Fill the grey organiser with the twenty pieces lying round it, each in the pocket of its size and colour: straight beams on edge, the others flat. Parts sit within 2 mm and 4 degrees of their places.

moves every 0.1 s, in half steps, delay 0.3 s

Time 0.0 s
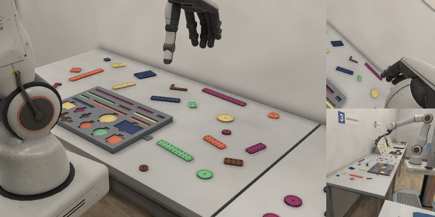C528 R515603527500600499552501585136t521485675i530648677m506649678r482650673l460647646e422515436

hold
Ri499500500m500498500
Ri497500500m500473498r500485502l500497502
Ri494500500m501437479r501441491l502469509
Ri493500499m502423446r502416458l509424494
Rm503444439r503429424l511414454
Rm502477457r501468434l507445436
R500500500r501494465l501486451
Rm500498491l500502478
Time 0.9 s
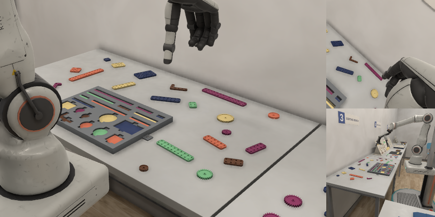C528 R515603527499600499552501585104t521484675i523646677m507573640r484573647l466588650e422515436

Rm500500493r501500497l501501492
R499502498
R499514498l501500498e500516500
R500530500e500534500
R500544500e500544500
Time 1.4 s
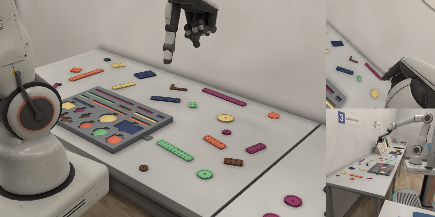C528 R515603527499600499552501585097t521484675i522643678m509562606r486557594l470555586e422515436

R500550500e501542502
R499550498e501540502
R502542499e500540500
R502538499e500540500
R499538498e500542500
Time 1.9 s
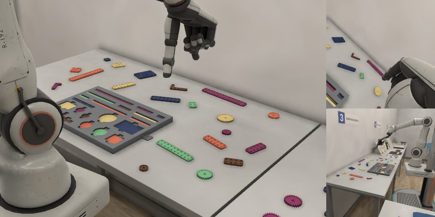C528 R515615527499600499552501585097t521484675i522643678m509562605r486557593l470555585e422525437

R499540498e499542498
R500540500e500542500
R500538500e500540500
R500528500e497540499
R500512500e496526497
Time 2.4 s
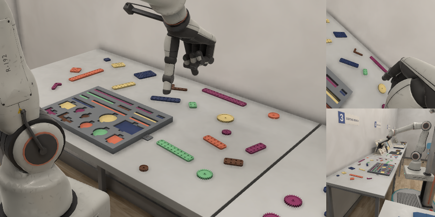C528 R515625527499600499552501585097t521484675i522643678m509562605r486557593l470555585e422534437

hold
R499498498
hold
hold
R492500511t500501501i499500500
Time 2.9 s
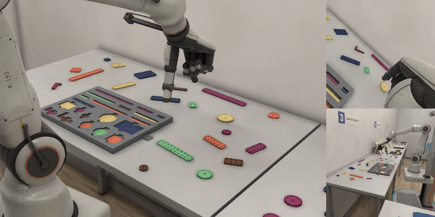C528 R515630527500600499552501585097t521484675i522643678m509562605r486557593l470555585e422542436

R482500522t500507501i500495500
R472500534500498500500t500511501i500490500
R464500541500496500500t500514501i500489500
R456500552500496500500i500490500
R448498563502494499500i500489500
R445498566502494499500t500503498i500489499
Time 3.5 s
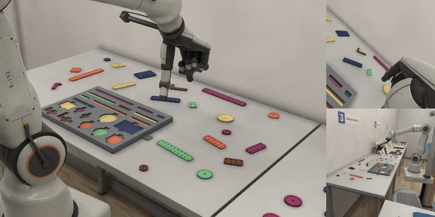C528 R511630532499600499552501585089t521489676i522637678m509562605r486557593l470555585e422542436

R444500567503494501500t500508500i500490500
R442500568503494501500t500512500i500488496
R442498568503494501500t500512500i500488489
R441498571503492501500t500510500i501488483
R441500571503492501500t500509499i502490483
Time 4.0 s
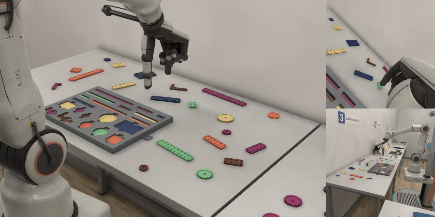C528 R497630549500600499548501588066t521503677i522619678m509562605r486557593l470555585e427542437

R443500570503492501500t500510493i501496491
R441498571504492503500t500511485i500497496
R441498571502492504500t501511480i500499499
R444498567501492502500t501509487i500500499
R442498568503492501500t500505500i501493498m500500498r500501499l500500498
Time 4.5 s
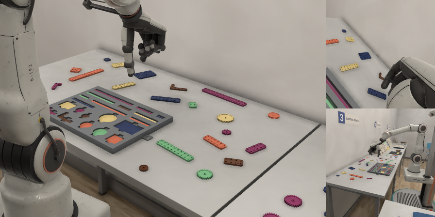C528 R482630568501600499542501591039t522521675i523600658m509562605r486557593l470555585e432541444

R442498568503492501500t500498502i500499500m501500500r500501500l500500499
R442500568503492501500t499500500i501498499m501500500
R443500570503492501500t501509493i501493497m500500497r500500498l501500498
R444498569503492501500t501502495i500502500m499500501r500500501l501500500
R444496567503492501500t501503498i500498500m499500499r500500499l500500499
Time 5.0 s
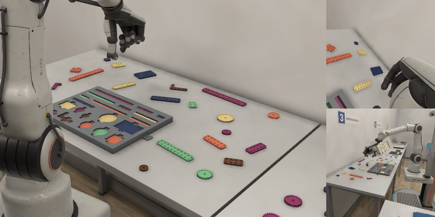C528 R465630588500600498535502594025t522533661i524596656m509562604r486557593l470555584e435542458

R442498568503492501500t501496499i499506502m500500503r500500502l500500502
R443498570504494503500t500498500m500500501l500500501
R444498569503494501500
R445496566503492501500
R442498568503492501500
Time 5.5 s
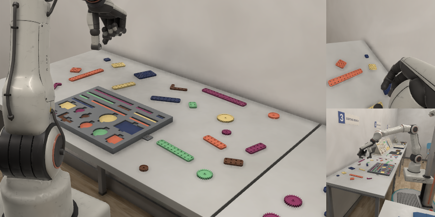C528 R449630608501600498528502596022t523536655i524596655m509562604r486557593l470555584e435546474

R445500566504492500500
R447514565504492500500
R451530559503494501500
R461554548503494501500
R470568534504494503500
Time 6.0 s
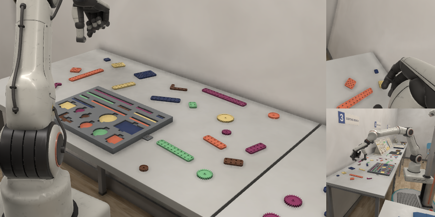C528 R432631629501600499520501598025t523534655i524599656m509562605r486557594l470555585e431557495

R482574522504494503500
R493568512
R498560505503498501500
R500548500503498501500
R502534499
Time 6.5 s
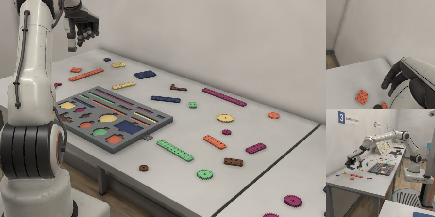C528 R423646640500600498515501599025t523534655i524599656m509562605r486557594l470555585e429564504

R504520498
R503514496
R501508497
hold
hold
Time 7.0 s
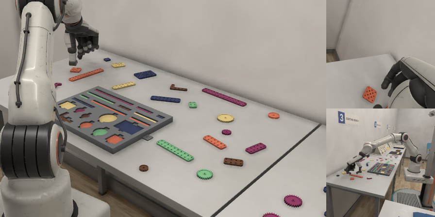C528 R422658641500600499514501599025t523534655i524599656m509562605r486557594l470555585e429567507

R501498497
hold
hold
hold
R501496497
R502494495
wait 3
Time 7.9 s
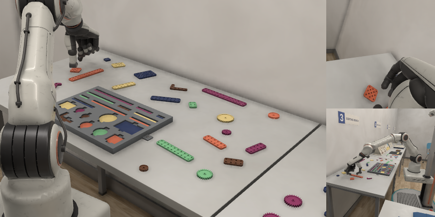C528 R422660640500600500514500599025t523534655i524599656m509562605r486557594l470555585e429567507

R496506506
R491514513500498500500
R486526518
R488528517
R490530511
R495524504
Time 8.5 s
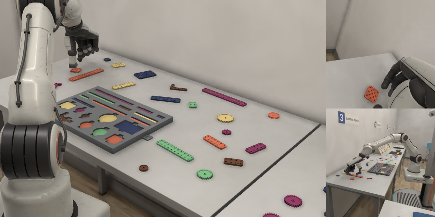C528 R421661642500600499513501599025t523534655i524599656m509562605r486557594l470555585e428569509

R498516501
R500508500
R499504498
R501504497
hold
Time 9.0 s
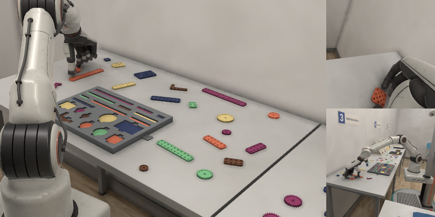C528 R419669645500600500513500599025t523534655i524599656m509562605r486557594l470555585e427573513

hold
R501500497t501507500i500496501
R501496497
R501494497
R501496497i500495500
Ri501495500
Rt499497500i500499500
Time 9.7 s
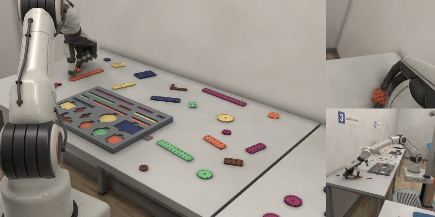C528 R419669645500600500513500599019t524539655i524596656m509562605r486557594l470555585e427573513

Rt500500499i500498499m500500499r500500499l501500499
Rt500502498i500498498m500500496r500500496l501501496
Rt501504499i501495498m500500495
Rm500500495r500500496l501500496
R501496497m500500495r500500496l500500497
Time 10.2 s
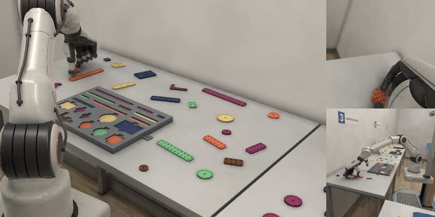C528 R419668645500600500513500599017t524539655i524593657m509562605r486557594l470555585e427573513

R501486497t500505499i500495499m500500496r500500496l500501497
R502472495500502500500t500506498m500500496r500501496l500501497
R507452481500512500500t500507498i501494498m500500496r500501496l501501497
R513442463500522500500m501500496r500501496l501501497
R524448431500534500500m501501496r499501496l500501497
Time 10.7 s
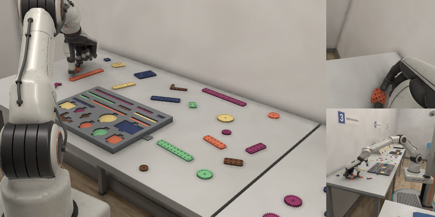C528 R419668645500600499513500599016t524539655i524592656m509562597r486557587l470556579e427573512

R535468401500542500500
R543484386499548498500m500501497r499502498l500501498
R545494381497552499500
R544500379497554499500
R545500376495558498500m500501499r500502498
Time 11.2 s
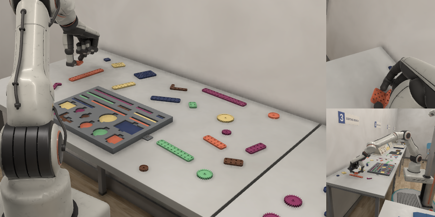C528 R424656631499600501536499593017t524540655i524592657m510563591r486558581l469558574e427560499

R546500378495560498500
R543500382496560500500
R546502378496560500500
R545500381495560498500
R546500378493562499500
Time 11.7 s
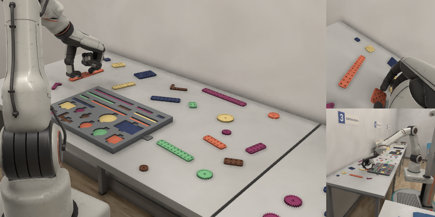C528 R437655596499600502582499558017t524540655i524592657m509564589r486561579l469559572e428547476

R546502378493562499500
R546502378496560500500
R544502379496560500500
R545500376496560500500
R546500378496556500500
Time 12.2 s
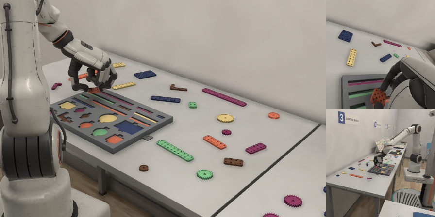C528 R448655567500600502600500510017t524540655i524592657m509564589r486561579l469559572e429544465

R547500380494554501500
R545504381494552501500
R539508392495544498500
R535514406495538498500
R526520430496526500500
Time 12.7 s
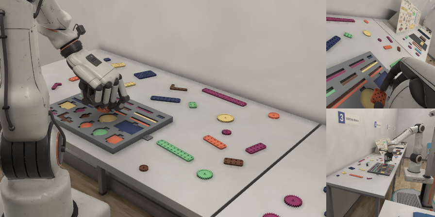C528 R460655534500600503590501457017t524540655i524592657m509564589r486561579l469559572e432541450

R518524454497514499500
R508522476
R503516492
R501508497497502499500
hold
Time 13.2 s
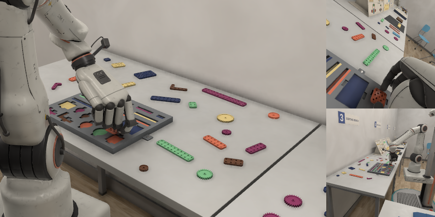C528 R468659512500600502575501433017t524540655i524592657m509564589r486561579l469559572e432541441

hold
hold
hold
R500502500
hold
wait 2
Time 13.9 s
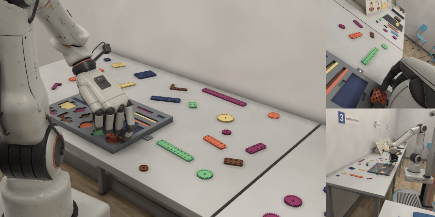C528 R468661511501600501574500432017t524540655i524592657m509564589r486561579l469559572e432541443

R500500496503500496500
R498502492506498495500
R498502492508498494500
R500500491506500495500
hold
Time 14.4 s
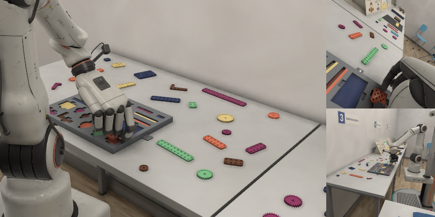C528 R468662511503600502574499433017t524540655i524592657m509564589r486561579l469559572e432541442

R501500497502500499500
R501502497
R500504496
R501504497
R501502497
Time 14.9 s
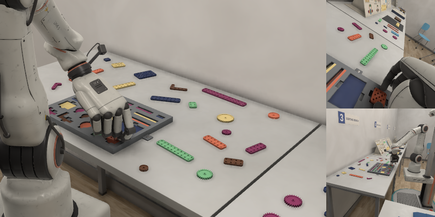C528 R468662510506600506574500433017t524540655i524592657m509564589r486561579l469559572e432541438

R501502497
R502502499
hold
hold
hold
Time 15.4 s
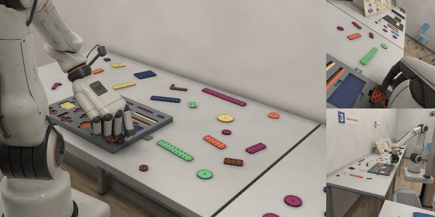C528 R468663509506600506574500433017t524540655i524592657m509564589r486561579l469559572e432541438

Rt500503499i500497499
R500498500t500501500i500499500
Rt500499500i500501500
Rt500498500i500502500
Rt500497500i500503500
Rt500497500i500504500m500498506r500498505l500500503
R501498497m500497510l500499505
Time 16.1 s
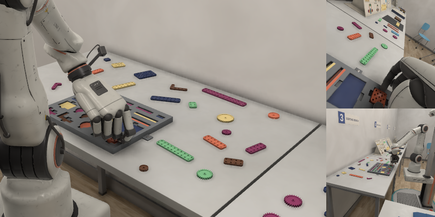C528 R468663509506600506574500433018t524539655i524593657m509564589r486561579l469559572e432541438

R502494499m500497511r500497510l501496506
R504480500t500498500i499502500m499500509r500499506l501497507
R511468504m499501507r500500505l500500504
R537466513500498500500r500500503l500501504
R567472523498494501500r500500503l501500503
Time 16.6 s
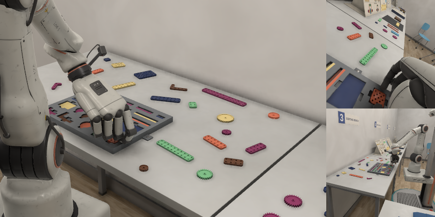C528 R468663509506600506574500433022t524536655i524597657m509561598r486559585l469557577e432541438

R593482533498490501500m500500501l501499503
R612490539497486499500r500499502
R620496542497484499500
R621498544499482498500r500499501
R621500544498482496500
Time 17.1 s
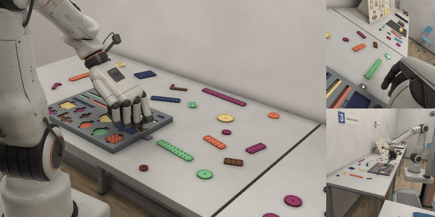C528 R482655514504600506577501436025t524534655i523599657m509562605r486558592l470556584e431541439

R620500542498482496500
R624500545500482496500
R620498542501482497500
R621498544499482498500
R621498544498482496500
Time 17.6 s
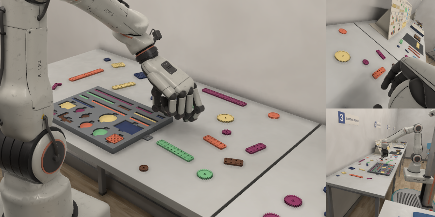C528 R515655526500600503587501450025t524534655i523599657m509562605r486557594l470556585e439542456

R618500543500482496500
R618500543500482496500
R620500542500482496500
R617500544501484497500
R608502539501486497500
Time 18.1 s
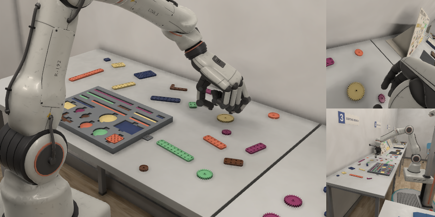C528 R548655538498600501594502466025t524534655i523599657m509562605r486557594l470556585e455548471

R596506534500488496500
R572512525502492495500
R546518518
R525516510
R509514505
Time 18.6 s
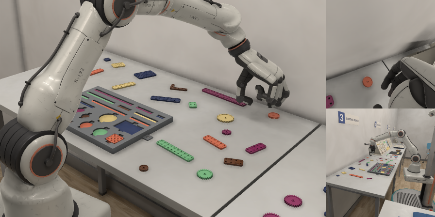C528 R578656549497600498598502479025t524534655i523599657m509562605r486557594l470556585e474562483

hold
hold
hold
hold
hold
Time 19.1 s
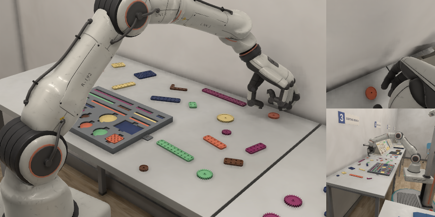C528 R585660551499600499598501481025t524534655i523599657m509562605r486557594l470556585e478566486

hold
R497498499
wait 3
R509510505
R520522510
R522534509
R515534508
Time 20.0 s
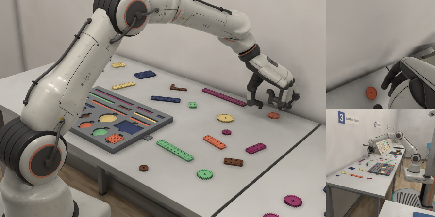C528 R585660552500600500598500481025t524534655i523599657m509562605r486557594l470556585e478566486

R507528505
R503516501
R499506498
hold
hold
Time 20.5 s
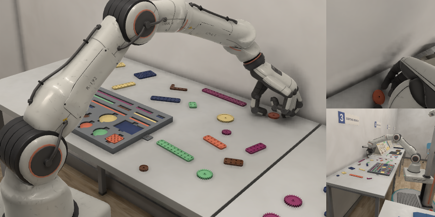C528 R589668554499600499598501481024t524534655i524598656m509562605r486557594l470556585e483572490

R497500499t500506500i500496501
R497496499
hold
Ri501495500
Rt501501500i501495500
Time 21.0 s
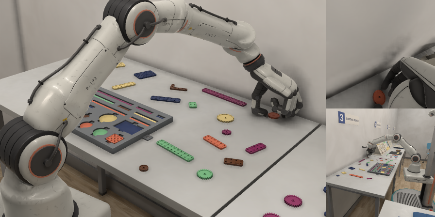C528 R590668554500600500598500481020t524537655i524596656m509562605r486557594l470556585e483572490

Rt501501500i501495500
Rt500498500i500499500
Rt500501499i500498499m500500499r500500499l501500499
Rt500502498i500497498m500500496r500500496l501500496
Rt500505499i500496499m500500495
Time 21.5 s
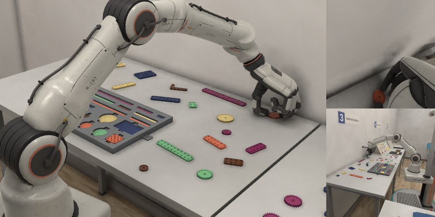C528 R590668554500600500598500481015t524540655i525591657m509562605r486557594l470556585e482572490

R499496498m500500495r500500496l500500496
R499486498m500500496r500501496l500501497
R495472498t501505498i501495498m500500496r500501496l500501497
R480452496500498500500t501506498i501494498m500500496r500501496l501501497
R459442493m500500496r500501496l501501497
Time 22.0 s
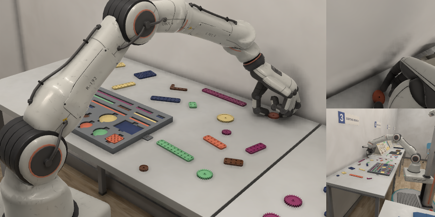C528 R589668554499600500598500481014t524541655i525590657m509562599r486557589l470556580e482572490

R425452487500498500500t500507498i501493497m500500496r499501496l500501497
R396470481500496500500m500501496r499501497l500501497
R379484478500496500500
R373494477499496503500m500501497r500502498l500501498
R373500477497496504500
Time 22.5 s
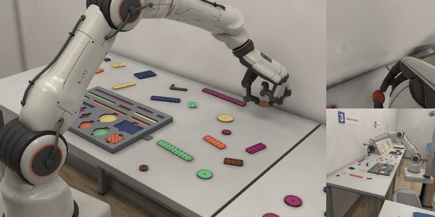C528 R577657552500600500598500483014t524541655i525590657m509562593r486558583l469558575e475563485

R373500477499496503500
R372500477499494503500m500501499r499502498
R372500477
R374500478498496505500
R373502477498494505500
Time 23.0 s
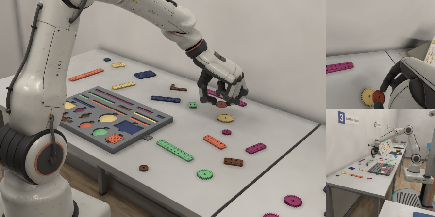C528 R543655546501600501599499487014t524541655i525590657m509563589r486560580l469559573e454548472

R371500476500494504500
R373500477500496504500
R373500477498496505500
R374502478497494504500
R374500478
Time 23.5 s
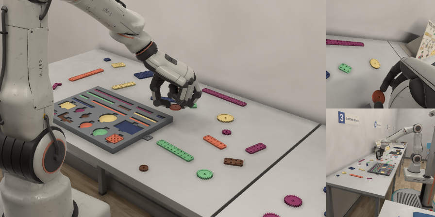C528 R508655540502600501600499491015t524541655i525590657m509564589r485561579l469559573e438542456

R374500478498496505500
R372502477499494507500
R376504478
R386508479498496505500
R396512483498496505500
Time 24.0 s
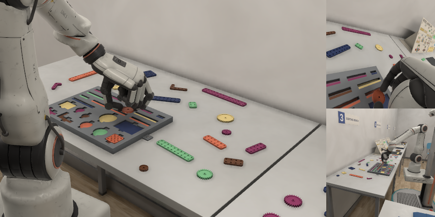C528 R470655534503600502600498496015t524541655i525590657m509564589r485561579l469559573e432541438

R427520486
R454526491
R478524495
R493516499
R498508501t500506498i501494498
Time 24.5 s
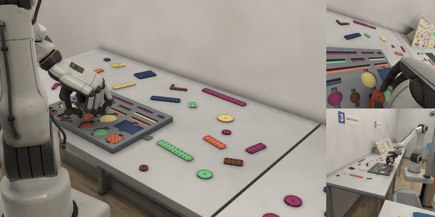C528 R447658530503600502600498498015t524541655i525590657m509564589r485561579l469559573e434541438

R500502500t500504498i501496498m500500501r500500501
Rt500503499m500499503r500499502l501499502
Rm500499504r500499503
Ri500497499m500499504r500499503l501499503
hold
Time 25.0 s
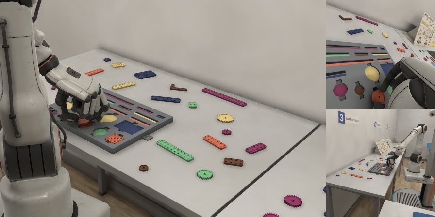C528 R445661530501600501600499498015t524541655i525590657m509564589r485561580l469559573e434541440

hold
R502500499
hold
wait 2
R505502496503500501500
R508504494507500501500
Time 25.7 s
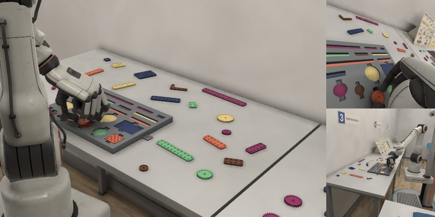C528 R445661530500600501600500498014t524540655i525590657m509563594r486560584l469558576e434541440

R508504494507500501500
R505502497504500500500
R504504498
R505504497
R505504496
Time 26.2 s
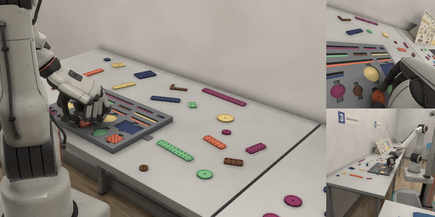C528 R446662529500600505600500498014t524540655i525590657m509563594r486560584l469558576e434541437

hold
R502502499
R502502499
hold
hold
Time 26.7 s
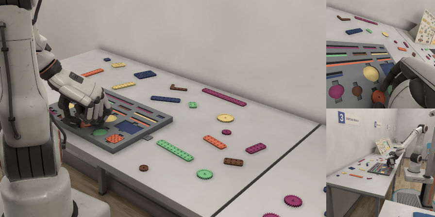C528 R447663528500600505600500498014t524540655i525590657m509563594r486560584l469558576e434541437

Rt500502499i500498499
Rt500499500i500499500
R500498500i500501500
Rt500498500i500502500
Rt500497500i500505500m500500501r500500501l500500501
R502498499i499506500m500499506r500499503l500499502
Rm500499508
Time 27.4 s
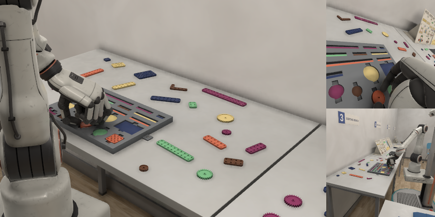C528 R447663528500600505600500498015t524540655i525589657m509563594r486560584l469558576e434541437

R502494499t501506500i500496500m500500510r500498509l501498508
R500482500t501508500i501495500
R496472506i501495500r500499506
R484468526i501495500m500500501
R470468548t500500499
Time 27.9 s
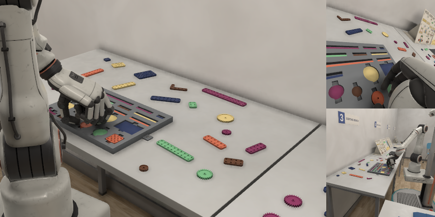C528 R447663529500600505600500498019t524538655i524595657m509561602r486558588l469556579e434541437

R457478572497502499500t500500499i500497500
R446488590t500498500
R440498597498502501500t500501500i500497499m500500499r500500499l501500499
R440500597498502501500i500499500m500501500r500499500l501500500
R439500598498502501500i500498499m500501500r500499500
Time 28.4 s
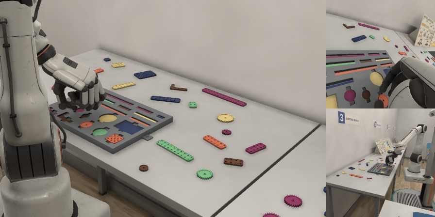C528 R441655538501600505600500497009t525545654i525588657m509562605r486557594l469556585e433541444

R439500598499502503500t500502500i500501500m500500501r500500501
R440500597499502503500
R441500599499502503500
R439500600499502503500
R441500595
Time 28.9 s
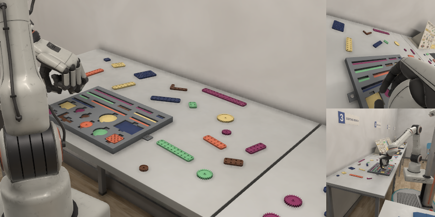C528 R424655566502600501600499494007t525546655i525586656m509562605r486557594l470555585e422547473

R448504585501502502500
R459510571
R468514553
R480516532
R490514516
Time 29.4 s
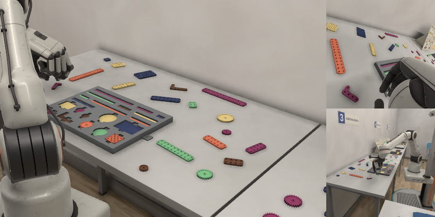C528 R408655592501600498600498492007t525547655i525587657m509562606r486557594l470556585e411563498

R496510506
hold
R502500499501500502500
hold
R501498497
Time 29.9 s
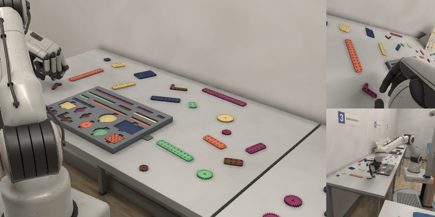C528 R403660601501600499600499491007t525547655i525587657m509562606r486557594l470556585e407571506

hold
hold
hold
R501496497
hold
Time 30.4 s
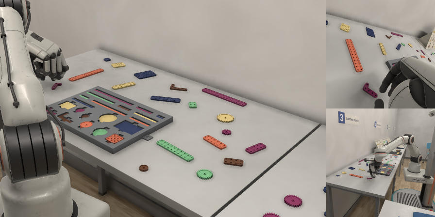C528 R402660601500600499600500491007t525547655i525587657m509562606r486557594l470556585e407571506

hold
R501498497
hold
R505502502
R516512510
R521522516
R520530515
R514528511t500504500i500495500
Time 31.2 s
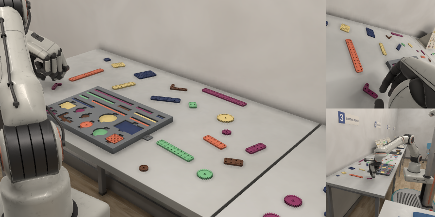C528 R403660601500600499600500492007t525547655i525587657m509562606r486557594l470556585e407571506

R506520504
R502510499t500504500
Rt500503500i501495500
Rt500503500i501495500
Rt500503500i501495500
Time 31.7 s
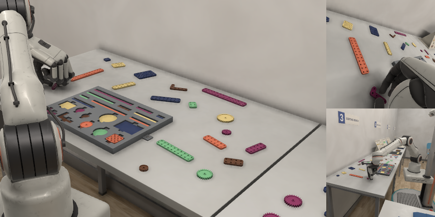C528 R407668605500600499600500491001t525550655i525583657m509562606r486557594l470556585e408574509

Rt500499500i500499500
Rt500502498i500498498m500500499r500500498l500500499
Rt500504497i500496497m500500496r500500496l500500496
Rt500504498i500497498m500499495r500500496l501500496
Rt501505498i501495498m500500495r500500496l501501496
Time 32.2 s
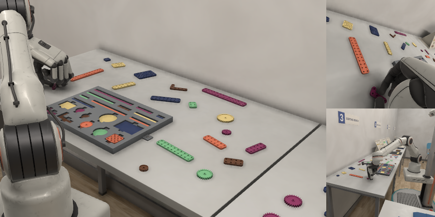C528 R407668604500600499600500491000t525551655i526579657m509562605r486557594l470556585e408574509

R501492497m500500495r500500496l501501496
R501480497t501506497i501494497m500500495r500500496
R501464488500494500500t501507497m500500496r500501496l500501497
R503448474500484500500m500500496r500501496l500501497
R507448454502474499500m500500496r500501496l500501497
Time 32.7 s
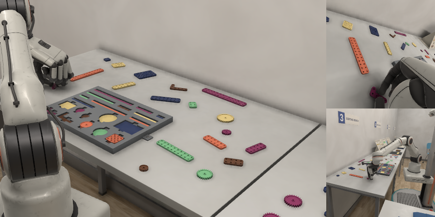C528 R407667604500600499600500491000t525551655i526579657m509562598r486557588l470557579e408574509

R512460432502466499500m500500496r500501496l500501497
R514474418500464500500
R515484411501460502500m500501497r499502498l500501498
R514494404502456499500
R516498399502456499500m500502498r499502499l500501499
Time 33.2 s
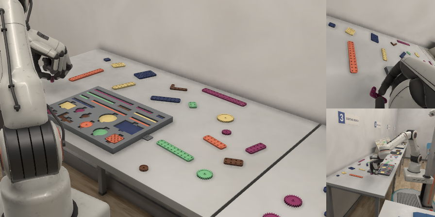C528 R409656593500600500599500514000t524551655i526579657m509562592r486558582l469558574e412560495

R518498394500454500500
R518500394498454501500
R517506401498460501500
R516514413500468500500
R513520434500478500500
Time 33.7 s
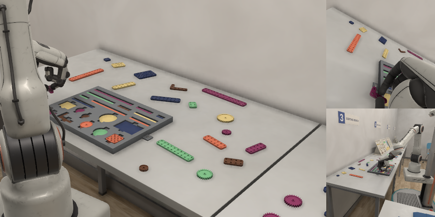C528 R413655566499600501584500554000t524551655i526579657m509564589r485560580l469560572e424543463

R508522461498490501500
R505518482
R502512495
R502506499
hold
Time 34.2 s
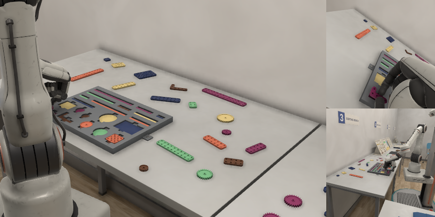C528 R416660548499600502570500572000t524551655i526579657m509564589r485560580l469560572e434541440

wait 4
R502500499
hold
hold
R503500501
R505502502
R507506501501498502500
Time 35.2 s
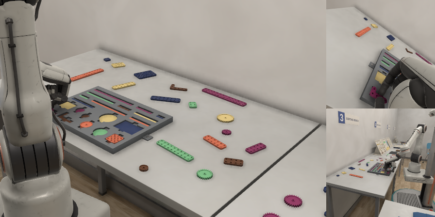C528 R416661548499600501570500571000t524551655i526579657m509564589r485560580l469560572e434541441

R506506499
R504502500503500501500
R504502500
R504504500
R504504498
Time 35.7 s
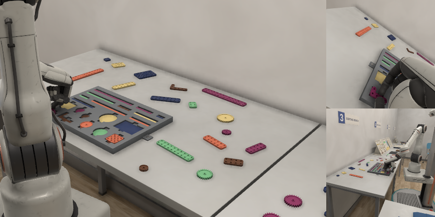C528 R417662549498600501569501572000t524551655i526579657m509564589r485560580l469560572e434541441

R504502498
R502502499
R500504500
hold
R502500499
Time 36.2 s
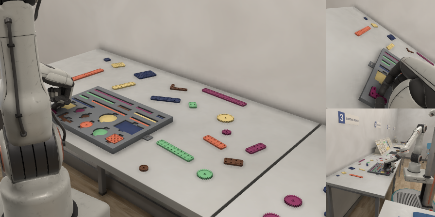C528 R417663549498600502570500572000t524551655i526579657m509564589r485560580l469560572e434541441

hold
hold
Rt500503499i500497499
Rt500500499i500499500
R502498499t500499500i500501500
Rt500498500i500502500
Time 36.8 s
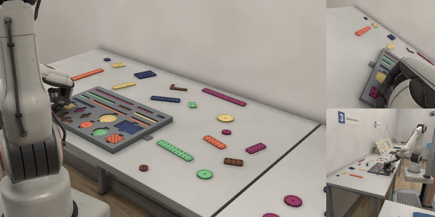C528 R417664549498600502569500572000t524551655i526579657m509564589r485560580l469560572e434541442

Rt500497500i499503500
Ri499505500m500498507r500498505l500500503
R502496499t500499500m500497510l501497507
R502494499m500497511r501496507l502495506
R504482498t500495500i499507500m500500508r500499508l501497506
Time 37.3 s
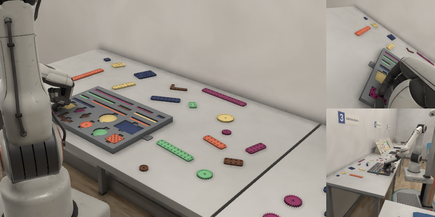C528 R418664549498600502570500572003t524548655i526582657m509563590r486560581l468560573e434541442

R510470497t500490501i499510500m499502505l500501504
R534464492500504500500t500491500m500500503r500501505l500501504
R562466486498512501500m500501503r500500503
R589478482500520500500
R609488478499526498500l501499501
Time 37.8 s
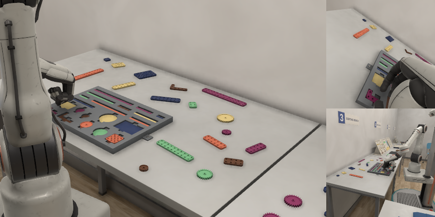C528 R419659549498600502570500572014t524541655i524592657m509562603r486557591l469556582e435541439

R618496477499530498500
R619498476498534496500
R619500476498536496500
R618500477498536496500
R618500477497536495500
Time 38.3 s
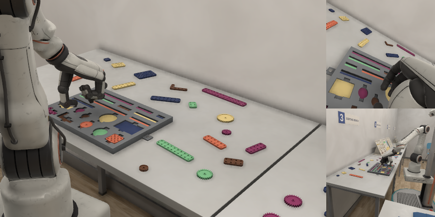C528 R446655543497600502584502555019t524538655i524595657m509562605r486557594l470555584e435543429

R621500475499536494500
R621500475499538494500
R619500476497538495500
R620500478497536495500
R620500478497536495500
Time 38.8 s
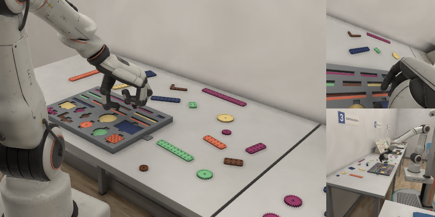C528 R478655537497600501597502524019t524538655i524595657m509562605r486557594l470555584e430542432

R619500476498536496500
R618500477498536496500
R619500476497534495500
R616502478497530495500
R608504479497526495500
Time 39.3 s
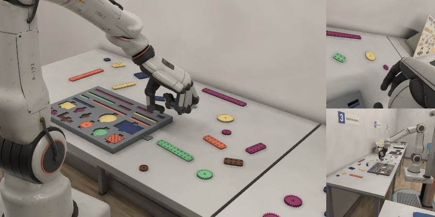C528 R511655531497600500599503490019t524538655i524595657m509562605r486557594l470555584e434541447

R594508484498522496500
R565514488498514496500
R543518493500508496500
R522516496
R510512497
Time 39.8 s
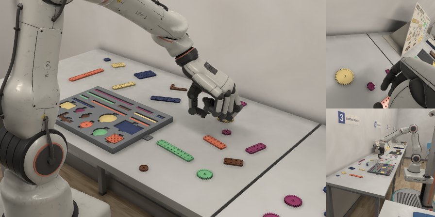C528 R539656525497600500594502466019t524538655i524595657m509562605r486557594l470555584e446544461

R502506499
R498502501499500498500
hold
hold
R512508503
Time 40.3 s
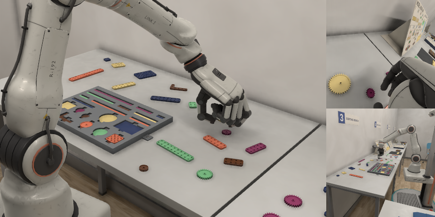C528 R544660524499600500593501464019t524538655i524595657m509562605r486557594l470555584e450545464

R523518507
R524528508
R519532507t500503500i500497500
R511526504t500505500i500495500
R503516501t500505500i500495500
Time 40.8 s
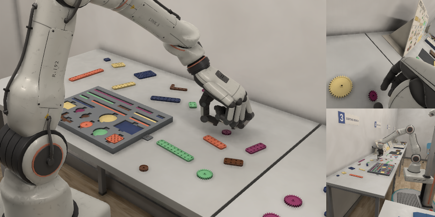C528 R547663526499600499593501464019t524538655i524595657m509562605r486557594l470555584e453546467

Ri501495500
Ri501495500
Rt500502500i501495500
Rt500502500i500495500
Rt500499499i500499499
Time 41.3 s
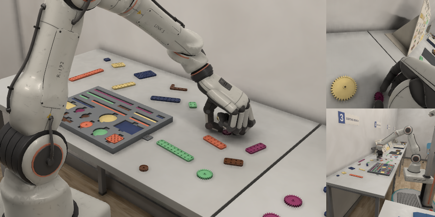C528 R549668526499600499593501464011t524544655i525589657m509562605r486557594l470555584e456548470

R499500498t500502498i500497498m500500498r500501498l500500499
Rm500499495r500500496l500501497
Rt501504499i501496499r500500496l501500496
Rt501505499m500500495r500500496l501501496
Rt501506498i501495498m500500495r500500496l501501497
R499494498t500503499i500497499r500501496l501501497
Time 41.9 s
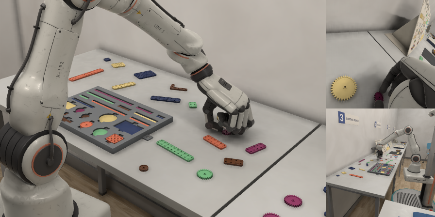C528 R549668526499600499593500464009t524544654i525585656m509562603r486557592l470556583e456548470

R499482498m500500496r500501496l500501497
R490464503500498500500m500501498
R474446506500492500500r499502498
R445446511500486500500
R413460517500482500500
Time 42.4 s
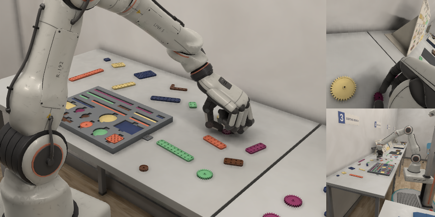C528 R549666526499600499593500464009t524544654i525585657m509562596r486558586l470557577e456548469

R391478523500480500500t501504499
R380490527501476502500i501496499m500500499r500501499l500500499
R378498528501474502500t501505498i501496498m500501497r500501498l500501498
R380500527499474503500t500506498i501495498m500501496r500501497l500501497
R376500529500472504500i501494497r500501497
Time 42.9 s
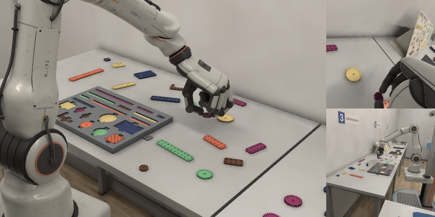C528 R531655531501600499597499477009t524544654i525585657m509563594r486559584l469558576e443543459

R376500529500472504500m500500498
R376502529500472504500r500501498l501501499
R376502529500472504500
R378500528501472506500
R380500527501472506500
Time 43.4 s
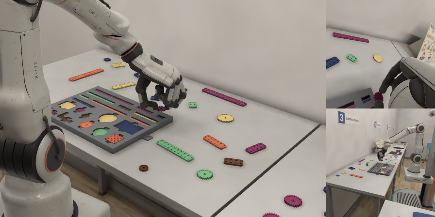C528 R495655539502600499600498504009t524544655i525585657m509563590r486560580l469559573e433541446

R376500529500474504500
R378502528500474504500
R384504527501476506500
R394510524501480506500
R417516520500486504500
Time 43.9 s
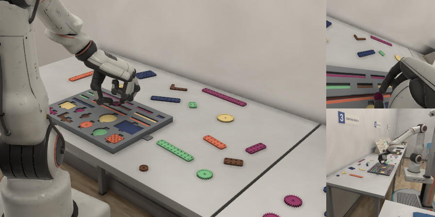C528 R464655546502600499596498527009t524544655i525585657m509563590r486561580l469560572e432541442

R444524513500490504500
R469524508
R487520502
R497510499
Ri501495498m500501499
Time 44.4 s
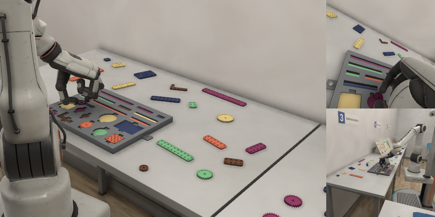C528 R439658553502600500591498542009t524544655i525585657m509563590r486561580l469560572e432541447

R500500500t501504498i500497498
Rt501503499i500497499m500500502r500499502l501499502
Rm500499504r500499503l501498503
R504500498m500499504r500499503
R506504499500502500500m500499503r500499502l500499502
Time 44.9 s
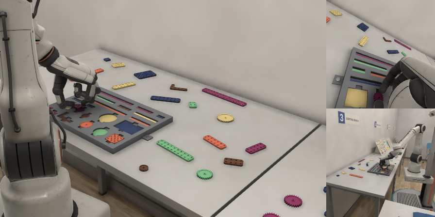C528 R437661553500600500591500542010t524544655i525585657m509564589r486561580l469560572e431541449

R508506498500504500500
R505504497500504500500
R504502498
R504502498
R505504497
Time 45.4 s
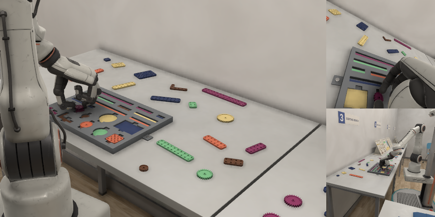C528 R438662553500600500591500541009t525544655i525585657m509563594r486559583l469557576e431541450

hold
R502502499
R502502499
hold
hold
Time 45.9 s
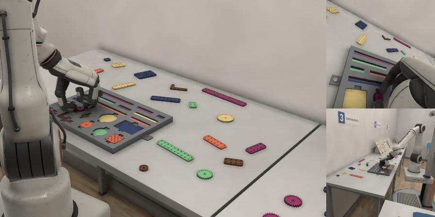C528 R439663553500600500591500540009t525544655i525585657m509563594r486559584l469557576e431541451

R501500497
R500500496
hold
hold
hold
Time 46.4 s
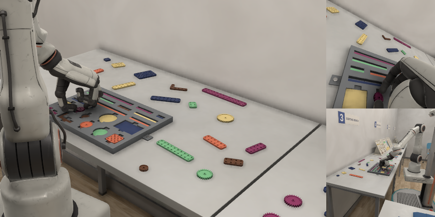C528 R439663553500600500591500540009t525544655i525585657m509563594r486559584l469557576e431541451

hold
R502498499t500502499i500498499m500500501r500500501
Rt500501500i500499500m500500501r500500501
Rt500499500i500501500m500500499r500500499
Rt500498500i500502500m500500499r500500499
Rt500497500i500503500
R502496499t500496500i499506500m500499504r500499503l500499502
Rt500498500m500499506r500498504
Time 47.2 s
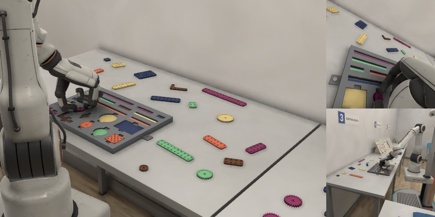C528 R439663552500600500592500540009t525544655i525585657m509563594r486559584l469557576e431541451

R501494497t500501500i500502500m500500507r500499506l500500504
R503482496t500501500i500502499m499500506r500499506l500501504
R506470490500504500500i500501499m499500505r499501504
R521464470498518501500r500500503l501500502
R535468448498534501500m500500502r500500502l501499502
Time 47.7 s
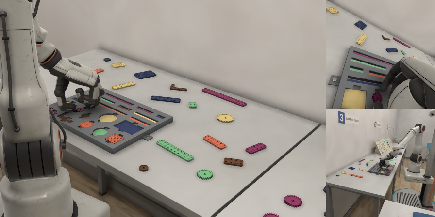C528 R439662552500600500592500540014t525541655i525591657m509562601r486557589l469557579e431541450

R547480431500550500500
R553492421499562498500l500499502
R554498419497570499500r500500501
R552500424497570499500l501499501
R551500427496570500500
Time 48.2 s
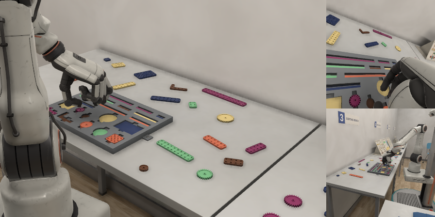C528 R448655540500600500599500511015t525541655i524593656m509561605r486557593l469556583e433541442

R551502427496570500500
R549502427497570499500
R549500427496570497500
R549500427495570498500
R551502427496572500500
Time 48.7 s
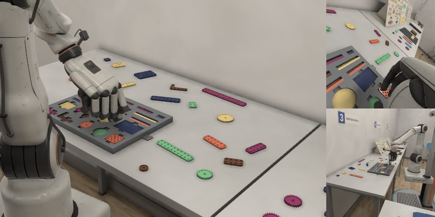C528 R461655519499600501585501448015t525541655i524593656m509561605r486557594l470555584e433541440

R553502421497572499500
R553502421497570499500
R553504421496564500500
R548508430495554498500
R538514444495538498500
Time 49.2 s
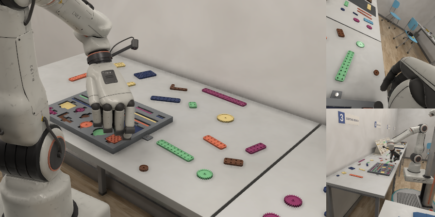C528 R474654499499600501535501406015t525541655i524593656m509561605r486557594l470555584e431541441

R526520461496522497500
R514518478
R506514490497502499500
hold
hold
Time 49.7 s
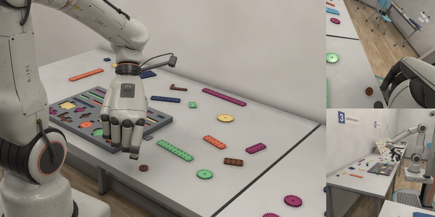C528 R485658484499600500498500400015t525541655i524593656m509561605r486557594l470555584e432541443

hold
R507506492500506500500
R513512485500514500500
R515518484500520500500
R515520486500522500500
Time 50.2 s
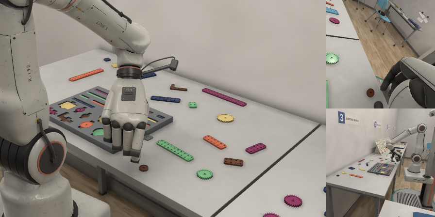C528 R485659484499600499497499400015t525541655i524593656m509561605r486557594l470555584e432541444

R512524488500516500500
R507524492500508500500t500503500i500497500
R503518496t500505500i501495500
R502510499
R499504498501500497500i501495500
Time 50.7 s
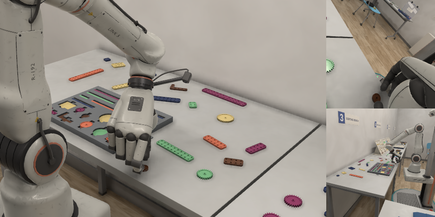C528 R488665480498600499481499402015t525541655i524593656m509561605r486557594l470555584e436541449

R499500498t500502500i500495500
R500498500500500500500i500495500
Rt500503500i500495500
Rt500500499i500499499
R499500498t500502498i500497498m500501498r500500498l500500498
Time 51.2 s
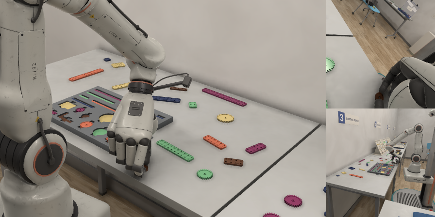C528 R489667480500600499481499402006t525547655i525586657m509561605r486557594l470555584e437541450

Rt501504497i501495497m500500495r500500496l501500496
Rt501505498r500500496
Rt500506498i501494498m500500495r500500496l501501496
Rm500500496r500500496l501501496
R500494500t500507498m500500496r499500496
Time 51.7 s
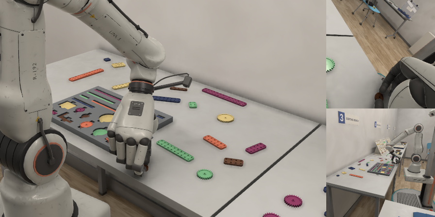C528 R489667480499600499481499402006t525546654i525584656m509562601r486557591l470555581e437541450

R500484500m500500496r499501496l500501497
R496468506500496500500m500500496r500501496l500501497
R490452516500490500500m500500496r500501496l500501497
R473450537500482500500m500501496r500501496l500501497
R455460564500474500500
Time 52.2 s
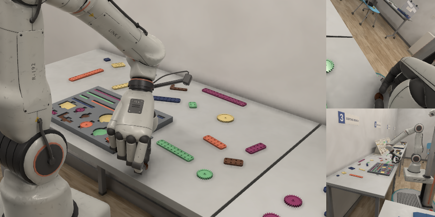C528 R488665480499600499481499402005t524546655i525584657m509562595r486557585l470557576e437541449

R440476582499468498500m500502498r499502498l500501498
R433488592500464500500
R432498595501462502500
R431502596503460501500m500500499r500502499
R431500596503460501500
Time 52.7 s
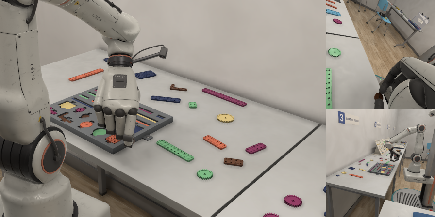C528 R478655495501600498504498400006t524547655i525584657m509563590r486559580l469559572e433541446

R432500595504460503500
R432500595504462503500
R432500595504464503500
R435504591504466503500
R442512579504470503500
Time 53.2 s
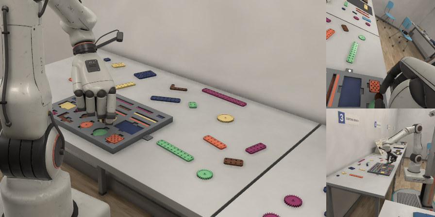C528 R459655522502600498540497408006t524547655i525584657m509564589r486561580l469559572e434542458

R456518561504478503500
R470522539504488503500
R485520520
R495516509
R499510503
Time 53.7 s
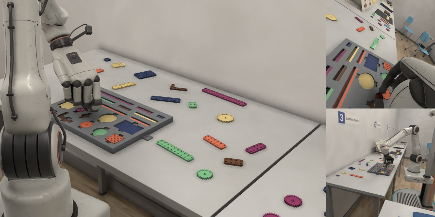C528 R445658542502600499562497421006t524547655i525584657m509564589r486561580l469559572e429546474

hold
hold
R501498497
hold
hold
R499502494505500496500
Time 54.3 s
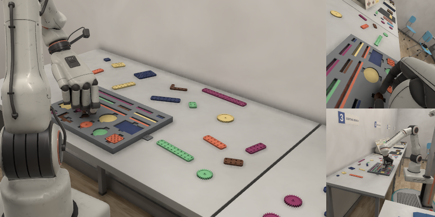C528 R443661545501600500563499422006t524547655i525584657m509564589r486561580l469559572e428547477

R499506489507500492500
R498504492505500493500
R500502496503500496500
R500502496
R502504495
R502504495
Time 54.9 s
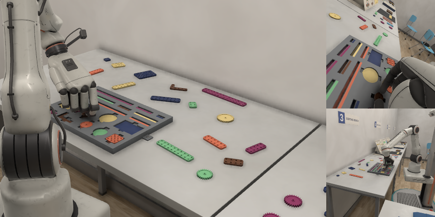C528 R443662544506600503563499422006t524547655i525584657m509564589r486561580l469559572e428547475

hold
R501502497
hold
hold
hold
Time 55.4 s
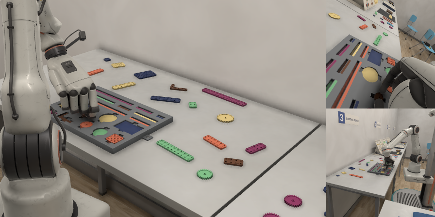C528 R443663543506600504563499422006t524547655i525584657m509564589r486561580l469559572e428547475

Rt500503499i500497499
Rt500499500i500499500
Ri500501500
R501498497t500498500i500502500
Rt500497500i500504500m500500501r500500501l500500501
R502496499i499505500m500499508r500497504l500499502
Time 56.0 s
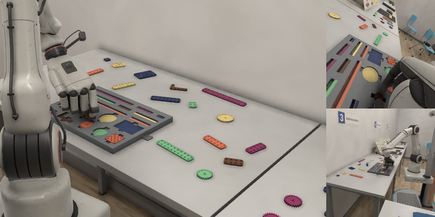C528 R443663543506600504563499422006t524546655i525584657m509564589r486561580l469559572e428547475

R502496499m500497510r500497509l501497507
R502496499m500498511r500499506l501498505
R501492497m500500508r500499504l501498508
R501488497m500502505r500500503
R501486497m500500503l501499505
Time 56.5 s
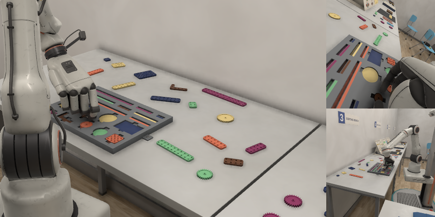C528 R443663543506600504563499422011t524543655i525589657m509562596r486558584l469557575e428547475

R502482499t500504499i500497499m500500503r500500506l501500503
R500478500t500503499m500500501r500499504
R499476498m500500501
R502476499
R502480499t500502499i500497499m500500498r500500498l500501498
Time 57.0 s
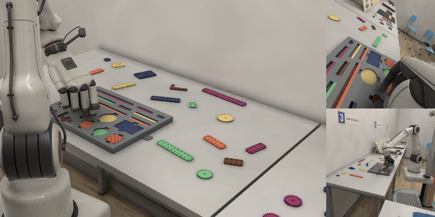C528 R443660543506600504563499422011t524544655i525590657m509561604r486558591l470555584e428546473

R502484499t500498500i500499500m500501500r499500500l500501500
R501486497t500501500i500497499m500501499r500500499l500500499
R501490497t500500501i500500501m500500502r500500501l500499501
R502492499t500502500i500498500m500500501
R502494499t500500501i500501500r500500501
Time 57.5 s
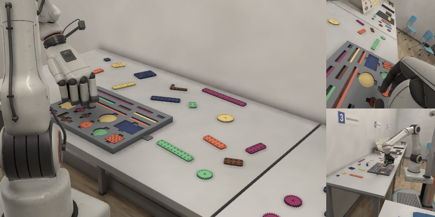C528 R443654543506600504563499422006t524547654i525587656m509562604r486557592l470556583e428545471

R501494497
Ri500501500
hold
hold
B496502496
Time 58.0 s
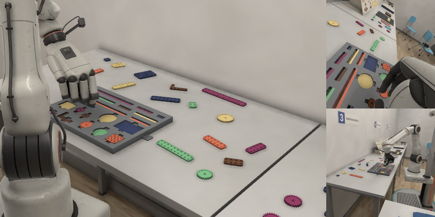C528 R443652543506600504563499422007t524546655i525587656m509562605r486557593l469555584e428545470

B485507485
R499498498 B472515472
B461521461
B458523458
B461521461
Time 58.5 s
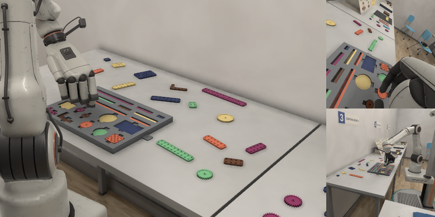C528 R443652540506600503560499420007t524546655i525587656m509562605r486557593l469555584e427545469

B471515470
B485508484
hold
hold
hold
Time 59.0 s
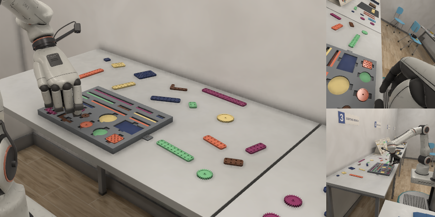C528 R437652526507600503549499413007t524546655i525587656m509562605r486557593l469555584e412545457

hold
R516498513500494500500
R535498529500486500500
R554500545498470501500
R568500557500454500500
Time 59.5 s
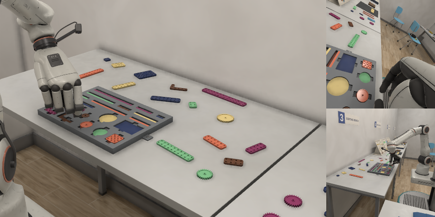C528 R438652526506600503549499413007t524546655i525587656m509562605r486557593l469555584e411545457

R578498565501440502500
R580498568501432502500
R580498568500432500500
R579496567502430499500
R575496564503428498500
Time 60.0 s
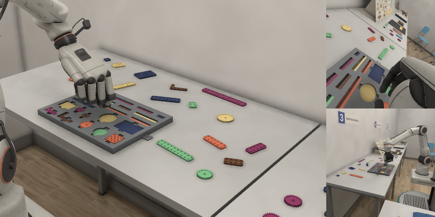C528 R455653541502600503579500439007t524546655i525587656m509562605r486557593l469555584e413547461

R574496563503428498500
R571496562503430498500
R570496561503432498500
R567496560503432498500
R566496559503434498500
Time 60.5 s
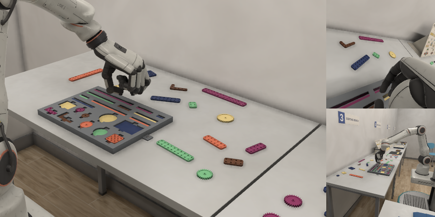C528 R476653560498600501600502502007t524546655i525587656m509562605r486557594l469555584e418547461

R563494554505442497500
R555494547506450498500
R549496541504456499500
R547496538505460497500
R544496535504464499500
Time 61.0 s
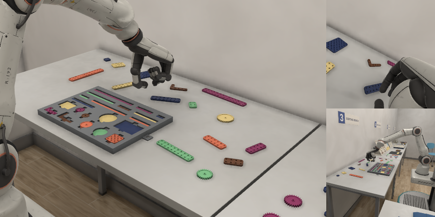C528 R495653577498600498578503562007t524546655i525587656m509562605r486557594l469555584e429551467

R543496536504464499500
R545498539504462499500
R546500541504462499500
R547506543504464499500
R547512543503464500500
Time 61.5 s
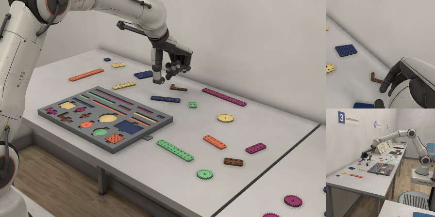C528 R506653587499600498553502585007t524546655i525587656m509562605r486557594l469555584e438557473

R539520534503472500500
R526526523503482500500
R514522512
R506516505504498499500
R500506500
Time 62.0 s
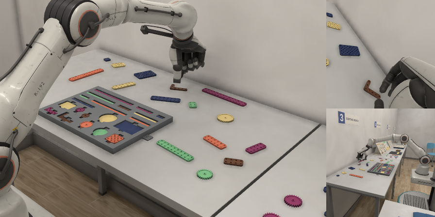C528 R517657598500600498525502597007t524546655i525587656m509562605r486557594l469555584e451572484

hold
hold
hold
hold
hold
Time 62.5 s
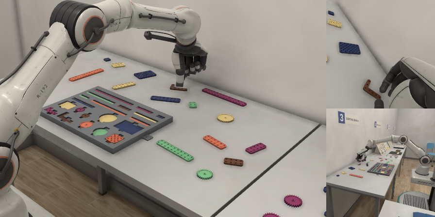C528 R519660599500600499522501597007t524546655i525587656m509562605r486557594l469555584e454575486

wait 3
R493506510
R488516521
R486528522
R489532515t500503499i500497500
R494526509500500500500t500506499i500495500
R498514501
R499504498i501495500
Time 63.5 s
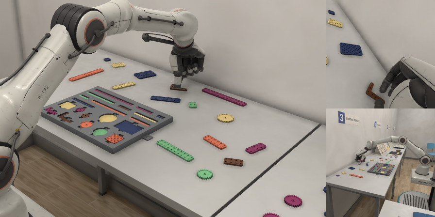C528 R517664603500600499522501597007t524546655i525587656m509562605r486557594l469555584e454578488

Rt500502500i501495500
Rt500502500i501495500
Rt500498500i500499500
Rt500501499i500498498m500500499r500500499l501501499
Rt501504498i501496497m500500495r500500496l501501496
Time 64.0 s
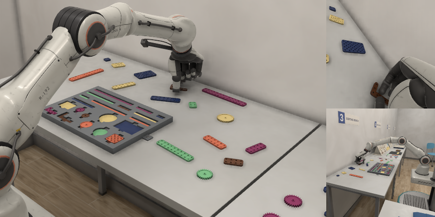C528 R516668604500600499522501597000t524552654i526581657m509562605r486557594l469555584e454580490

Rt501507497i501494497
Rm500500495r500500496l501501496
R500496497m500500496r500500496l501501496
R500486497m500500496r500500496
R498472497m500500496r500501496l500501497
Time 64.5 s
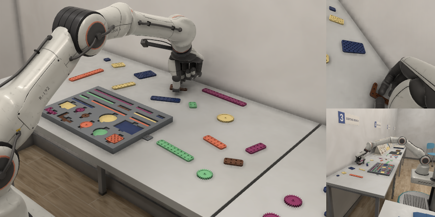C528 R516668604500600499522501597000t524551654i526579656m509562601r486557590l470556581e454579490

R487454489500504500500m500500496r500501496l500501497
R472444478501508502500m500500496r499501496l500501497
R447452459500510500500m500500496r499501496l500501497
R426468444500512500500
R412482435498516501500m500501497r500502498l500501498
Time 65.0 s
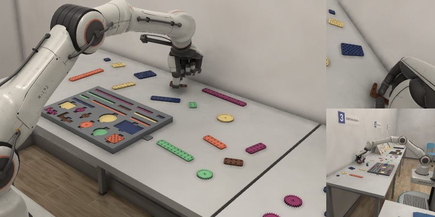C528 R515663603500600499524501597000t524551655i526579657m509562595r486557584l470558576e452577488

R405492428497518500500
R401500426497518500500
R398500425497518502500m500501499r499502499
R401500426497518502500
R404500426496518501500
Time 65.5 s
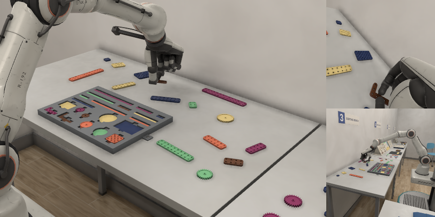C528 R495655588500600501537500593000t524551655i526579657m509563589r486559580l469559572e436556472

R405498428496518501500
R403498429497518502500
R403500429497518502500
R402502427496518501500
R400500424496518501500
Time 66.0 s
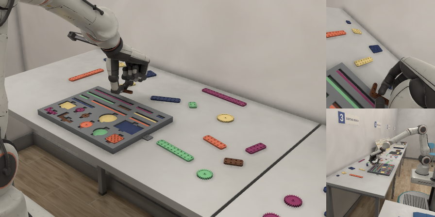C528 R468655568500600501553499585000t524551655i526579657m509564589r485561579l469559572e419544451

R401500426497516502500
R410506431497514502500
R421514441495512503500
R442520456495508503500
R463524472
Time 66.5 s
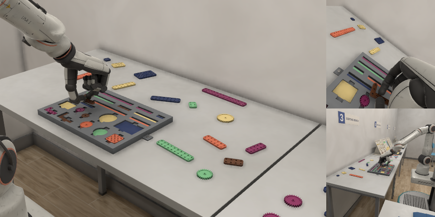C528 R441655549501600501567499575000t524551655i526579657m509564589r485561579l469559572e410541430

R481524487497502502500
R493518493
R499508498
R500502500
hold
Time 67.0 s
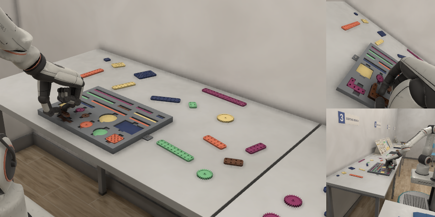C528 R427660538501600500572499570000t524551655i526579657m509564589r485561579l469559572e411541423

hold
R502498499
hold
hold
R503500500
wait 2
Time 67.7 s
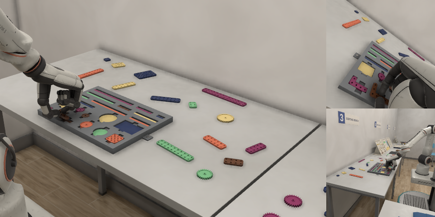C528 R427661538500600499572500570000t524551655i526579657m509564589r485561579l469559572e411541424

hold
R503502498501500502500
R506506498502500503500
R507506500
R504504499
R504502499
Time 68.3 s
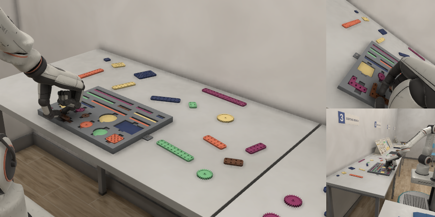C528 R428662538499600500572501570000t524551655i526579657m509564589r485561579l469559572e411541424

R506504498
hold
R503502498
R502504499
hold
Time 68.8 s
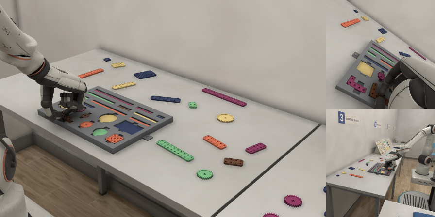C528 R429663538498600500572501570000t524551655i526579657m509564589r485561579l469559572e411541425

R502502499
hold
hold
Rt501505498i501496498
R500498500t500502499i500499499
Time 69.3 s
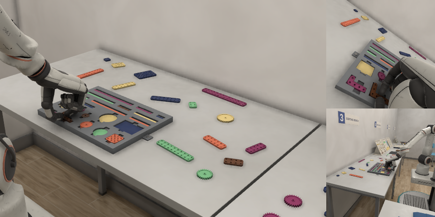C528 R429664538498600500572501570000t524551655i526579656m509564589r485561579l469559572e411541425

Rt500499500i500501500
Rt500498500
Rt500497500i500502500
Rt500497500i499505500m500499505r500499502l500499502
R500496497t500499500m500499508r500497509l501497508
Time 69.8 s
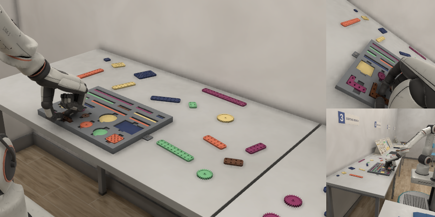C528 R429664539499600500572501570000t524551655i526580656m509564589r485561579l469559572e411541425

R500494497m500499508r500499507l501498505
R503482498t500494500i499507500m499500509r500499504l502497505
R509470496t500488501i499511500m499500504r500500503l501498504
R532464487500508500500t499485502i498514500m500500503l501498504
R559466476500516500500m500500503r500500503
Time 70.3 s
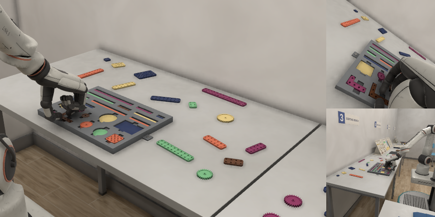C528 R429663538499600500572501570004t524548655i525585656m509562597r486559587l469557578e411541425

R584476463500526500500t499495500m500499505r500500503l500500502
R601488453500534500500t500499498r500500503l500501502
R608496445499538498500
R607500444498540497500r500499502l501501501
R609500440498544497500
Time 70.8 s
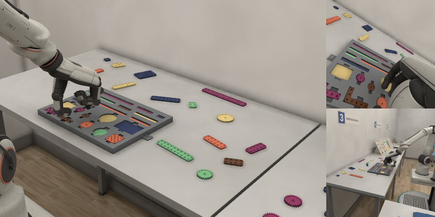C528 R444655532498600501581501558027t523533656i523600657m509562604r486558591l470555583e409542418

R605500438498544497500
R602500433497546495500
R599500432497546495500
R597500429497546495500
R596500425497546495500
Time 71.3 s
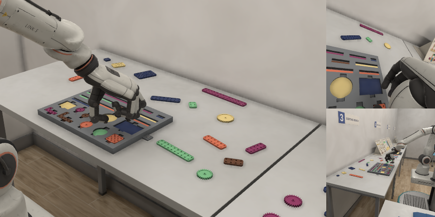C528 R473655516497600501597502523027t524533654i523600657m509562605r486557594l470556584e405542418

R594500421497544495500
R594500419496544498500
R590500416496542498500
R586502417497540495500
R577504421497534495500
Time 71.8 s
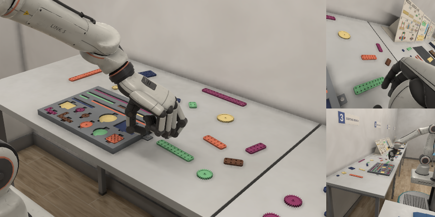C528 R499655496498600501598502480027t524533654i523600657m509562605r486557594l470556584e407541426

R564508431495528496500
R545514449495518496500
R529518468498510497500
R514518482
R506514491
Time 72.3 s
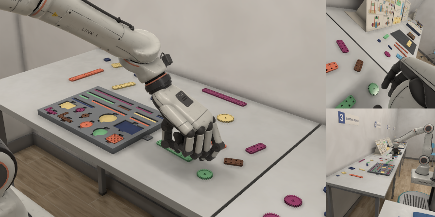C528 R520657474498600500587502450027t524533654i523600657m509562605r486557594l470556584e416541434

hold
hold
hold
hold
hold
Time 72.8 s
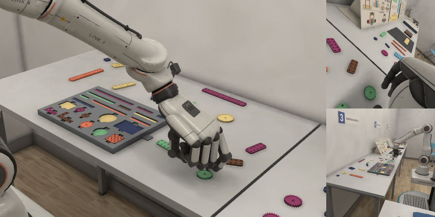C528 R522660472499600500586501448027t524533654i523600657m509562605r486557594l470556584e418542435

R498500501
hold
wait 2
R511508502
R525518504
R526528506
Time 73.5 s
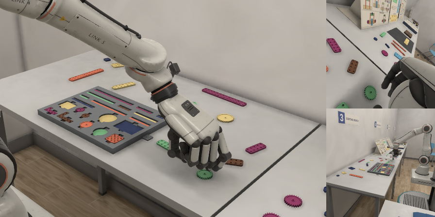C528 R522660472499600500586500449027t524533654i523600657m509562605r486557594l470556584e418542435

R520532503t500504500i500497500
R511526502t501507500i501495500
R503516500i501495500
Ri500495500
Ri500495500
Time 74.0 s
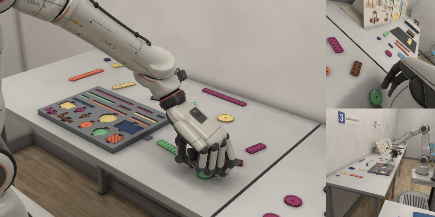C528 R527666473499600500586501449026t524534654i523600657m509562605r486557594l470556584e425543440

Rt499497500i500499500
Rt499500499i500498498m500500499r500500499l500500499
Rt500502499i501498498m500500496r500500496l500500497
Rt501504499i501495498m500500495l501500496
Rt501504499m500500495r500500496l501501496
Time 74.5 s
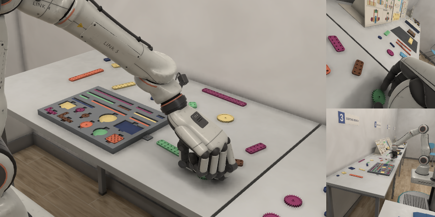C528 R528668473499600500586501449018t524538655i524594657m509561605r486557594l470556584e426543441

Rt500505499i500495499m500500495r500500496l501501496
Ri501495499m500500496r500501496
R499488498t500506498i501494499m500500496r500501496l500501497
R496474501m500500496r500501496l500501497
R487456509500494500500t501507498m500500496r500501496l500501497
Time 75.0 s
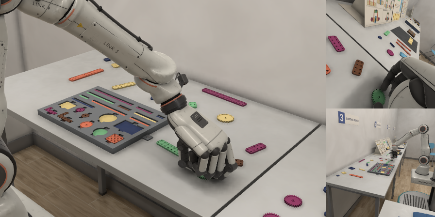C528 R528668473499600500586500449017t524538654i524592656m509562599r486557588l470557579e426543440

R469446519500488500500m500500496r500501496l500501497
R442452536500482500500
R417468552500478500500m500501497r499502498l500501498
R402486562498474501500
R397496566500470503500i501493497m500502498r499502499
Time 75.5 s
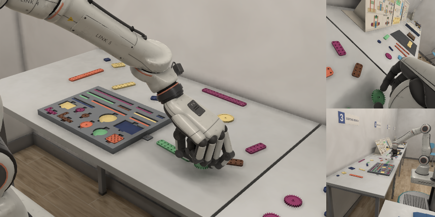C528 R524659475500600500588500452017t524539655i525592657m509562592r486558582l469558574e419542437

R395500567502468503500
R394502565502470503500
R394502565501470504500
R397502566502470506500
R396502568502468506500
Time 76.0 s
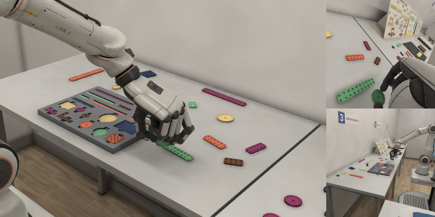C528 R499655492502600499597498476018t524539655i524592657m509564589r485560580l469559572e407541426

R397504566502470506500
R405508560502476506500
R417514552502480506500
R443520538502486506500
R467524523502492503500
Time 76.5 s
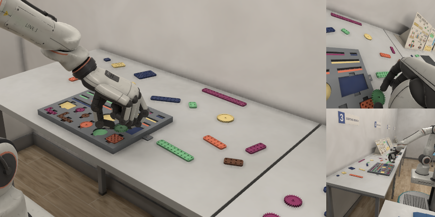C528 R471655510502600499600498503018t524539655i524592657m509564589r485561580l469559572e406542419

R484522512
R492514503
R497508500
hold
hold
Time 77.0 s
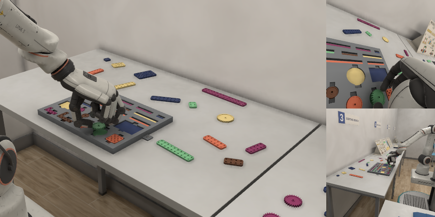C528 R457660519501600499599499514018t524539655i524592657m509564589r485561580l469559572e409541423

R502498499
hold
hold
R503502498
R507506495498498501500
R507506495
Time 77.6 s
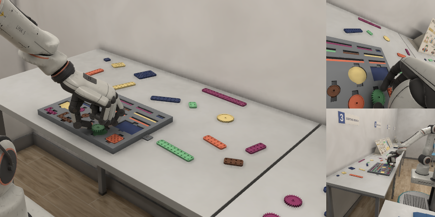C528 R457661519500600500599500514018t524539655i524592657m509564589r485561580l469559572e409541423

R506504498
R503504498
R503504498
R503502498
R503502498
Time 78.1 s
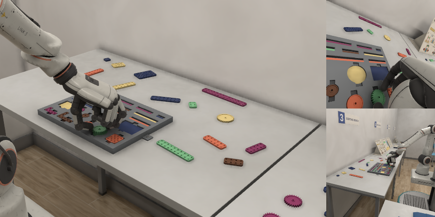C528 R458662519500600499599501515018t524539655i524592657m509564589r485561580l469559572e409541424

R500502497
R500502497
hold
R500500500
hold
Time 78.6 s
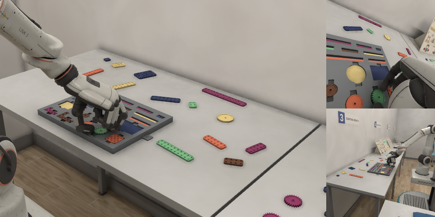C528 R458663518500600499599501515018t524539655i524592657m509564589r485561580l469559572e409541424

hold
Rt500505498i501495498r500501499
R502498499t500502499i500498499r500500499
Rt500499500i500501500r500499500
Rt500498500i500502500r500499500
R500498500t500497500i500503500
Rt499496500i499506500m500499505r500499502l500499502
Ri499504500m500499508r500498509l501497508
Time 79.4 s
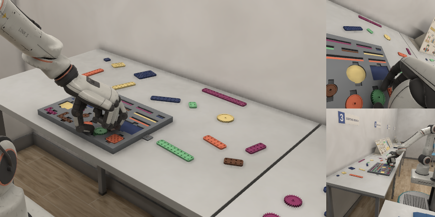C528 R458663518500600499599500515018t524538655i524592657m509564589r486560580l469559572e409541424

R502496499t500499500m500501510l500499506
R502492499m500500509r500499505l501499503
R500488500m500499507r500500503l501498504
R499486498m500498506r500500503
R500482497t500498500i500502500r500500503l501499505
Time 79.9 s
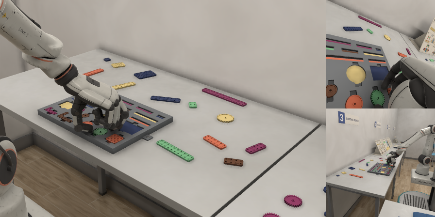C528 R458663518500600499599500515025t524534655i524598657m509564598r486558588l469557579e409541424

R502478499t498493507i498507507r500500503
R500476500t497494507i498507507r500500503
R500478500
R500480500
R502484499
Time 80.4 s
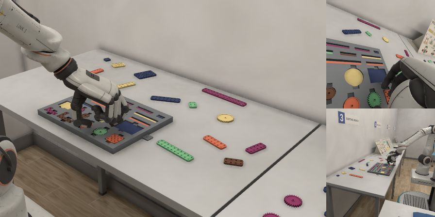C528 R458658518500600499599500515031t523530659i522603661m509562605r486558592l470555584e409542421

R502486499t500499500
R502490499t501499500
R500492500
R499494498
R500496497
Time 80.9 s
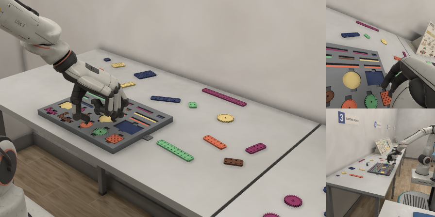C528 R458653518500600499599500515034t521528662i522605664m509562605r486557594l470555584e408542419

R502498499
hold
hold
hold
B501503500
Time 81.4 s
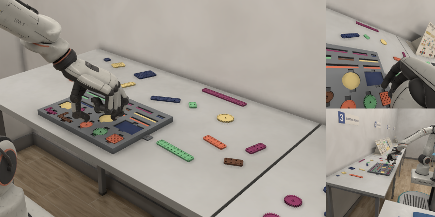C528 R458652518500600499599500515034t522528662i522605664m509562605r486557594l470555584e408542418

B504510500
B508520500
B513531500
B516540500
B519548500
B522554500
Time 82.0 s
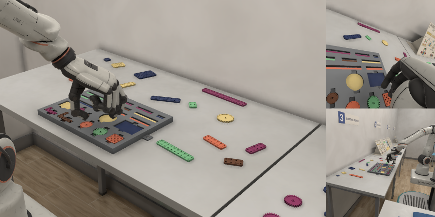C528 R456652522500600499599501515034t522528662i522605664m509562605r486557594l470555584e406542422

B524559500
B524560500
B524561500
B522557500
B521552501
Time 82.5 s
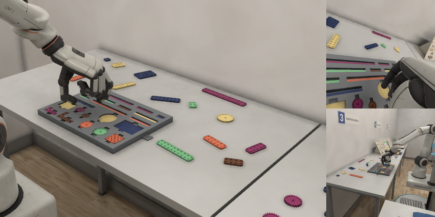C528 R442652551500600499599501515034t522528662i522605664m509562605r486557594l470555584e389542454

R500498497 B519547501
B516540500
B512530500
B508521500
B504510500
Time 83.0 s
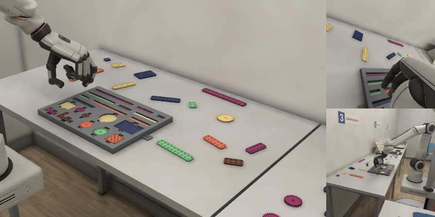C528 R428652578500600499599500515034t522528662i522605664m509562605r486557594l470555584e378542477

hold
hold
hold
hold
R521500492500502500500
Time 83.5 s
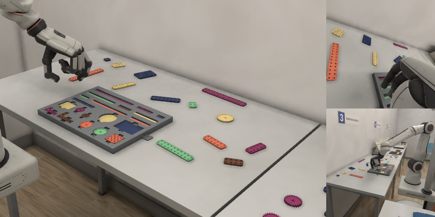C528 R423652587500600499599500515034t522528662i522605664m509562605r486557594l470555584e373542486

R546500485500504500500
R570498478500510500500
R588498472500514500500
R605500468502520499500
R616500463500524497500
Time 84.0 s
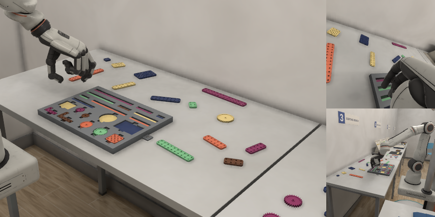C528 R428653585499600499599501514034t522528662i522605664m509562605r486557594l470555584e372542487

R622498461499526496500
R620498462499526496500
R620500462499528496500
R619500460499528496500
R617498461498528497500
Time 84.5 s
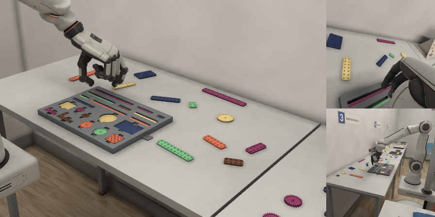C528 R456652577498600500600502495034t522528662i522605664m509562605r486557594l470555584e374541496

R620498462498530497500
R618500463498530494500
R618500463498528494500
R617498461499528496500
R618498463499526496500
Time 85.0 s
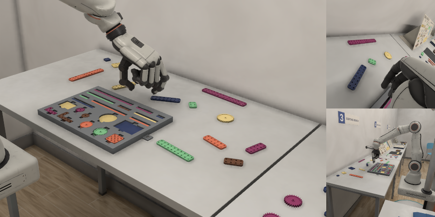C528 R489653566497600500595503469034t522528662i522605664m509562605r486557594l470555584e388543510

R622500461498526497500
R616502463498524497500
R606508467499520496500
R592516471499518496500
R565524478499512496500
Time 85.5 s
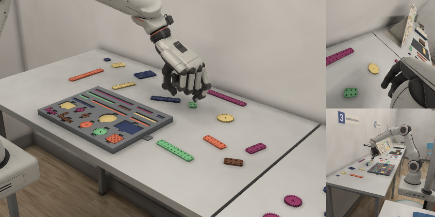C528 R522653556497600500584502445034t522528662i522605664m509562605r486557594l470555584e410551520

R538528488499506496500
R517520496
R504514499
R500506500
hold
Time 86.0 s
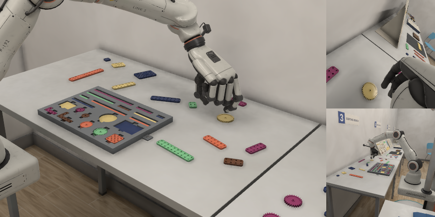C528 R543658549498600500575502434034t522528662i522605664m509562605r486557594l470555584e427562524

R497498500
hold
hold
hold
hold
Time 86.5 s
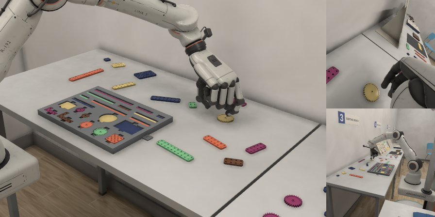C528 R544660549499600500575501434034t522528662i522605664m509562605r486557594l470555584e427562524

R497498500
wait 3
R508500497500508500500
R515502497500514500500
R520508498500518500500
R520510498500520500500
R518516497500516500500
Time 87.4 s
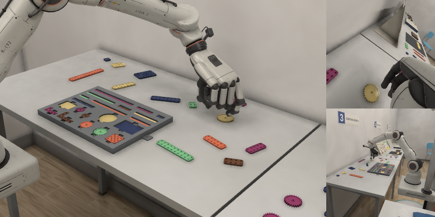C528 R545661549499600500572501430034t522528662i522605664m509562605r486557594l470555584e430564525

R510518498499510498500
R504516499
R500510500t501503496i501497495
R499508498t502505493i502495493
R499510498
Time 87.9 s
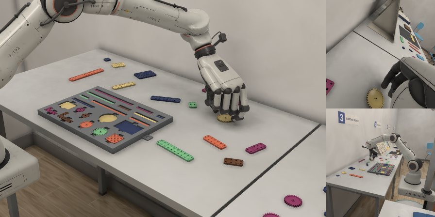C528 R550665549499600500563500422034t522528662i522605664m509562605r486557594l470555584e435571528

R500508500t501503496i501496497
R498506501t500502499i500496499
R497500500500500500500t500502500i500495500
Rt499499503i500499500
Rt499502502i500497499m500500498r500500498l500501498
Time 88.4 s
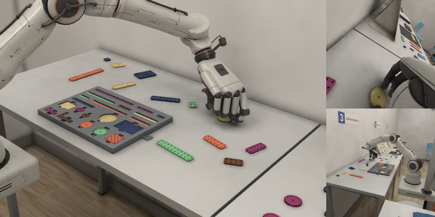C528 R550668549499600499563500422026t524533655i524599656m509562605r486557594l470555584e436572529

Rt500503501m500500495r500500496l501501496
Rt501504498i501497499r500500496
Rm500500495r500500496l501501496
R499498498m500500496r500500496l500501497
R499488498m500500496r500501496l500501497
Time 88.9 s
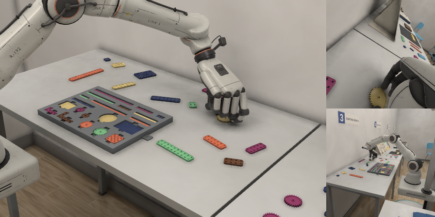C528 R550668549499600499563500422026t523532657i524598656m509562602r486558591l470556582e436572529

R494472499t500504498i500496499m500501497r500501497l500501498
R480452499500498500500t500505498m500501497r500501497l500501497
R457442498500496500500t501507497i501493498m500501496r500501497l500501497
R422450494500494500500t501508497i501492498m500500496r499501496l500501497
R391468491500494500500m500501496
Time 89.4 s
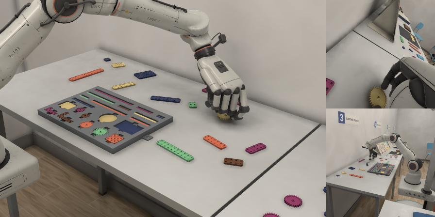C528 R549664549499600499563500422026t523533655i524598657m509562596r486558586l470558577e435571528

R377486492500492500500t500507498r499501497l500501498
R373496489500492503500
R371500491500492503500
R371498491500492503500m500500499r500502499
R371498491498492504500
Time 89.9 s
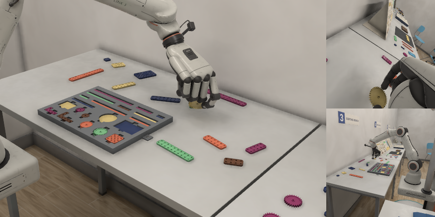C528 R523655547501600500568499427027t524533655i523598657m509564590r485559581l469559573e415554521

R371500491499492506500
R370500489501492504500
R371500491500492503500
R381506491500494503500
R397512492499494506500
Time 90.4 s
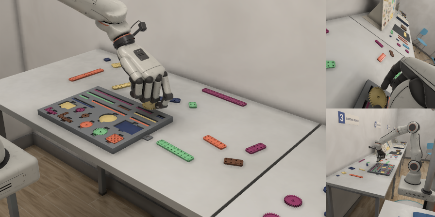C528 R488655545501600500573499432027t524533655i523598657m509564589r486561580l469560572e390543509

R422518494
R449522497501498504500
R474522498
R492514499501500504500
R497508500
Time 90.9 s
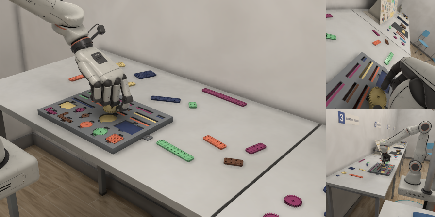C528 R460658542501600499577498436027t524533655i523598657m509564589r486561580l469560572e371541494

hold
hold
hold
hold
hold
R502500499
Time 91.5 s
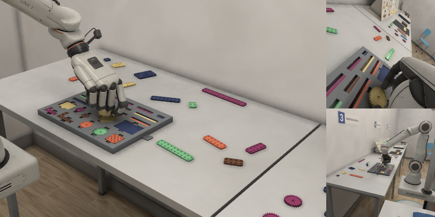C528 R459660542500600499577500436027t524533655i523598657m509564589r486561580l469560572e371541494

hold
hold
R500500500
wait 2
R502502496498498501500
R501506492498496501500
R503506490498496501500
R503502493498496501500
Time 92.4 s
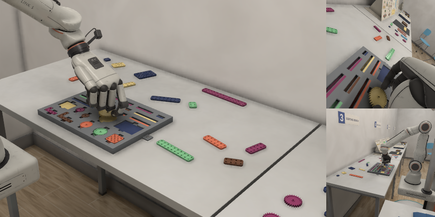C528 R459660542499600499577500436027t524533655i523598657m509564589r486561580l469560572e372541494

R502502496
hold
R500502497
R499504496
R499504496
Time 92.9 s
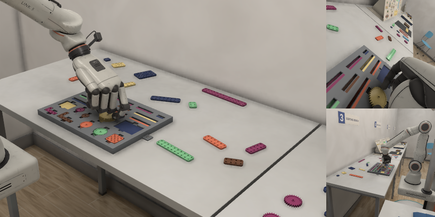C528 R460662540498600498579500439027t524533655i523598657m509564589r486561580l469560572e372541495

R500502497
R502504499
R502506499
hold
hold
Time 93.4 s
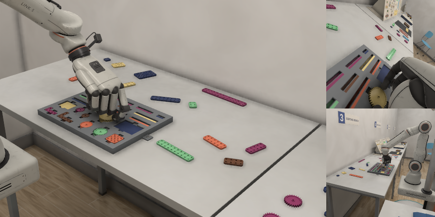C528 R460663540498600498579500439027t524533655i523598657m509564589r486561580l469560572e372541495

Rt500505499i501494498
R499500498t500502499i500498499
Rt500499500i500501500
Rt500498500i500502500
R500498500t500498500i500503500
R500496500t499497501i499504500
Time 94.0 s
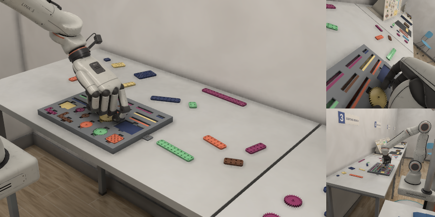C528 R460663540499600498579500439027t524533655i524598657m509564589r486561580l469560572e372541495

R500492500t499497503i499505503m500500502r500499501l500499501
R500488500t500500501i500502501m500499508r500497504l501497504
R500478503t498500503i499502504m500499508r500498504l502496506
R500470510500498500500m500500509r500498509l501499506
R500470534500494500500m500499508l501499504
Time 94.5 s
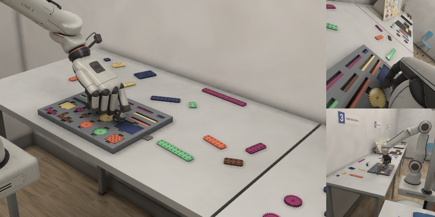C528 R460662540498600498579500439032t523529656i523602657m509564590r486561580l468559573e371541495

R498476563500488500500t500499502m500499507r500500505
R497486590500480500500r500500503l500500502
R497492607500472500500t501500501m500500502r500500503l500500502
R496498616501468502500l500500502
R495500618503466500500r500499502l501500502
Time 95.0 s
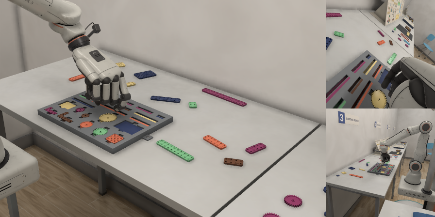C528 R459655550499600498583499444033t521529660i522604661m509562604r486558590l470556580e373541496

R495500618503464500500l501500502
R497500617504464502500l501500502
R497500617504462502500
R497498617506462501500
R497498617506462501500
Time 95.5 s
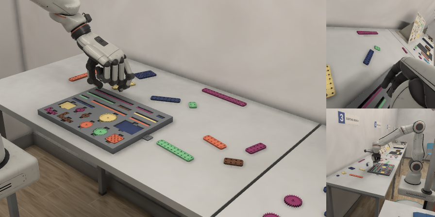C528 R458655582500600496596499473033t522529661i522604661m509562605r486557594l470556584e382542510

R497498617504462499500
R497498620504462499500
R497498617506464501500
R497498617506466501500
R496498616506468501500
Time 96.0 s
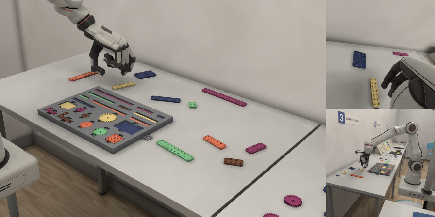C528 R458655611500600496600500504033t522529661i522604661m509562605r486557594l470556584e386545522

R498502604504472499500
R499506586504478499500
R498512563507486500500
R499514540507492500500
R501514519504498499500
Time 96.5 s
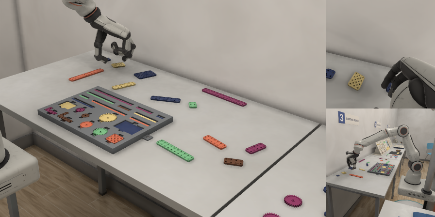C528 R457656645500600496593502536033t522529661i522604661m509562605r486557594l470556584e392554542

R503510508
R502506499
hold
hold
hold
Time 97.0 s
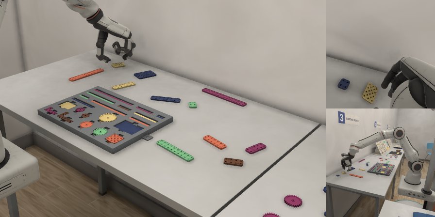C528 R456660654500600498591501541033t522529661i522604661m509562605r486557594l470556584e394557546

hold
hold
hold
R500496497
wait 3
R505504511
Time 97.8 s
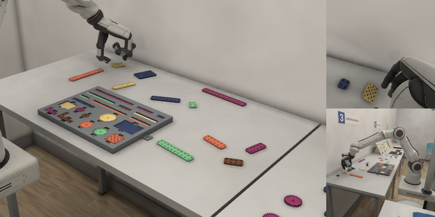C528 R456660653500600499591500541033t522529661i522604661m509562605r486557594l470556584e394557546

R509512523
R509522523
R507524517
R504520509
R501514502t501502495i501497495
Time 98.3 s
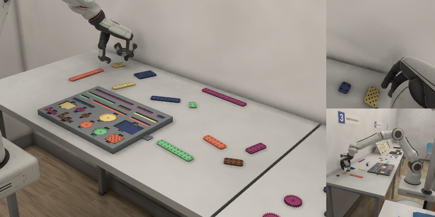C528 R458662657500600499591501541033t522529661i522604661m509562605r486557594l470556584e395559549

R499508498t501505494i501495495
R500506497
R500504497i500496499
R500504497i501495500
Rt501501500i501495500
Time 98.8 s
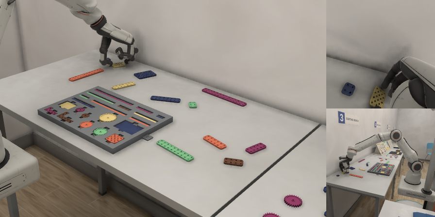C528 R458667659500600499591501541027t523533656i523600657m509562605r486557594l470556584e396562552

Rt500499502i500499499
Rt500503501i500498498m500500497r500501498l500500498
Rt500506500i501496498m500499495r500500496l501500496
Rt500503500i501498499r500500496
Rm500500495r500500496l501501496
R500498497t500503500i500496499m500500495r500500496l500501497
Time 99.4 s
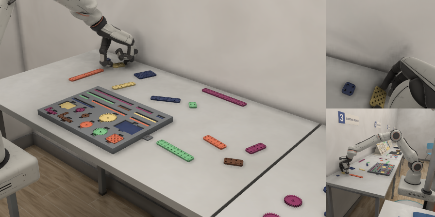C528 R458668659500600499591500541026t523532656i524597656m509562605r486557593l470556584e396562552

R500488497r500501496l500501497
R499474496t500505497i500494499m500500496r500501496l500501497
R495454482500508500500
R487442460500518500500t501507496i501494499m500501497r500501497l500501497
R476450428500526500500t501508497i501492498m500501497r499501497l500501497
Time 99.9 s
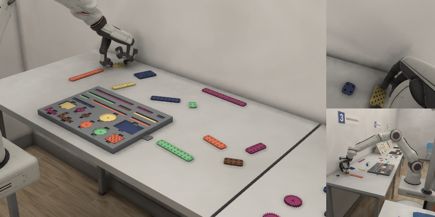C528 R458667659500600499591501541025t523533657i524597656m509561596r486557587l470557578e396562552

R469468400500532500500
R464484386498538501500m500501497r499502498l500501498
R459494380498542501500
R459498380496542501500
R458498375496544501500t500507498m500501499r500502498
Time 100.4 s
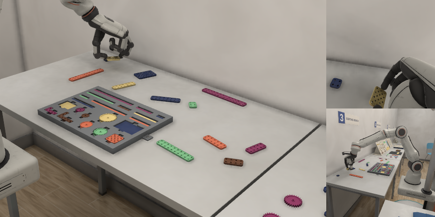C528 R453655641500600500598500519026t524533655i524598657m509562592r486558582l469559574e388551537

R458500375496546501500
R460500377497546502500
R460500377495544503500
R461500378495542503500
R459500380494542502500
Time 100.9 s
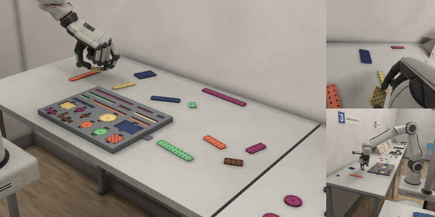C528 R443655612501600501598499483026t524533655i524597657m509564589r486561580l469559572e382545523

R459500380494542502500
R463506389497536502500
R468512403497530502500
R475518427495520503500
R485522454496510501500
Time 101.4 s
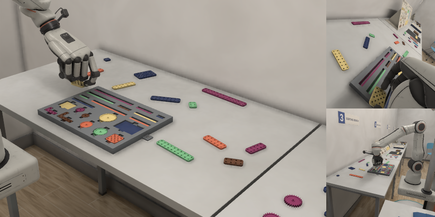C528 R431655579501600500584500446027t524533655i524597657m509564589r486561579l469559572e377541504

R494520477496504501500
R498516490
hold
hold
hold
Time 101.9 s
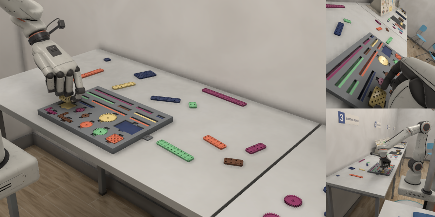C528 R426659562500600500574500433027t524533655i524597657m509564589r486561579l469559572e375541496

hold
hold
R500502500
hold
hold
hold
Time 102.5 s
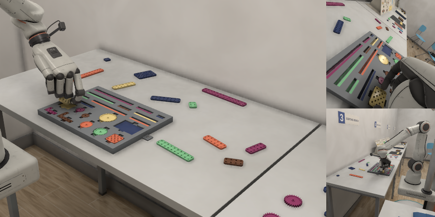C528 R426660562500600499574499433027t524533655i524597657m509564589r486561579l469559572e375541497

R499502496505498497500
R500506493510496493500
R500506493508498494500
R501502494505498497500
R502502496
R501504494
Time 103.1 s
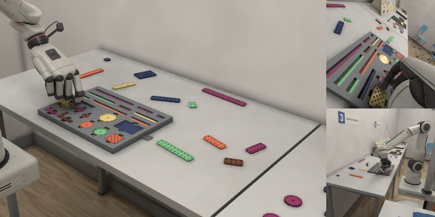C528 R426661562502600502575500434027t524533655i524597657m509564589r486561579l469559572e374541494

R502504496
hold
R502504499
R499506498
hold
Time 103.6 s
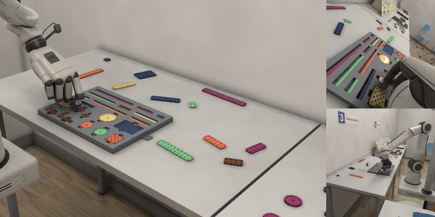C528 R426663561504600504576500435027t524533655i524597657m509564589r486561579l469559572e374541492

hold
hold
Rt500504499i501496498
R502500499t500501500i500499500
Rt500499500i500501500
Rt500498500i500502500
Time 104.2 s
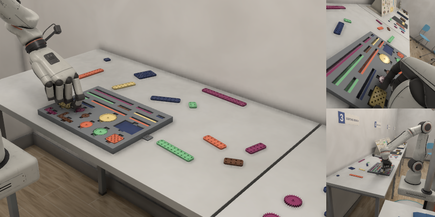C528 R426663561504600504576500435027t524533655i524597657m509564589r486561579l469559572e374541493

Rt500497500i500503500
Rt499496502i499504500
Rt500498500i499504500
hold
hold
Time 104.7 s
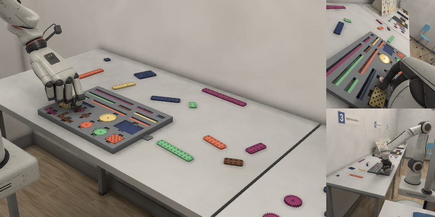C528 R426663561504600504576500435030t524530655i524599657m509564589r486561579l469559572e374541493

hold
Ri500500501
R500498500
R500496500r501500500l499500500
R500494500
R502486499t499504500i500498500m500498516r501496514l501496512
R504476502t500506500i501496499m500498514r499496512l502497510
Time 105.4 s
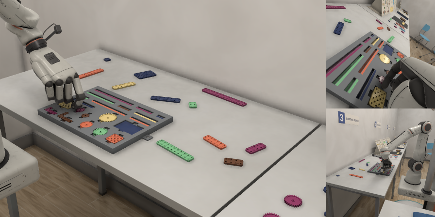C528 R426663561504600504576500435033t524529655i523602657m509564589r486561579l469559572e374541493

R516470516500492500500t500503500i500499500m500499513r499497511l502498510
R535468536500478500500t500503499i500498499m500500502r499500502l501500502
R554476555498460501500t500499500i500501500m500500502r500500502l501500502
R566486569497444500500i500501499
R572494574499436498500l500500501
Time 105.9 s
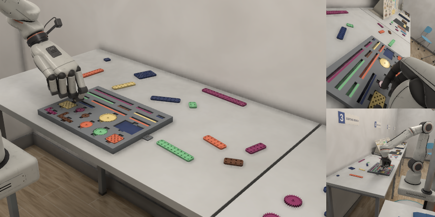C528 R428657563503600504579500438026t523533655i523600657m509562604r486557592l470556583e373542490

R569498574502434499500
R567498570502432499500
R564496567500432497500
R561498565502434496500
R555498561503440498500
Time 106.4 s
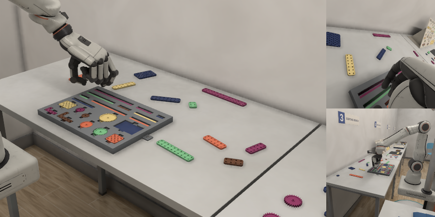C528 R446655582498600502599502489027t523533655i523600656m509562605r486557594l470556585e374541496

R551498555503446498500
R545496547505452497500
R539496538505460497500
R536496533503466498500
R533498533503468498500
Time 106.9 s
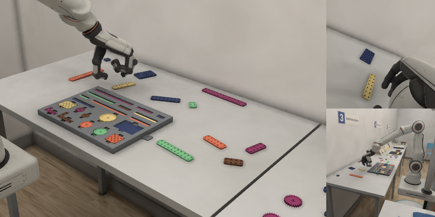C528 R461656599497600499589503546027t523533655i523601656m509562605r486557594l470556585e381542506

R529498531503470498500
R529498531503472498500
R529500531502470499500
R531500534502468499500
R535500539502466499500
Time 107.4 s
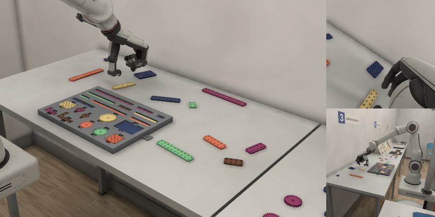C528 R470655609498600499570502572027t523533655i523601656m509562605r486557594l470556585e389543513

R538500544503464500500
R543504548503462500500
R541508544503466500500
R532514539503476500500
R524516527504488499500
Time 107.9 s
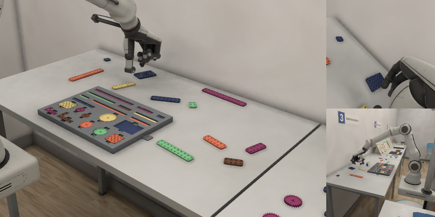C528 R481656620499600498543502590027t523533655i523601656m509562605r486557594l470556585e401548523

R512514514504496499500
R503510505
hold
hold
R500498500
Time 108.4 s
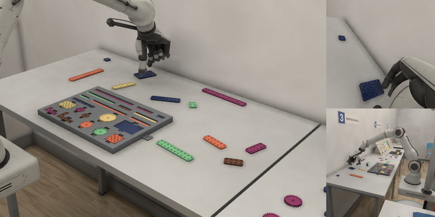C528 R488660628499600499528501596027t523533655i523601656m509562605r486557594l470556585e412555531

hold
R497502502
R489510505
R483520510
R485526510
R492526506
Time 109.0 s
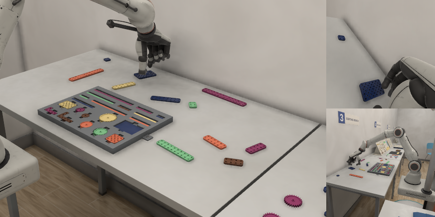C528 R488660628499600500528501596027t523533655i523601656m509562605r486557594l470556585e412556531

R496520501
R496512498
R493504493
R489502488i500500501
R487502485
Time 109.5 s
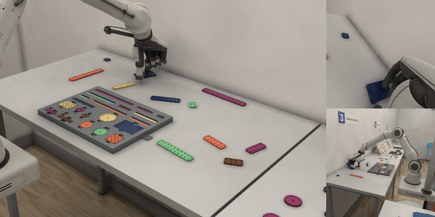C528 R485667630499600499528501596027t523533655i523601656m509562605r486557594l470556585e412557533

R487500485
R493496490
R498492494t499497503i499504505
R500480497498496501500t498496505i498505507
R500474500500492500500
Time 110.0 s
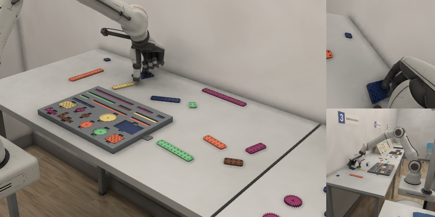C528 R482667628500600500528500596027t523533655i523600656m509562605r486557594l470556585e410555531

R500480500500480500500t498499502i499501502
R502486499500464500500t499500501i500499499
R503488500498452501500t500500501
R504488502498442501500t501500500
R507490503501438502500
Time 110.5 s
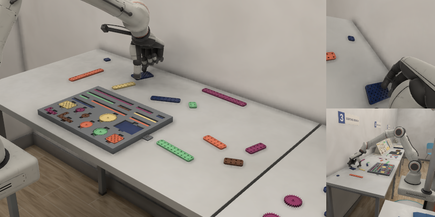C528 R482663628500600500520500598034t521529660i522605663m509562605r486557594l470556585e411555531

R510492503501440502500
R508496504500448503500
R509498506500460503500
R515498507500476503500
R517498510500488503500
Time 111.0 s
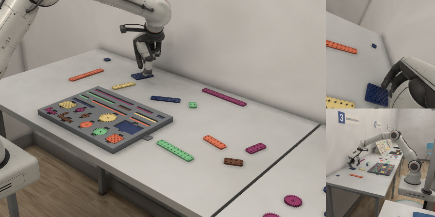C528 R484660629501600500468500595033t522529660i522604662m509562605r486557594l470556585e422564537

R513500508
R509498506
hold
hold
hold
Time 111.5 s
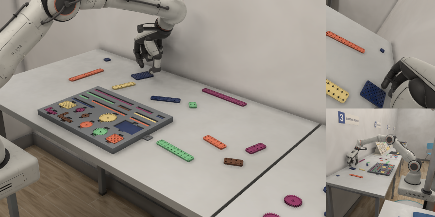C528 R487660631499600500448500585033t522529660i522604662m509562605r486557594l470556585e430575542

hold
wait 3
R488504504
R478512511
R478520513
R483524510
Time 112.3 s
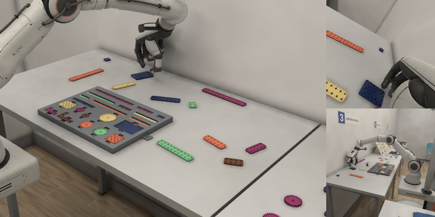C528 R488660632499600500448500586033t522529660i522604662m509562605r486557594l470556585e430575543

R491520504
R496514501t501502496i501497495
R499508498t501505494i501495494
R499506498
R499504498t501503498i501496499
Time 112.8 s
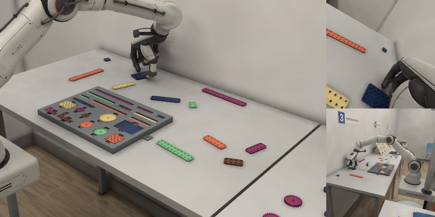C528 R483666634499600499448500586033t522529660i522604662m509562605r486557594l470556585e429575544

R499504498i501495500
Rt501502500
Rt500499502i500499500
Rt499502501i500498499m500500498r500500498l501500498
Rt500505500i501496498m500499495r500500496l501501496
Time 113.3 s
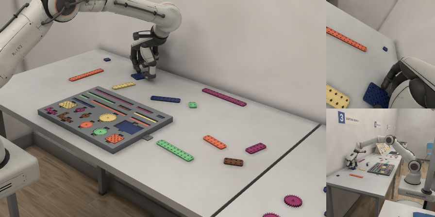C528 R483668634499600500448500586026t523533655i524597657m509562605r486557594l470556585e429575544

Rt500503500i500498499r500500496
Ri500497499m500500495r500500496l501501496
R499498498t500504499m500500495r500500496l500501497
R499490498t501505498i501495499r500501496l500501497
R499476496i501494498m500500496r500501496l500501497
R498456484500508500500t501508497i501492498m500500496r500501496l500501497
R499444467500516500500m500500496r500501496l500501497
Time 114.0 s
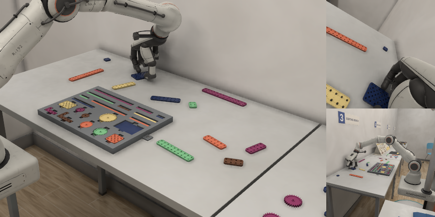C528 R483667634499600499448500586025t523533656i524597656m509561597r486557587l470557579e429575544

R496450435500524500500t500508497m500501496r499501496l500501497
R494464404500530500500r499501497l500501497
R492480388500536500500
R491492384500538500500m500502498r500502499
R492498381498540501500
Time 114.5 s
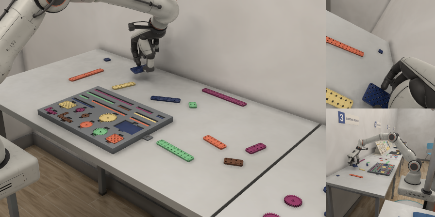C528 R483657626499600499458500591025t524533656i524597657m509562592r486559582l469559574e423565537

R492498378498542501500
R492498381497542500500
R491498379496544501500
R491498379496544501500
R492498381497542500500
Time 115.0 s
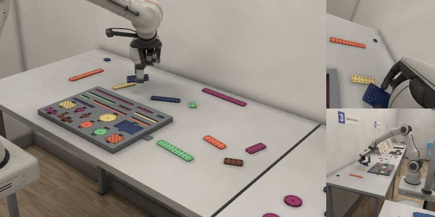C528 R481655595499600501495499600026t524533655i524598657m509564589r486560580l469560572e405548515

R492498381497542500500
R493498383496540501500
R494500380496538501500
R494502384496536501500
R494506394496532501500
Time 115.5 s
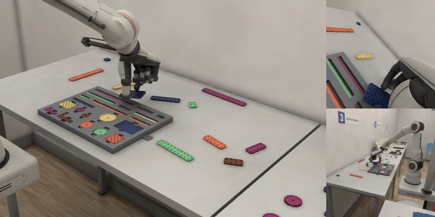C528 R478655562500600502537499593026t524533655i524598657m509564589r486560580l469560572e384542502

R495510413496524501500
R498516438494514502500
R498520460494506502500
R501520480496502501500
R503514493
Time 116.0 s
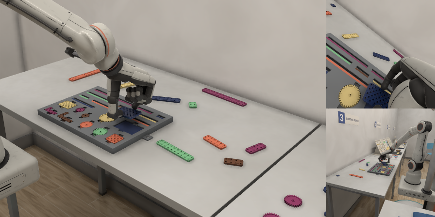C528 R476656532500600502565499576026t524533655i524598657m509564589r486560580l469560572e369541499

hold
hold
hold
hold
R500500500
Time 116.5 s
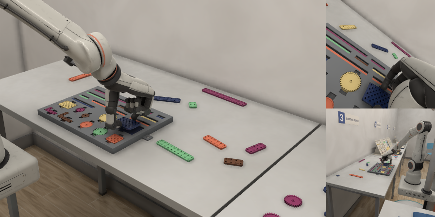C528 R476660527499600500567501574026t524533655i524598657m509564589r486560580l469560572e370541499

hold
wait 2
R503504500506498505500
R507508500510496510500
R509506499510498510500
R504504499
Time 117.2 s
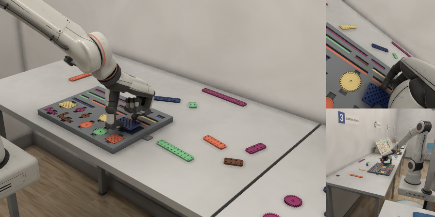C528 R476660527499600500567501575026t524533655i524598657m509564589r486560580l469560572e370541499

R503502500502500503500
R503504500
R503504500
R500504500
R500504500
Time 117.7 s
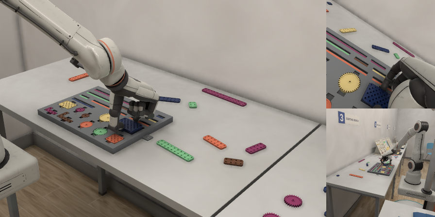C528 R477662527492600506565501576026t524533655i524598657m509564589r486560580l469560572e378541499

R500508500
hold
hold
Rt499506498i501494498
Rt500502499i500498499
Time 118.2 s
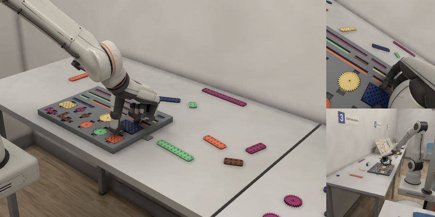C528 R478664527492600506566501576027t524533655i524597657m509564589r486560580l469560572e380541499

R500498500t500499500i500501500
Rt500498500
Rt500497500i500503500
Rt500497501i500504500m500499505r500499502l501498503
R500496500t500499500m500499508l501497504
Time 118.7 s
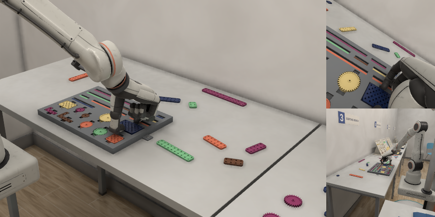C528 R478664527492600506566501576027t523533655i524598657m509564589r486560580l469560572e380541499

R500490500i499502500m500499507r500499502
R497478500t500501500m500499506r500499503l501498504
R497466500t500501500m500499506r500498509l501498504
R500450500m500499507l501498504
R500438500r500499506l500500502
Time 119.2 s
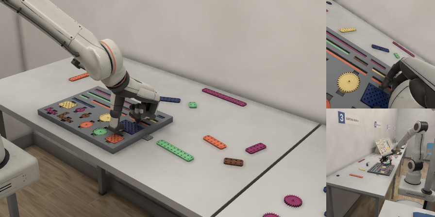C528 R478662527492600506566501576031t523530655i523602657m509563597r486559582l469557576e379541499

R500440500m500500503r500500503l501500503
R500454500r500500503
R500472500m500500501l501500503
R500482500
Rl500501502
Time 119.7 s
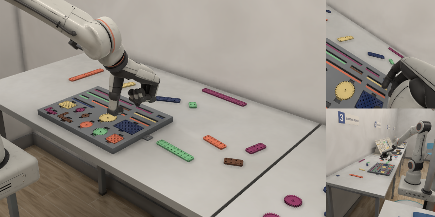C528 R477648527493600506566500575030t523531655i523602657m509562604r486557592l470555582e371541499

hold
R500500500
hold
hold
Rt500498505i500505507m500500506
Rt500486516i502520518m498507532
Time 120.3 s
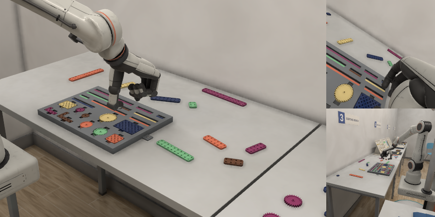C528 R478645527492600506566501576030t523531655i523602657m509562605r486557594l470555585e369541499

Rt503468521i506535520m498540562
Rt502463514i506534512m500575562
Rt500470504i507519503m502570537
Rt496485499i506510499m502549510
Rt496492498m501521500
Ri502504499
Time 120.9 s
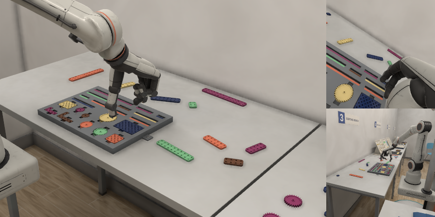C528 R478645527492600506565501576096t525501677i528638679m507598668r486557594l470556585e369541499

R500498500t499504501i500497501m500496500
R500494500t500510501i500492500m500488500
R501490502t500515501i500488500m500488500
R507492507t500513500i500490499m500488500
R515496514500502500500t500511500i500490500m500488500
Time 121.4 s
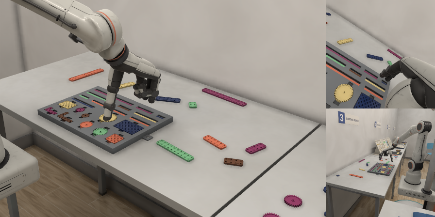C528 R478645527492600506566501576136t521485675i534647678m509647678r486557594l470556585e369541499

R520498518499506498500t500512500i500488500m500488500
R523498518499508498500t500514500i500487500m500488500
R525500522500510497500t500512500i500488500m500488500
R526500523500512497500t500511500i500488500m500488500
R527498525499514498500t500510500i500488500m500488500
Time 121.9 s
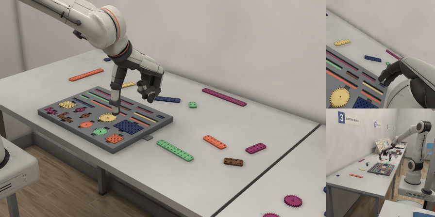C528 R480643530492600506567501574100t521506677i533628678m509626678r486557594l470556585e371541499

R528498526499516498500t500509500i500488500m500488500
R528498526500516497500t500509500i500488500m500488500
R527498525499514496500t500509500i500488500m500488500
R525498522499512496500t500509500i500488500m500488500
R521500519500512497500t500510500i500488500m500488500
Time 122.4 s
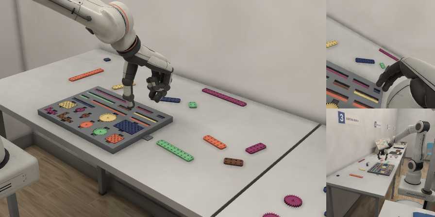C528 R488644536493600505576502565063t521524677i533608678m509607678r486557594l470556585e375541499

R521498519500514497500t500510500i500493500m500495500
R522498521499514498500t500511500i500495500m500495500
R521498519499512498500t500501500
R519500516498510497500t500503499i500495499m500495499r500500497l500500498
R518498515498510497500t500503500i500498500m500499500r499500500l501500500
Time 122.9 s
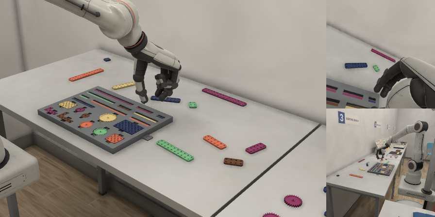C528 R495644542495600505583501555031t521538677i533590678m509589678r486557594l470556585e379541499

R515498514499510498500t500504500i500499500m500499500l501500500
R515498514499510498500t500506499i500499500m500498499r500500499l500500499
R516498516500508497500t499500500i500501500m500501500r500500501l500500501
R516500516500508497500t499500500l500500501
R518500515499510498500t500499501i500501500
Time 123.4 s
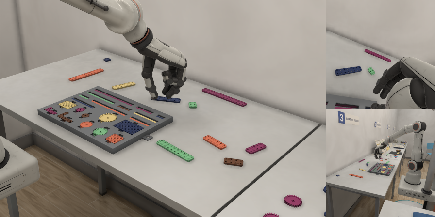C528 R501644546496600504589502546020t522545677i533586678m509586678r486557593l470555584e382541501

R516498516500510500500
R516498516499510498500
R518500515499510498500
R519498516499510498500
R518498515499510498500
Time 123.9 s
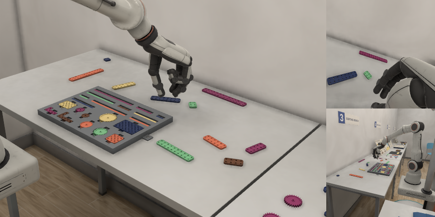C528 R506644551497600504593501538019t521546677i533587678m509587678r486557594l470556585e386542502

R516500516499510498500
R520498518499510498500
R520500518499512498500
R525502522499514498500
R527506525497514500500
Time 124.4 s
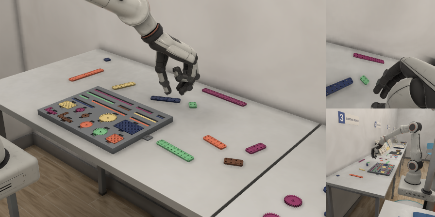C528 R511644555498600502596501528019t521546677i533587678m509587678r486557594l470556585e391543505

R527510525497514500500
R526514523499514498500
R524518520499514498500
R517522517499512498500
R514522512499510498500
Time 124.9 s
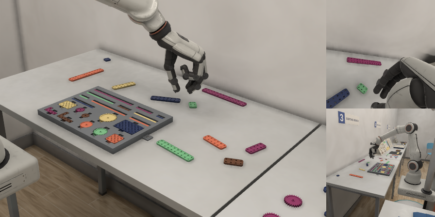C528 R519646562498600501599502514019t521546677i533587678m509587678r486557594l470556585e401546511

R509520509499508498500
R503518505
R501516502
R502512499
R500510500
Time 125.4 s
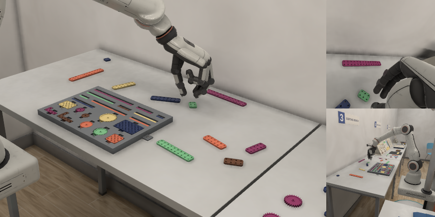C528 R523652566498600500600502504019t521546677i533587678m509587678r486557594l470556585e406548515

R499506498
R499506498
R499504498
hold
hold
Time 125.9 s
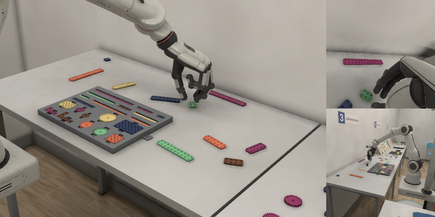C528 R524655566499600499600501504019t521546677i533587678m509587678r486557594l470556585e407549516

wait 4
R498498497
hold
hold
hold
R507502510
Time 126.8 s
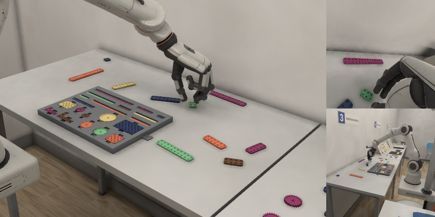C528 R524656566499600499600501504019t521546677i533587678m509587678r486557594l470556585e407549516

R517506520
R521514527
R520520525
R513522515
R505518507
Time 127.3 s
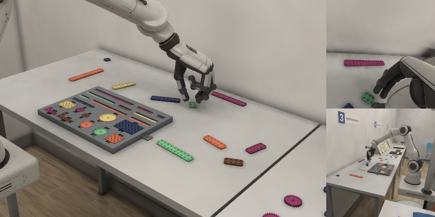C528 R526657569499600499600501504019t521546677i533587678m509587678r486557594l470556585e410550517

R500512500
R497508500
R492508499
R486508498
R483508497
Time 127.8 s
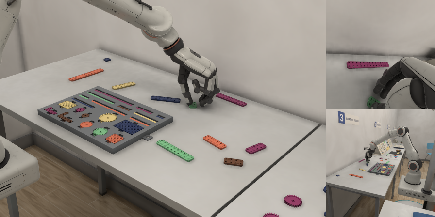C528 R529662572499600499600501504019t521546677i533587678m509587678r486557594l470556585e414553520

R482508498t501496500
R482504498
R480504497t500496500
R483498497t500497501
R486496498t500501500i500499500m500499500r500500499l501500499
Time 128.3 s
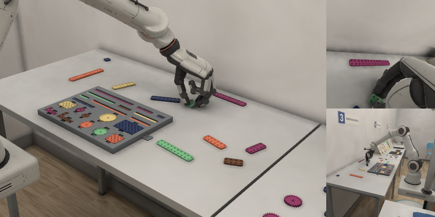C528 R526663572499600500600501504018t522547676i533587678m509587678r486557594l470556585e413552520

R490492497t500507499i500497499m500497499r500501496l501501497
R492488499t500508498m500496499r500500496l501501496
R494488499t501510497i499496498m500495498r500500496l501501496
R494492499t500500501i500498501m500497501r500500503l500499503
R496494498m500498501r500500504
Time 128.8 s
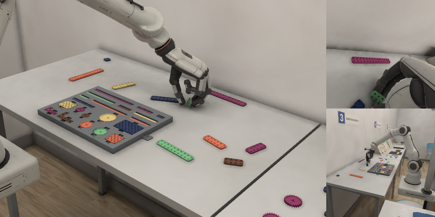C528 R522662571499600499600501504015t522549676i533585677m509585677r486557592l470556583e410551519

Rm500498501
R499496498t500502501i500496500m500496500
Rt500504500i500495500m500496500
Rt500504500i500495500m500496500
Rt500505500i500495500m500495500
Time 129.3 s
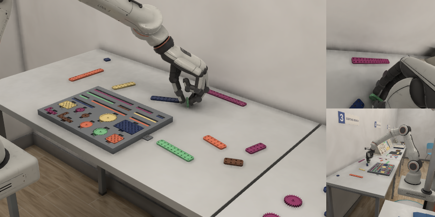C528 R522661571499600499600501504009t522551676i533583678m509580678r486557594l470555585e409550518

Rt500502499i500499499m500499499
Rt500507497i499498498m500498498r500500497l501500498
R499496498t501512496i499496498m499497497r500500496l501500496
R499486498t501512496i499495498m499495497r500500496
R497472500r500500496l501501496
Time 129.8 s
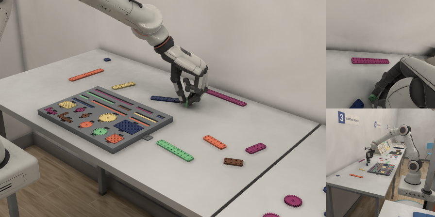C528 R522660571499600499600501504003t522553677i534578678m509577678r486557594l470555585e409550518

R490458500500512497500t501510497i499494498r500500496l501501496
R476450500499526498500m500495498r500500496
R449454504500542500500r500501496l500501497
R427464505499556498500r500501496l500501497
R419478506496562498500
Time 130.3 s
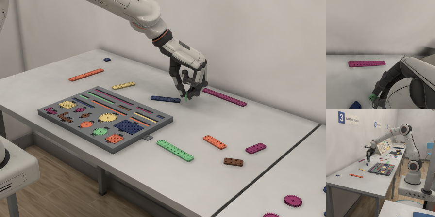C528 R520654571500600500600500498001t522555676i534578678m508577677r486557587l470556579e406549517

R417490507497564500500r500501496l500501497
R414500507496566501500
R419502506496566501500
R421502507497566502500r499502499l500501498
R423502505498566504500
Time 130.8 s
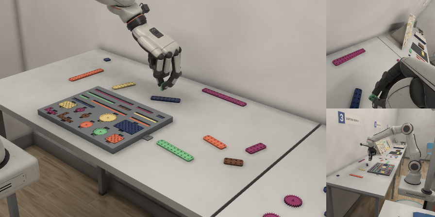C528 R500647573503600499584497445001t522555676i534577678m509577677r486558582l469558574e398546519

R423502505496566505500
R421502507495568503500r500502499
R424502507495566503500
R421502507496566505500
R421500507498566504500
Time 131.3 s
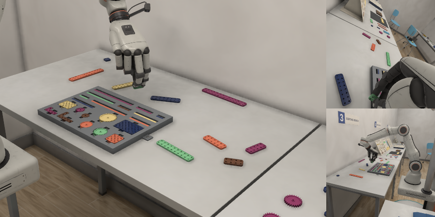C528 R479647575503600496536495407001t522555676i534577678m509577677r486560580l469559572e399550529

R420500505498566504500
R416502506498568504500
R413504505498566504500
R417508504499560506500
R428514502499550506500
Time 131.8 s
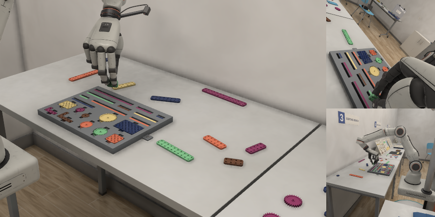C528 R458646577499600493474493404001t522555676i534577678m509577677r486561579l469559572e402553535

R451522500499532506500
R472526498501514504500
R487522499
R496514498
R499506498
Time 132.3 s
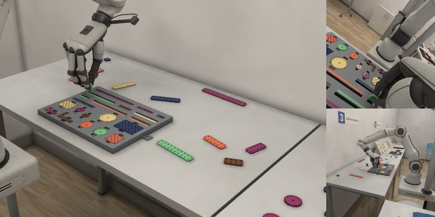C528 R440651578495600492436491424001t522555676i534577678m509577677r486561579l469559572e402553535

hold
hold
R500498497
hold
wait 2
R500500497
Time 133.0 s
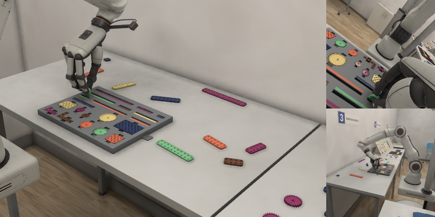C528 R438654578494600493435490424001t522555676i534577678m509577677r486561579l469559572e402553535

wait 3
R496500498503498498500
R494504499507498495500
R494504499505498497500
R496500498503498498500
R496502498
R495504496
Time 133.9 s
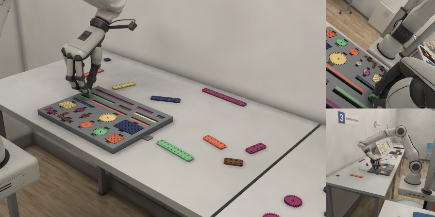C528 R438654578495600495436493424001t522555676i534577678m509577677r486561579l469559572e401552534

R498504497
R498502497
R498504497
R499506498
R500506500
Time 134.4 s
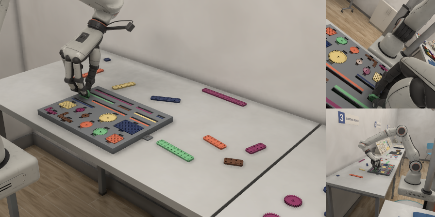C528 R437656578497600496437495423001t522555676i534577678m509577677r486561579l469559572e400552533

R499506498
hold
hold
hold
Rt501505498i499497499m500497499
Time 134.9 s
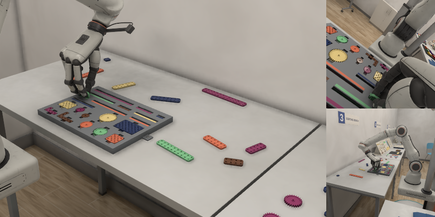C528 R437657578497600496437495423001t522555676i534577678m509577677r486561579l469559572e401552534

Rt500501500i500499500m500499500
R500498497t500499500i500501500m500501500
Rt500498500i500502500m500502500
Rt500498500i500503500m500503500
R500498500t500497500i500503500m500503500
Rt500497500
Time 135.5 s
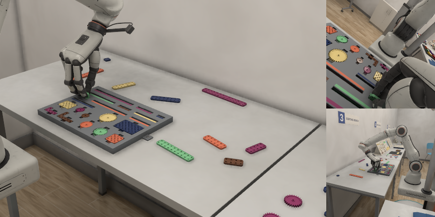C528 R437657578497600496437495423003t522554676i534578678m509578678r486561579l469559572e401552533

R499496498i500502500m500503500r500498503l501498503
R500482497t500496500i500505500m500505500r500499505l500498504
R507470500500498500500m500505500r500496506l501497508
R534466503500494500500r500498508l500499506
R563470507500490500500t500498500r500500506
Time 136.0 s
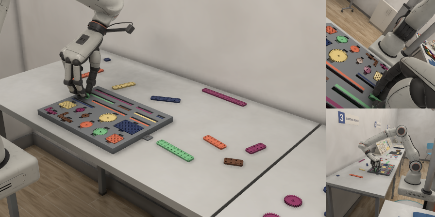C528 R437657578496600496437495423010t521550676i534582678m509582678r486561580l469559572e401552533

R592482509502482499500r500501505l501500502
R609494512502474499500r500500503l501500502
R620498513502470496500r500500503l501500502
R620500513502470496500r500499502l500500503
R621500512502470496500
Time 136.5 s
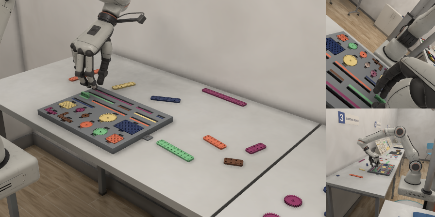C528 R450650580496600497443495418019t521546676i534586678m509586678r486558590l469556580e405554536

R619502512504472495500r500499501
R610506510504474495500l501499501
R595510509504478495500
R569516508501486494500
R542520504501492494500
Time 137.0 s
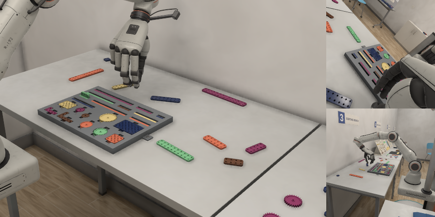C528 R485650584497600499470498405019t521546676i534586678m509586678r486557594l469556584e422571546

R523518501
R510510500
R503504500
hold
hold
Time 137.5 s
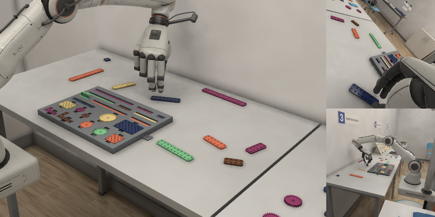C528 R498655586498600499479499402019t521546676i534586678m509586678r486557594l470555585e427578549

R508504487
R515510477
R520516473
R517518476
R510520483
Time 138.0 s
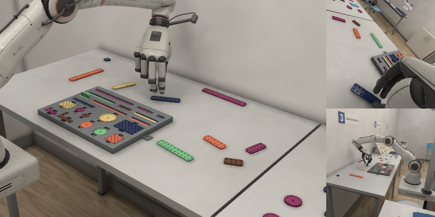C528 R500656585499600499479499402019t521546676i534586678m509586678r486557594l470555585e427577549

R504516492
R500514497
R499510498
R500508503
R500508510t501499501
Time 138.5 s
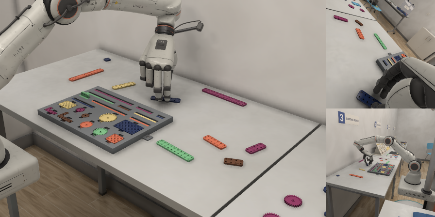C528 R503661580499600499479499402019t521546676i534586678m509586678r486557594l470555585e429578547

R500508514
R502506516
R502506513t501495502
R502502513
R502500513
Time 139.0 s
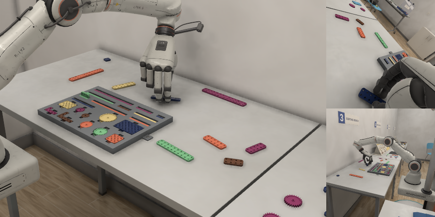C528 R504662582500600500479500402016t521549676i534586678m509586678r486557594l470555585e430580548

R501498512t500495501
R500494507t499495501
R501490504t499502500i500498500m500498500
R500490503t500507499i500496500m500495500
R500492503t500508499i500496500
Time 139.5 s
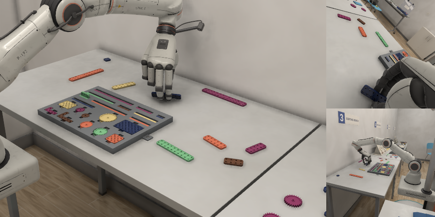C528 R505662586499600499479499402019t522546677i534586678m509586678r486557594l470555585e431584551

Rt500506499i500496500m500495500
R500496500t500504500i500496500m500495500
R499496498t500504500i500495500m500495500
Ri500495500m500495500
Rt500499500i500495500m500495500
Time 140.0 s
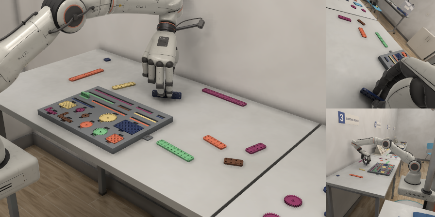C528 R505661587499600499479499402009t522552676i534582678m509581678r486557594l470555585e432585551

Rt500503499i499499499m500499499
Rt501509497i499498499m499498498r499501497l500501497
Rt501515495i499498498m499497497r500500496l501500496
R499496498t501513496i499496498m499495497r500500496l501501496
R499486498i499494498r500500496l501501496
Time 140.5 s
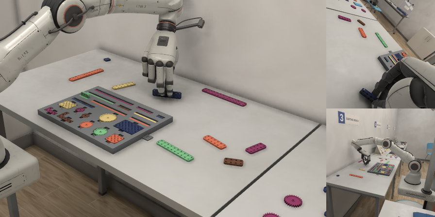C528 R505660587499600499479499402003t522552677i534577678m509575678r486557594l470555585e432585551

R496470498r500500496l501501496
R484452494500504500500r500500496
R465444488498506501500r500501496l500501497
R433452478498512501500r499501496l500501497
R405470469497518502500
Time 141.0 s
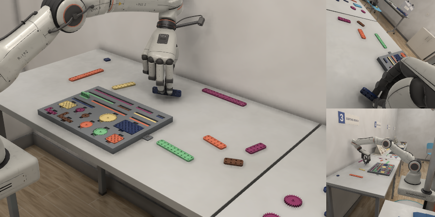C528 R505657587499600499479499402000t522555676i534578678m508577677r486557588l470557578e431584551

R389484464495522503500r499501497l500501497
R383494463493524505500
R383498463493526505500
R382500461493526505500r500502498l500501499
R382500461495524506500
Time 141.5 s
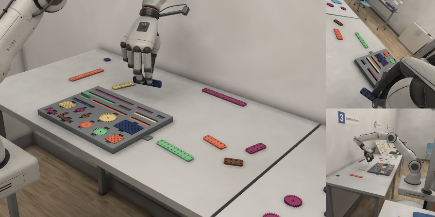C528 R485647581499600498466498406000t522555676i534578678m508577677r486558582l470558574e420567543

R386500463494522509500
R395506466496520508500m500495498r500502499
R410514470496516505500
R442520480496510505500
R469526490
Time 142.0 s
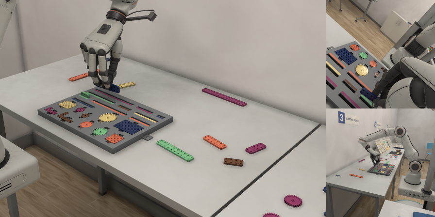C528 R454647571497600495446494416000t522555676i534578678m508577677r486560580l469560572e404553532

R487524495
R495516496
R500506497
hold
hold
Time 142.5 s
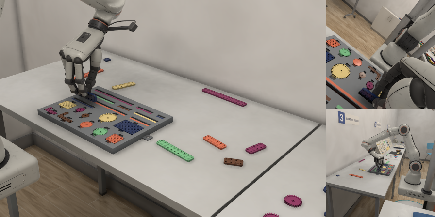C528 R439653567494600493440491420000t522555676i534578678m509577678r486561579l469560572e399549528

R497504500500504500500
R496508498500508500500
R496508498500506500500
R498504497
R495504496
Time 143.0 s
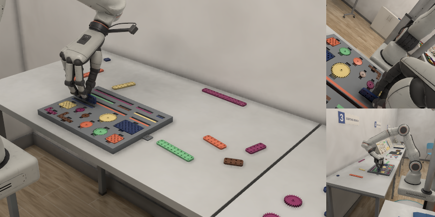C528 R439654567494600493438490422000t522555676i534578678m509577678r486561579l469560572e400550529

R495504496502500499500
R499504498
R499504498
R499506498
R499506498
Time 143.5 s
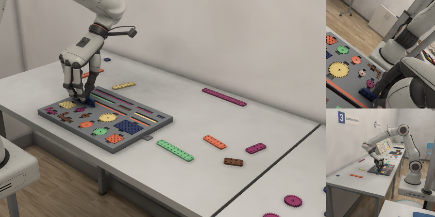C528 R438656567494600493437491423000t522555676i534577678m509577678r486561579l469560572e400550528

R500504497
hold
hold
Rt500508498i499496498m500496498
Rt500503499i500499499m500499499
R499500498t500499500i500501500m500501500
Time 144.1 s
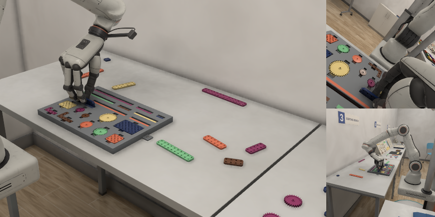C528 R438657567494600493437491423000t521556676i534578678m509577678r486561579l469560572e400550529

Rt500498500i500501500m500501500
Rt500498500i500502500m500502500
Rt500497500i500502500m500502500
Rt500495500i500503500m500503500
hold
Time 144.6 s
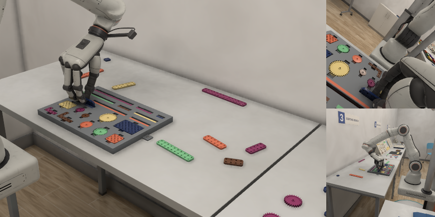C528 R438657567494600493437491423003t521555676i534579678m509579678r486561579l469560572e400550529

Rt500495501
Rt500496501
Rt500496501
hold
Rt500496501
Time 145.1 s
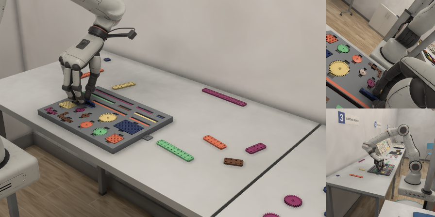C528 R438657567494600493437491423010t521552675i534583678m509582678r486561579l469560572e400550529

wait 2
R502498499
R502496499t500493501i500504500m500504500r500499502l500499502
R501484502t500493501m500505500r500498506l501498505
R503470508500498500500t500498500r500495507l502496506
R514466527502482499500t500502500r500498508l501498507
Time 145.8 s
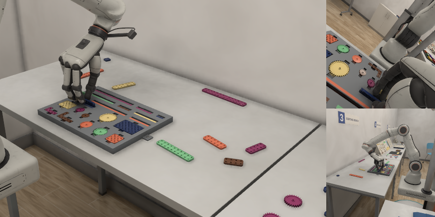C528 R438657567494600493437491423012t521549676i534583678m509582678r486561579l469560572e400550529

R523472547502464499500
R532482563502446499500r500500506l500500504
R535492571503434498500r500500503
R536498572505428497500r500500503l500500502
R536500568505428497500r500500502l500500502
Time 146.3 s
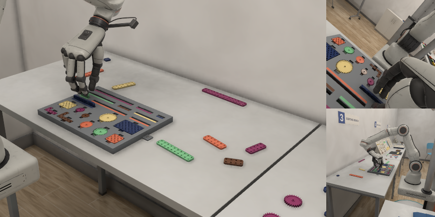C528 R441651573495600494448492415020t521546677i534587678m509587678r486558589l470556581e400551531

R537498567506428498500
R537500569506428498500
R536504568507434500500
R534508562507442500500
R529514548506458498500
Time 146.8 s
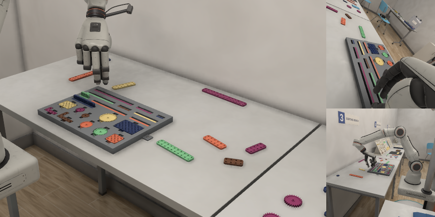C528 R452650592498600495510495401020t521546677i534587678m509587678r486557594l469556584e398555540

R519518533505476497500
R509518520
R503514508
hold
R500500497
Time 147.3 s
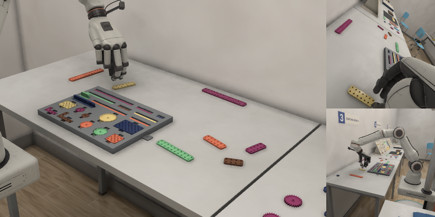C528 R460654607499600498553499415019t521546677i534587678m509587678r486557594l469556584e397557544

hold
hold
R513504498
R527508496
R533516494501498502500
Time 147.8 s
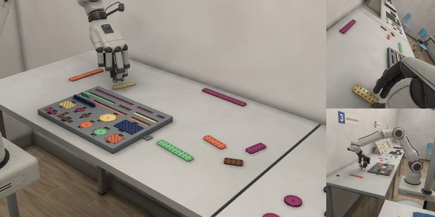C528 R460656608500600499554499416019t521546677i534587678m509587678r486557594l469556584e397557545

R530520494
R521520495
R509516496
R502512496
R499512498
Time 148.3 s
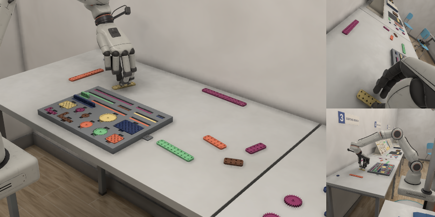C528 R467659607499600499554500416019t521546677i534587678m509587678r486557594l469556584e400559546

R495510503
R493510507
R490508510
R490506510t501496501
R489504512
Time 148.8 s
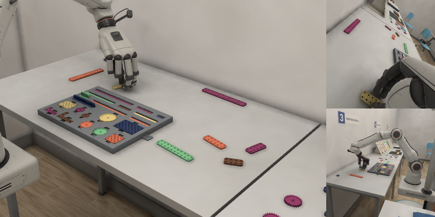C528 R468662608499600500555501416017t521548676i534587678m509587678r486557594l469556584e401560547

R489504512
R490500510t500496501
R492496506i499500500
R495492506
R496490505t500502500i500497500m500497500
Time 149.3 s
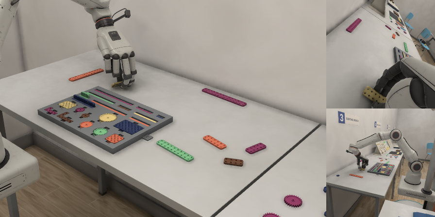C528 R466662611500600500554500416018t522548676i534587678m509587678r486557594l469556584e400561550

R497490502t500507499i500496500m500495500
Ri500495500m500495500
R499494498t500506500i500495500m500495500
Rt500504500i500495500m500495500
R499496498t500504500i500495500m500495500
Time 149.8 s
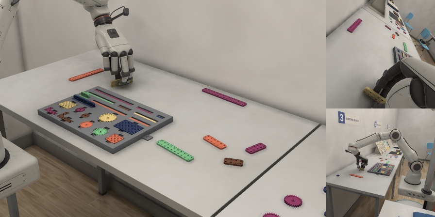C528 R464661613499600500554500416016t522547677i534585678m509584678r486557594l469556584e400562550

Rt500505500i500495500m500494500
Rt499500500i500495500
Rt500503499i500499499m500499499
Rt501509496i499497498m499498497r500500497l501500497
Rt501515495i499497498m499496497r500500496l501501496
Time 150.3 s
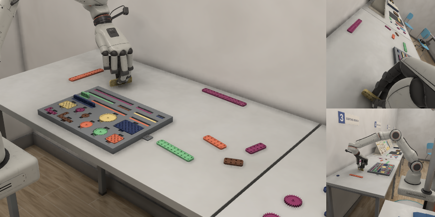C528 R464660613499600500554500416003t522553677i534578678m509577679r486557594l469556584e400561550

R499496498t501512496i499495498r500500496
R499484498m500494498r500500496l501501496
R502468496500502500500m500494497r500500496
R508450480499510498500r500500496l501501497
R514440458499522498500r499501496l500501497
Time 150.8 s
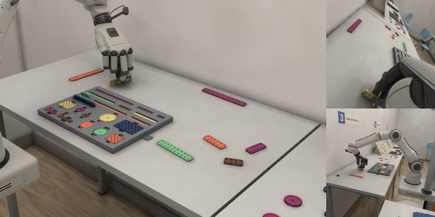C528 R464660613499600500554500416000t521555676i534577678m509577678r486557590l470557581e400561550

R529452426497540500500
R541472398496556501500r500501496l500501497
R546490384496564501500
R543498381494568499500i498495498r500501497l500501497
R545500380493570500500
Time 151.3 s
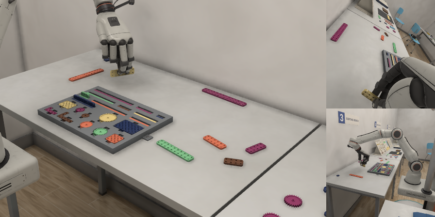C528 R467648604500600499539499408000t522555676i534577678m509576677r486558584l470558576e401559546

R545500380492572503500r499502498
R547502379492570503500
R547504379492568503500
R543506387495558503500
R537514403497546502500
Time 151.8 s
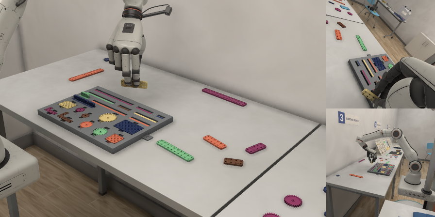C528 R479647573499600495477495403000t522555676i533577678m509576677r486559580l469559572e413559537

R526522430496528501500
R514528461497510502500
R503524483
R498516494499500498500
R497508500
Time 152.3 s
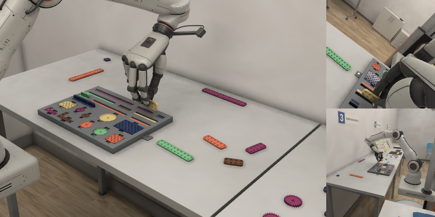C528 R490650546494600494434491425000t522555676i533577678m509576677r486560580l469559572e425562528

hold
hold
hold
hold
hold
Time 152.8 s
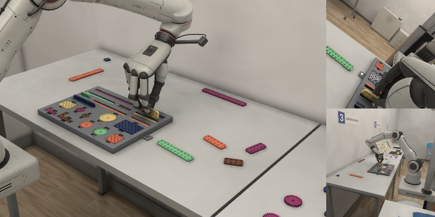C528 R490654544493600493434491426000t522555676i533577678m509576677r486560580l469559572e426563528

hold
R497498500
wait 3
R499502498503496498500
R496506498505492497500
R493506497505494497500
R495504496
R496504498
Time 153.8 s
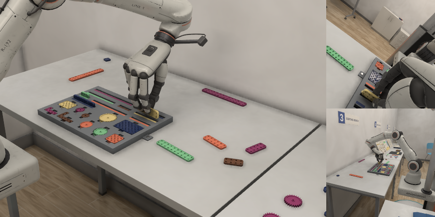C528 R490654544494600494434492425000t522555676i533577678m509576677r486560580l469559572e426562527

hold
R497504500
R498504497
R498506497
R499506498
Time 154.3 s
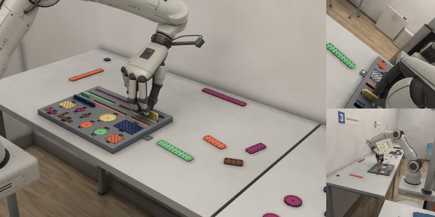C528 R489656544496600496436494423000t522555676i533577678m509576677r486560580l469559572e424561527

hold
hold
Rt501508498i499496499m500496499r500501499
Rt500503499i500499499m500499499
R499498498t500499500i500501500m500501500r500499500
Rt500498500i500501500r500499500
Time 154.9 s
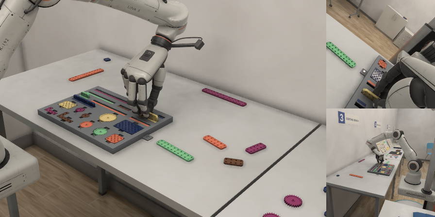C528 R489658544496600496436494423000t522555676i533577678m509576677r486560580l469559572e424561527

Rt500498500i500502500m500501500
Rt500498500i500502500m500502500
Rt500497500i500503500m500503500
R497496500t500496500
R499484498
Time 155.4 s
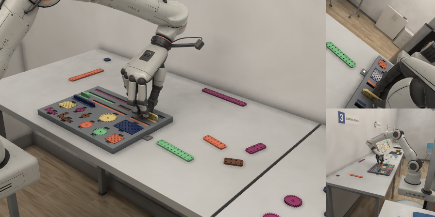C528 R489658544496600496436494423004t521554676i533579678m509578678r486559580l469559572e424561527

R501472494t500497500i500502500m500504500r500499502l500499502
R510468476t500497500i500504500m500505500r500499506l501496504
R522470455502502499500m500505500r500499505l500499506
R533480433502508499500r500499509l501499504
R542488414502510496500t500499501i500501500l500501505
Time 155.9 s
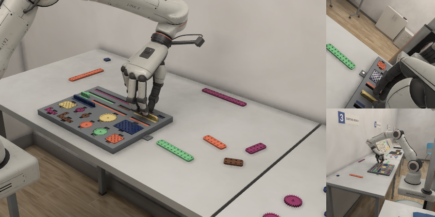C528 R489654543496600496436494423012t521549676i533582678m509582678r486559580l469559573e423560526

R546496406502510496500r500499506
R545500407502510496500l500500502
R540508421500508497500r500500503l500500502
R532512434500508497500
R520518456l500500502
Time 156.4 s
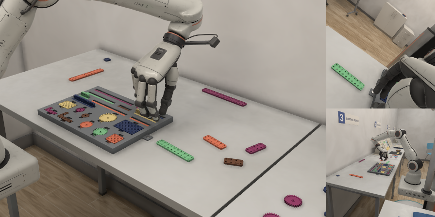C528 R499650524497600499431497427019t521546677i533586678m509587678r486557591l469557581e426559518

R512518472l501499501
R505516487499500498500l501499501
R502510496l501499501
R498504501
Rl500499501
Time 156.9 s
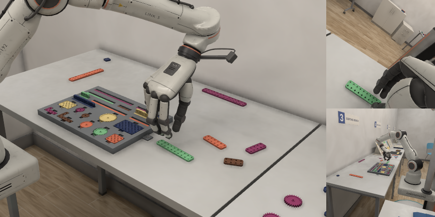C528 R507654509498600500427499431019t521546677i533586678m509587678r486557594l469557583e431562512

hold
hold
R500502486
R499508471
R497516465
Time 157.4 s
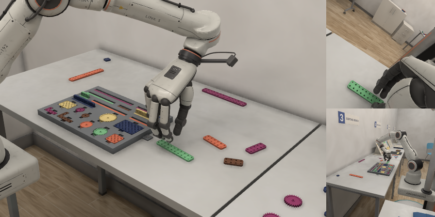C528 R508656508499600500427499431019t521546677i533586678m509587678r486557594l469555584e432563512

R498520470
R498518480
R499516491
R498514497
R499510498
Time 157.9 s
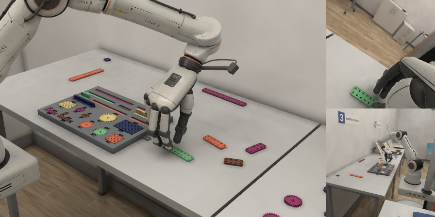C528 R508659502499600500427499431019t521546677i533586678m509587678r486557594l469555584e432562510

R501510504t501499500
R506510508
R508508511
R510508510t501495501
R511506512t501494501
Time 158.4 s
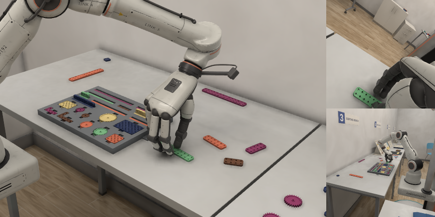C528 R508662501500600500427500431017t520548676i533586678m509587678r486557594l469555584e433563510

R510504510t501494501
R507500510t501496501
R506496508
R505492507
R503490505t500501500i500498500m500497500
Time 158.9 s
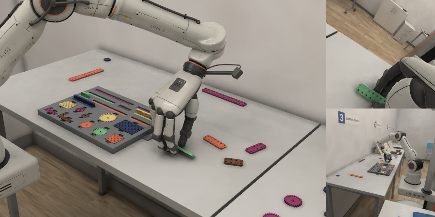C528 R511662504499600500427499431019t522546676i533586678m509587678r486557594l469555584e436566511

R502490503t499506500i500496500m500495500
Ri500496500m500495500
R498494501t499505500i500496500m500495500
R498494501t500505500i500496500m500495500
Rt500505500i500495500m500495500
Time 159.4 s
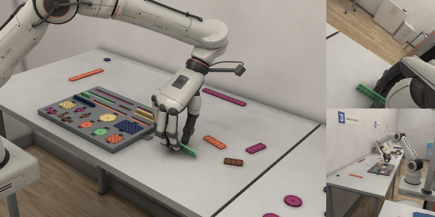C528 R513661505499600500427499431017t522546677i533585678m509584678r486557594l469555584e437567512

Rt500505500i500495500m500495500
Rt500505500i500495500m500495500
Rt500503499i500499499m500499499
Rt501508497i499498499m499497498r500500497l501501498
Rt501513495i499496498m499496497r500500496l501501496
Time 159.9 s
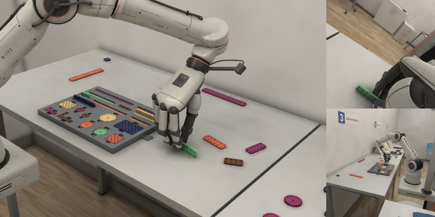C528 R513660505499600500427499431003t521553677i533578678m509577678r486557594l469555584e437567512

R497496500t501513496i499494498m499494497r500500496
R497486500m500493497r500500496l501501496
R497470502r500500496l501501497
R490452510r500500496l501501497
R476442525m499494497r500501496l500501497
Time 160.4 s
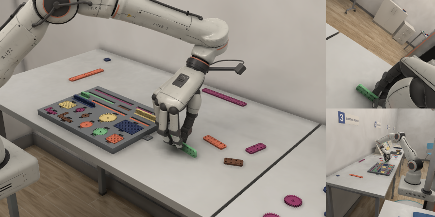C528 R513660505499600500427499431001t522555676i534578678m509576678r486557590l470556581e437567512

R454452552498498501500
R435468575497496502500r499501496l500501497
R425486587497494502500
R419494594498496504500r499501496l500501497
R419498594498496504500
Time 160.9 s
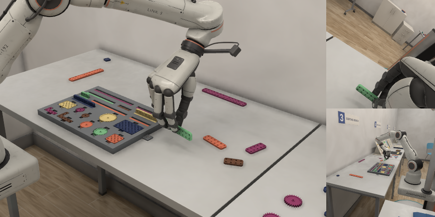C528 R508649512499600500428499431000t522555677i534577678m509576678r486558585l470558576e431562513

R421500593499496506500
R418500592499494506500i498494498r500502499l500500499
R418500592499494506500
R419500594498496504500
R423500591498496504500
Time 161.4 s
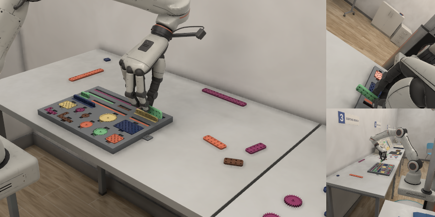C528 R487647536498600497431496427000t522555677i534577678m509576678r486558580l469559573e419555521

R418500592499496506500
R423502589501496504500
R430508581501496504500
R438514568
R461522542
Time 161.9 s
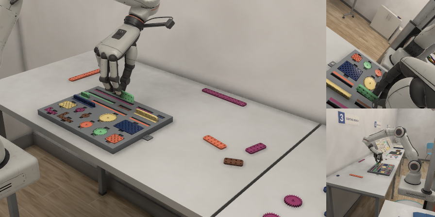C528 R465647562495600493435492424000t521555677i533577678m509576678r486560580l469559572e411555530

R479526522
R493524507
R498514501
R500506497
hold
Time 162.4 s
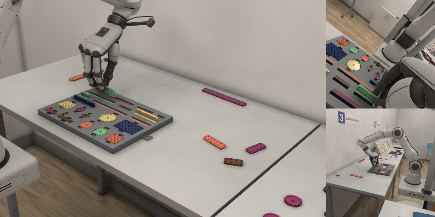C528 R452651577494600492437490423000t521555677i533577678m509576678r486560580l469559572e409557537

R499498498
hold
R499500498500498500500
R499502498498498501500
R497506500498496504500
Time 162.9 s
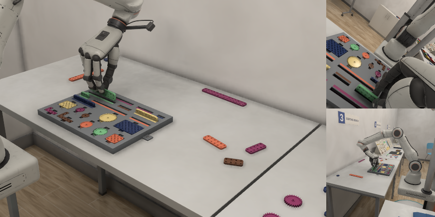C528 R452654577493600493437491423000t521555677i533577678m509576678r486560580l469559572e409557537

R496508498
R495506496
R497504495
R498502497
R499504498
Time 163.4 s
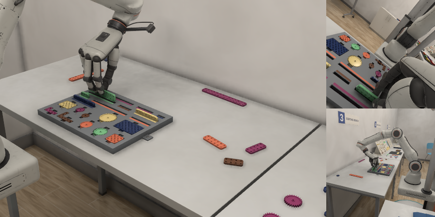C528 R451655577492599492439489422000t521555677i533577678m509576678r486560580l469559572e410558538

R499506498
R498508497
R498506497
R499502498
hold
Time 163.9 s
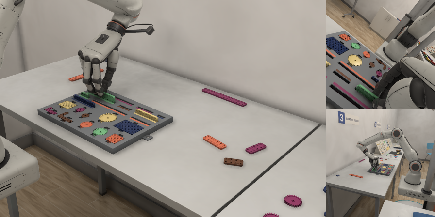C528 R451657577492599492439489422000t521555677i533577678m509576678r486560580l469559572e410558539

hold
Rt500509497i499495498m500495498r500501499
Rt500503499i500498499m500498499r500501500
R499500498t500499500i500501500m500501500r500499500
Rt500498500i500501500m500501500r500499500
Rt500498500i500502500m500502500
R500500497t500497500i500502500m500502500
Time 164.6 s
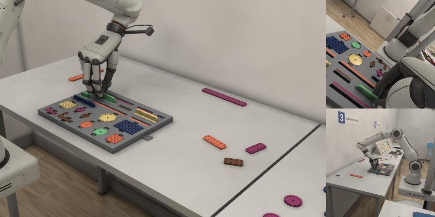C528 R451657577492599492439489422001t521555676i533578678m509576678r486561579l469559572e409558539

Rt500494500i500505499m500506499r500500502l500499502
R499496498t500495501i500502500m500503500r500500504
R498482501t500490501i500506500m500507500r500499505l501498507
R496470505500498500500t500493500m500504500r500498509l501499505
R485466528502484499500t500497500i500503500l502497505
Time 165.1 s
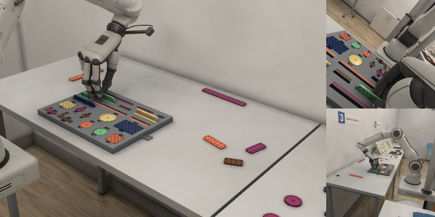C528 R451657577492599492439489422007t521553676i533581678m509580678r486560580l469559572e410558539

R471472552502466499500t500501500r500499506l501498504
R460482572503448498500l501498504
R457492577503438498500r500500503
R455496578505432497500l500500502
R458498576505432497500l500501502
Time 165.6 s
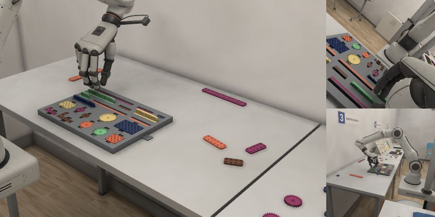C528 R448651583493599492449490414021t521545677i533587678m509587678r486557590l470555580e406558540

R460498575506430498500
R461498574507430500500
R460498575507432500500
R460498575506434501500
R461504574507436503500
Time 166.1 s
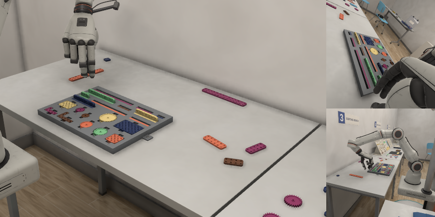C528 R437650605499600493510493401020t521546677i533587678m509587678r486557593l470555584e394559548

R465510569507444503500
R473516551506464501500
R481518535506480501500
R491516519506492501500
R499512506
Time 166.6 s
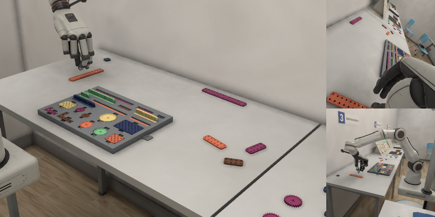C528 R427651625500600497565497424020t521546677i533587678m509587678r486557593l470555584e384559551

R502506499503500500500
hold
R500498497
hold
hold
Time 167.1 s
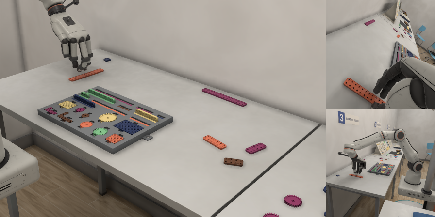C528 R424656631500600499572499430020t521546677i533587678m509587678r486557593l470555584e383560553

hold
hold
R502498496
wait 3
R513504498
R526508499
R533516501
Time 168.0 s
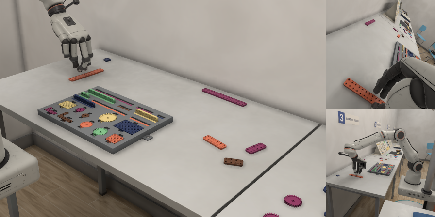C528 R424656631500600499572500430020t521546677i533587678m509587678r486557593l470555584e383560553

R530520501
R520518498
R510516498
R502512499
R500510500
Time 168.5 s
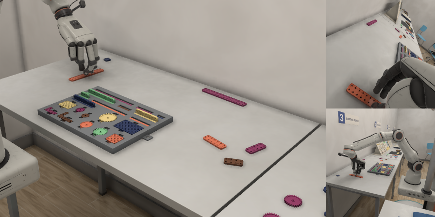C528 R431660631499600499572500430020t521546677i533587678m509587678r486557593l470555584e386562555

R497510502
R491508504
R487508506
R487508509t501495501
R487506509t501494501
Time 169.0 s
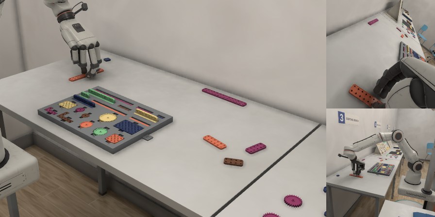C528 R431662632499600500572500430017t520548676i533587678m509587678r486557593l470555584e386562556

R489506508t501493502
R490500507
R492496506
R492494503
R494490502t500503500i500497500m500497500
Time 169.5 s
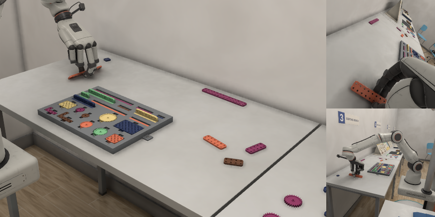C528 R429662635500600499572500430019t522546676i533587678m509587678r486557593l470555584e385564558

R496490501t500508499i500495500m500495500
R497492500
R500494500t499506500i500495500m500495500
R500494500t499504500i500495500m500495500
Rt500504500i500495500m500495500
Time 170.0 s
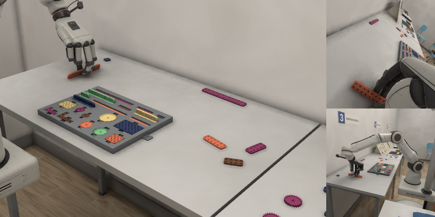C528 R427661636500600499572500430016t522547677i533584678m509584678r486557593l470555584e384565559

Rt500505500i500494500m500495500
Rt500501500i500499500m500499500
Rt501506498i500498499m499498499r500500499l500500499
Rt501511496i499496498m499496498r500500496l501500496
Rt501513495i499495497m499495497l501501496
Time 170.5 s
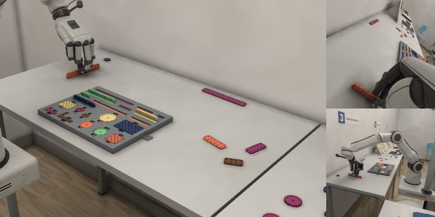C528 R427660637500600499572500430003t521553677i534577679m509577678r486557593l470555584e384565559

R500496497m500494497r500500496l501501496
R500484497t501512496i498493498m500493497r499500496l501501496
R501468494r499500496
R508448480500506500500r500501496l500501497
R518440460499516498500r500501496l500501497
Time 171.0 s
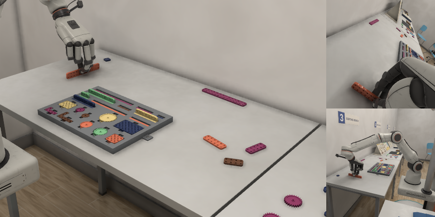C528 R427660636500600499572500430000t521556676i534577678m509577678r486557589l470556580e384565559

R531452429499536498500
R541472402497554500500r500501496l500501497
R549488389496564498500
R551496388494570499500
R548500391493572500500r499502498l500501499
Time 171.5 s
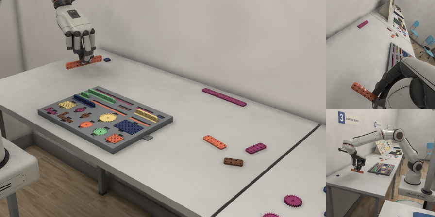C528 R432648625500600499557499418000t521555676i533577678m509577678r486558583l470558575e388559550

R548500391493572500500
R549500392493570500500
R549500389492570503500
R551500385492570503500
R551502385494568502500
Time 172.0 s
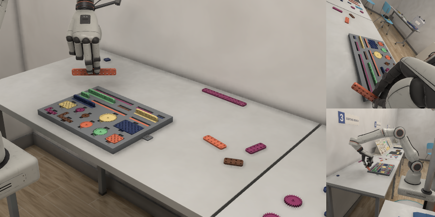C528 R443647598500600496501496400000t521555676i533577678m509577678r486560580l469559572e396556543

R547506393495558503500
R542512407495544503500
R529524433497526502500
R513530464
R504526485
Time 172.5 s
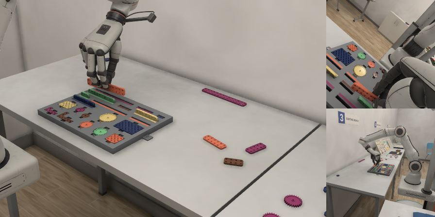C528 R457647569495600494443492418000t521555676i533577678m509577678r486560579l469560572e407553532

R499516496
R499506498499500498500
hold
hold
hold
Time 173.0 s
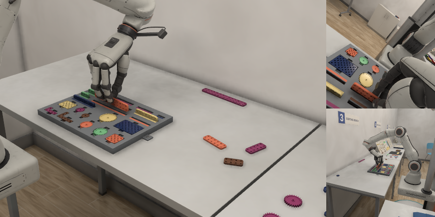C528 R461654559493600493434490426000t521555676i533577678m509577678r486560579l469560572e410554529

hold
hold
R497498500
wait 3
R499504498498498501500
R496508498
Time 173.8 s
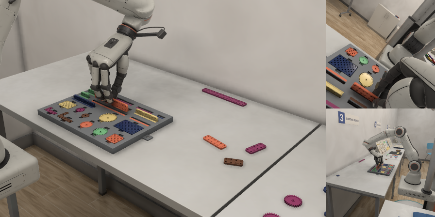C528 R460654559494600493434490426000t521555676i533577678m509577678r486560579l469560572e410554529

R493508497
R495504496
R495502496
R496502498
R499504498
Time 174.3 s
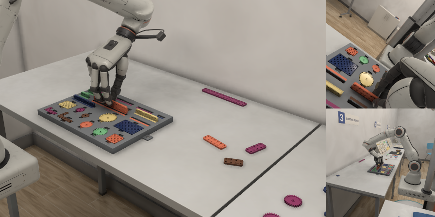C528 R460656559493599492434489425000t521555676i533577678m509577678r486560579l469560572e411554530

R499506498
R499506498
R499506498
hold
hold
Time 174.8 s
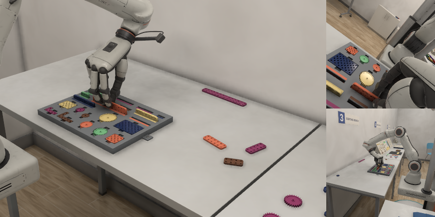C528 R459657559493599492434489425000t521555676i533577678m509577678r486560579l469560572e410554530

Rt500506499i500497499m499496499
R499500498t500501500i500499500m500499500
Rt500499500i500501500m500501500
Rt500498499i499501499m500501499
Rt500497499i499502499m500502499
Rt500496500i500503500m500503499
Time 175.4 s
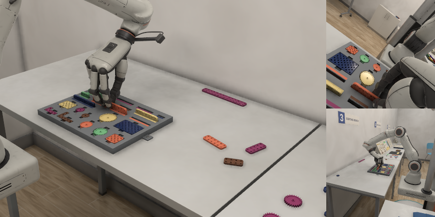C528 R459657559493599492434490425001t521555677i534577679m509577679r486560579l469560572e410554530

Rt500494501i500506500m500506500r500500504l501497503
R499496498t500493501r500499505l501497504
R500482497t500489501i500505500m500505500r501496506l501497508
R507470493i501503500r500498508
R527466476500496500500t500499500r500500506
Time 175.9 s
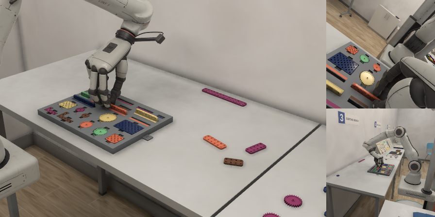C528 R459657559493599492434490425010t521552676i533583678m509583678r486560582l469558574e411554530

R552472456500492500500r499501505l500500502
R575482437502490499500t500503500r500500503l500500503
R590492427502486499500r500500503
R596498420502484499500r500500502l501500502
R597500419502482496500l501500501
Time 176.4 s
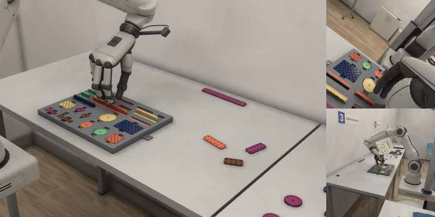C528 R467650553493600493437490423021t521545676i534587678m509587678r486558591l469556582e412554526

R597500419502482496500
R597498422502482496500
R598498421501480494500
R599498418503480493500
R596498420503480493500
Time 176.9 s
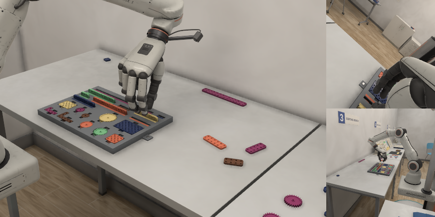C528 R491650534494600495449493415020t521546676i534587678m509587678r486558594l470556584e420556522

R597498419501480494500
R597498419502482496500
R598500421502484496500
R590504427501484494500
R577510436501486494500
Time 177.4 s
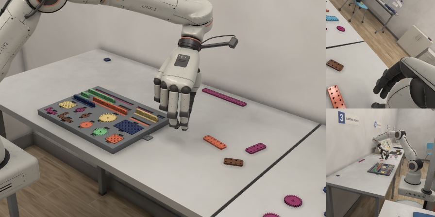C528 R518650512497600498465497406020t521546676i534587678m509587678r486558594l470556584e431563516

R555516454501492494500
R535520473501496494500
R518518487
R505512494
R500506500
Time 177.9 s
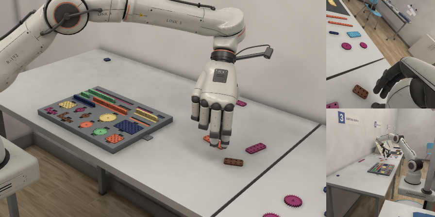C528 R540653494497600500476499403020t521546676i534587678m509587678r486558594l470556584e443574511

R498500501
hold
hold
hold
hold
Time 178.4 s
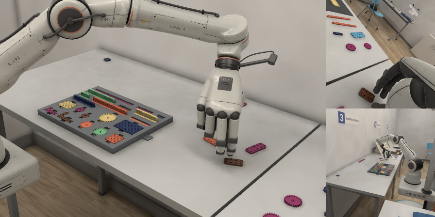C528 R543656492499600500477500403020t521546676i534587678m509587678r486558594l470556584e445575510

hold
R496496501
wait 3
R506502488
R514508478
R518516473
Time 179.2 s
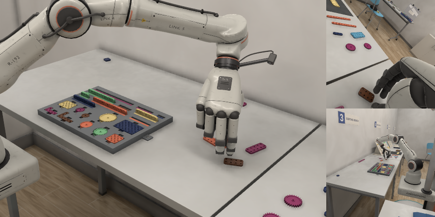C528 R543656493499600500477500403020t521546676i534587678m509587678r486558594l470556584e444575510

R516520474
R510520483
R503516493
R499512498
R497510500
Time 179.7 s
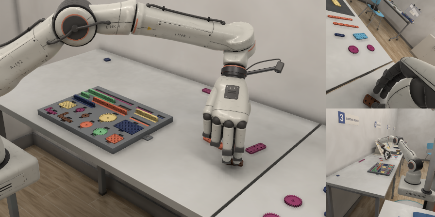C528 R547660487499600500477500403020t521546676i534587678m509587678r486558594l470556584e448579508

R499508506
R499508513
R500506514t501499501
R502502516
R500504517
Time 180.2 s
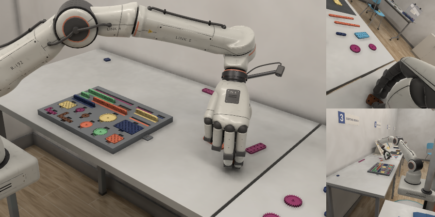C528 R547662487499600501477500403018t521547676i534587678m509587678r486558594l470556584e449580508

R500502517t501497501
R500500514
R501496512t500496501
R500492510t500496501
R499490508t500502500i500498500m500497500
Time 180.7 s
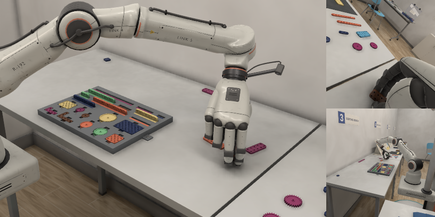C528 R548663491499600500477500403017t522548676i534587678m509587678r486558594l470556584e450582510

R498490504t500507500i500495500m500495500
R497492502
R498492501t499506500i500495500m500495500
R498494501t499506499i500495500m500495500
Rt500506499i500495500m500495500
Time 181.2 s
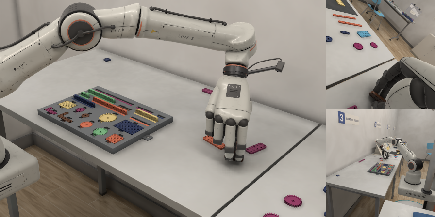C528 R549661493499600500477500403011t522551677i534583678m509582678r486558594l470556584e450583511

Rt500505500i500495500m500495500
Rt500502499i499499499m499499499
Rt501507497i499497498m499497498r500500498l500500498
Rt501513495i498496498m499496497r500500496l501500496
Ri499495498m500495497r500500496l501501496
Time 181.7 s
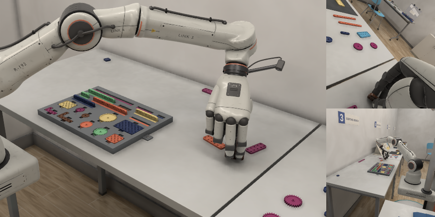C528 R549661494499600500477500403002t521554678i534578679m509578679r486558594l470556584e450583511

R497494500r500500496l501501496
R497482500i499494498r500500496l501501496
R497466502r500501496
R484450512500502500500r500501496l500501497
R467442526498506501500r500501496l500501497
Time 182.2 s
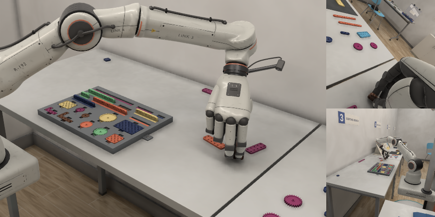C528 R549660494499600500477500403001t521556676i534578678m509578677r486558588l470557579e450583511

R441450549497512500500
R419470569497514502500r499501496l500501497
R406486581497516502500
R404496582497518502500
R401498582498520504500r500502498l500501499
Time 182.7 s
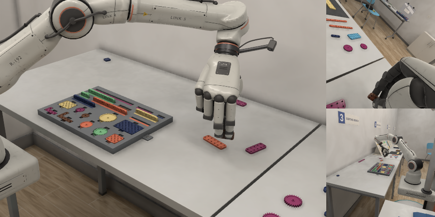C528 R540648502500600499471499404000t521556676i534578678m509578677r486558583l470558574e445576513

R398500584496522505500
R400500583496522505500
R402500584499520506500
R404500582499520506500
R404500582499520506500
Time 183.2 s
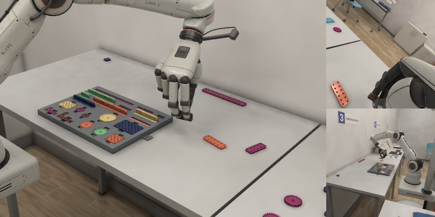C528 R514647524499600495455495411000t521556676i534578678m509578677r486560579l469560572e431564521

R403500581499518506500
R403502581499518506500
R411508572499516506500
R425514563499514506500
R448524544
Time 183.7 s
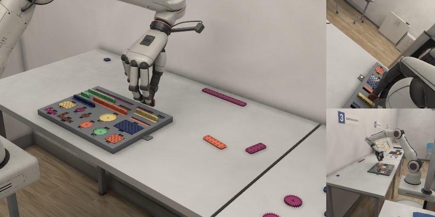C528 R488647547496600493440493420000t521556676i534578678m509578677r486561579l469560572e422559527

R472530522502504503500
R487526506
R496516501
hold
R499502498
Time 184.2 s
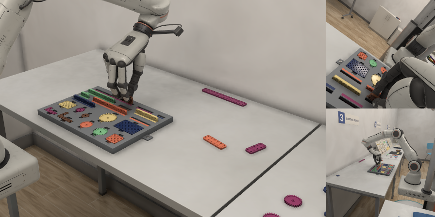C528 R473652559494600492434490426000t521556676i534578678m509578677r486561579l469560572e418559532

hold
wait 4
R500500497
hold
hold
hold
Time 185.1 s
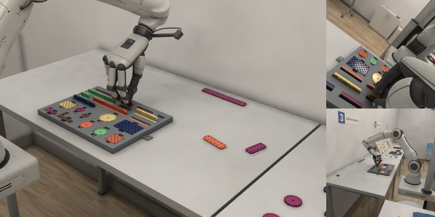C528 R473654559493600493434490426000t521556676i534578678m509578677r486561579l469560572e418559532

R496500498502498496500
R495504496504498495500
R495502496504498495500
R498502497
R496502498502500499500
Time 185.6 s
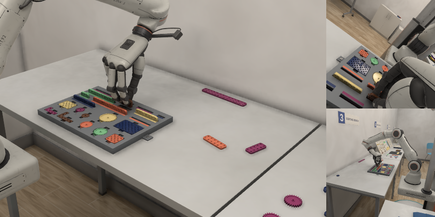C528 R473655559495600494434492425000t521556676i534578678m509578677r486561579l469560572e417559532

R495504496
R495502496
R496502498
R497502500
R499504498
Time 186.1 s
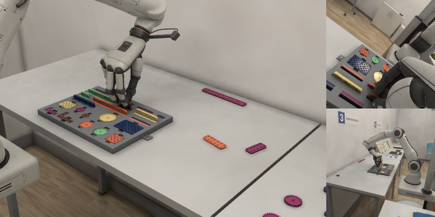C528 R472656559497600495434494425000t521556676i534578678m509578677r486561579l469560572e416557530

R499506498
R499506498
hold
hold
R499500498t500505498i499497499m500497499
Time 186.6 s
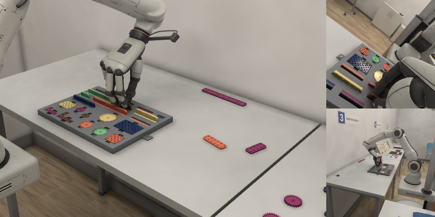C528 R472658559497600496434495425000t521556676i534578678m509578677r486561579l469560572e416557531

Rt500501500i500499500m500499500
R499498498t500499500i500501500m500501500
Rt500498500i500502500m500502500
Rt500498500i500502500m500502500
Rt500497500i500503500m500503500
R499498498t500497500m500504500
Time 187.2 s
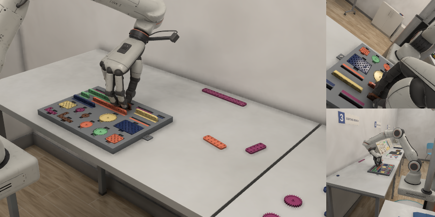C528 R472657559497600496434495425003t521555676i534579678m509579678r486561579l469560572e416557531

R499496498
R500482497t500495500i500504500m500508500r500500504l501498504
R505470494502498499500i500504500m500508501r500498505l500498504
R528466480502490499500t501496500m500504500r500497510l501497508
R553472465500482500500m500499500l500499505
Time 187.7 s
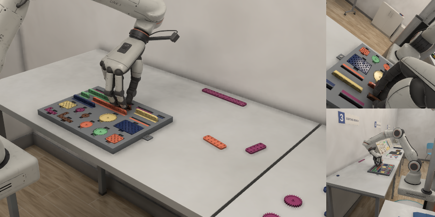C528 R472657559497600495434494425010t521551676i534582678m509583677r486561579l469560572e416557531

R576482451500472500500i500501500m500498500r500500505l501500505
R592492440500462500500r500500503l501500502
R600498437500456497500r500500503l501500502
R602498436500454497500l500500502
R603498435500450497500r500499502l500500502
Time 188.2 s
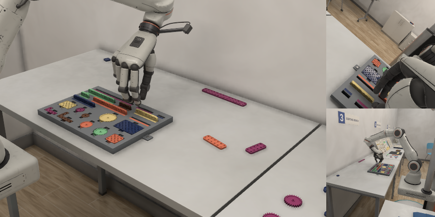C528 R486650550497600497449496414019t521547676i534586678m509587678r486558590l469557581e417557528

R604500432500448497500l500499502
R605498433502448496500
R602496436501448494500l501499501
R602496436501448494500
R603498435502450496500
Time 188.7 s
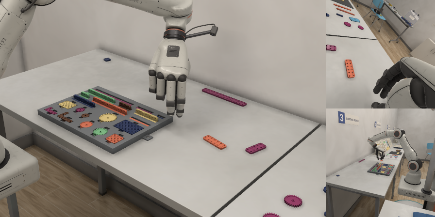C528 R514650532497600498492498400019t522547676i534587678m509587678r486557593l469556584e423559524

R605498433502452496500
R600498437501454494500
R590502444501460494500
R577510450501470494500
R557516462501480494500
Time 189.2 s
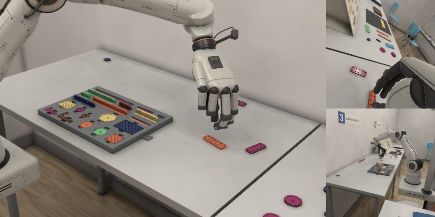C528 R542650515497600499539501408019t522547676i534587678m509587678r486557594l470555585e429561516

R535518477501490494500
R517516490501496494500
R505512497
R499508498
hold
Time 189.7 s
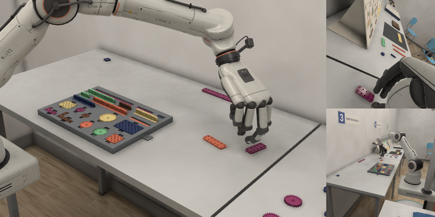C528 R559655505497600500557501418019t522547676i534587678m509587678r486557594l470555585e437567511

hold
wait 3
R497496502
hold
hold
hold
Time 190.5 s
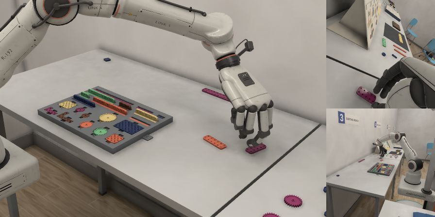C528 R559656504499600500557501418019t522547676i534587678m509587678r486557594l470555585e437567511

R510502498
R525508497
R529516496
R528520498
R518518497
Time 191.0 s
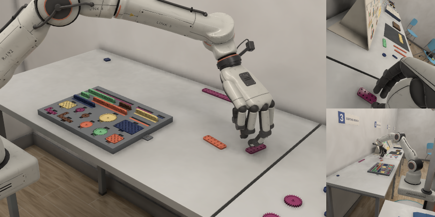C528 R561657505499600500557501418019t522547676i534587678m509587678r486557594l470555585e438568511

R508514497
R500510497
R497508500
R493508505t500499501
R490508510
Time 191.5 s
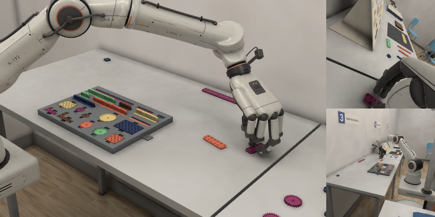C528 R567662504499600500557501418019t521547676i534587678m509587678r486557594l470555585e444575511

R488508514
R488504514t500498501
R488502514t500496501
R486502515
R488500514
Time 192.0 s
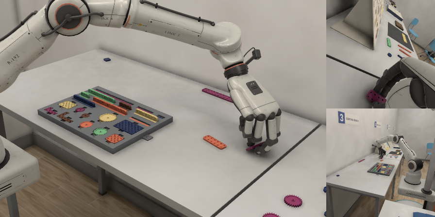C528 R565663506499600500557501418017t521549676i534587678m509587678r486557594l470555585e443574512

R491496511t500496501
R493492507t500496500
R492488506t500502500i500497500m500498500
R493488505t500507499i500495500m500495500
Rt500506500i500495500
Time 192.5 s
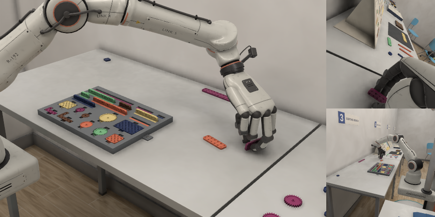C528 R563662509499600500557501418021t521545677i534587678m509587678r486557594l470555585e442572513

R498496501t500505500i500495500m500495500
R497494500t500504500i500495500m500495500
Rt500505500i500495500m500495500
Rt500505500i500494500m500495500
Rt500500499i500495500m500495500
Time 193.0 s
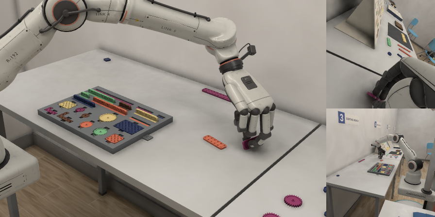C528 R563661510499600500557501418009t521551677i534581678m509581678r486557594l470555585e441572513

Rt500504498i499498499m500499499
Rt501510497i499497498m499498498r500501497l500501497
Rt501515496i499497498m499497498r500500496l501500496
R498494501i499495498m499495497r500500496l501501496
R497484500i498493497m500494497r500500496l501501496
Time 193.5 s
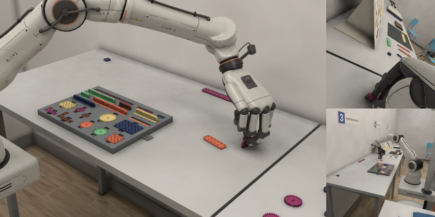C528 R562661510499600500557501418002t521553677i534576678m509577678r486557594l470555584e441571513

R494470502500498500500r500500496
R484452509499490498500r500501496l500501497
R470442516499478498500i499494498r500501496l500501497
R446450531499462498500
R422466545499448498500r499501496l500501497
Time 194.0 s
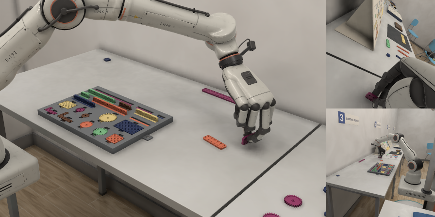C528 R562657510499600500559500419000t521555676i533576678m509577678r486557587l470557578e440571513

R409482552499442498500
R405492552499436498500r499501497l500501497
R405498552499434498500
R411498551502436499500r500502498
R416498547503440500500
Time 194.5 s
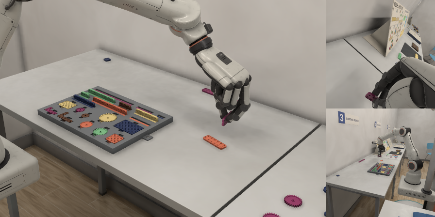C528 R544647521501600498588498452000t521555676i534577678m509577678r486558582l469559574e419553510

R427498539504446499500
R438498534504452499500
R448498530503460500500
R450500530503462500500
R450500530503462500500
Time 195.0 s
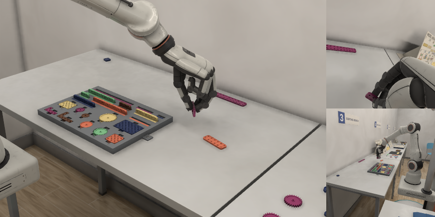C528 R522647534505600499600495507000t521555676i534577678m509577678r486560580l469559572e395544504

R449498529504464499500
R448498530506464501500
R441500534504460502500
R434500539504456502500
R431504541504454502500
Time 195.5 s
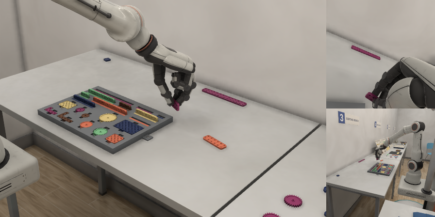C528 R508647542507600501591493541000t521555676i534577678m509577678r486560580l469559572e385542501

R428510544504456502500
R444518535504468502500
R466528521504484502500
R484528509
R497518502
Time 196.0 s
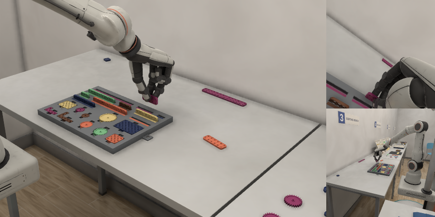C528 R490649553506600505568492573000t521555676i534577678m509577678r486560580l469559572e378541499

R500510500
hold
hold
hold
hold
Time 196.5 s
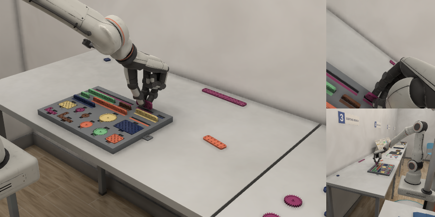C528 R487654555505600506565492576000t521555676i534577678m509577678r486560580l469559572e379541500

hold
R500500500
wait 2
R500500500t502512497r499502499
R503504500497504502500
R503506500495506503500
R504506502497504502500
R503506500
R503506500
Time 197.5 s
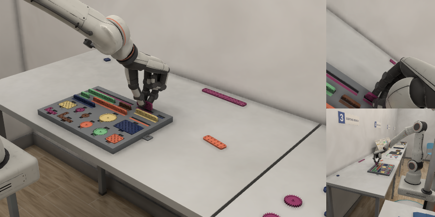C528 R488655555504600505566494575000t522556677i534577678m509577678r485561579l469559572e380541500

R503504500
R502504499
R499506498
R500508500
R500506500500500500500
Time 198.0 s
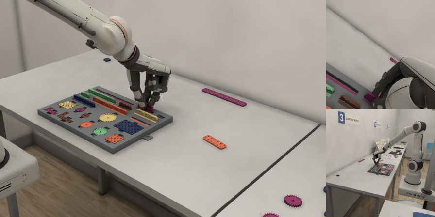C528 R488656556503600504567495574000t522556677i534577678m509577678r485561579l469559572e382541501

R500504500
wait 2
R500502500t501506498i499497499m499497499
R500500500t500499500i500499500m500499500l500500501
Ri500501500m500501500l500500501
Rt500498500i500502500m500502500l501500500
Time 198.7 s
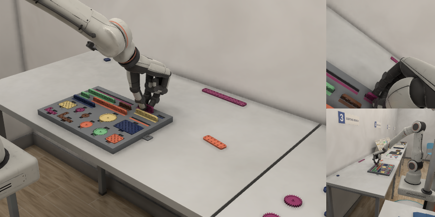C528 R488658555503600504567495574000t522556677i534577678m509577678r485561579l469559572e383541501

Rt500498500i500503500m500502500l501500500
Rt500497500i500503500m500503500
Rt500494500i500504500m500504500r501497504l501498503
R499496498t500495500i500502500m500502500r501497505l501497504
R499484498t500491500i500505500m500505500r501496506l502496505
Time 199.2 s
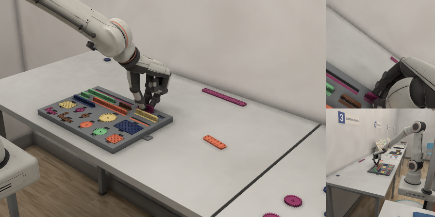C528 R488658555503600504567495574004t521554677i534579678m509580678r485561579l469559572e383541501

R504472495t500494500r500499507l501499507
R522466479t500498500l500500505
R541470461498502501500r500500503l500501504
R560480443500506503500r500500503l500500503
R575490430500508503500
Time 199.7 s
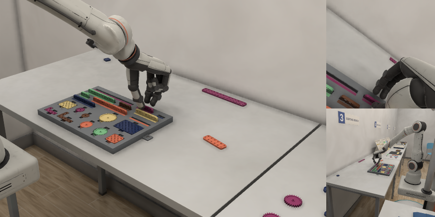C528 R489655555503600504567495574019t521545677i534585678m509586678r486557586l470555578e381541500

R582498422497508502500r500500503
R584500421497508502500r500500503l501500501
R583498420497510500500
R583498420497510500500
R582498422496510501500
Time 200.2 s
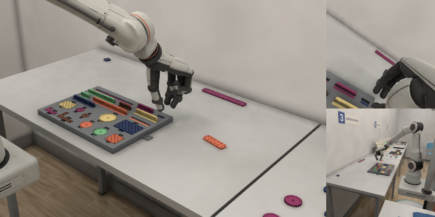C528 R506650539501600503571497571019t521546677i534586678m509587678r486557592l469556584e392543501

R581502424496508501500
R572506429497508500500
R560512443
R541516461498504497500
R524520476
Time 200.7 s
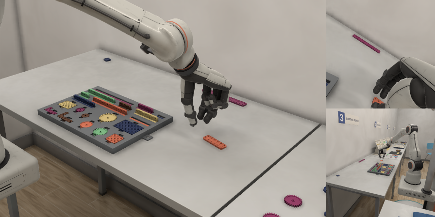C528 R529650517499600501576500565019t521546677i534586678m509587678r486557594l470556584e411549497

R510516490
R503510498
R498504501
hold
hold
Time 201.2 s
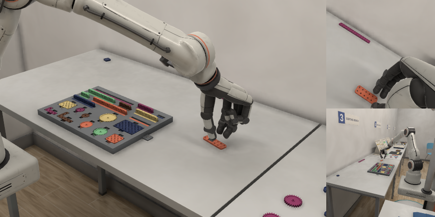C528 R539655507499600500578501562019t521546677i534586678m509587678r486557594l470556584e421554494

R498498501500500500500
hold
R497500507
R499504520
R501512529
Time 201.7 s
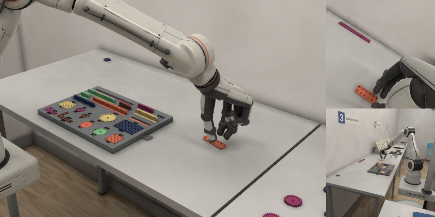C528 R539656507499600500578501562019t521546677i534586678m509587678r486557594l470556584e421554494

R501518533
R500520527
R499518516
R499516506
R498512501
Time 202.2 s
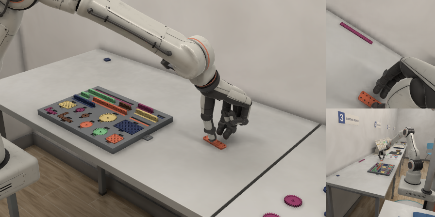C528 R540659514499600500578501562019t521546677i534586678m509587678r486557594l470556584e422555495

R495510496
R491510494
R487508492
R485508489
R485506489t500496502
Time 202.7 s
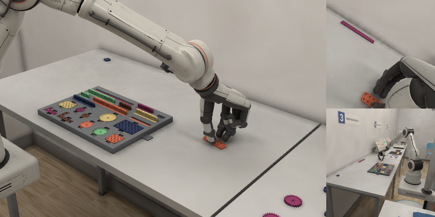C528 R540662514499600500578501562018t522548676i534586678m509587678r486557594l470556584e423555496

R483506490t500495502
R486502490t500497501
R486500490t500495501
R490496492
R491492494
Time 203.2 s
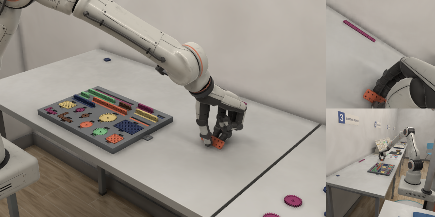C528 R537662512499600500578500562017t521548677i534586678m509587678r486557594l470556584e421554495

R493490497t500506500i500494500m500494500
R496490498t500508500
R496494498t500508499i500494499m500494499
R496494498t500507499i500494499m500494499
Rt500506499i500495500m500495500
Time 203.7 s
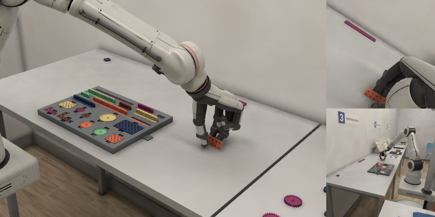C528 R535661510499600500578500562016t521547677i534584678m509584678r486557594l470556584e419553495

Rm500495500
Rt500502499i499500499m500500499
Rt501507497i499498498m499498498r499500498l500500498
Rt501512496i498496498m499496497r499500496l500500496
Rt501512496i499495498r500500496l501500496
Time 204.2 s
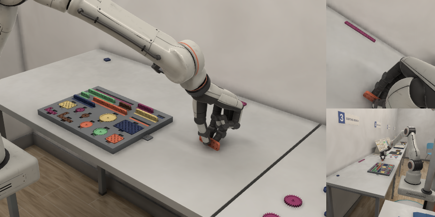C528 R534660510499600500578501562002t521554677i534577679m509577678r486557594l470556584e418552495

Rm500495498r500500496l501501496
R498490501t501510497i499494498r500500496l501501496
R498478501r500500496
R491460504r500501496l500501497
R476444512502498499500r500501496l500501497
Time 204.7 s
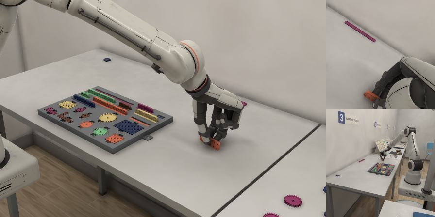C528 R534660510499600500578501562001t521556676i534577677m509578677r486557588l470557579e418552495

R451444525500494497500
R420460539503492498500r500501496l500501497
R400478549503490498500
R390490553503488498500
R387498555503488498500r499502498l500501499
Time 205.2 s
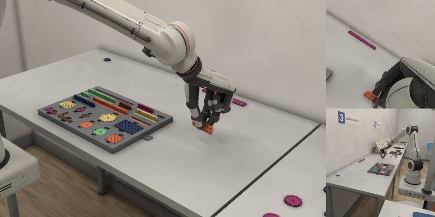C528 R527649514501600501577499564001t521556676i534577677m509578677r486558583l470558575e410548496

R387500555506488498500
R395504552504488499500
R404512548506490501500
R429520535504492502500
R458528520
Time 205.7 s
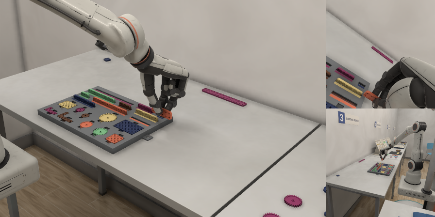C528 R498647529506600505569493572001t521556676i534577677m509578677r486560580l469560572e384541499

R481528511
R493522505
R500512500
hold
hold
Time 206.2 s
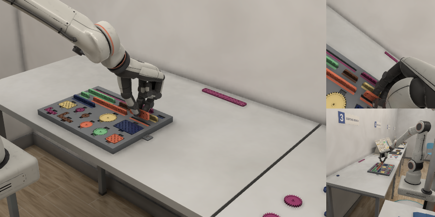C528 R484653536505600506566492574001t521556676i534577677m509578677r486560579l469560572e372541499

hold
R501504502498500501500
R505508504497502502500
R505508504
R504506502i499496498m499494497r500501500
hold
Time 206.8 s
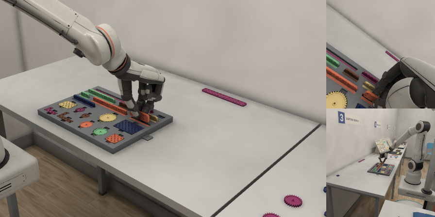C528 R484654536504600506566493575001t521556676i534577677m509578677r486560579l469560572e374541499

R501504502
R500504500
R500506500
R500508500
R500508500
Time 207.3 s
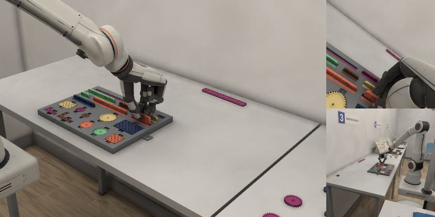C528 R485656537504600505567494574001t521556676i534578677m509577677r486561580l469560572e376541499

hold
hold
Rt500505499i499498500m500497499
Rt500499500i500499500m500499500
R500500500i500501500m500501500
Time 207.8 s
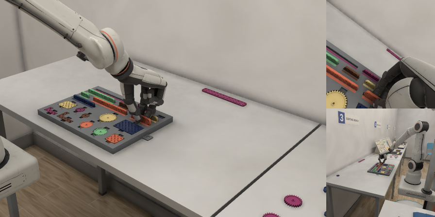C528 R485658537504600505567494574000t521556676i534577677m509578677r486561580l469560572e377541499

Rt500498500i500502500m500502500
Rt500498500i500503500
Rt500497500i500503500m500502500
Rt500496500m500502499
Ri500500499m500503499
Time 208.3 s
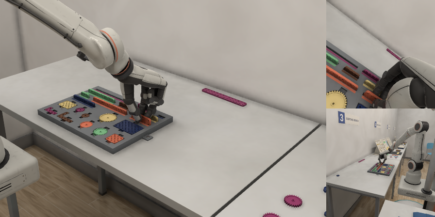C528 R485658537504600505567494574004t521554676i534579678m509580678r486561580l469560572e377541499

Ri500499500
Ri500499500
Rt500501500m500502501
hold
R500498500
Rm500501501r501500500l499500500
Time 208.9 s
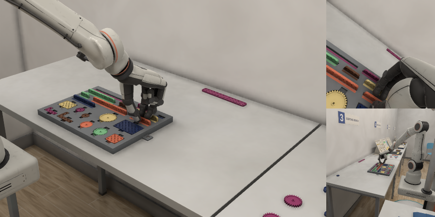C528 R485658537504600505567494574009t521551676i534581677m509582676r486561580l469560572e377541499

Rm500501501
hold
R500490500t500496500i500504500m500506501r499498503l502498503
R501474502t500495500i500505500m500507501r499497509l501499505
R516466513500502500500i500505501m500504501r499499507l501498506
R544468530498508501500t500498501m501500500r500499504l502496505
R571478548498516501500m500499500r500500503l502497505
R590488561498524501500l501499505
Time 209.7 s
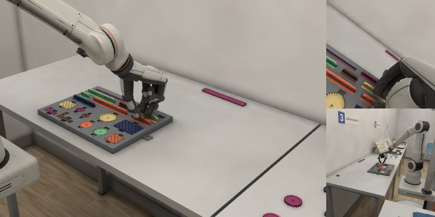C528 R486654537504600505567493574017t521548676i534584677m509588678r486558585l469558576e375541499

R596496567498528501500r500500503l500501504
R596498567498528501500r500500503l500500502
R591496563499528498500r500500503l500500501
R587496561500526497500
R588498565500526497500r500499502
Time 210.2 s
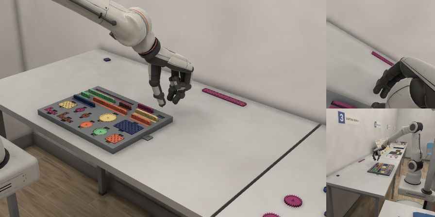C528 R508650551501600502580498560019t521546677i534586678m509587678r486558591l470556584e390542502

R597498568499530498500
R597500568499530498500
R594502564499526498500
R579506552499520498500
R557510538500512497500
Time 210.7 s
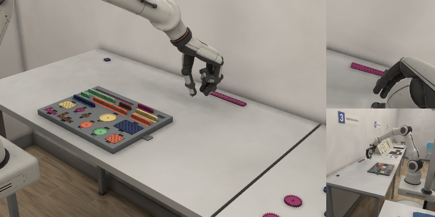C528 R533650569499600500593501536019t521546677i534586678m509587678r486557594l469555584e412550513

R535514522501506494500
R518512512
R506508505
hold
hold
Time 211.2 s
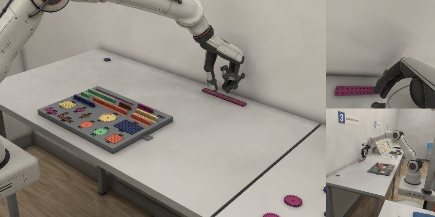C528 R550653580498600499597502524019t521546677i534586678m509587678r486557594l469555584e428563524

R499498498
R499500498500500500500
hold
hold
R499506508
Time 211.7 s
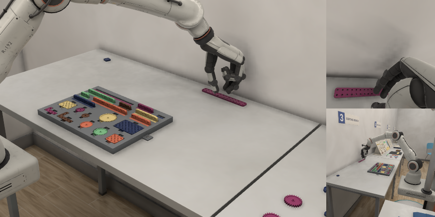C528 R550654580499600500597501524019t521546677i534586678m509587678r486557594l469555584e429564524

R498516518
R499526520
R501526512
R499522506
R497512500
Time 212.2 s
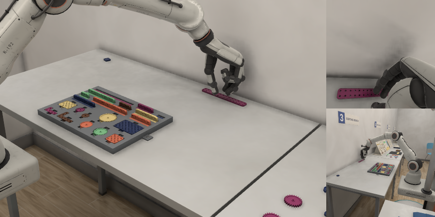C528 R550657583499600499597501524019t521546677i534586678m509587678r486557594l469555584e430565526

R494504495
R489502488i500501500
R481502479
R477502475m500499500
R475502471
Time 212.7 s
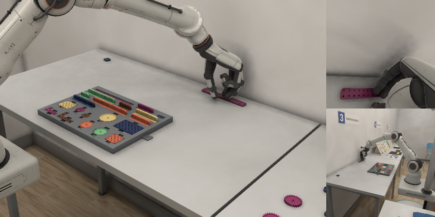C528 R550661584500600500597501524019t521546677i534586678m509587678r486557594l469555584e431566527

R475502471
R477502475
R485502482
R490498490
R495492496i500499500
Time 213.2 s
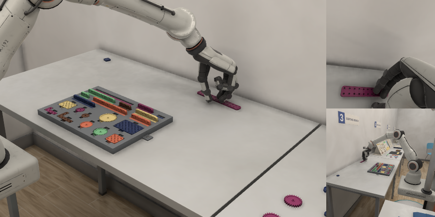C528 R544661577500600500597500524019t521546677i534587678m509586678r486557594l469555584e426561523

R499482498498498501500
R500474500500494500500
R502478499500486500500
R500486497500478500500
R502492496500470500500
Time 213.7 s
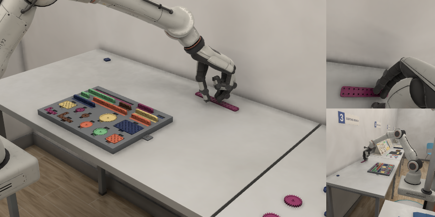C528 R543659575499600499597501526019t521546677i534586678m509586678r486557594l469555584e424559521

R503494498501466502500
R503494498503464500500
R505494497503462500500
R503496498501462502500
R505498497501468502500
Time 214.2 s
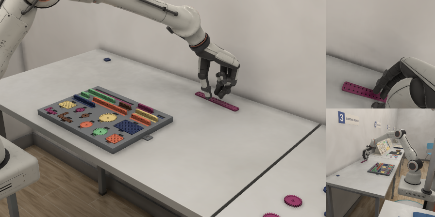C528 R544657575499600499587501549019t521546677i534586678m509586678r486557594l469555584e426559519

R509498496503478500500
R514498492503488500500
R514498492503494500500
R511498495
R505498497
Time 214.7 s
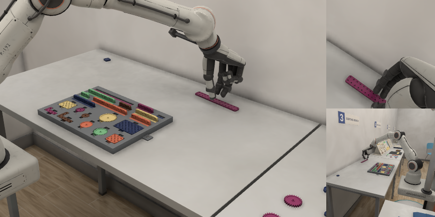C528 R547656574499600499569501572019t521546677i534586678m509586678r486557594l469555584e432564517

hold
hold
hold
hold
hold
hold
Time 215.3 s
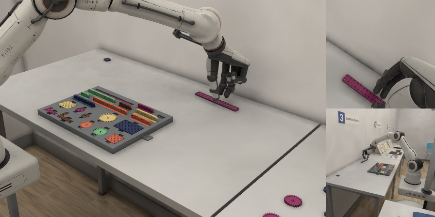C528 R548656574499600500569501573019t521546677i534586678m509586678r486557594l469555584e434565517

hold
R498502514499502498500
R497506527499506498500
R497514534500506500500m500501500
R500518532500506500500
R499520520
R497518510
R497514502
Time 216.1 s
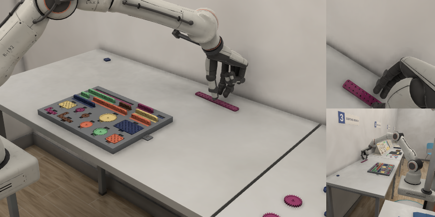C528 R548659579499600500571501570019t521546677i534586678m509587678r486557594l469555584e434566519

R497510500
R494510495
R489508491t501499500
R486508488t501498500
R486506488
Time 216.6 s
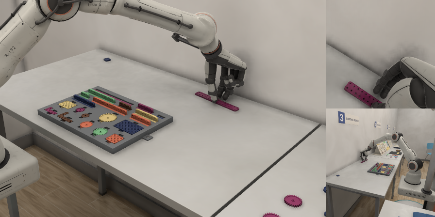C528 R548662581499600500572501569019t521547677i534586678m509587678r486557594l469555584e435568521

R486504488t501496501
R486502488
R486500488
R489496491i500501500
R493492493
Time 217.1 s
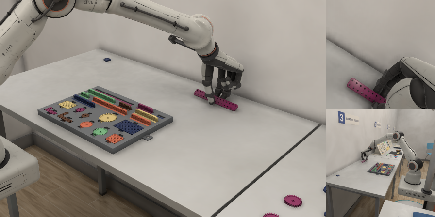C528 R545663578499600500572501569019t522547676i534586678m509587678r486557594l469555584e432565519

R494488495t499502500i500497500m500497500
R494490495t499506500i500495500m500495500
R497492495i500494500m500495500
R498494497t500506500i500494500m500495500
Rt500505500i500494500m500495500
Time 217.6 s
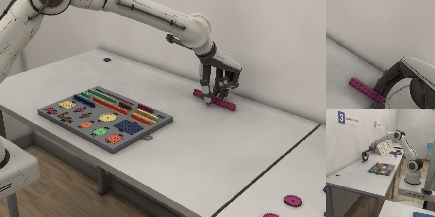C528 R543661577499600500572501569018t522546677i534585678m509586678r486557594l469555584e431563518

R497496500t500505500i500494500m500495500
Rt500505500i500494500m500494500
Rt500502499i500498499m500499499
Rt501507497i499497498m500498498r500500498l501500499
Rt501512496i498496498m500496497r500500496l501501496
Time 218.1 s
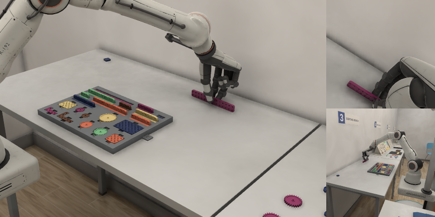C528 R543661576499600500572501569003t521554677i534577679m509578679r486557594l469555584e430563518

Rt502514495i498494498m500494497r500500496
R499496498r500500496l501501496
R499484498t501512496i499493497m499494497r500500496l501501497
R496468498r500500496l501501497
R483450500r500501496l500501497
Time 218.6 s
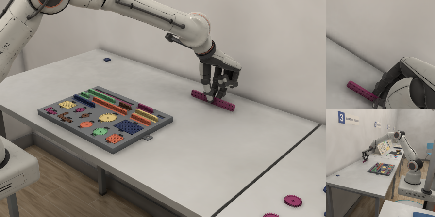C528 R543661576499600500572501569000t521556676i534577678m509578678r486557590l470556581e430563518

R462442502r500501496l500501497
R428452502502500499500
R398468501502500499500r499501496l500501497
R381484501502500499500
R379494502502500499500
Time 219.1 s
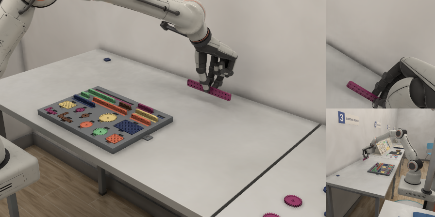C528 R538650576500600500572500569000t521556676i534576678m509578678r486558584l470558576e425558516

R377500503502498499500r500502498l500501499
R376500502503498500500
R374500501503500500500
R374500501503500500500r499502499
R374500501503498500500
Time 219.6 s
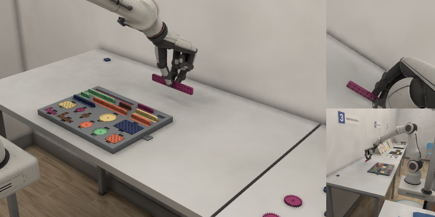C528 R506647577503600503572496569000t521556676i534576678m509578678r486559580l469559573e399545509

R379502502
R391508501501498502500
R408516501
R437524501500500503500
R467528501
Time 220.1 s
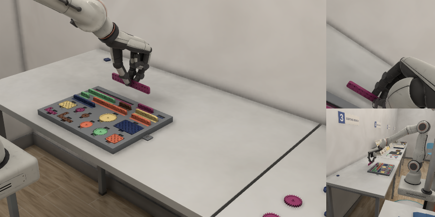C528 R472647578506600506572492569000t521556676i534576678m509578678r485561579l469560572e372541497

R487524502
R496516501
R500508500
R500502500
hold
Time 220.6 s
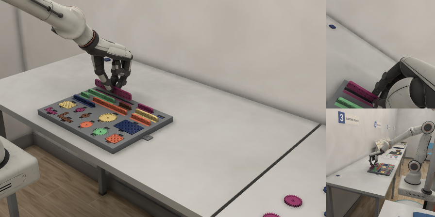C528 R460653578505600506572492569000t521556676i534576678m509578678r485561579l469560572e365542491

hold
R502502499498496501500
R504508499497492502500
R506508501
R504506502498498501500
R503504500
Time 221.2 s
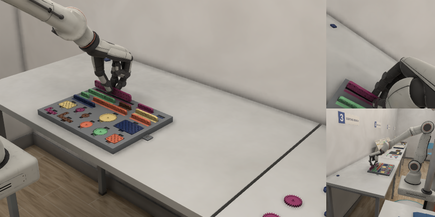C528 R460654578505600505571493570000t521556676i534576678m509578678r485561579l469560572e367542492

R500504500
R500506500
R500506500
R500506500
R499506498
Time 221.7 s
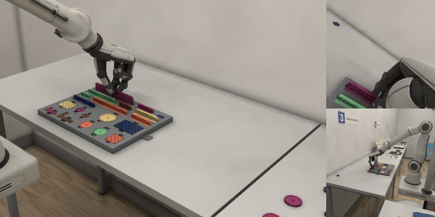C528 R461656578504600504569495572000t521556676i534576678m509578678r485561579l469560572e369542494

hold
hold
hold
hold
R502502499
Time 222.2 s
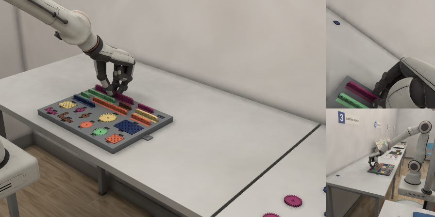C528 R461658578504600504570495572000t521556676i534576678m509578678r485561579l469560572e370541494

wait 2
Rt502509497i498495498m500495498
R502500499t501503499i499498499m500498499
Rt500499500i500501500m500501500
Rt500499500
Rt500498500i500502500m500502500
Rt500497500i500502500m500502500
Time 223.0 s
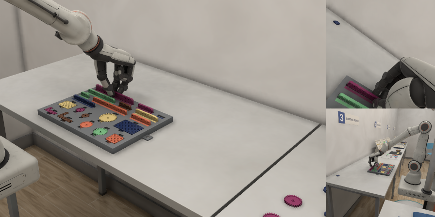C528 R462658578503600504569495572001t522555676i534577678m509578678r485561579l469560572e370541495

Rt500495500i500504500m500504500
R500496500t500496500i500502500m500502500
R498482501t500491501i500507500m500505500r500498505l501497503
R497470507t500494501l500498504
R493466532t500497500r501498510l500497508
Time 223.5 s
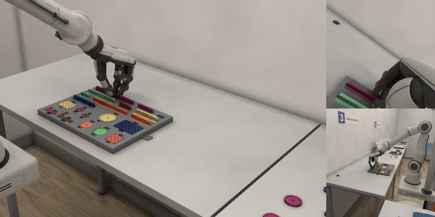C528 R462658578503600504570495572008t521552676i534581678m509582678r485561579l469560572e370541495

R487470561r501498507l500499505
R482482589t500501500r500500505
R478492608r499500503l501500502
R475496618r499500503l501500502
R474498616l501500502
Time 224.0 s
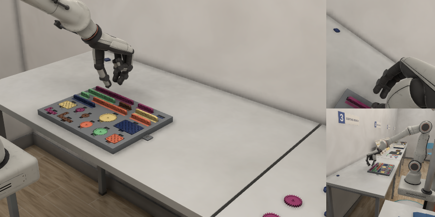C528 R460651588504600504570495572019t521546676i534587678m509586678r486558590l469556580e370541494

R474498619503504500500r500499502l501500502
R474500619503508500500
R475498618501514502500l500499502
R475498618500520503500
R475498618500524503500
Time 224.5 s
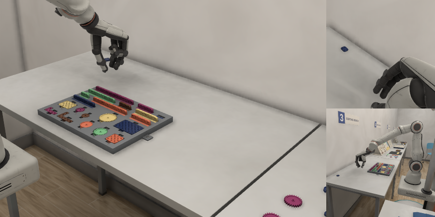C528 R453650620504600502571496570019t521546677i534587678m509586678r486557593l470556583e382542509

R476500612500524503500
R478502604500520503500l501500500
R481506591500516503500
R487510565501510502500
R492512540503504500500
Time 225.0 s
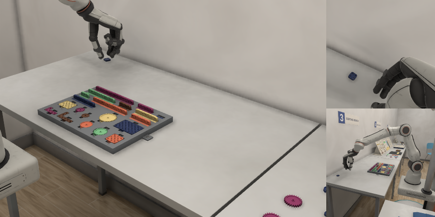C528 R447651652501600499584500554019t521546677i534587678m509586678r486557594l469555584e389550535

R495510521
R499508508
R500504500502500499500
hold
hold
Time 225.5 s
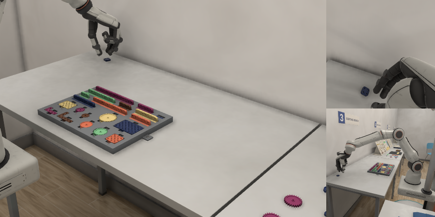C528 R444654666499600499587501548019t521546677i534587678m509586678r486557594l470555584e390559551

hold
hold
hold
R500496497
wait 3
R499508508
R497518517
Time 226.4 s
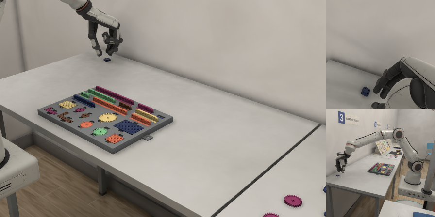C528 R444654666500600499588501548019t521546677i534587678m509586678r486557594l470555584e390559550

R497526517
R498526511
R498522504
R499512498
R497504495
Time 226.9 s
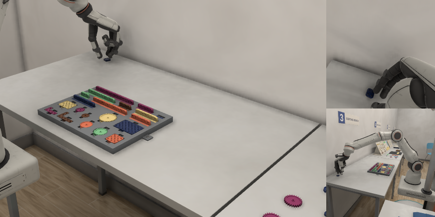C528 R443659669500600499588501548019t521546677i534587678m509586678r486557594l470555584e391562554

R494502492
R491502487
R488502484
R488502484i499499500
R491500487
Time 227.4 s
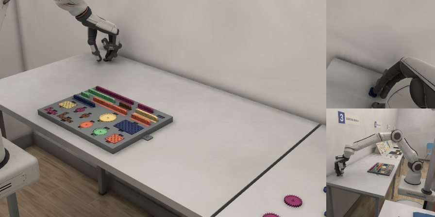C528 R442661669500600499588500548019t521546677i534587678m509586678r486557594l470555584e390562555

R494498492
R498492497
R500484497
R500476497500498500500
R502476496500490500500
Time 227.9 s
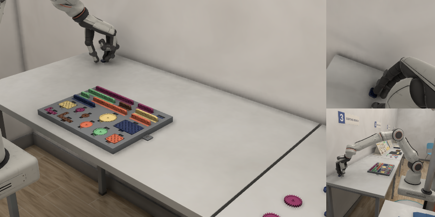C528 R440661666500600499588500548019t521546677i533587678m509586678r486557594l470555584e389560552

R504482495500484500500i501500500
R510488493500486500500
R513490491
R511494492501498502500
R508498494
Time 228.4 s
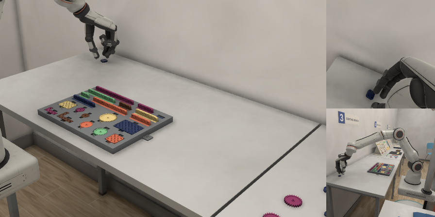C528 R441657666500600499583500555019t521546677i534586678m509586678r486557594l470555584e389558550

hold
hold
hold
R502502510500502500500
R503506522
R504516529500502500500
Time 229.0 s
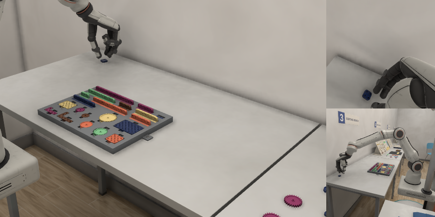C528 R443656665500600499582501557019t521546677i534586678m509586678r486557594l470555584e390558548

R504518527502502499500
R503520518502502499500
R502516506
R500512500
R498510497
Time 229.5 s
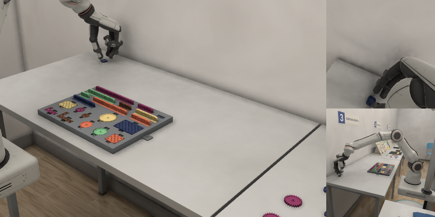C528 R444660671500600499583501555019t521546677i534586678m509586678r486557594l470555584e392562554

R495508493
R490508490
R486508488
R485506486t501497501
R486502488
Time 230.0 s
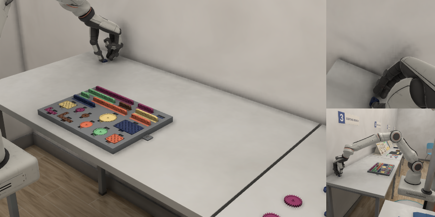C528 R444662672500600499583500555017t521548676i534586678m509586678r486557594l470555584e392563556

R486502488t501496501
R489500488t500496501
R490496490t500495501
R491492491
R494488495t499502500i500497500m500497500
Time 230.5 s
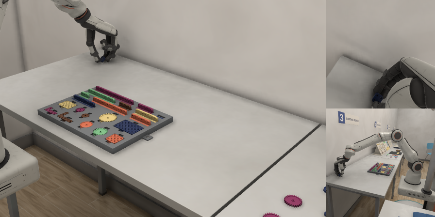C528 R440663669500600500584500555017t522548676i534586678m509586678r486557594l470555584e390561553

R497488495t500507500i500495500m500495500
R498492497i500495500m500495500
R498494497t500506500i500494500m500495500
Rt500506500i500494500m500495500
Rt499506500i499494500m500495500
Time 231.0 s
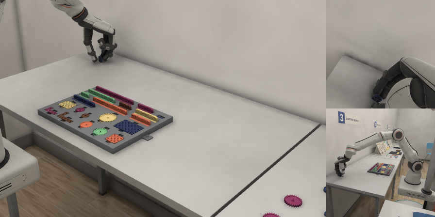C528 R438661668500600499584500555016t521547677i534584678m509584678r486557594l470555584e389560552

Rt500506500i499494500m500494500
R500498497t500504498i499498499m500498499
Rt501509496i499496498m500497497r500501497l500501498
Rt501514494i499495497m499495496r500500496l501501496
Rt501514495r500500496
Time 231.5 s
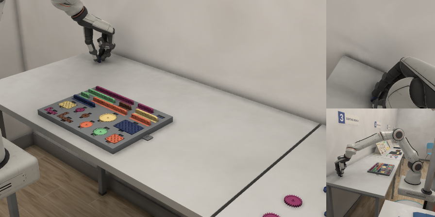C528 R438660668500600499584500555002t521553678i534577679m509577679r486557594l470555584e389560552

R500494497r500500496l501501496
R500482497i498494498r500500496l501501497
R502468496r500501496l501501497
R507452483500498500500r500501496l500501497
R516442464502496499500
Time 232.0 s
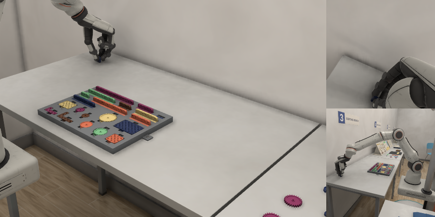C528 R438660668500600499584500555001t521555676i534576678m509578678r486557589l470557580e389560552

R533450433503494498500r500501496l500501497
R547468403502492499500
R553484391502492499500r500501497l500501497
R554494389502492496500r500502498
R554500386502492496500
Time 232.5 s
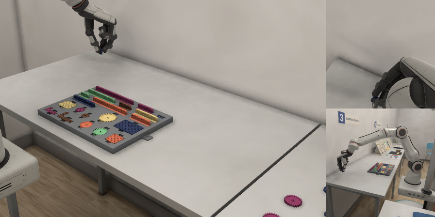C528 R443648658501600501581498558001t521555676i533577678m509578678r486558583l469559575e388551537

R555498388502492496500
R555498388500492497500r499502499
R555498388502492499500
R553498392502494499500
R553498392500496497500
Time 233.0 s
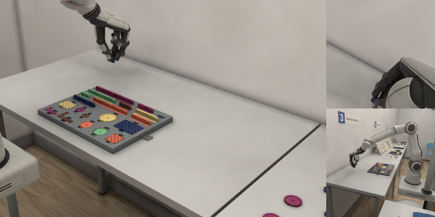C528 R457647630504600504577494564001t521555676i533577678m509578678r486560580l469559573e386544519

R552500390
R555500388
R555500390
R556500389
R555500388
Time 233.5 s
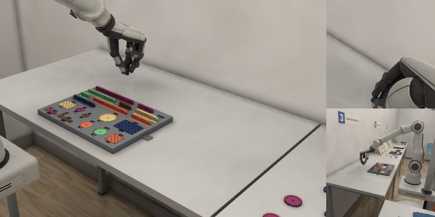C528 R473647597506600507573491568001t521555676i533577678m509578678r486561580l469559572e380541502

R555500388
R555500390
R554502393
R550508401
R544514410
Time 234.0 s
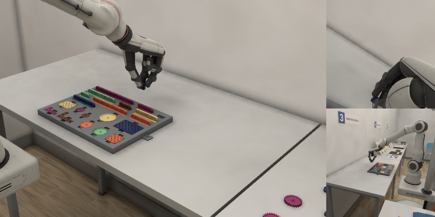C528 R487647570505600507573491568001t521555676i533577678m509578678r486561580l469559572e378541500

R529522440
R516530467
R506528488
R500518497
hold
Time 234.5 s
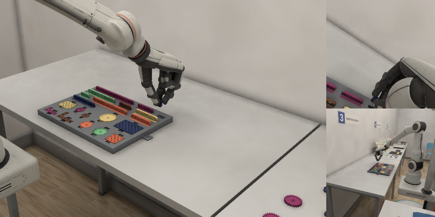C528 R499649545505600508573491568001t521555676i533577678m509578678r486561580l469559572e384542500

R498502501
hold
hold
Rt501512497
hold
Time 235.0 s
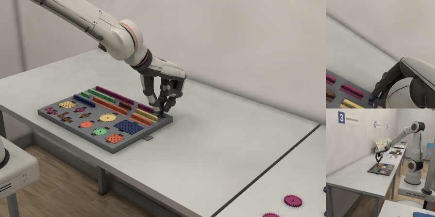C528 R500654544505600506573492568001t521555676i533577678m509578678r486561580l469559572e387542500

R498498501
R497500502
R498500501
hold
hold
hold
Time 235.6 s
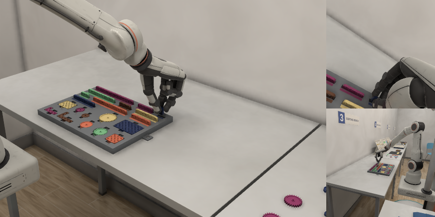C528 R500654544505600506573492568001t521555677i533577678m509578678r486561580l469559572e386542501

R501502502498496504500
R504506502496494505500
R503506500495496503500
R501502502
R501500502
R503504500
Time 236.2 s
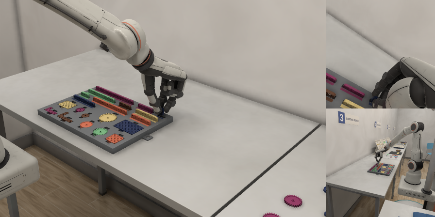C528 R500655544503600505572494570001t521555677i533577678m509578678r486561580l469559572e389542501

R503504500
R503504500
R500504500
R499506498
R499506498
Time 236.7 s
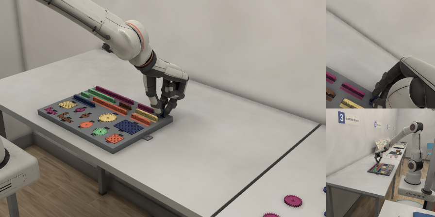C528 R501656545502600504571496570001t521555677i533577678m509578678r486561580l469559572e390542501

R500506500
hold
hold
Rt501509497i499495498m500495498
R498500501t500503499i500498499m500498499
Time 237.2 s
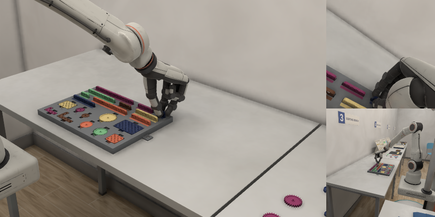C528 R501658544502600504571496570001t521555677i533576678m509578678r486561580l469559572e391543501

Rt500499500i500501500m500501500
Rt500499500i500502500
Rt500498500i500502500m500502500
Rt500497500i500502500m500502500
R499498498t500494500i500505500m500505499r500499502l500499502
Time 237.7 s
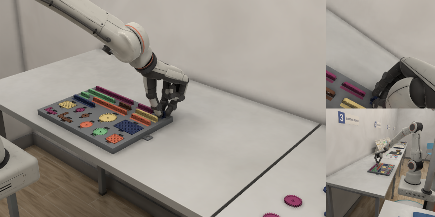C528 R501658545502600504571496570003t521554677i534577678m509579678r486561580l469559572e391543501

R499496498m500504500r500500505l500500504
R500488500t501495500m500502500r500499506l501497507
R500480500i500503500m500501500r501495506l501499504
R499466498t501494500i500508500m500506500r500496506l501497506
R499456498498500501500t500493500i500509500m500509500r500498505l501499506
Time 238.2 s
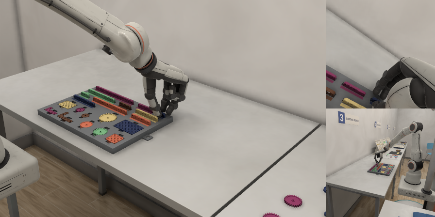C528 R501657544502600504571496570014t521548677i534583678m509584678r486561583l469559575e391543501

R501444494497500502500t500494500r500501505l501498504
R499436488498500504500r500500503l501500502
R498440472498500504500r500500502l500500501
R500452458495500503500l500500501
R500474456
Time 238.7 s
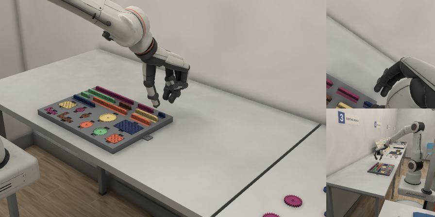C528 R501646544502600502571497570030t521541677i534592678m509593678r486557592l470555584e387542501

R498492460
R499500467
R500500476498500501500
R500500486
R499498491
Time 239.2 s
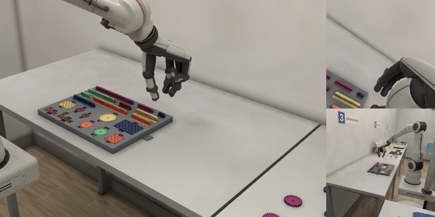C528 R501638533500600501571499570031t521540677i534593678m509593678r486557593l470555585e383541499

R499498496
hold
hold
hold
R499500498
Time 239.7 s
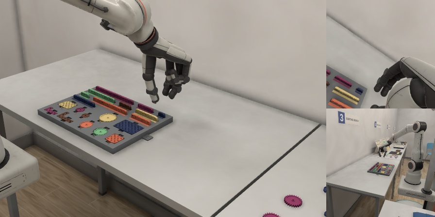C528 R501637530500600500571500570031t521540677i534593678m509593678r486557593l470555585e383541499

hold
hold
hold
hold
hold
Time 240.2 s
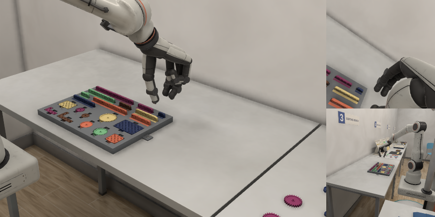C528 R501638530499600500571500570031t521540677i534593678m509593678r486557593l470555585e383541499

hold
hold
hold
hold
hold
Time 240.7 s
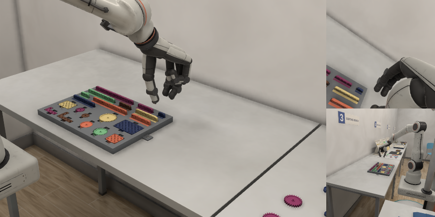C528 R501638530499600500571500570031t521540677i534593678m509593678r486557593l470555585e383541499

done
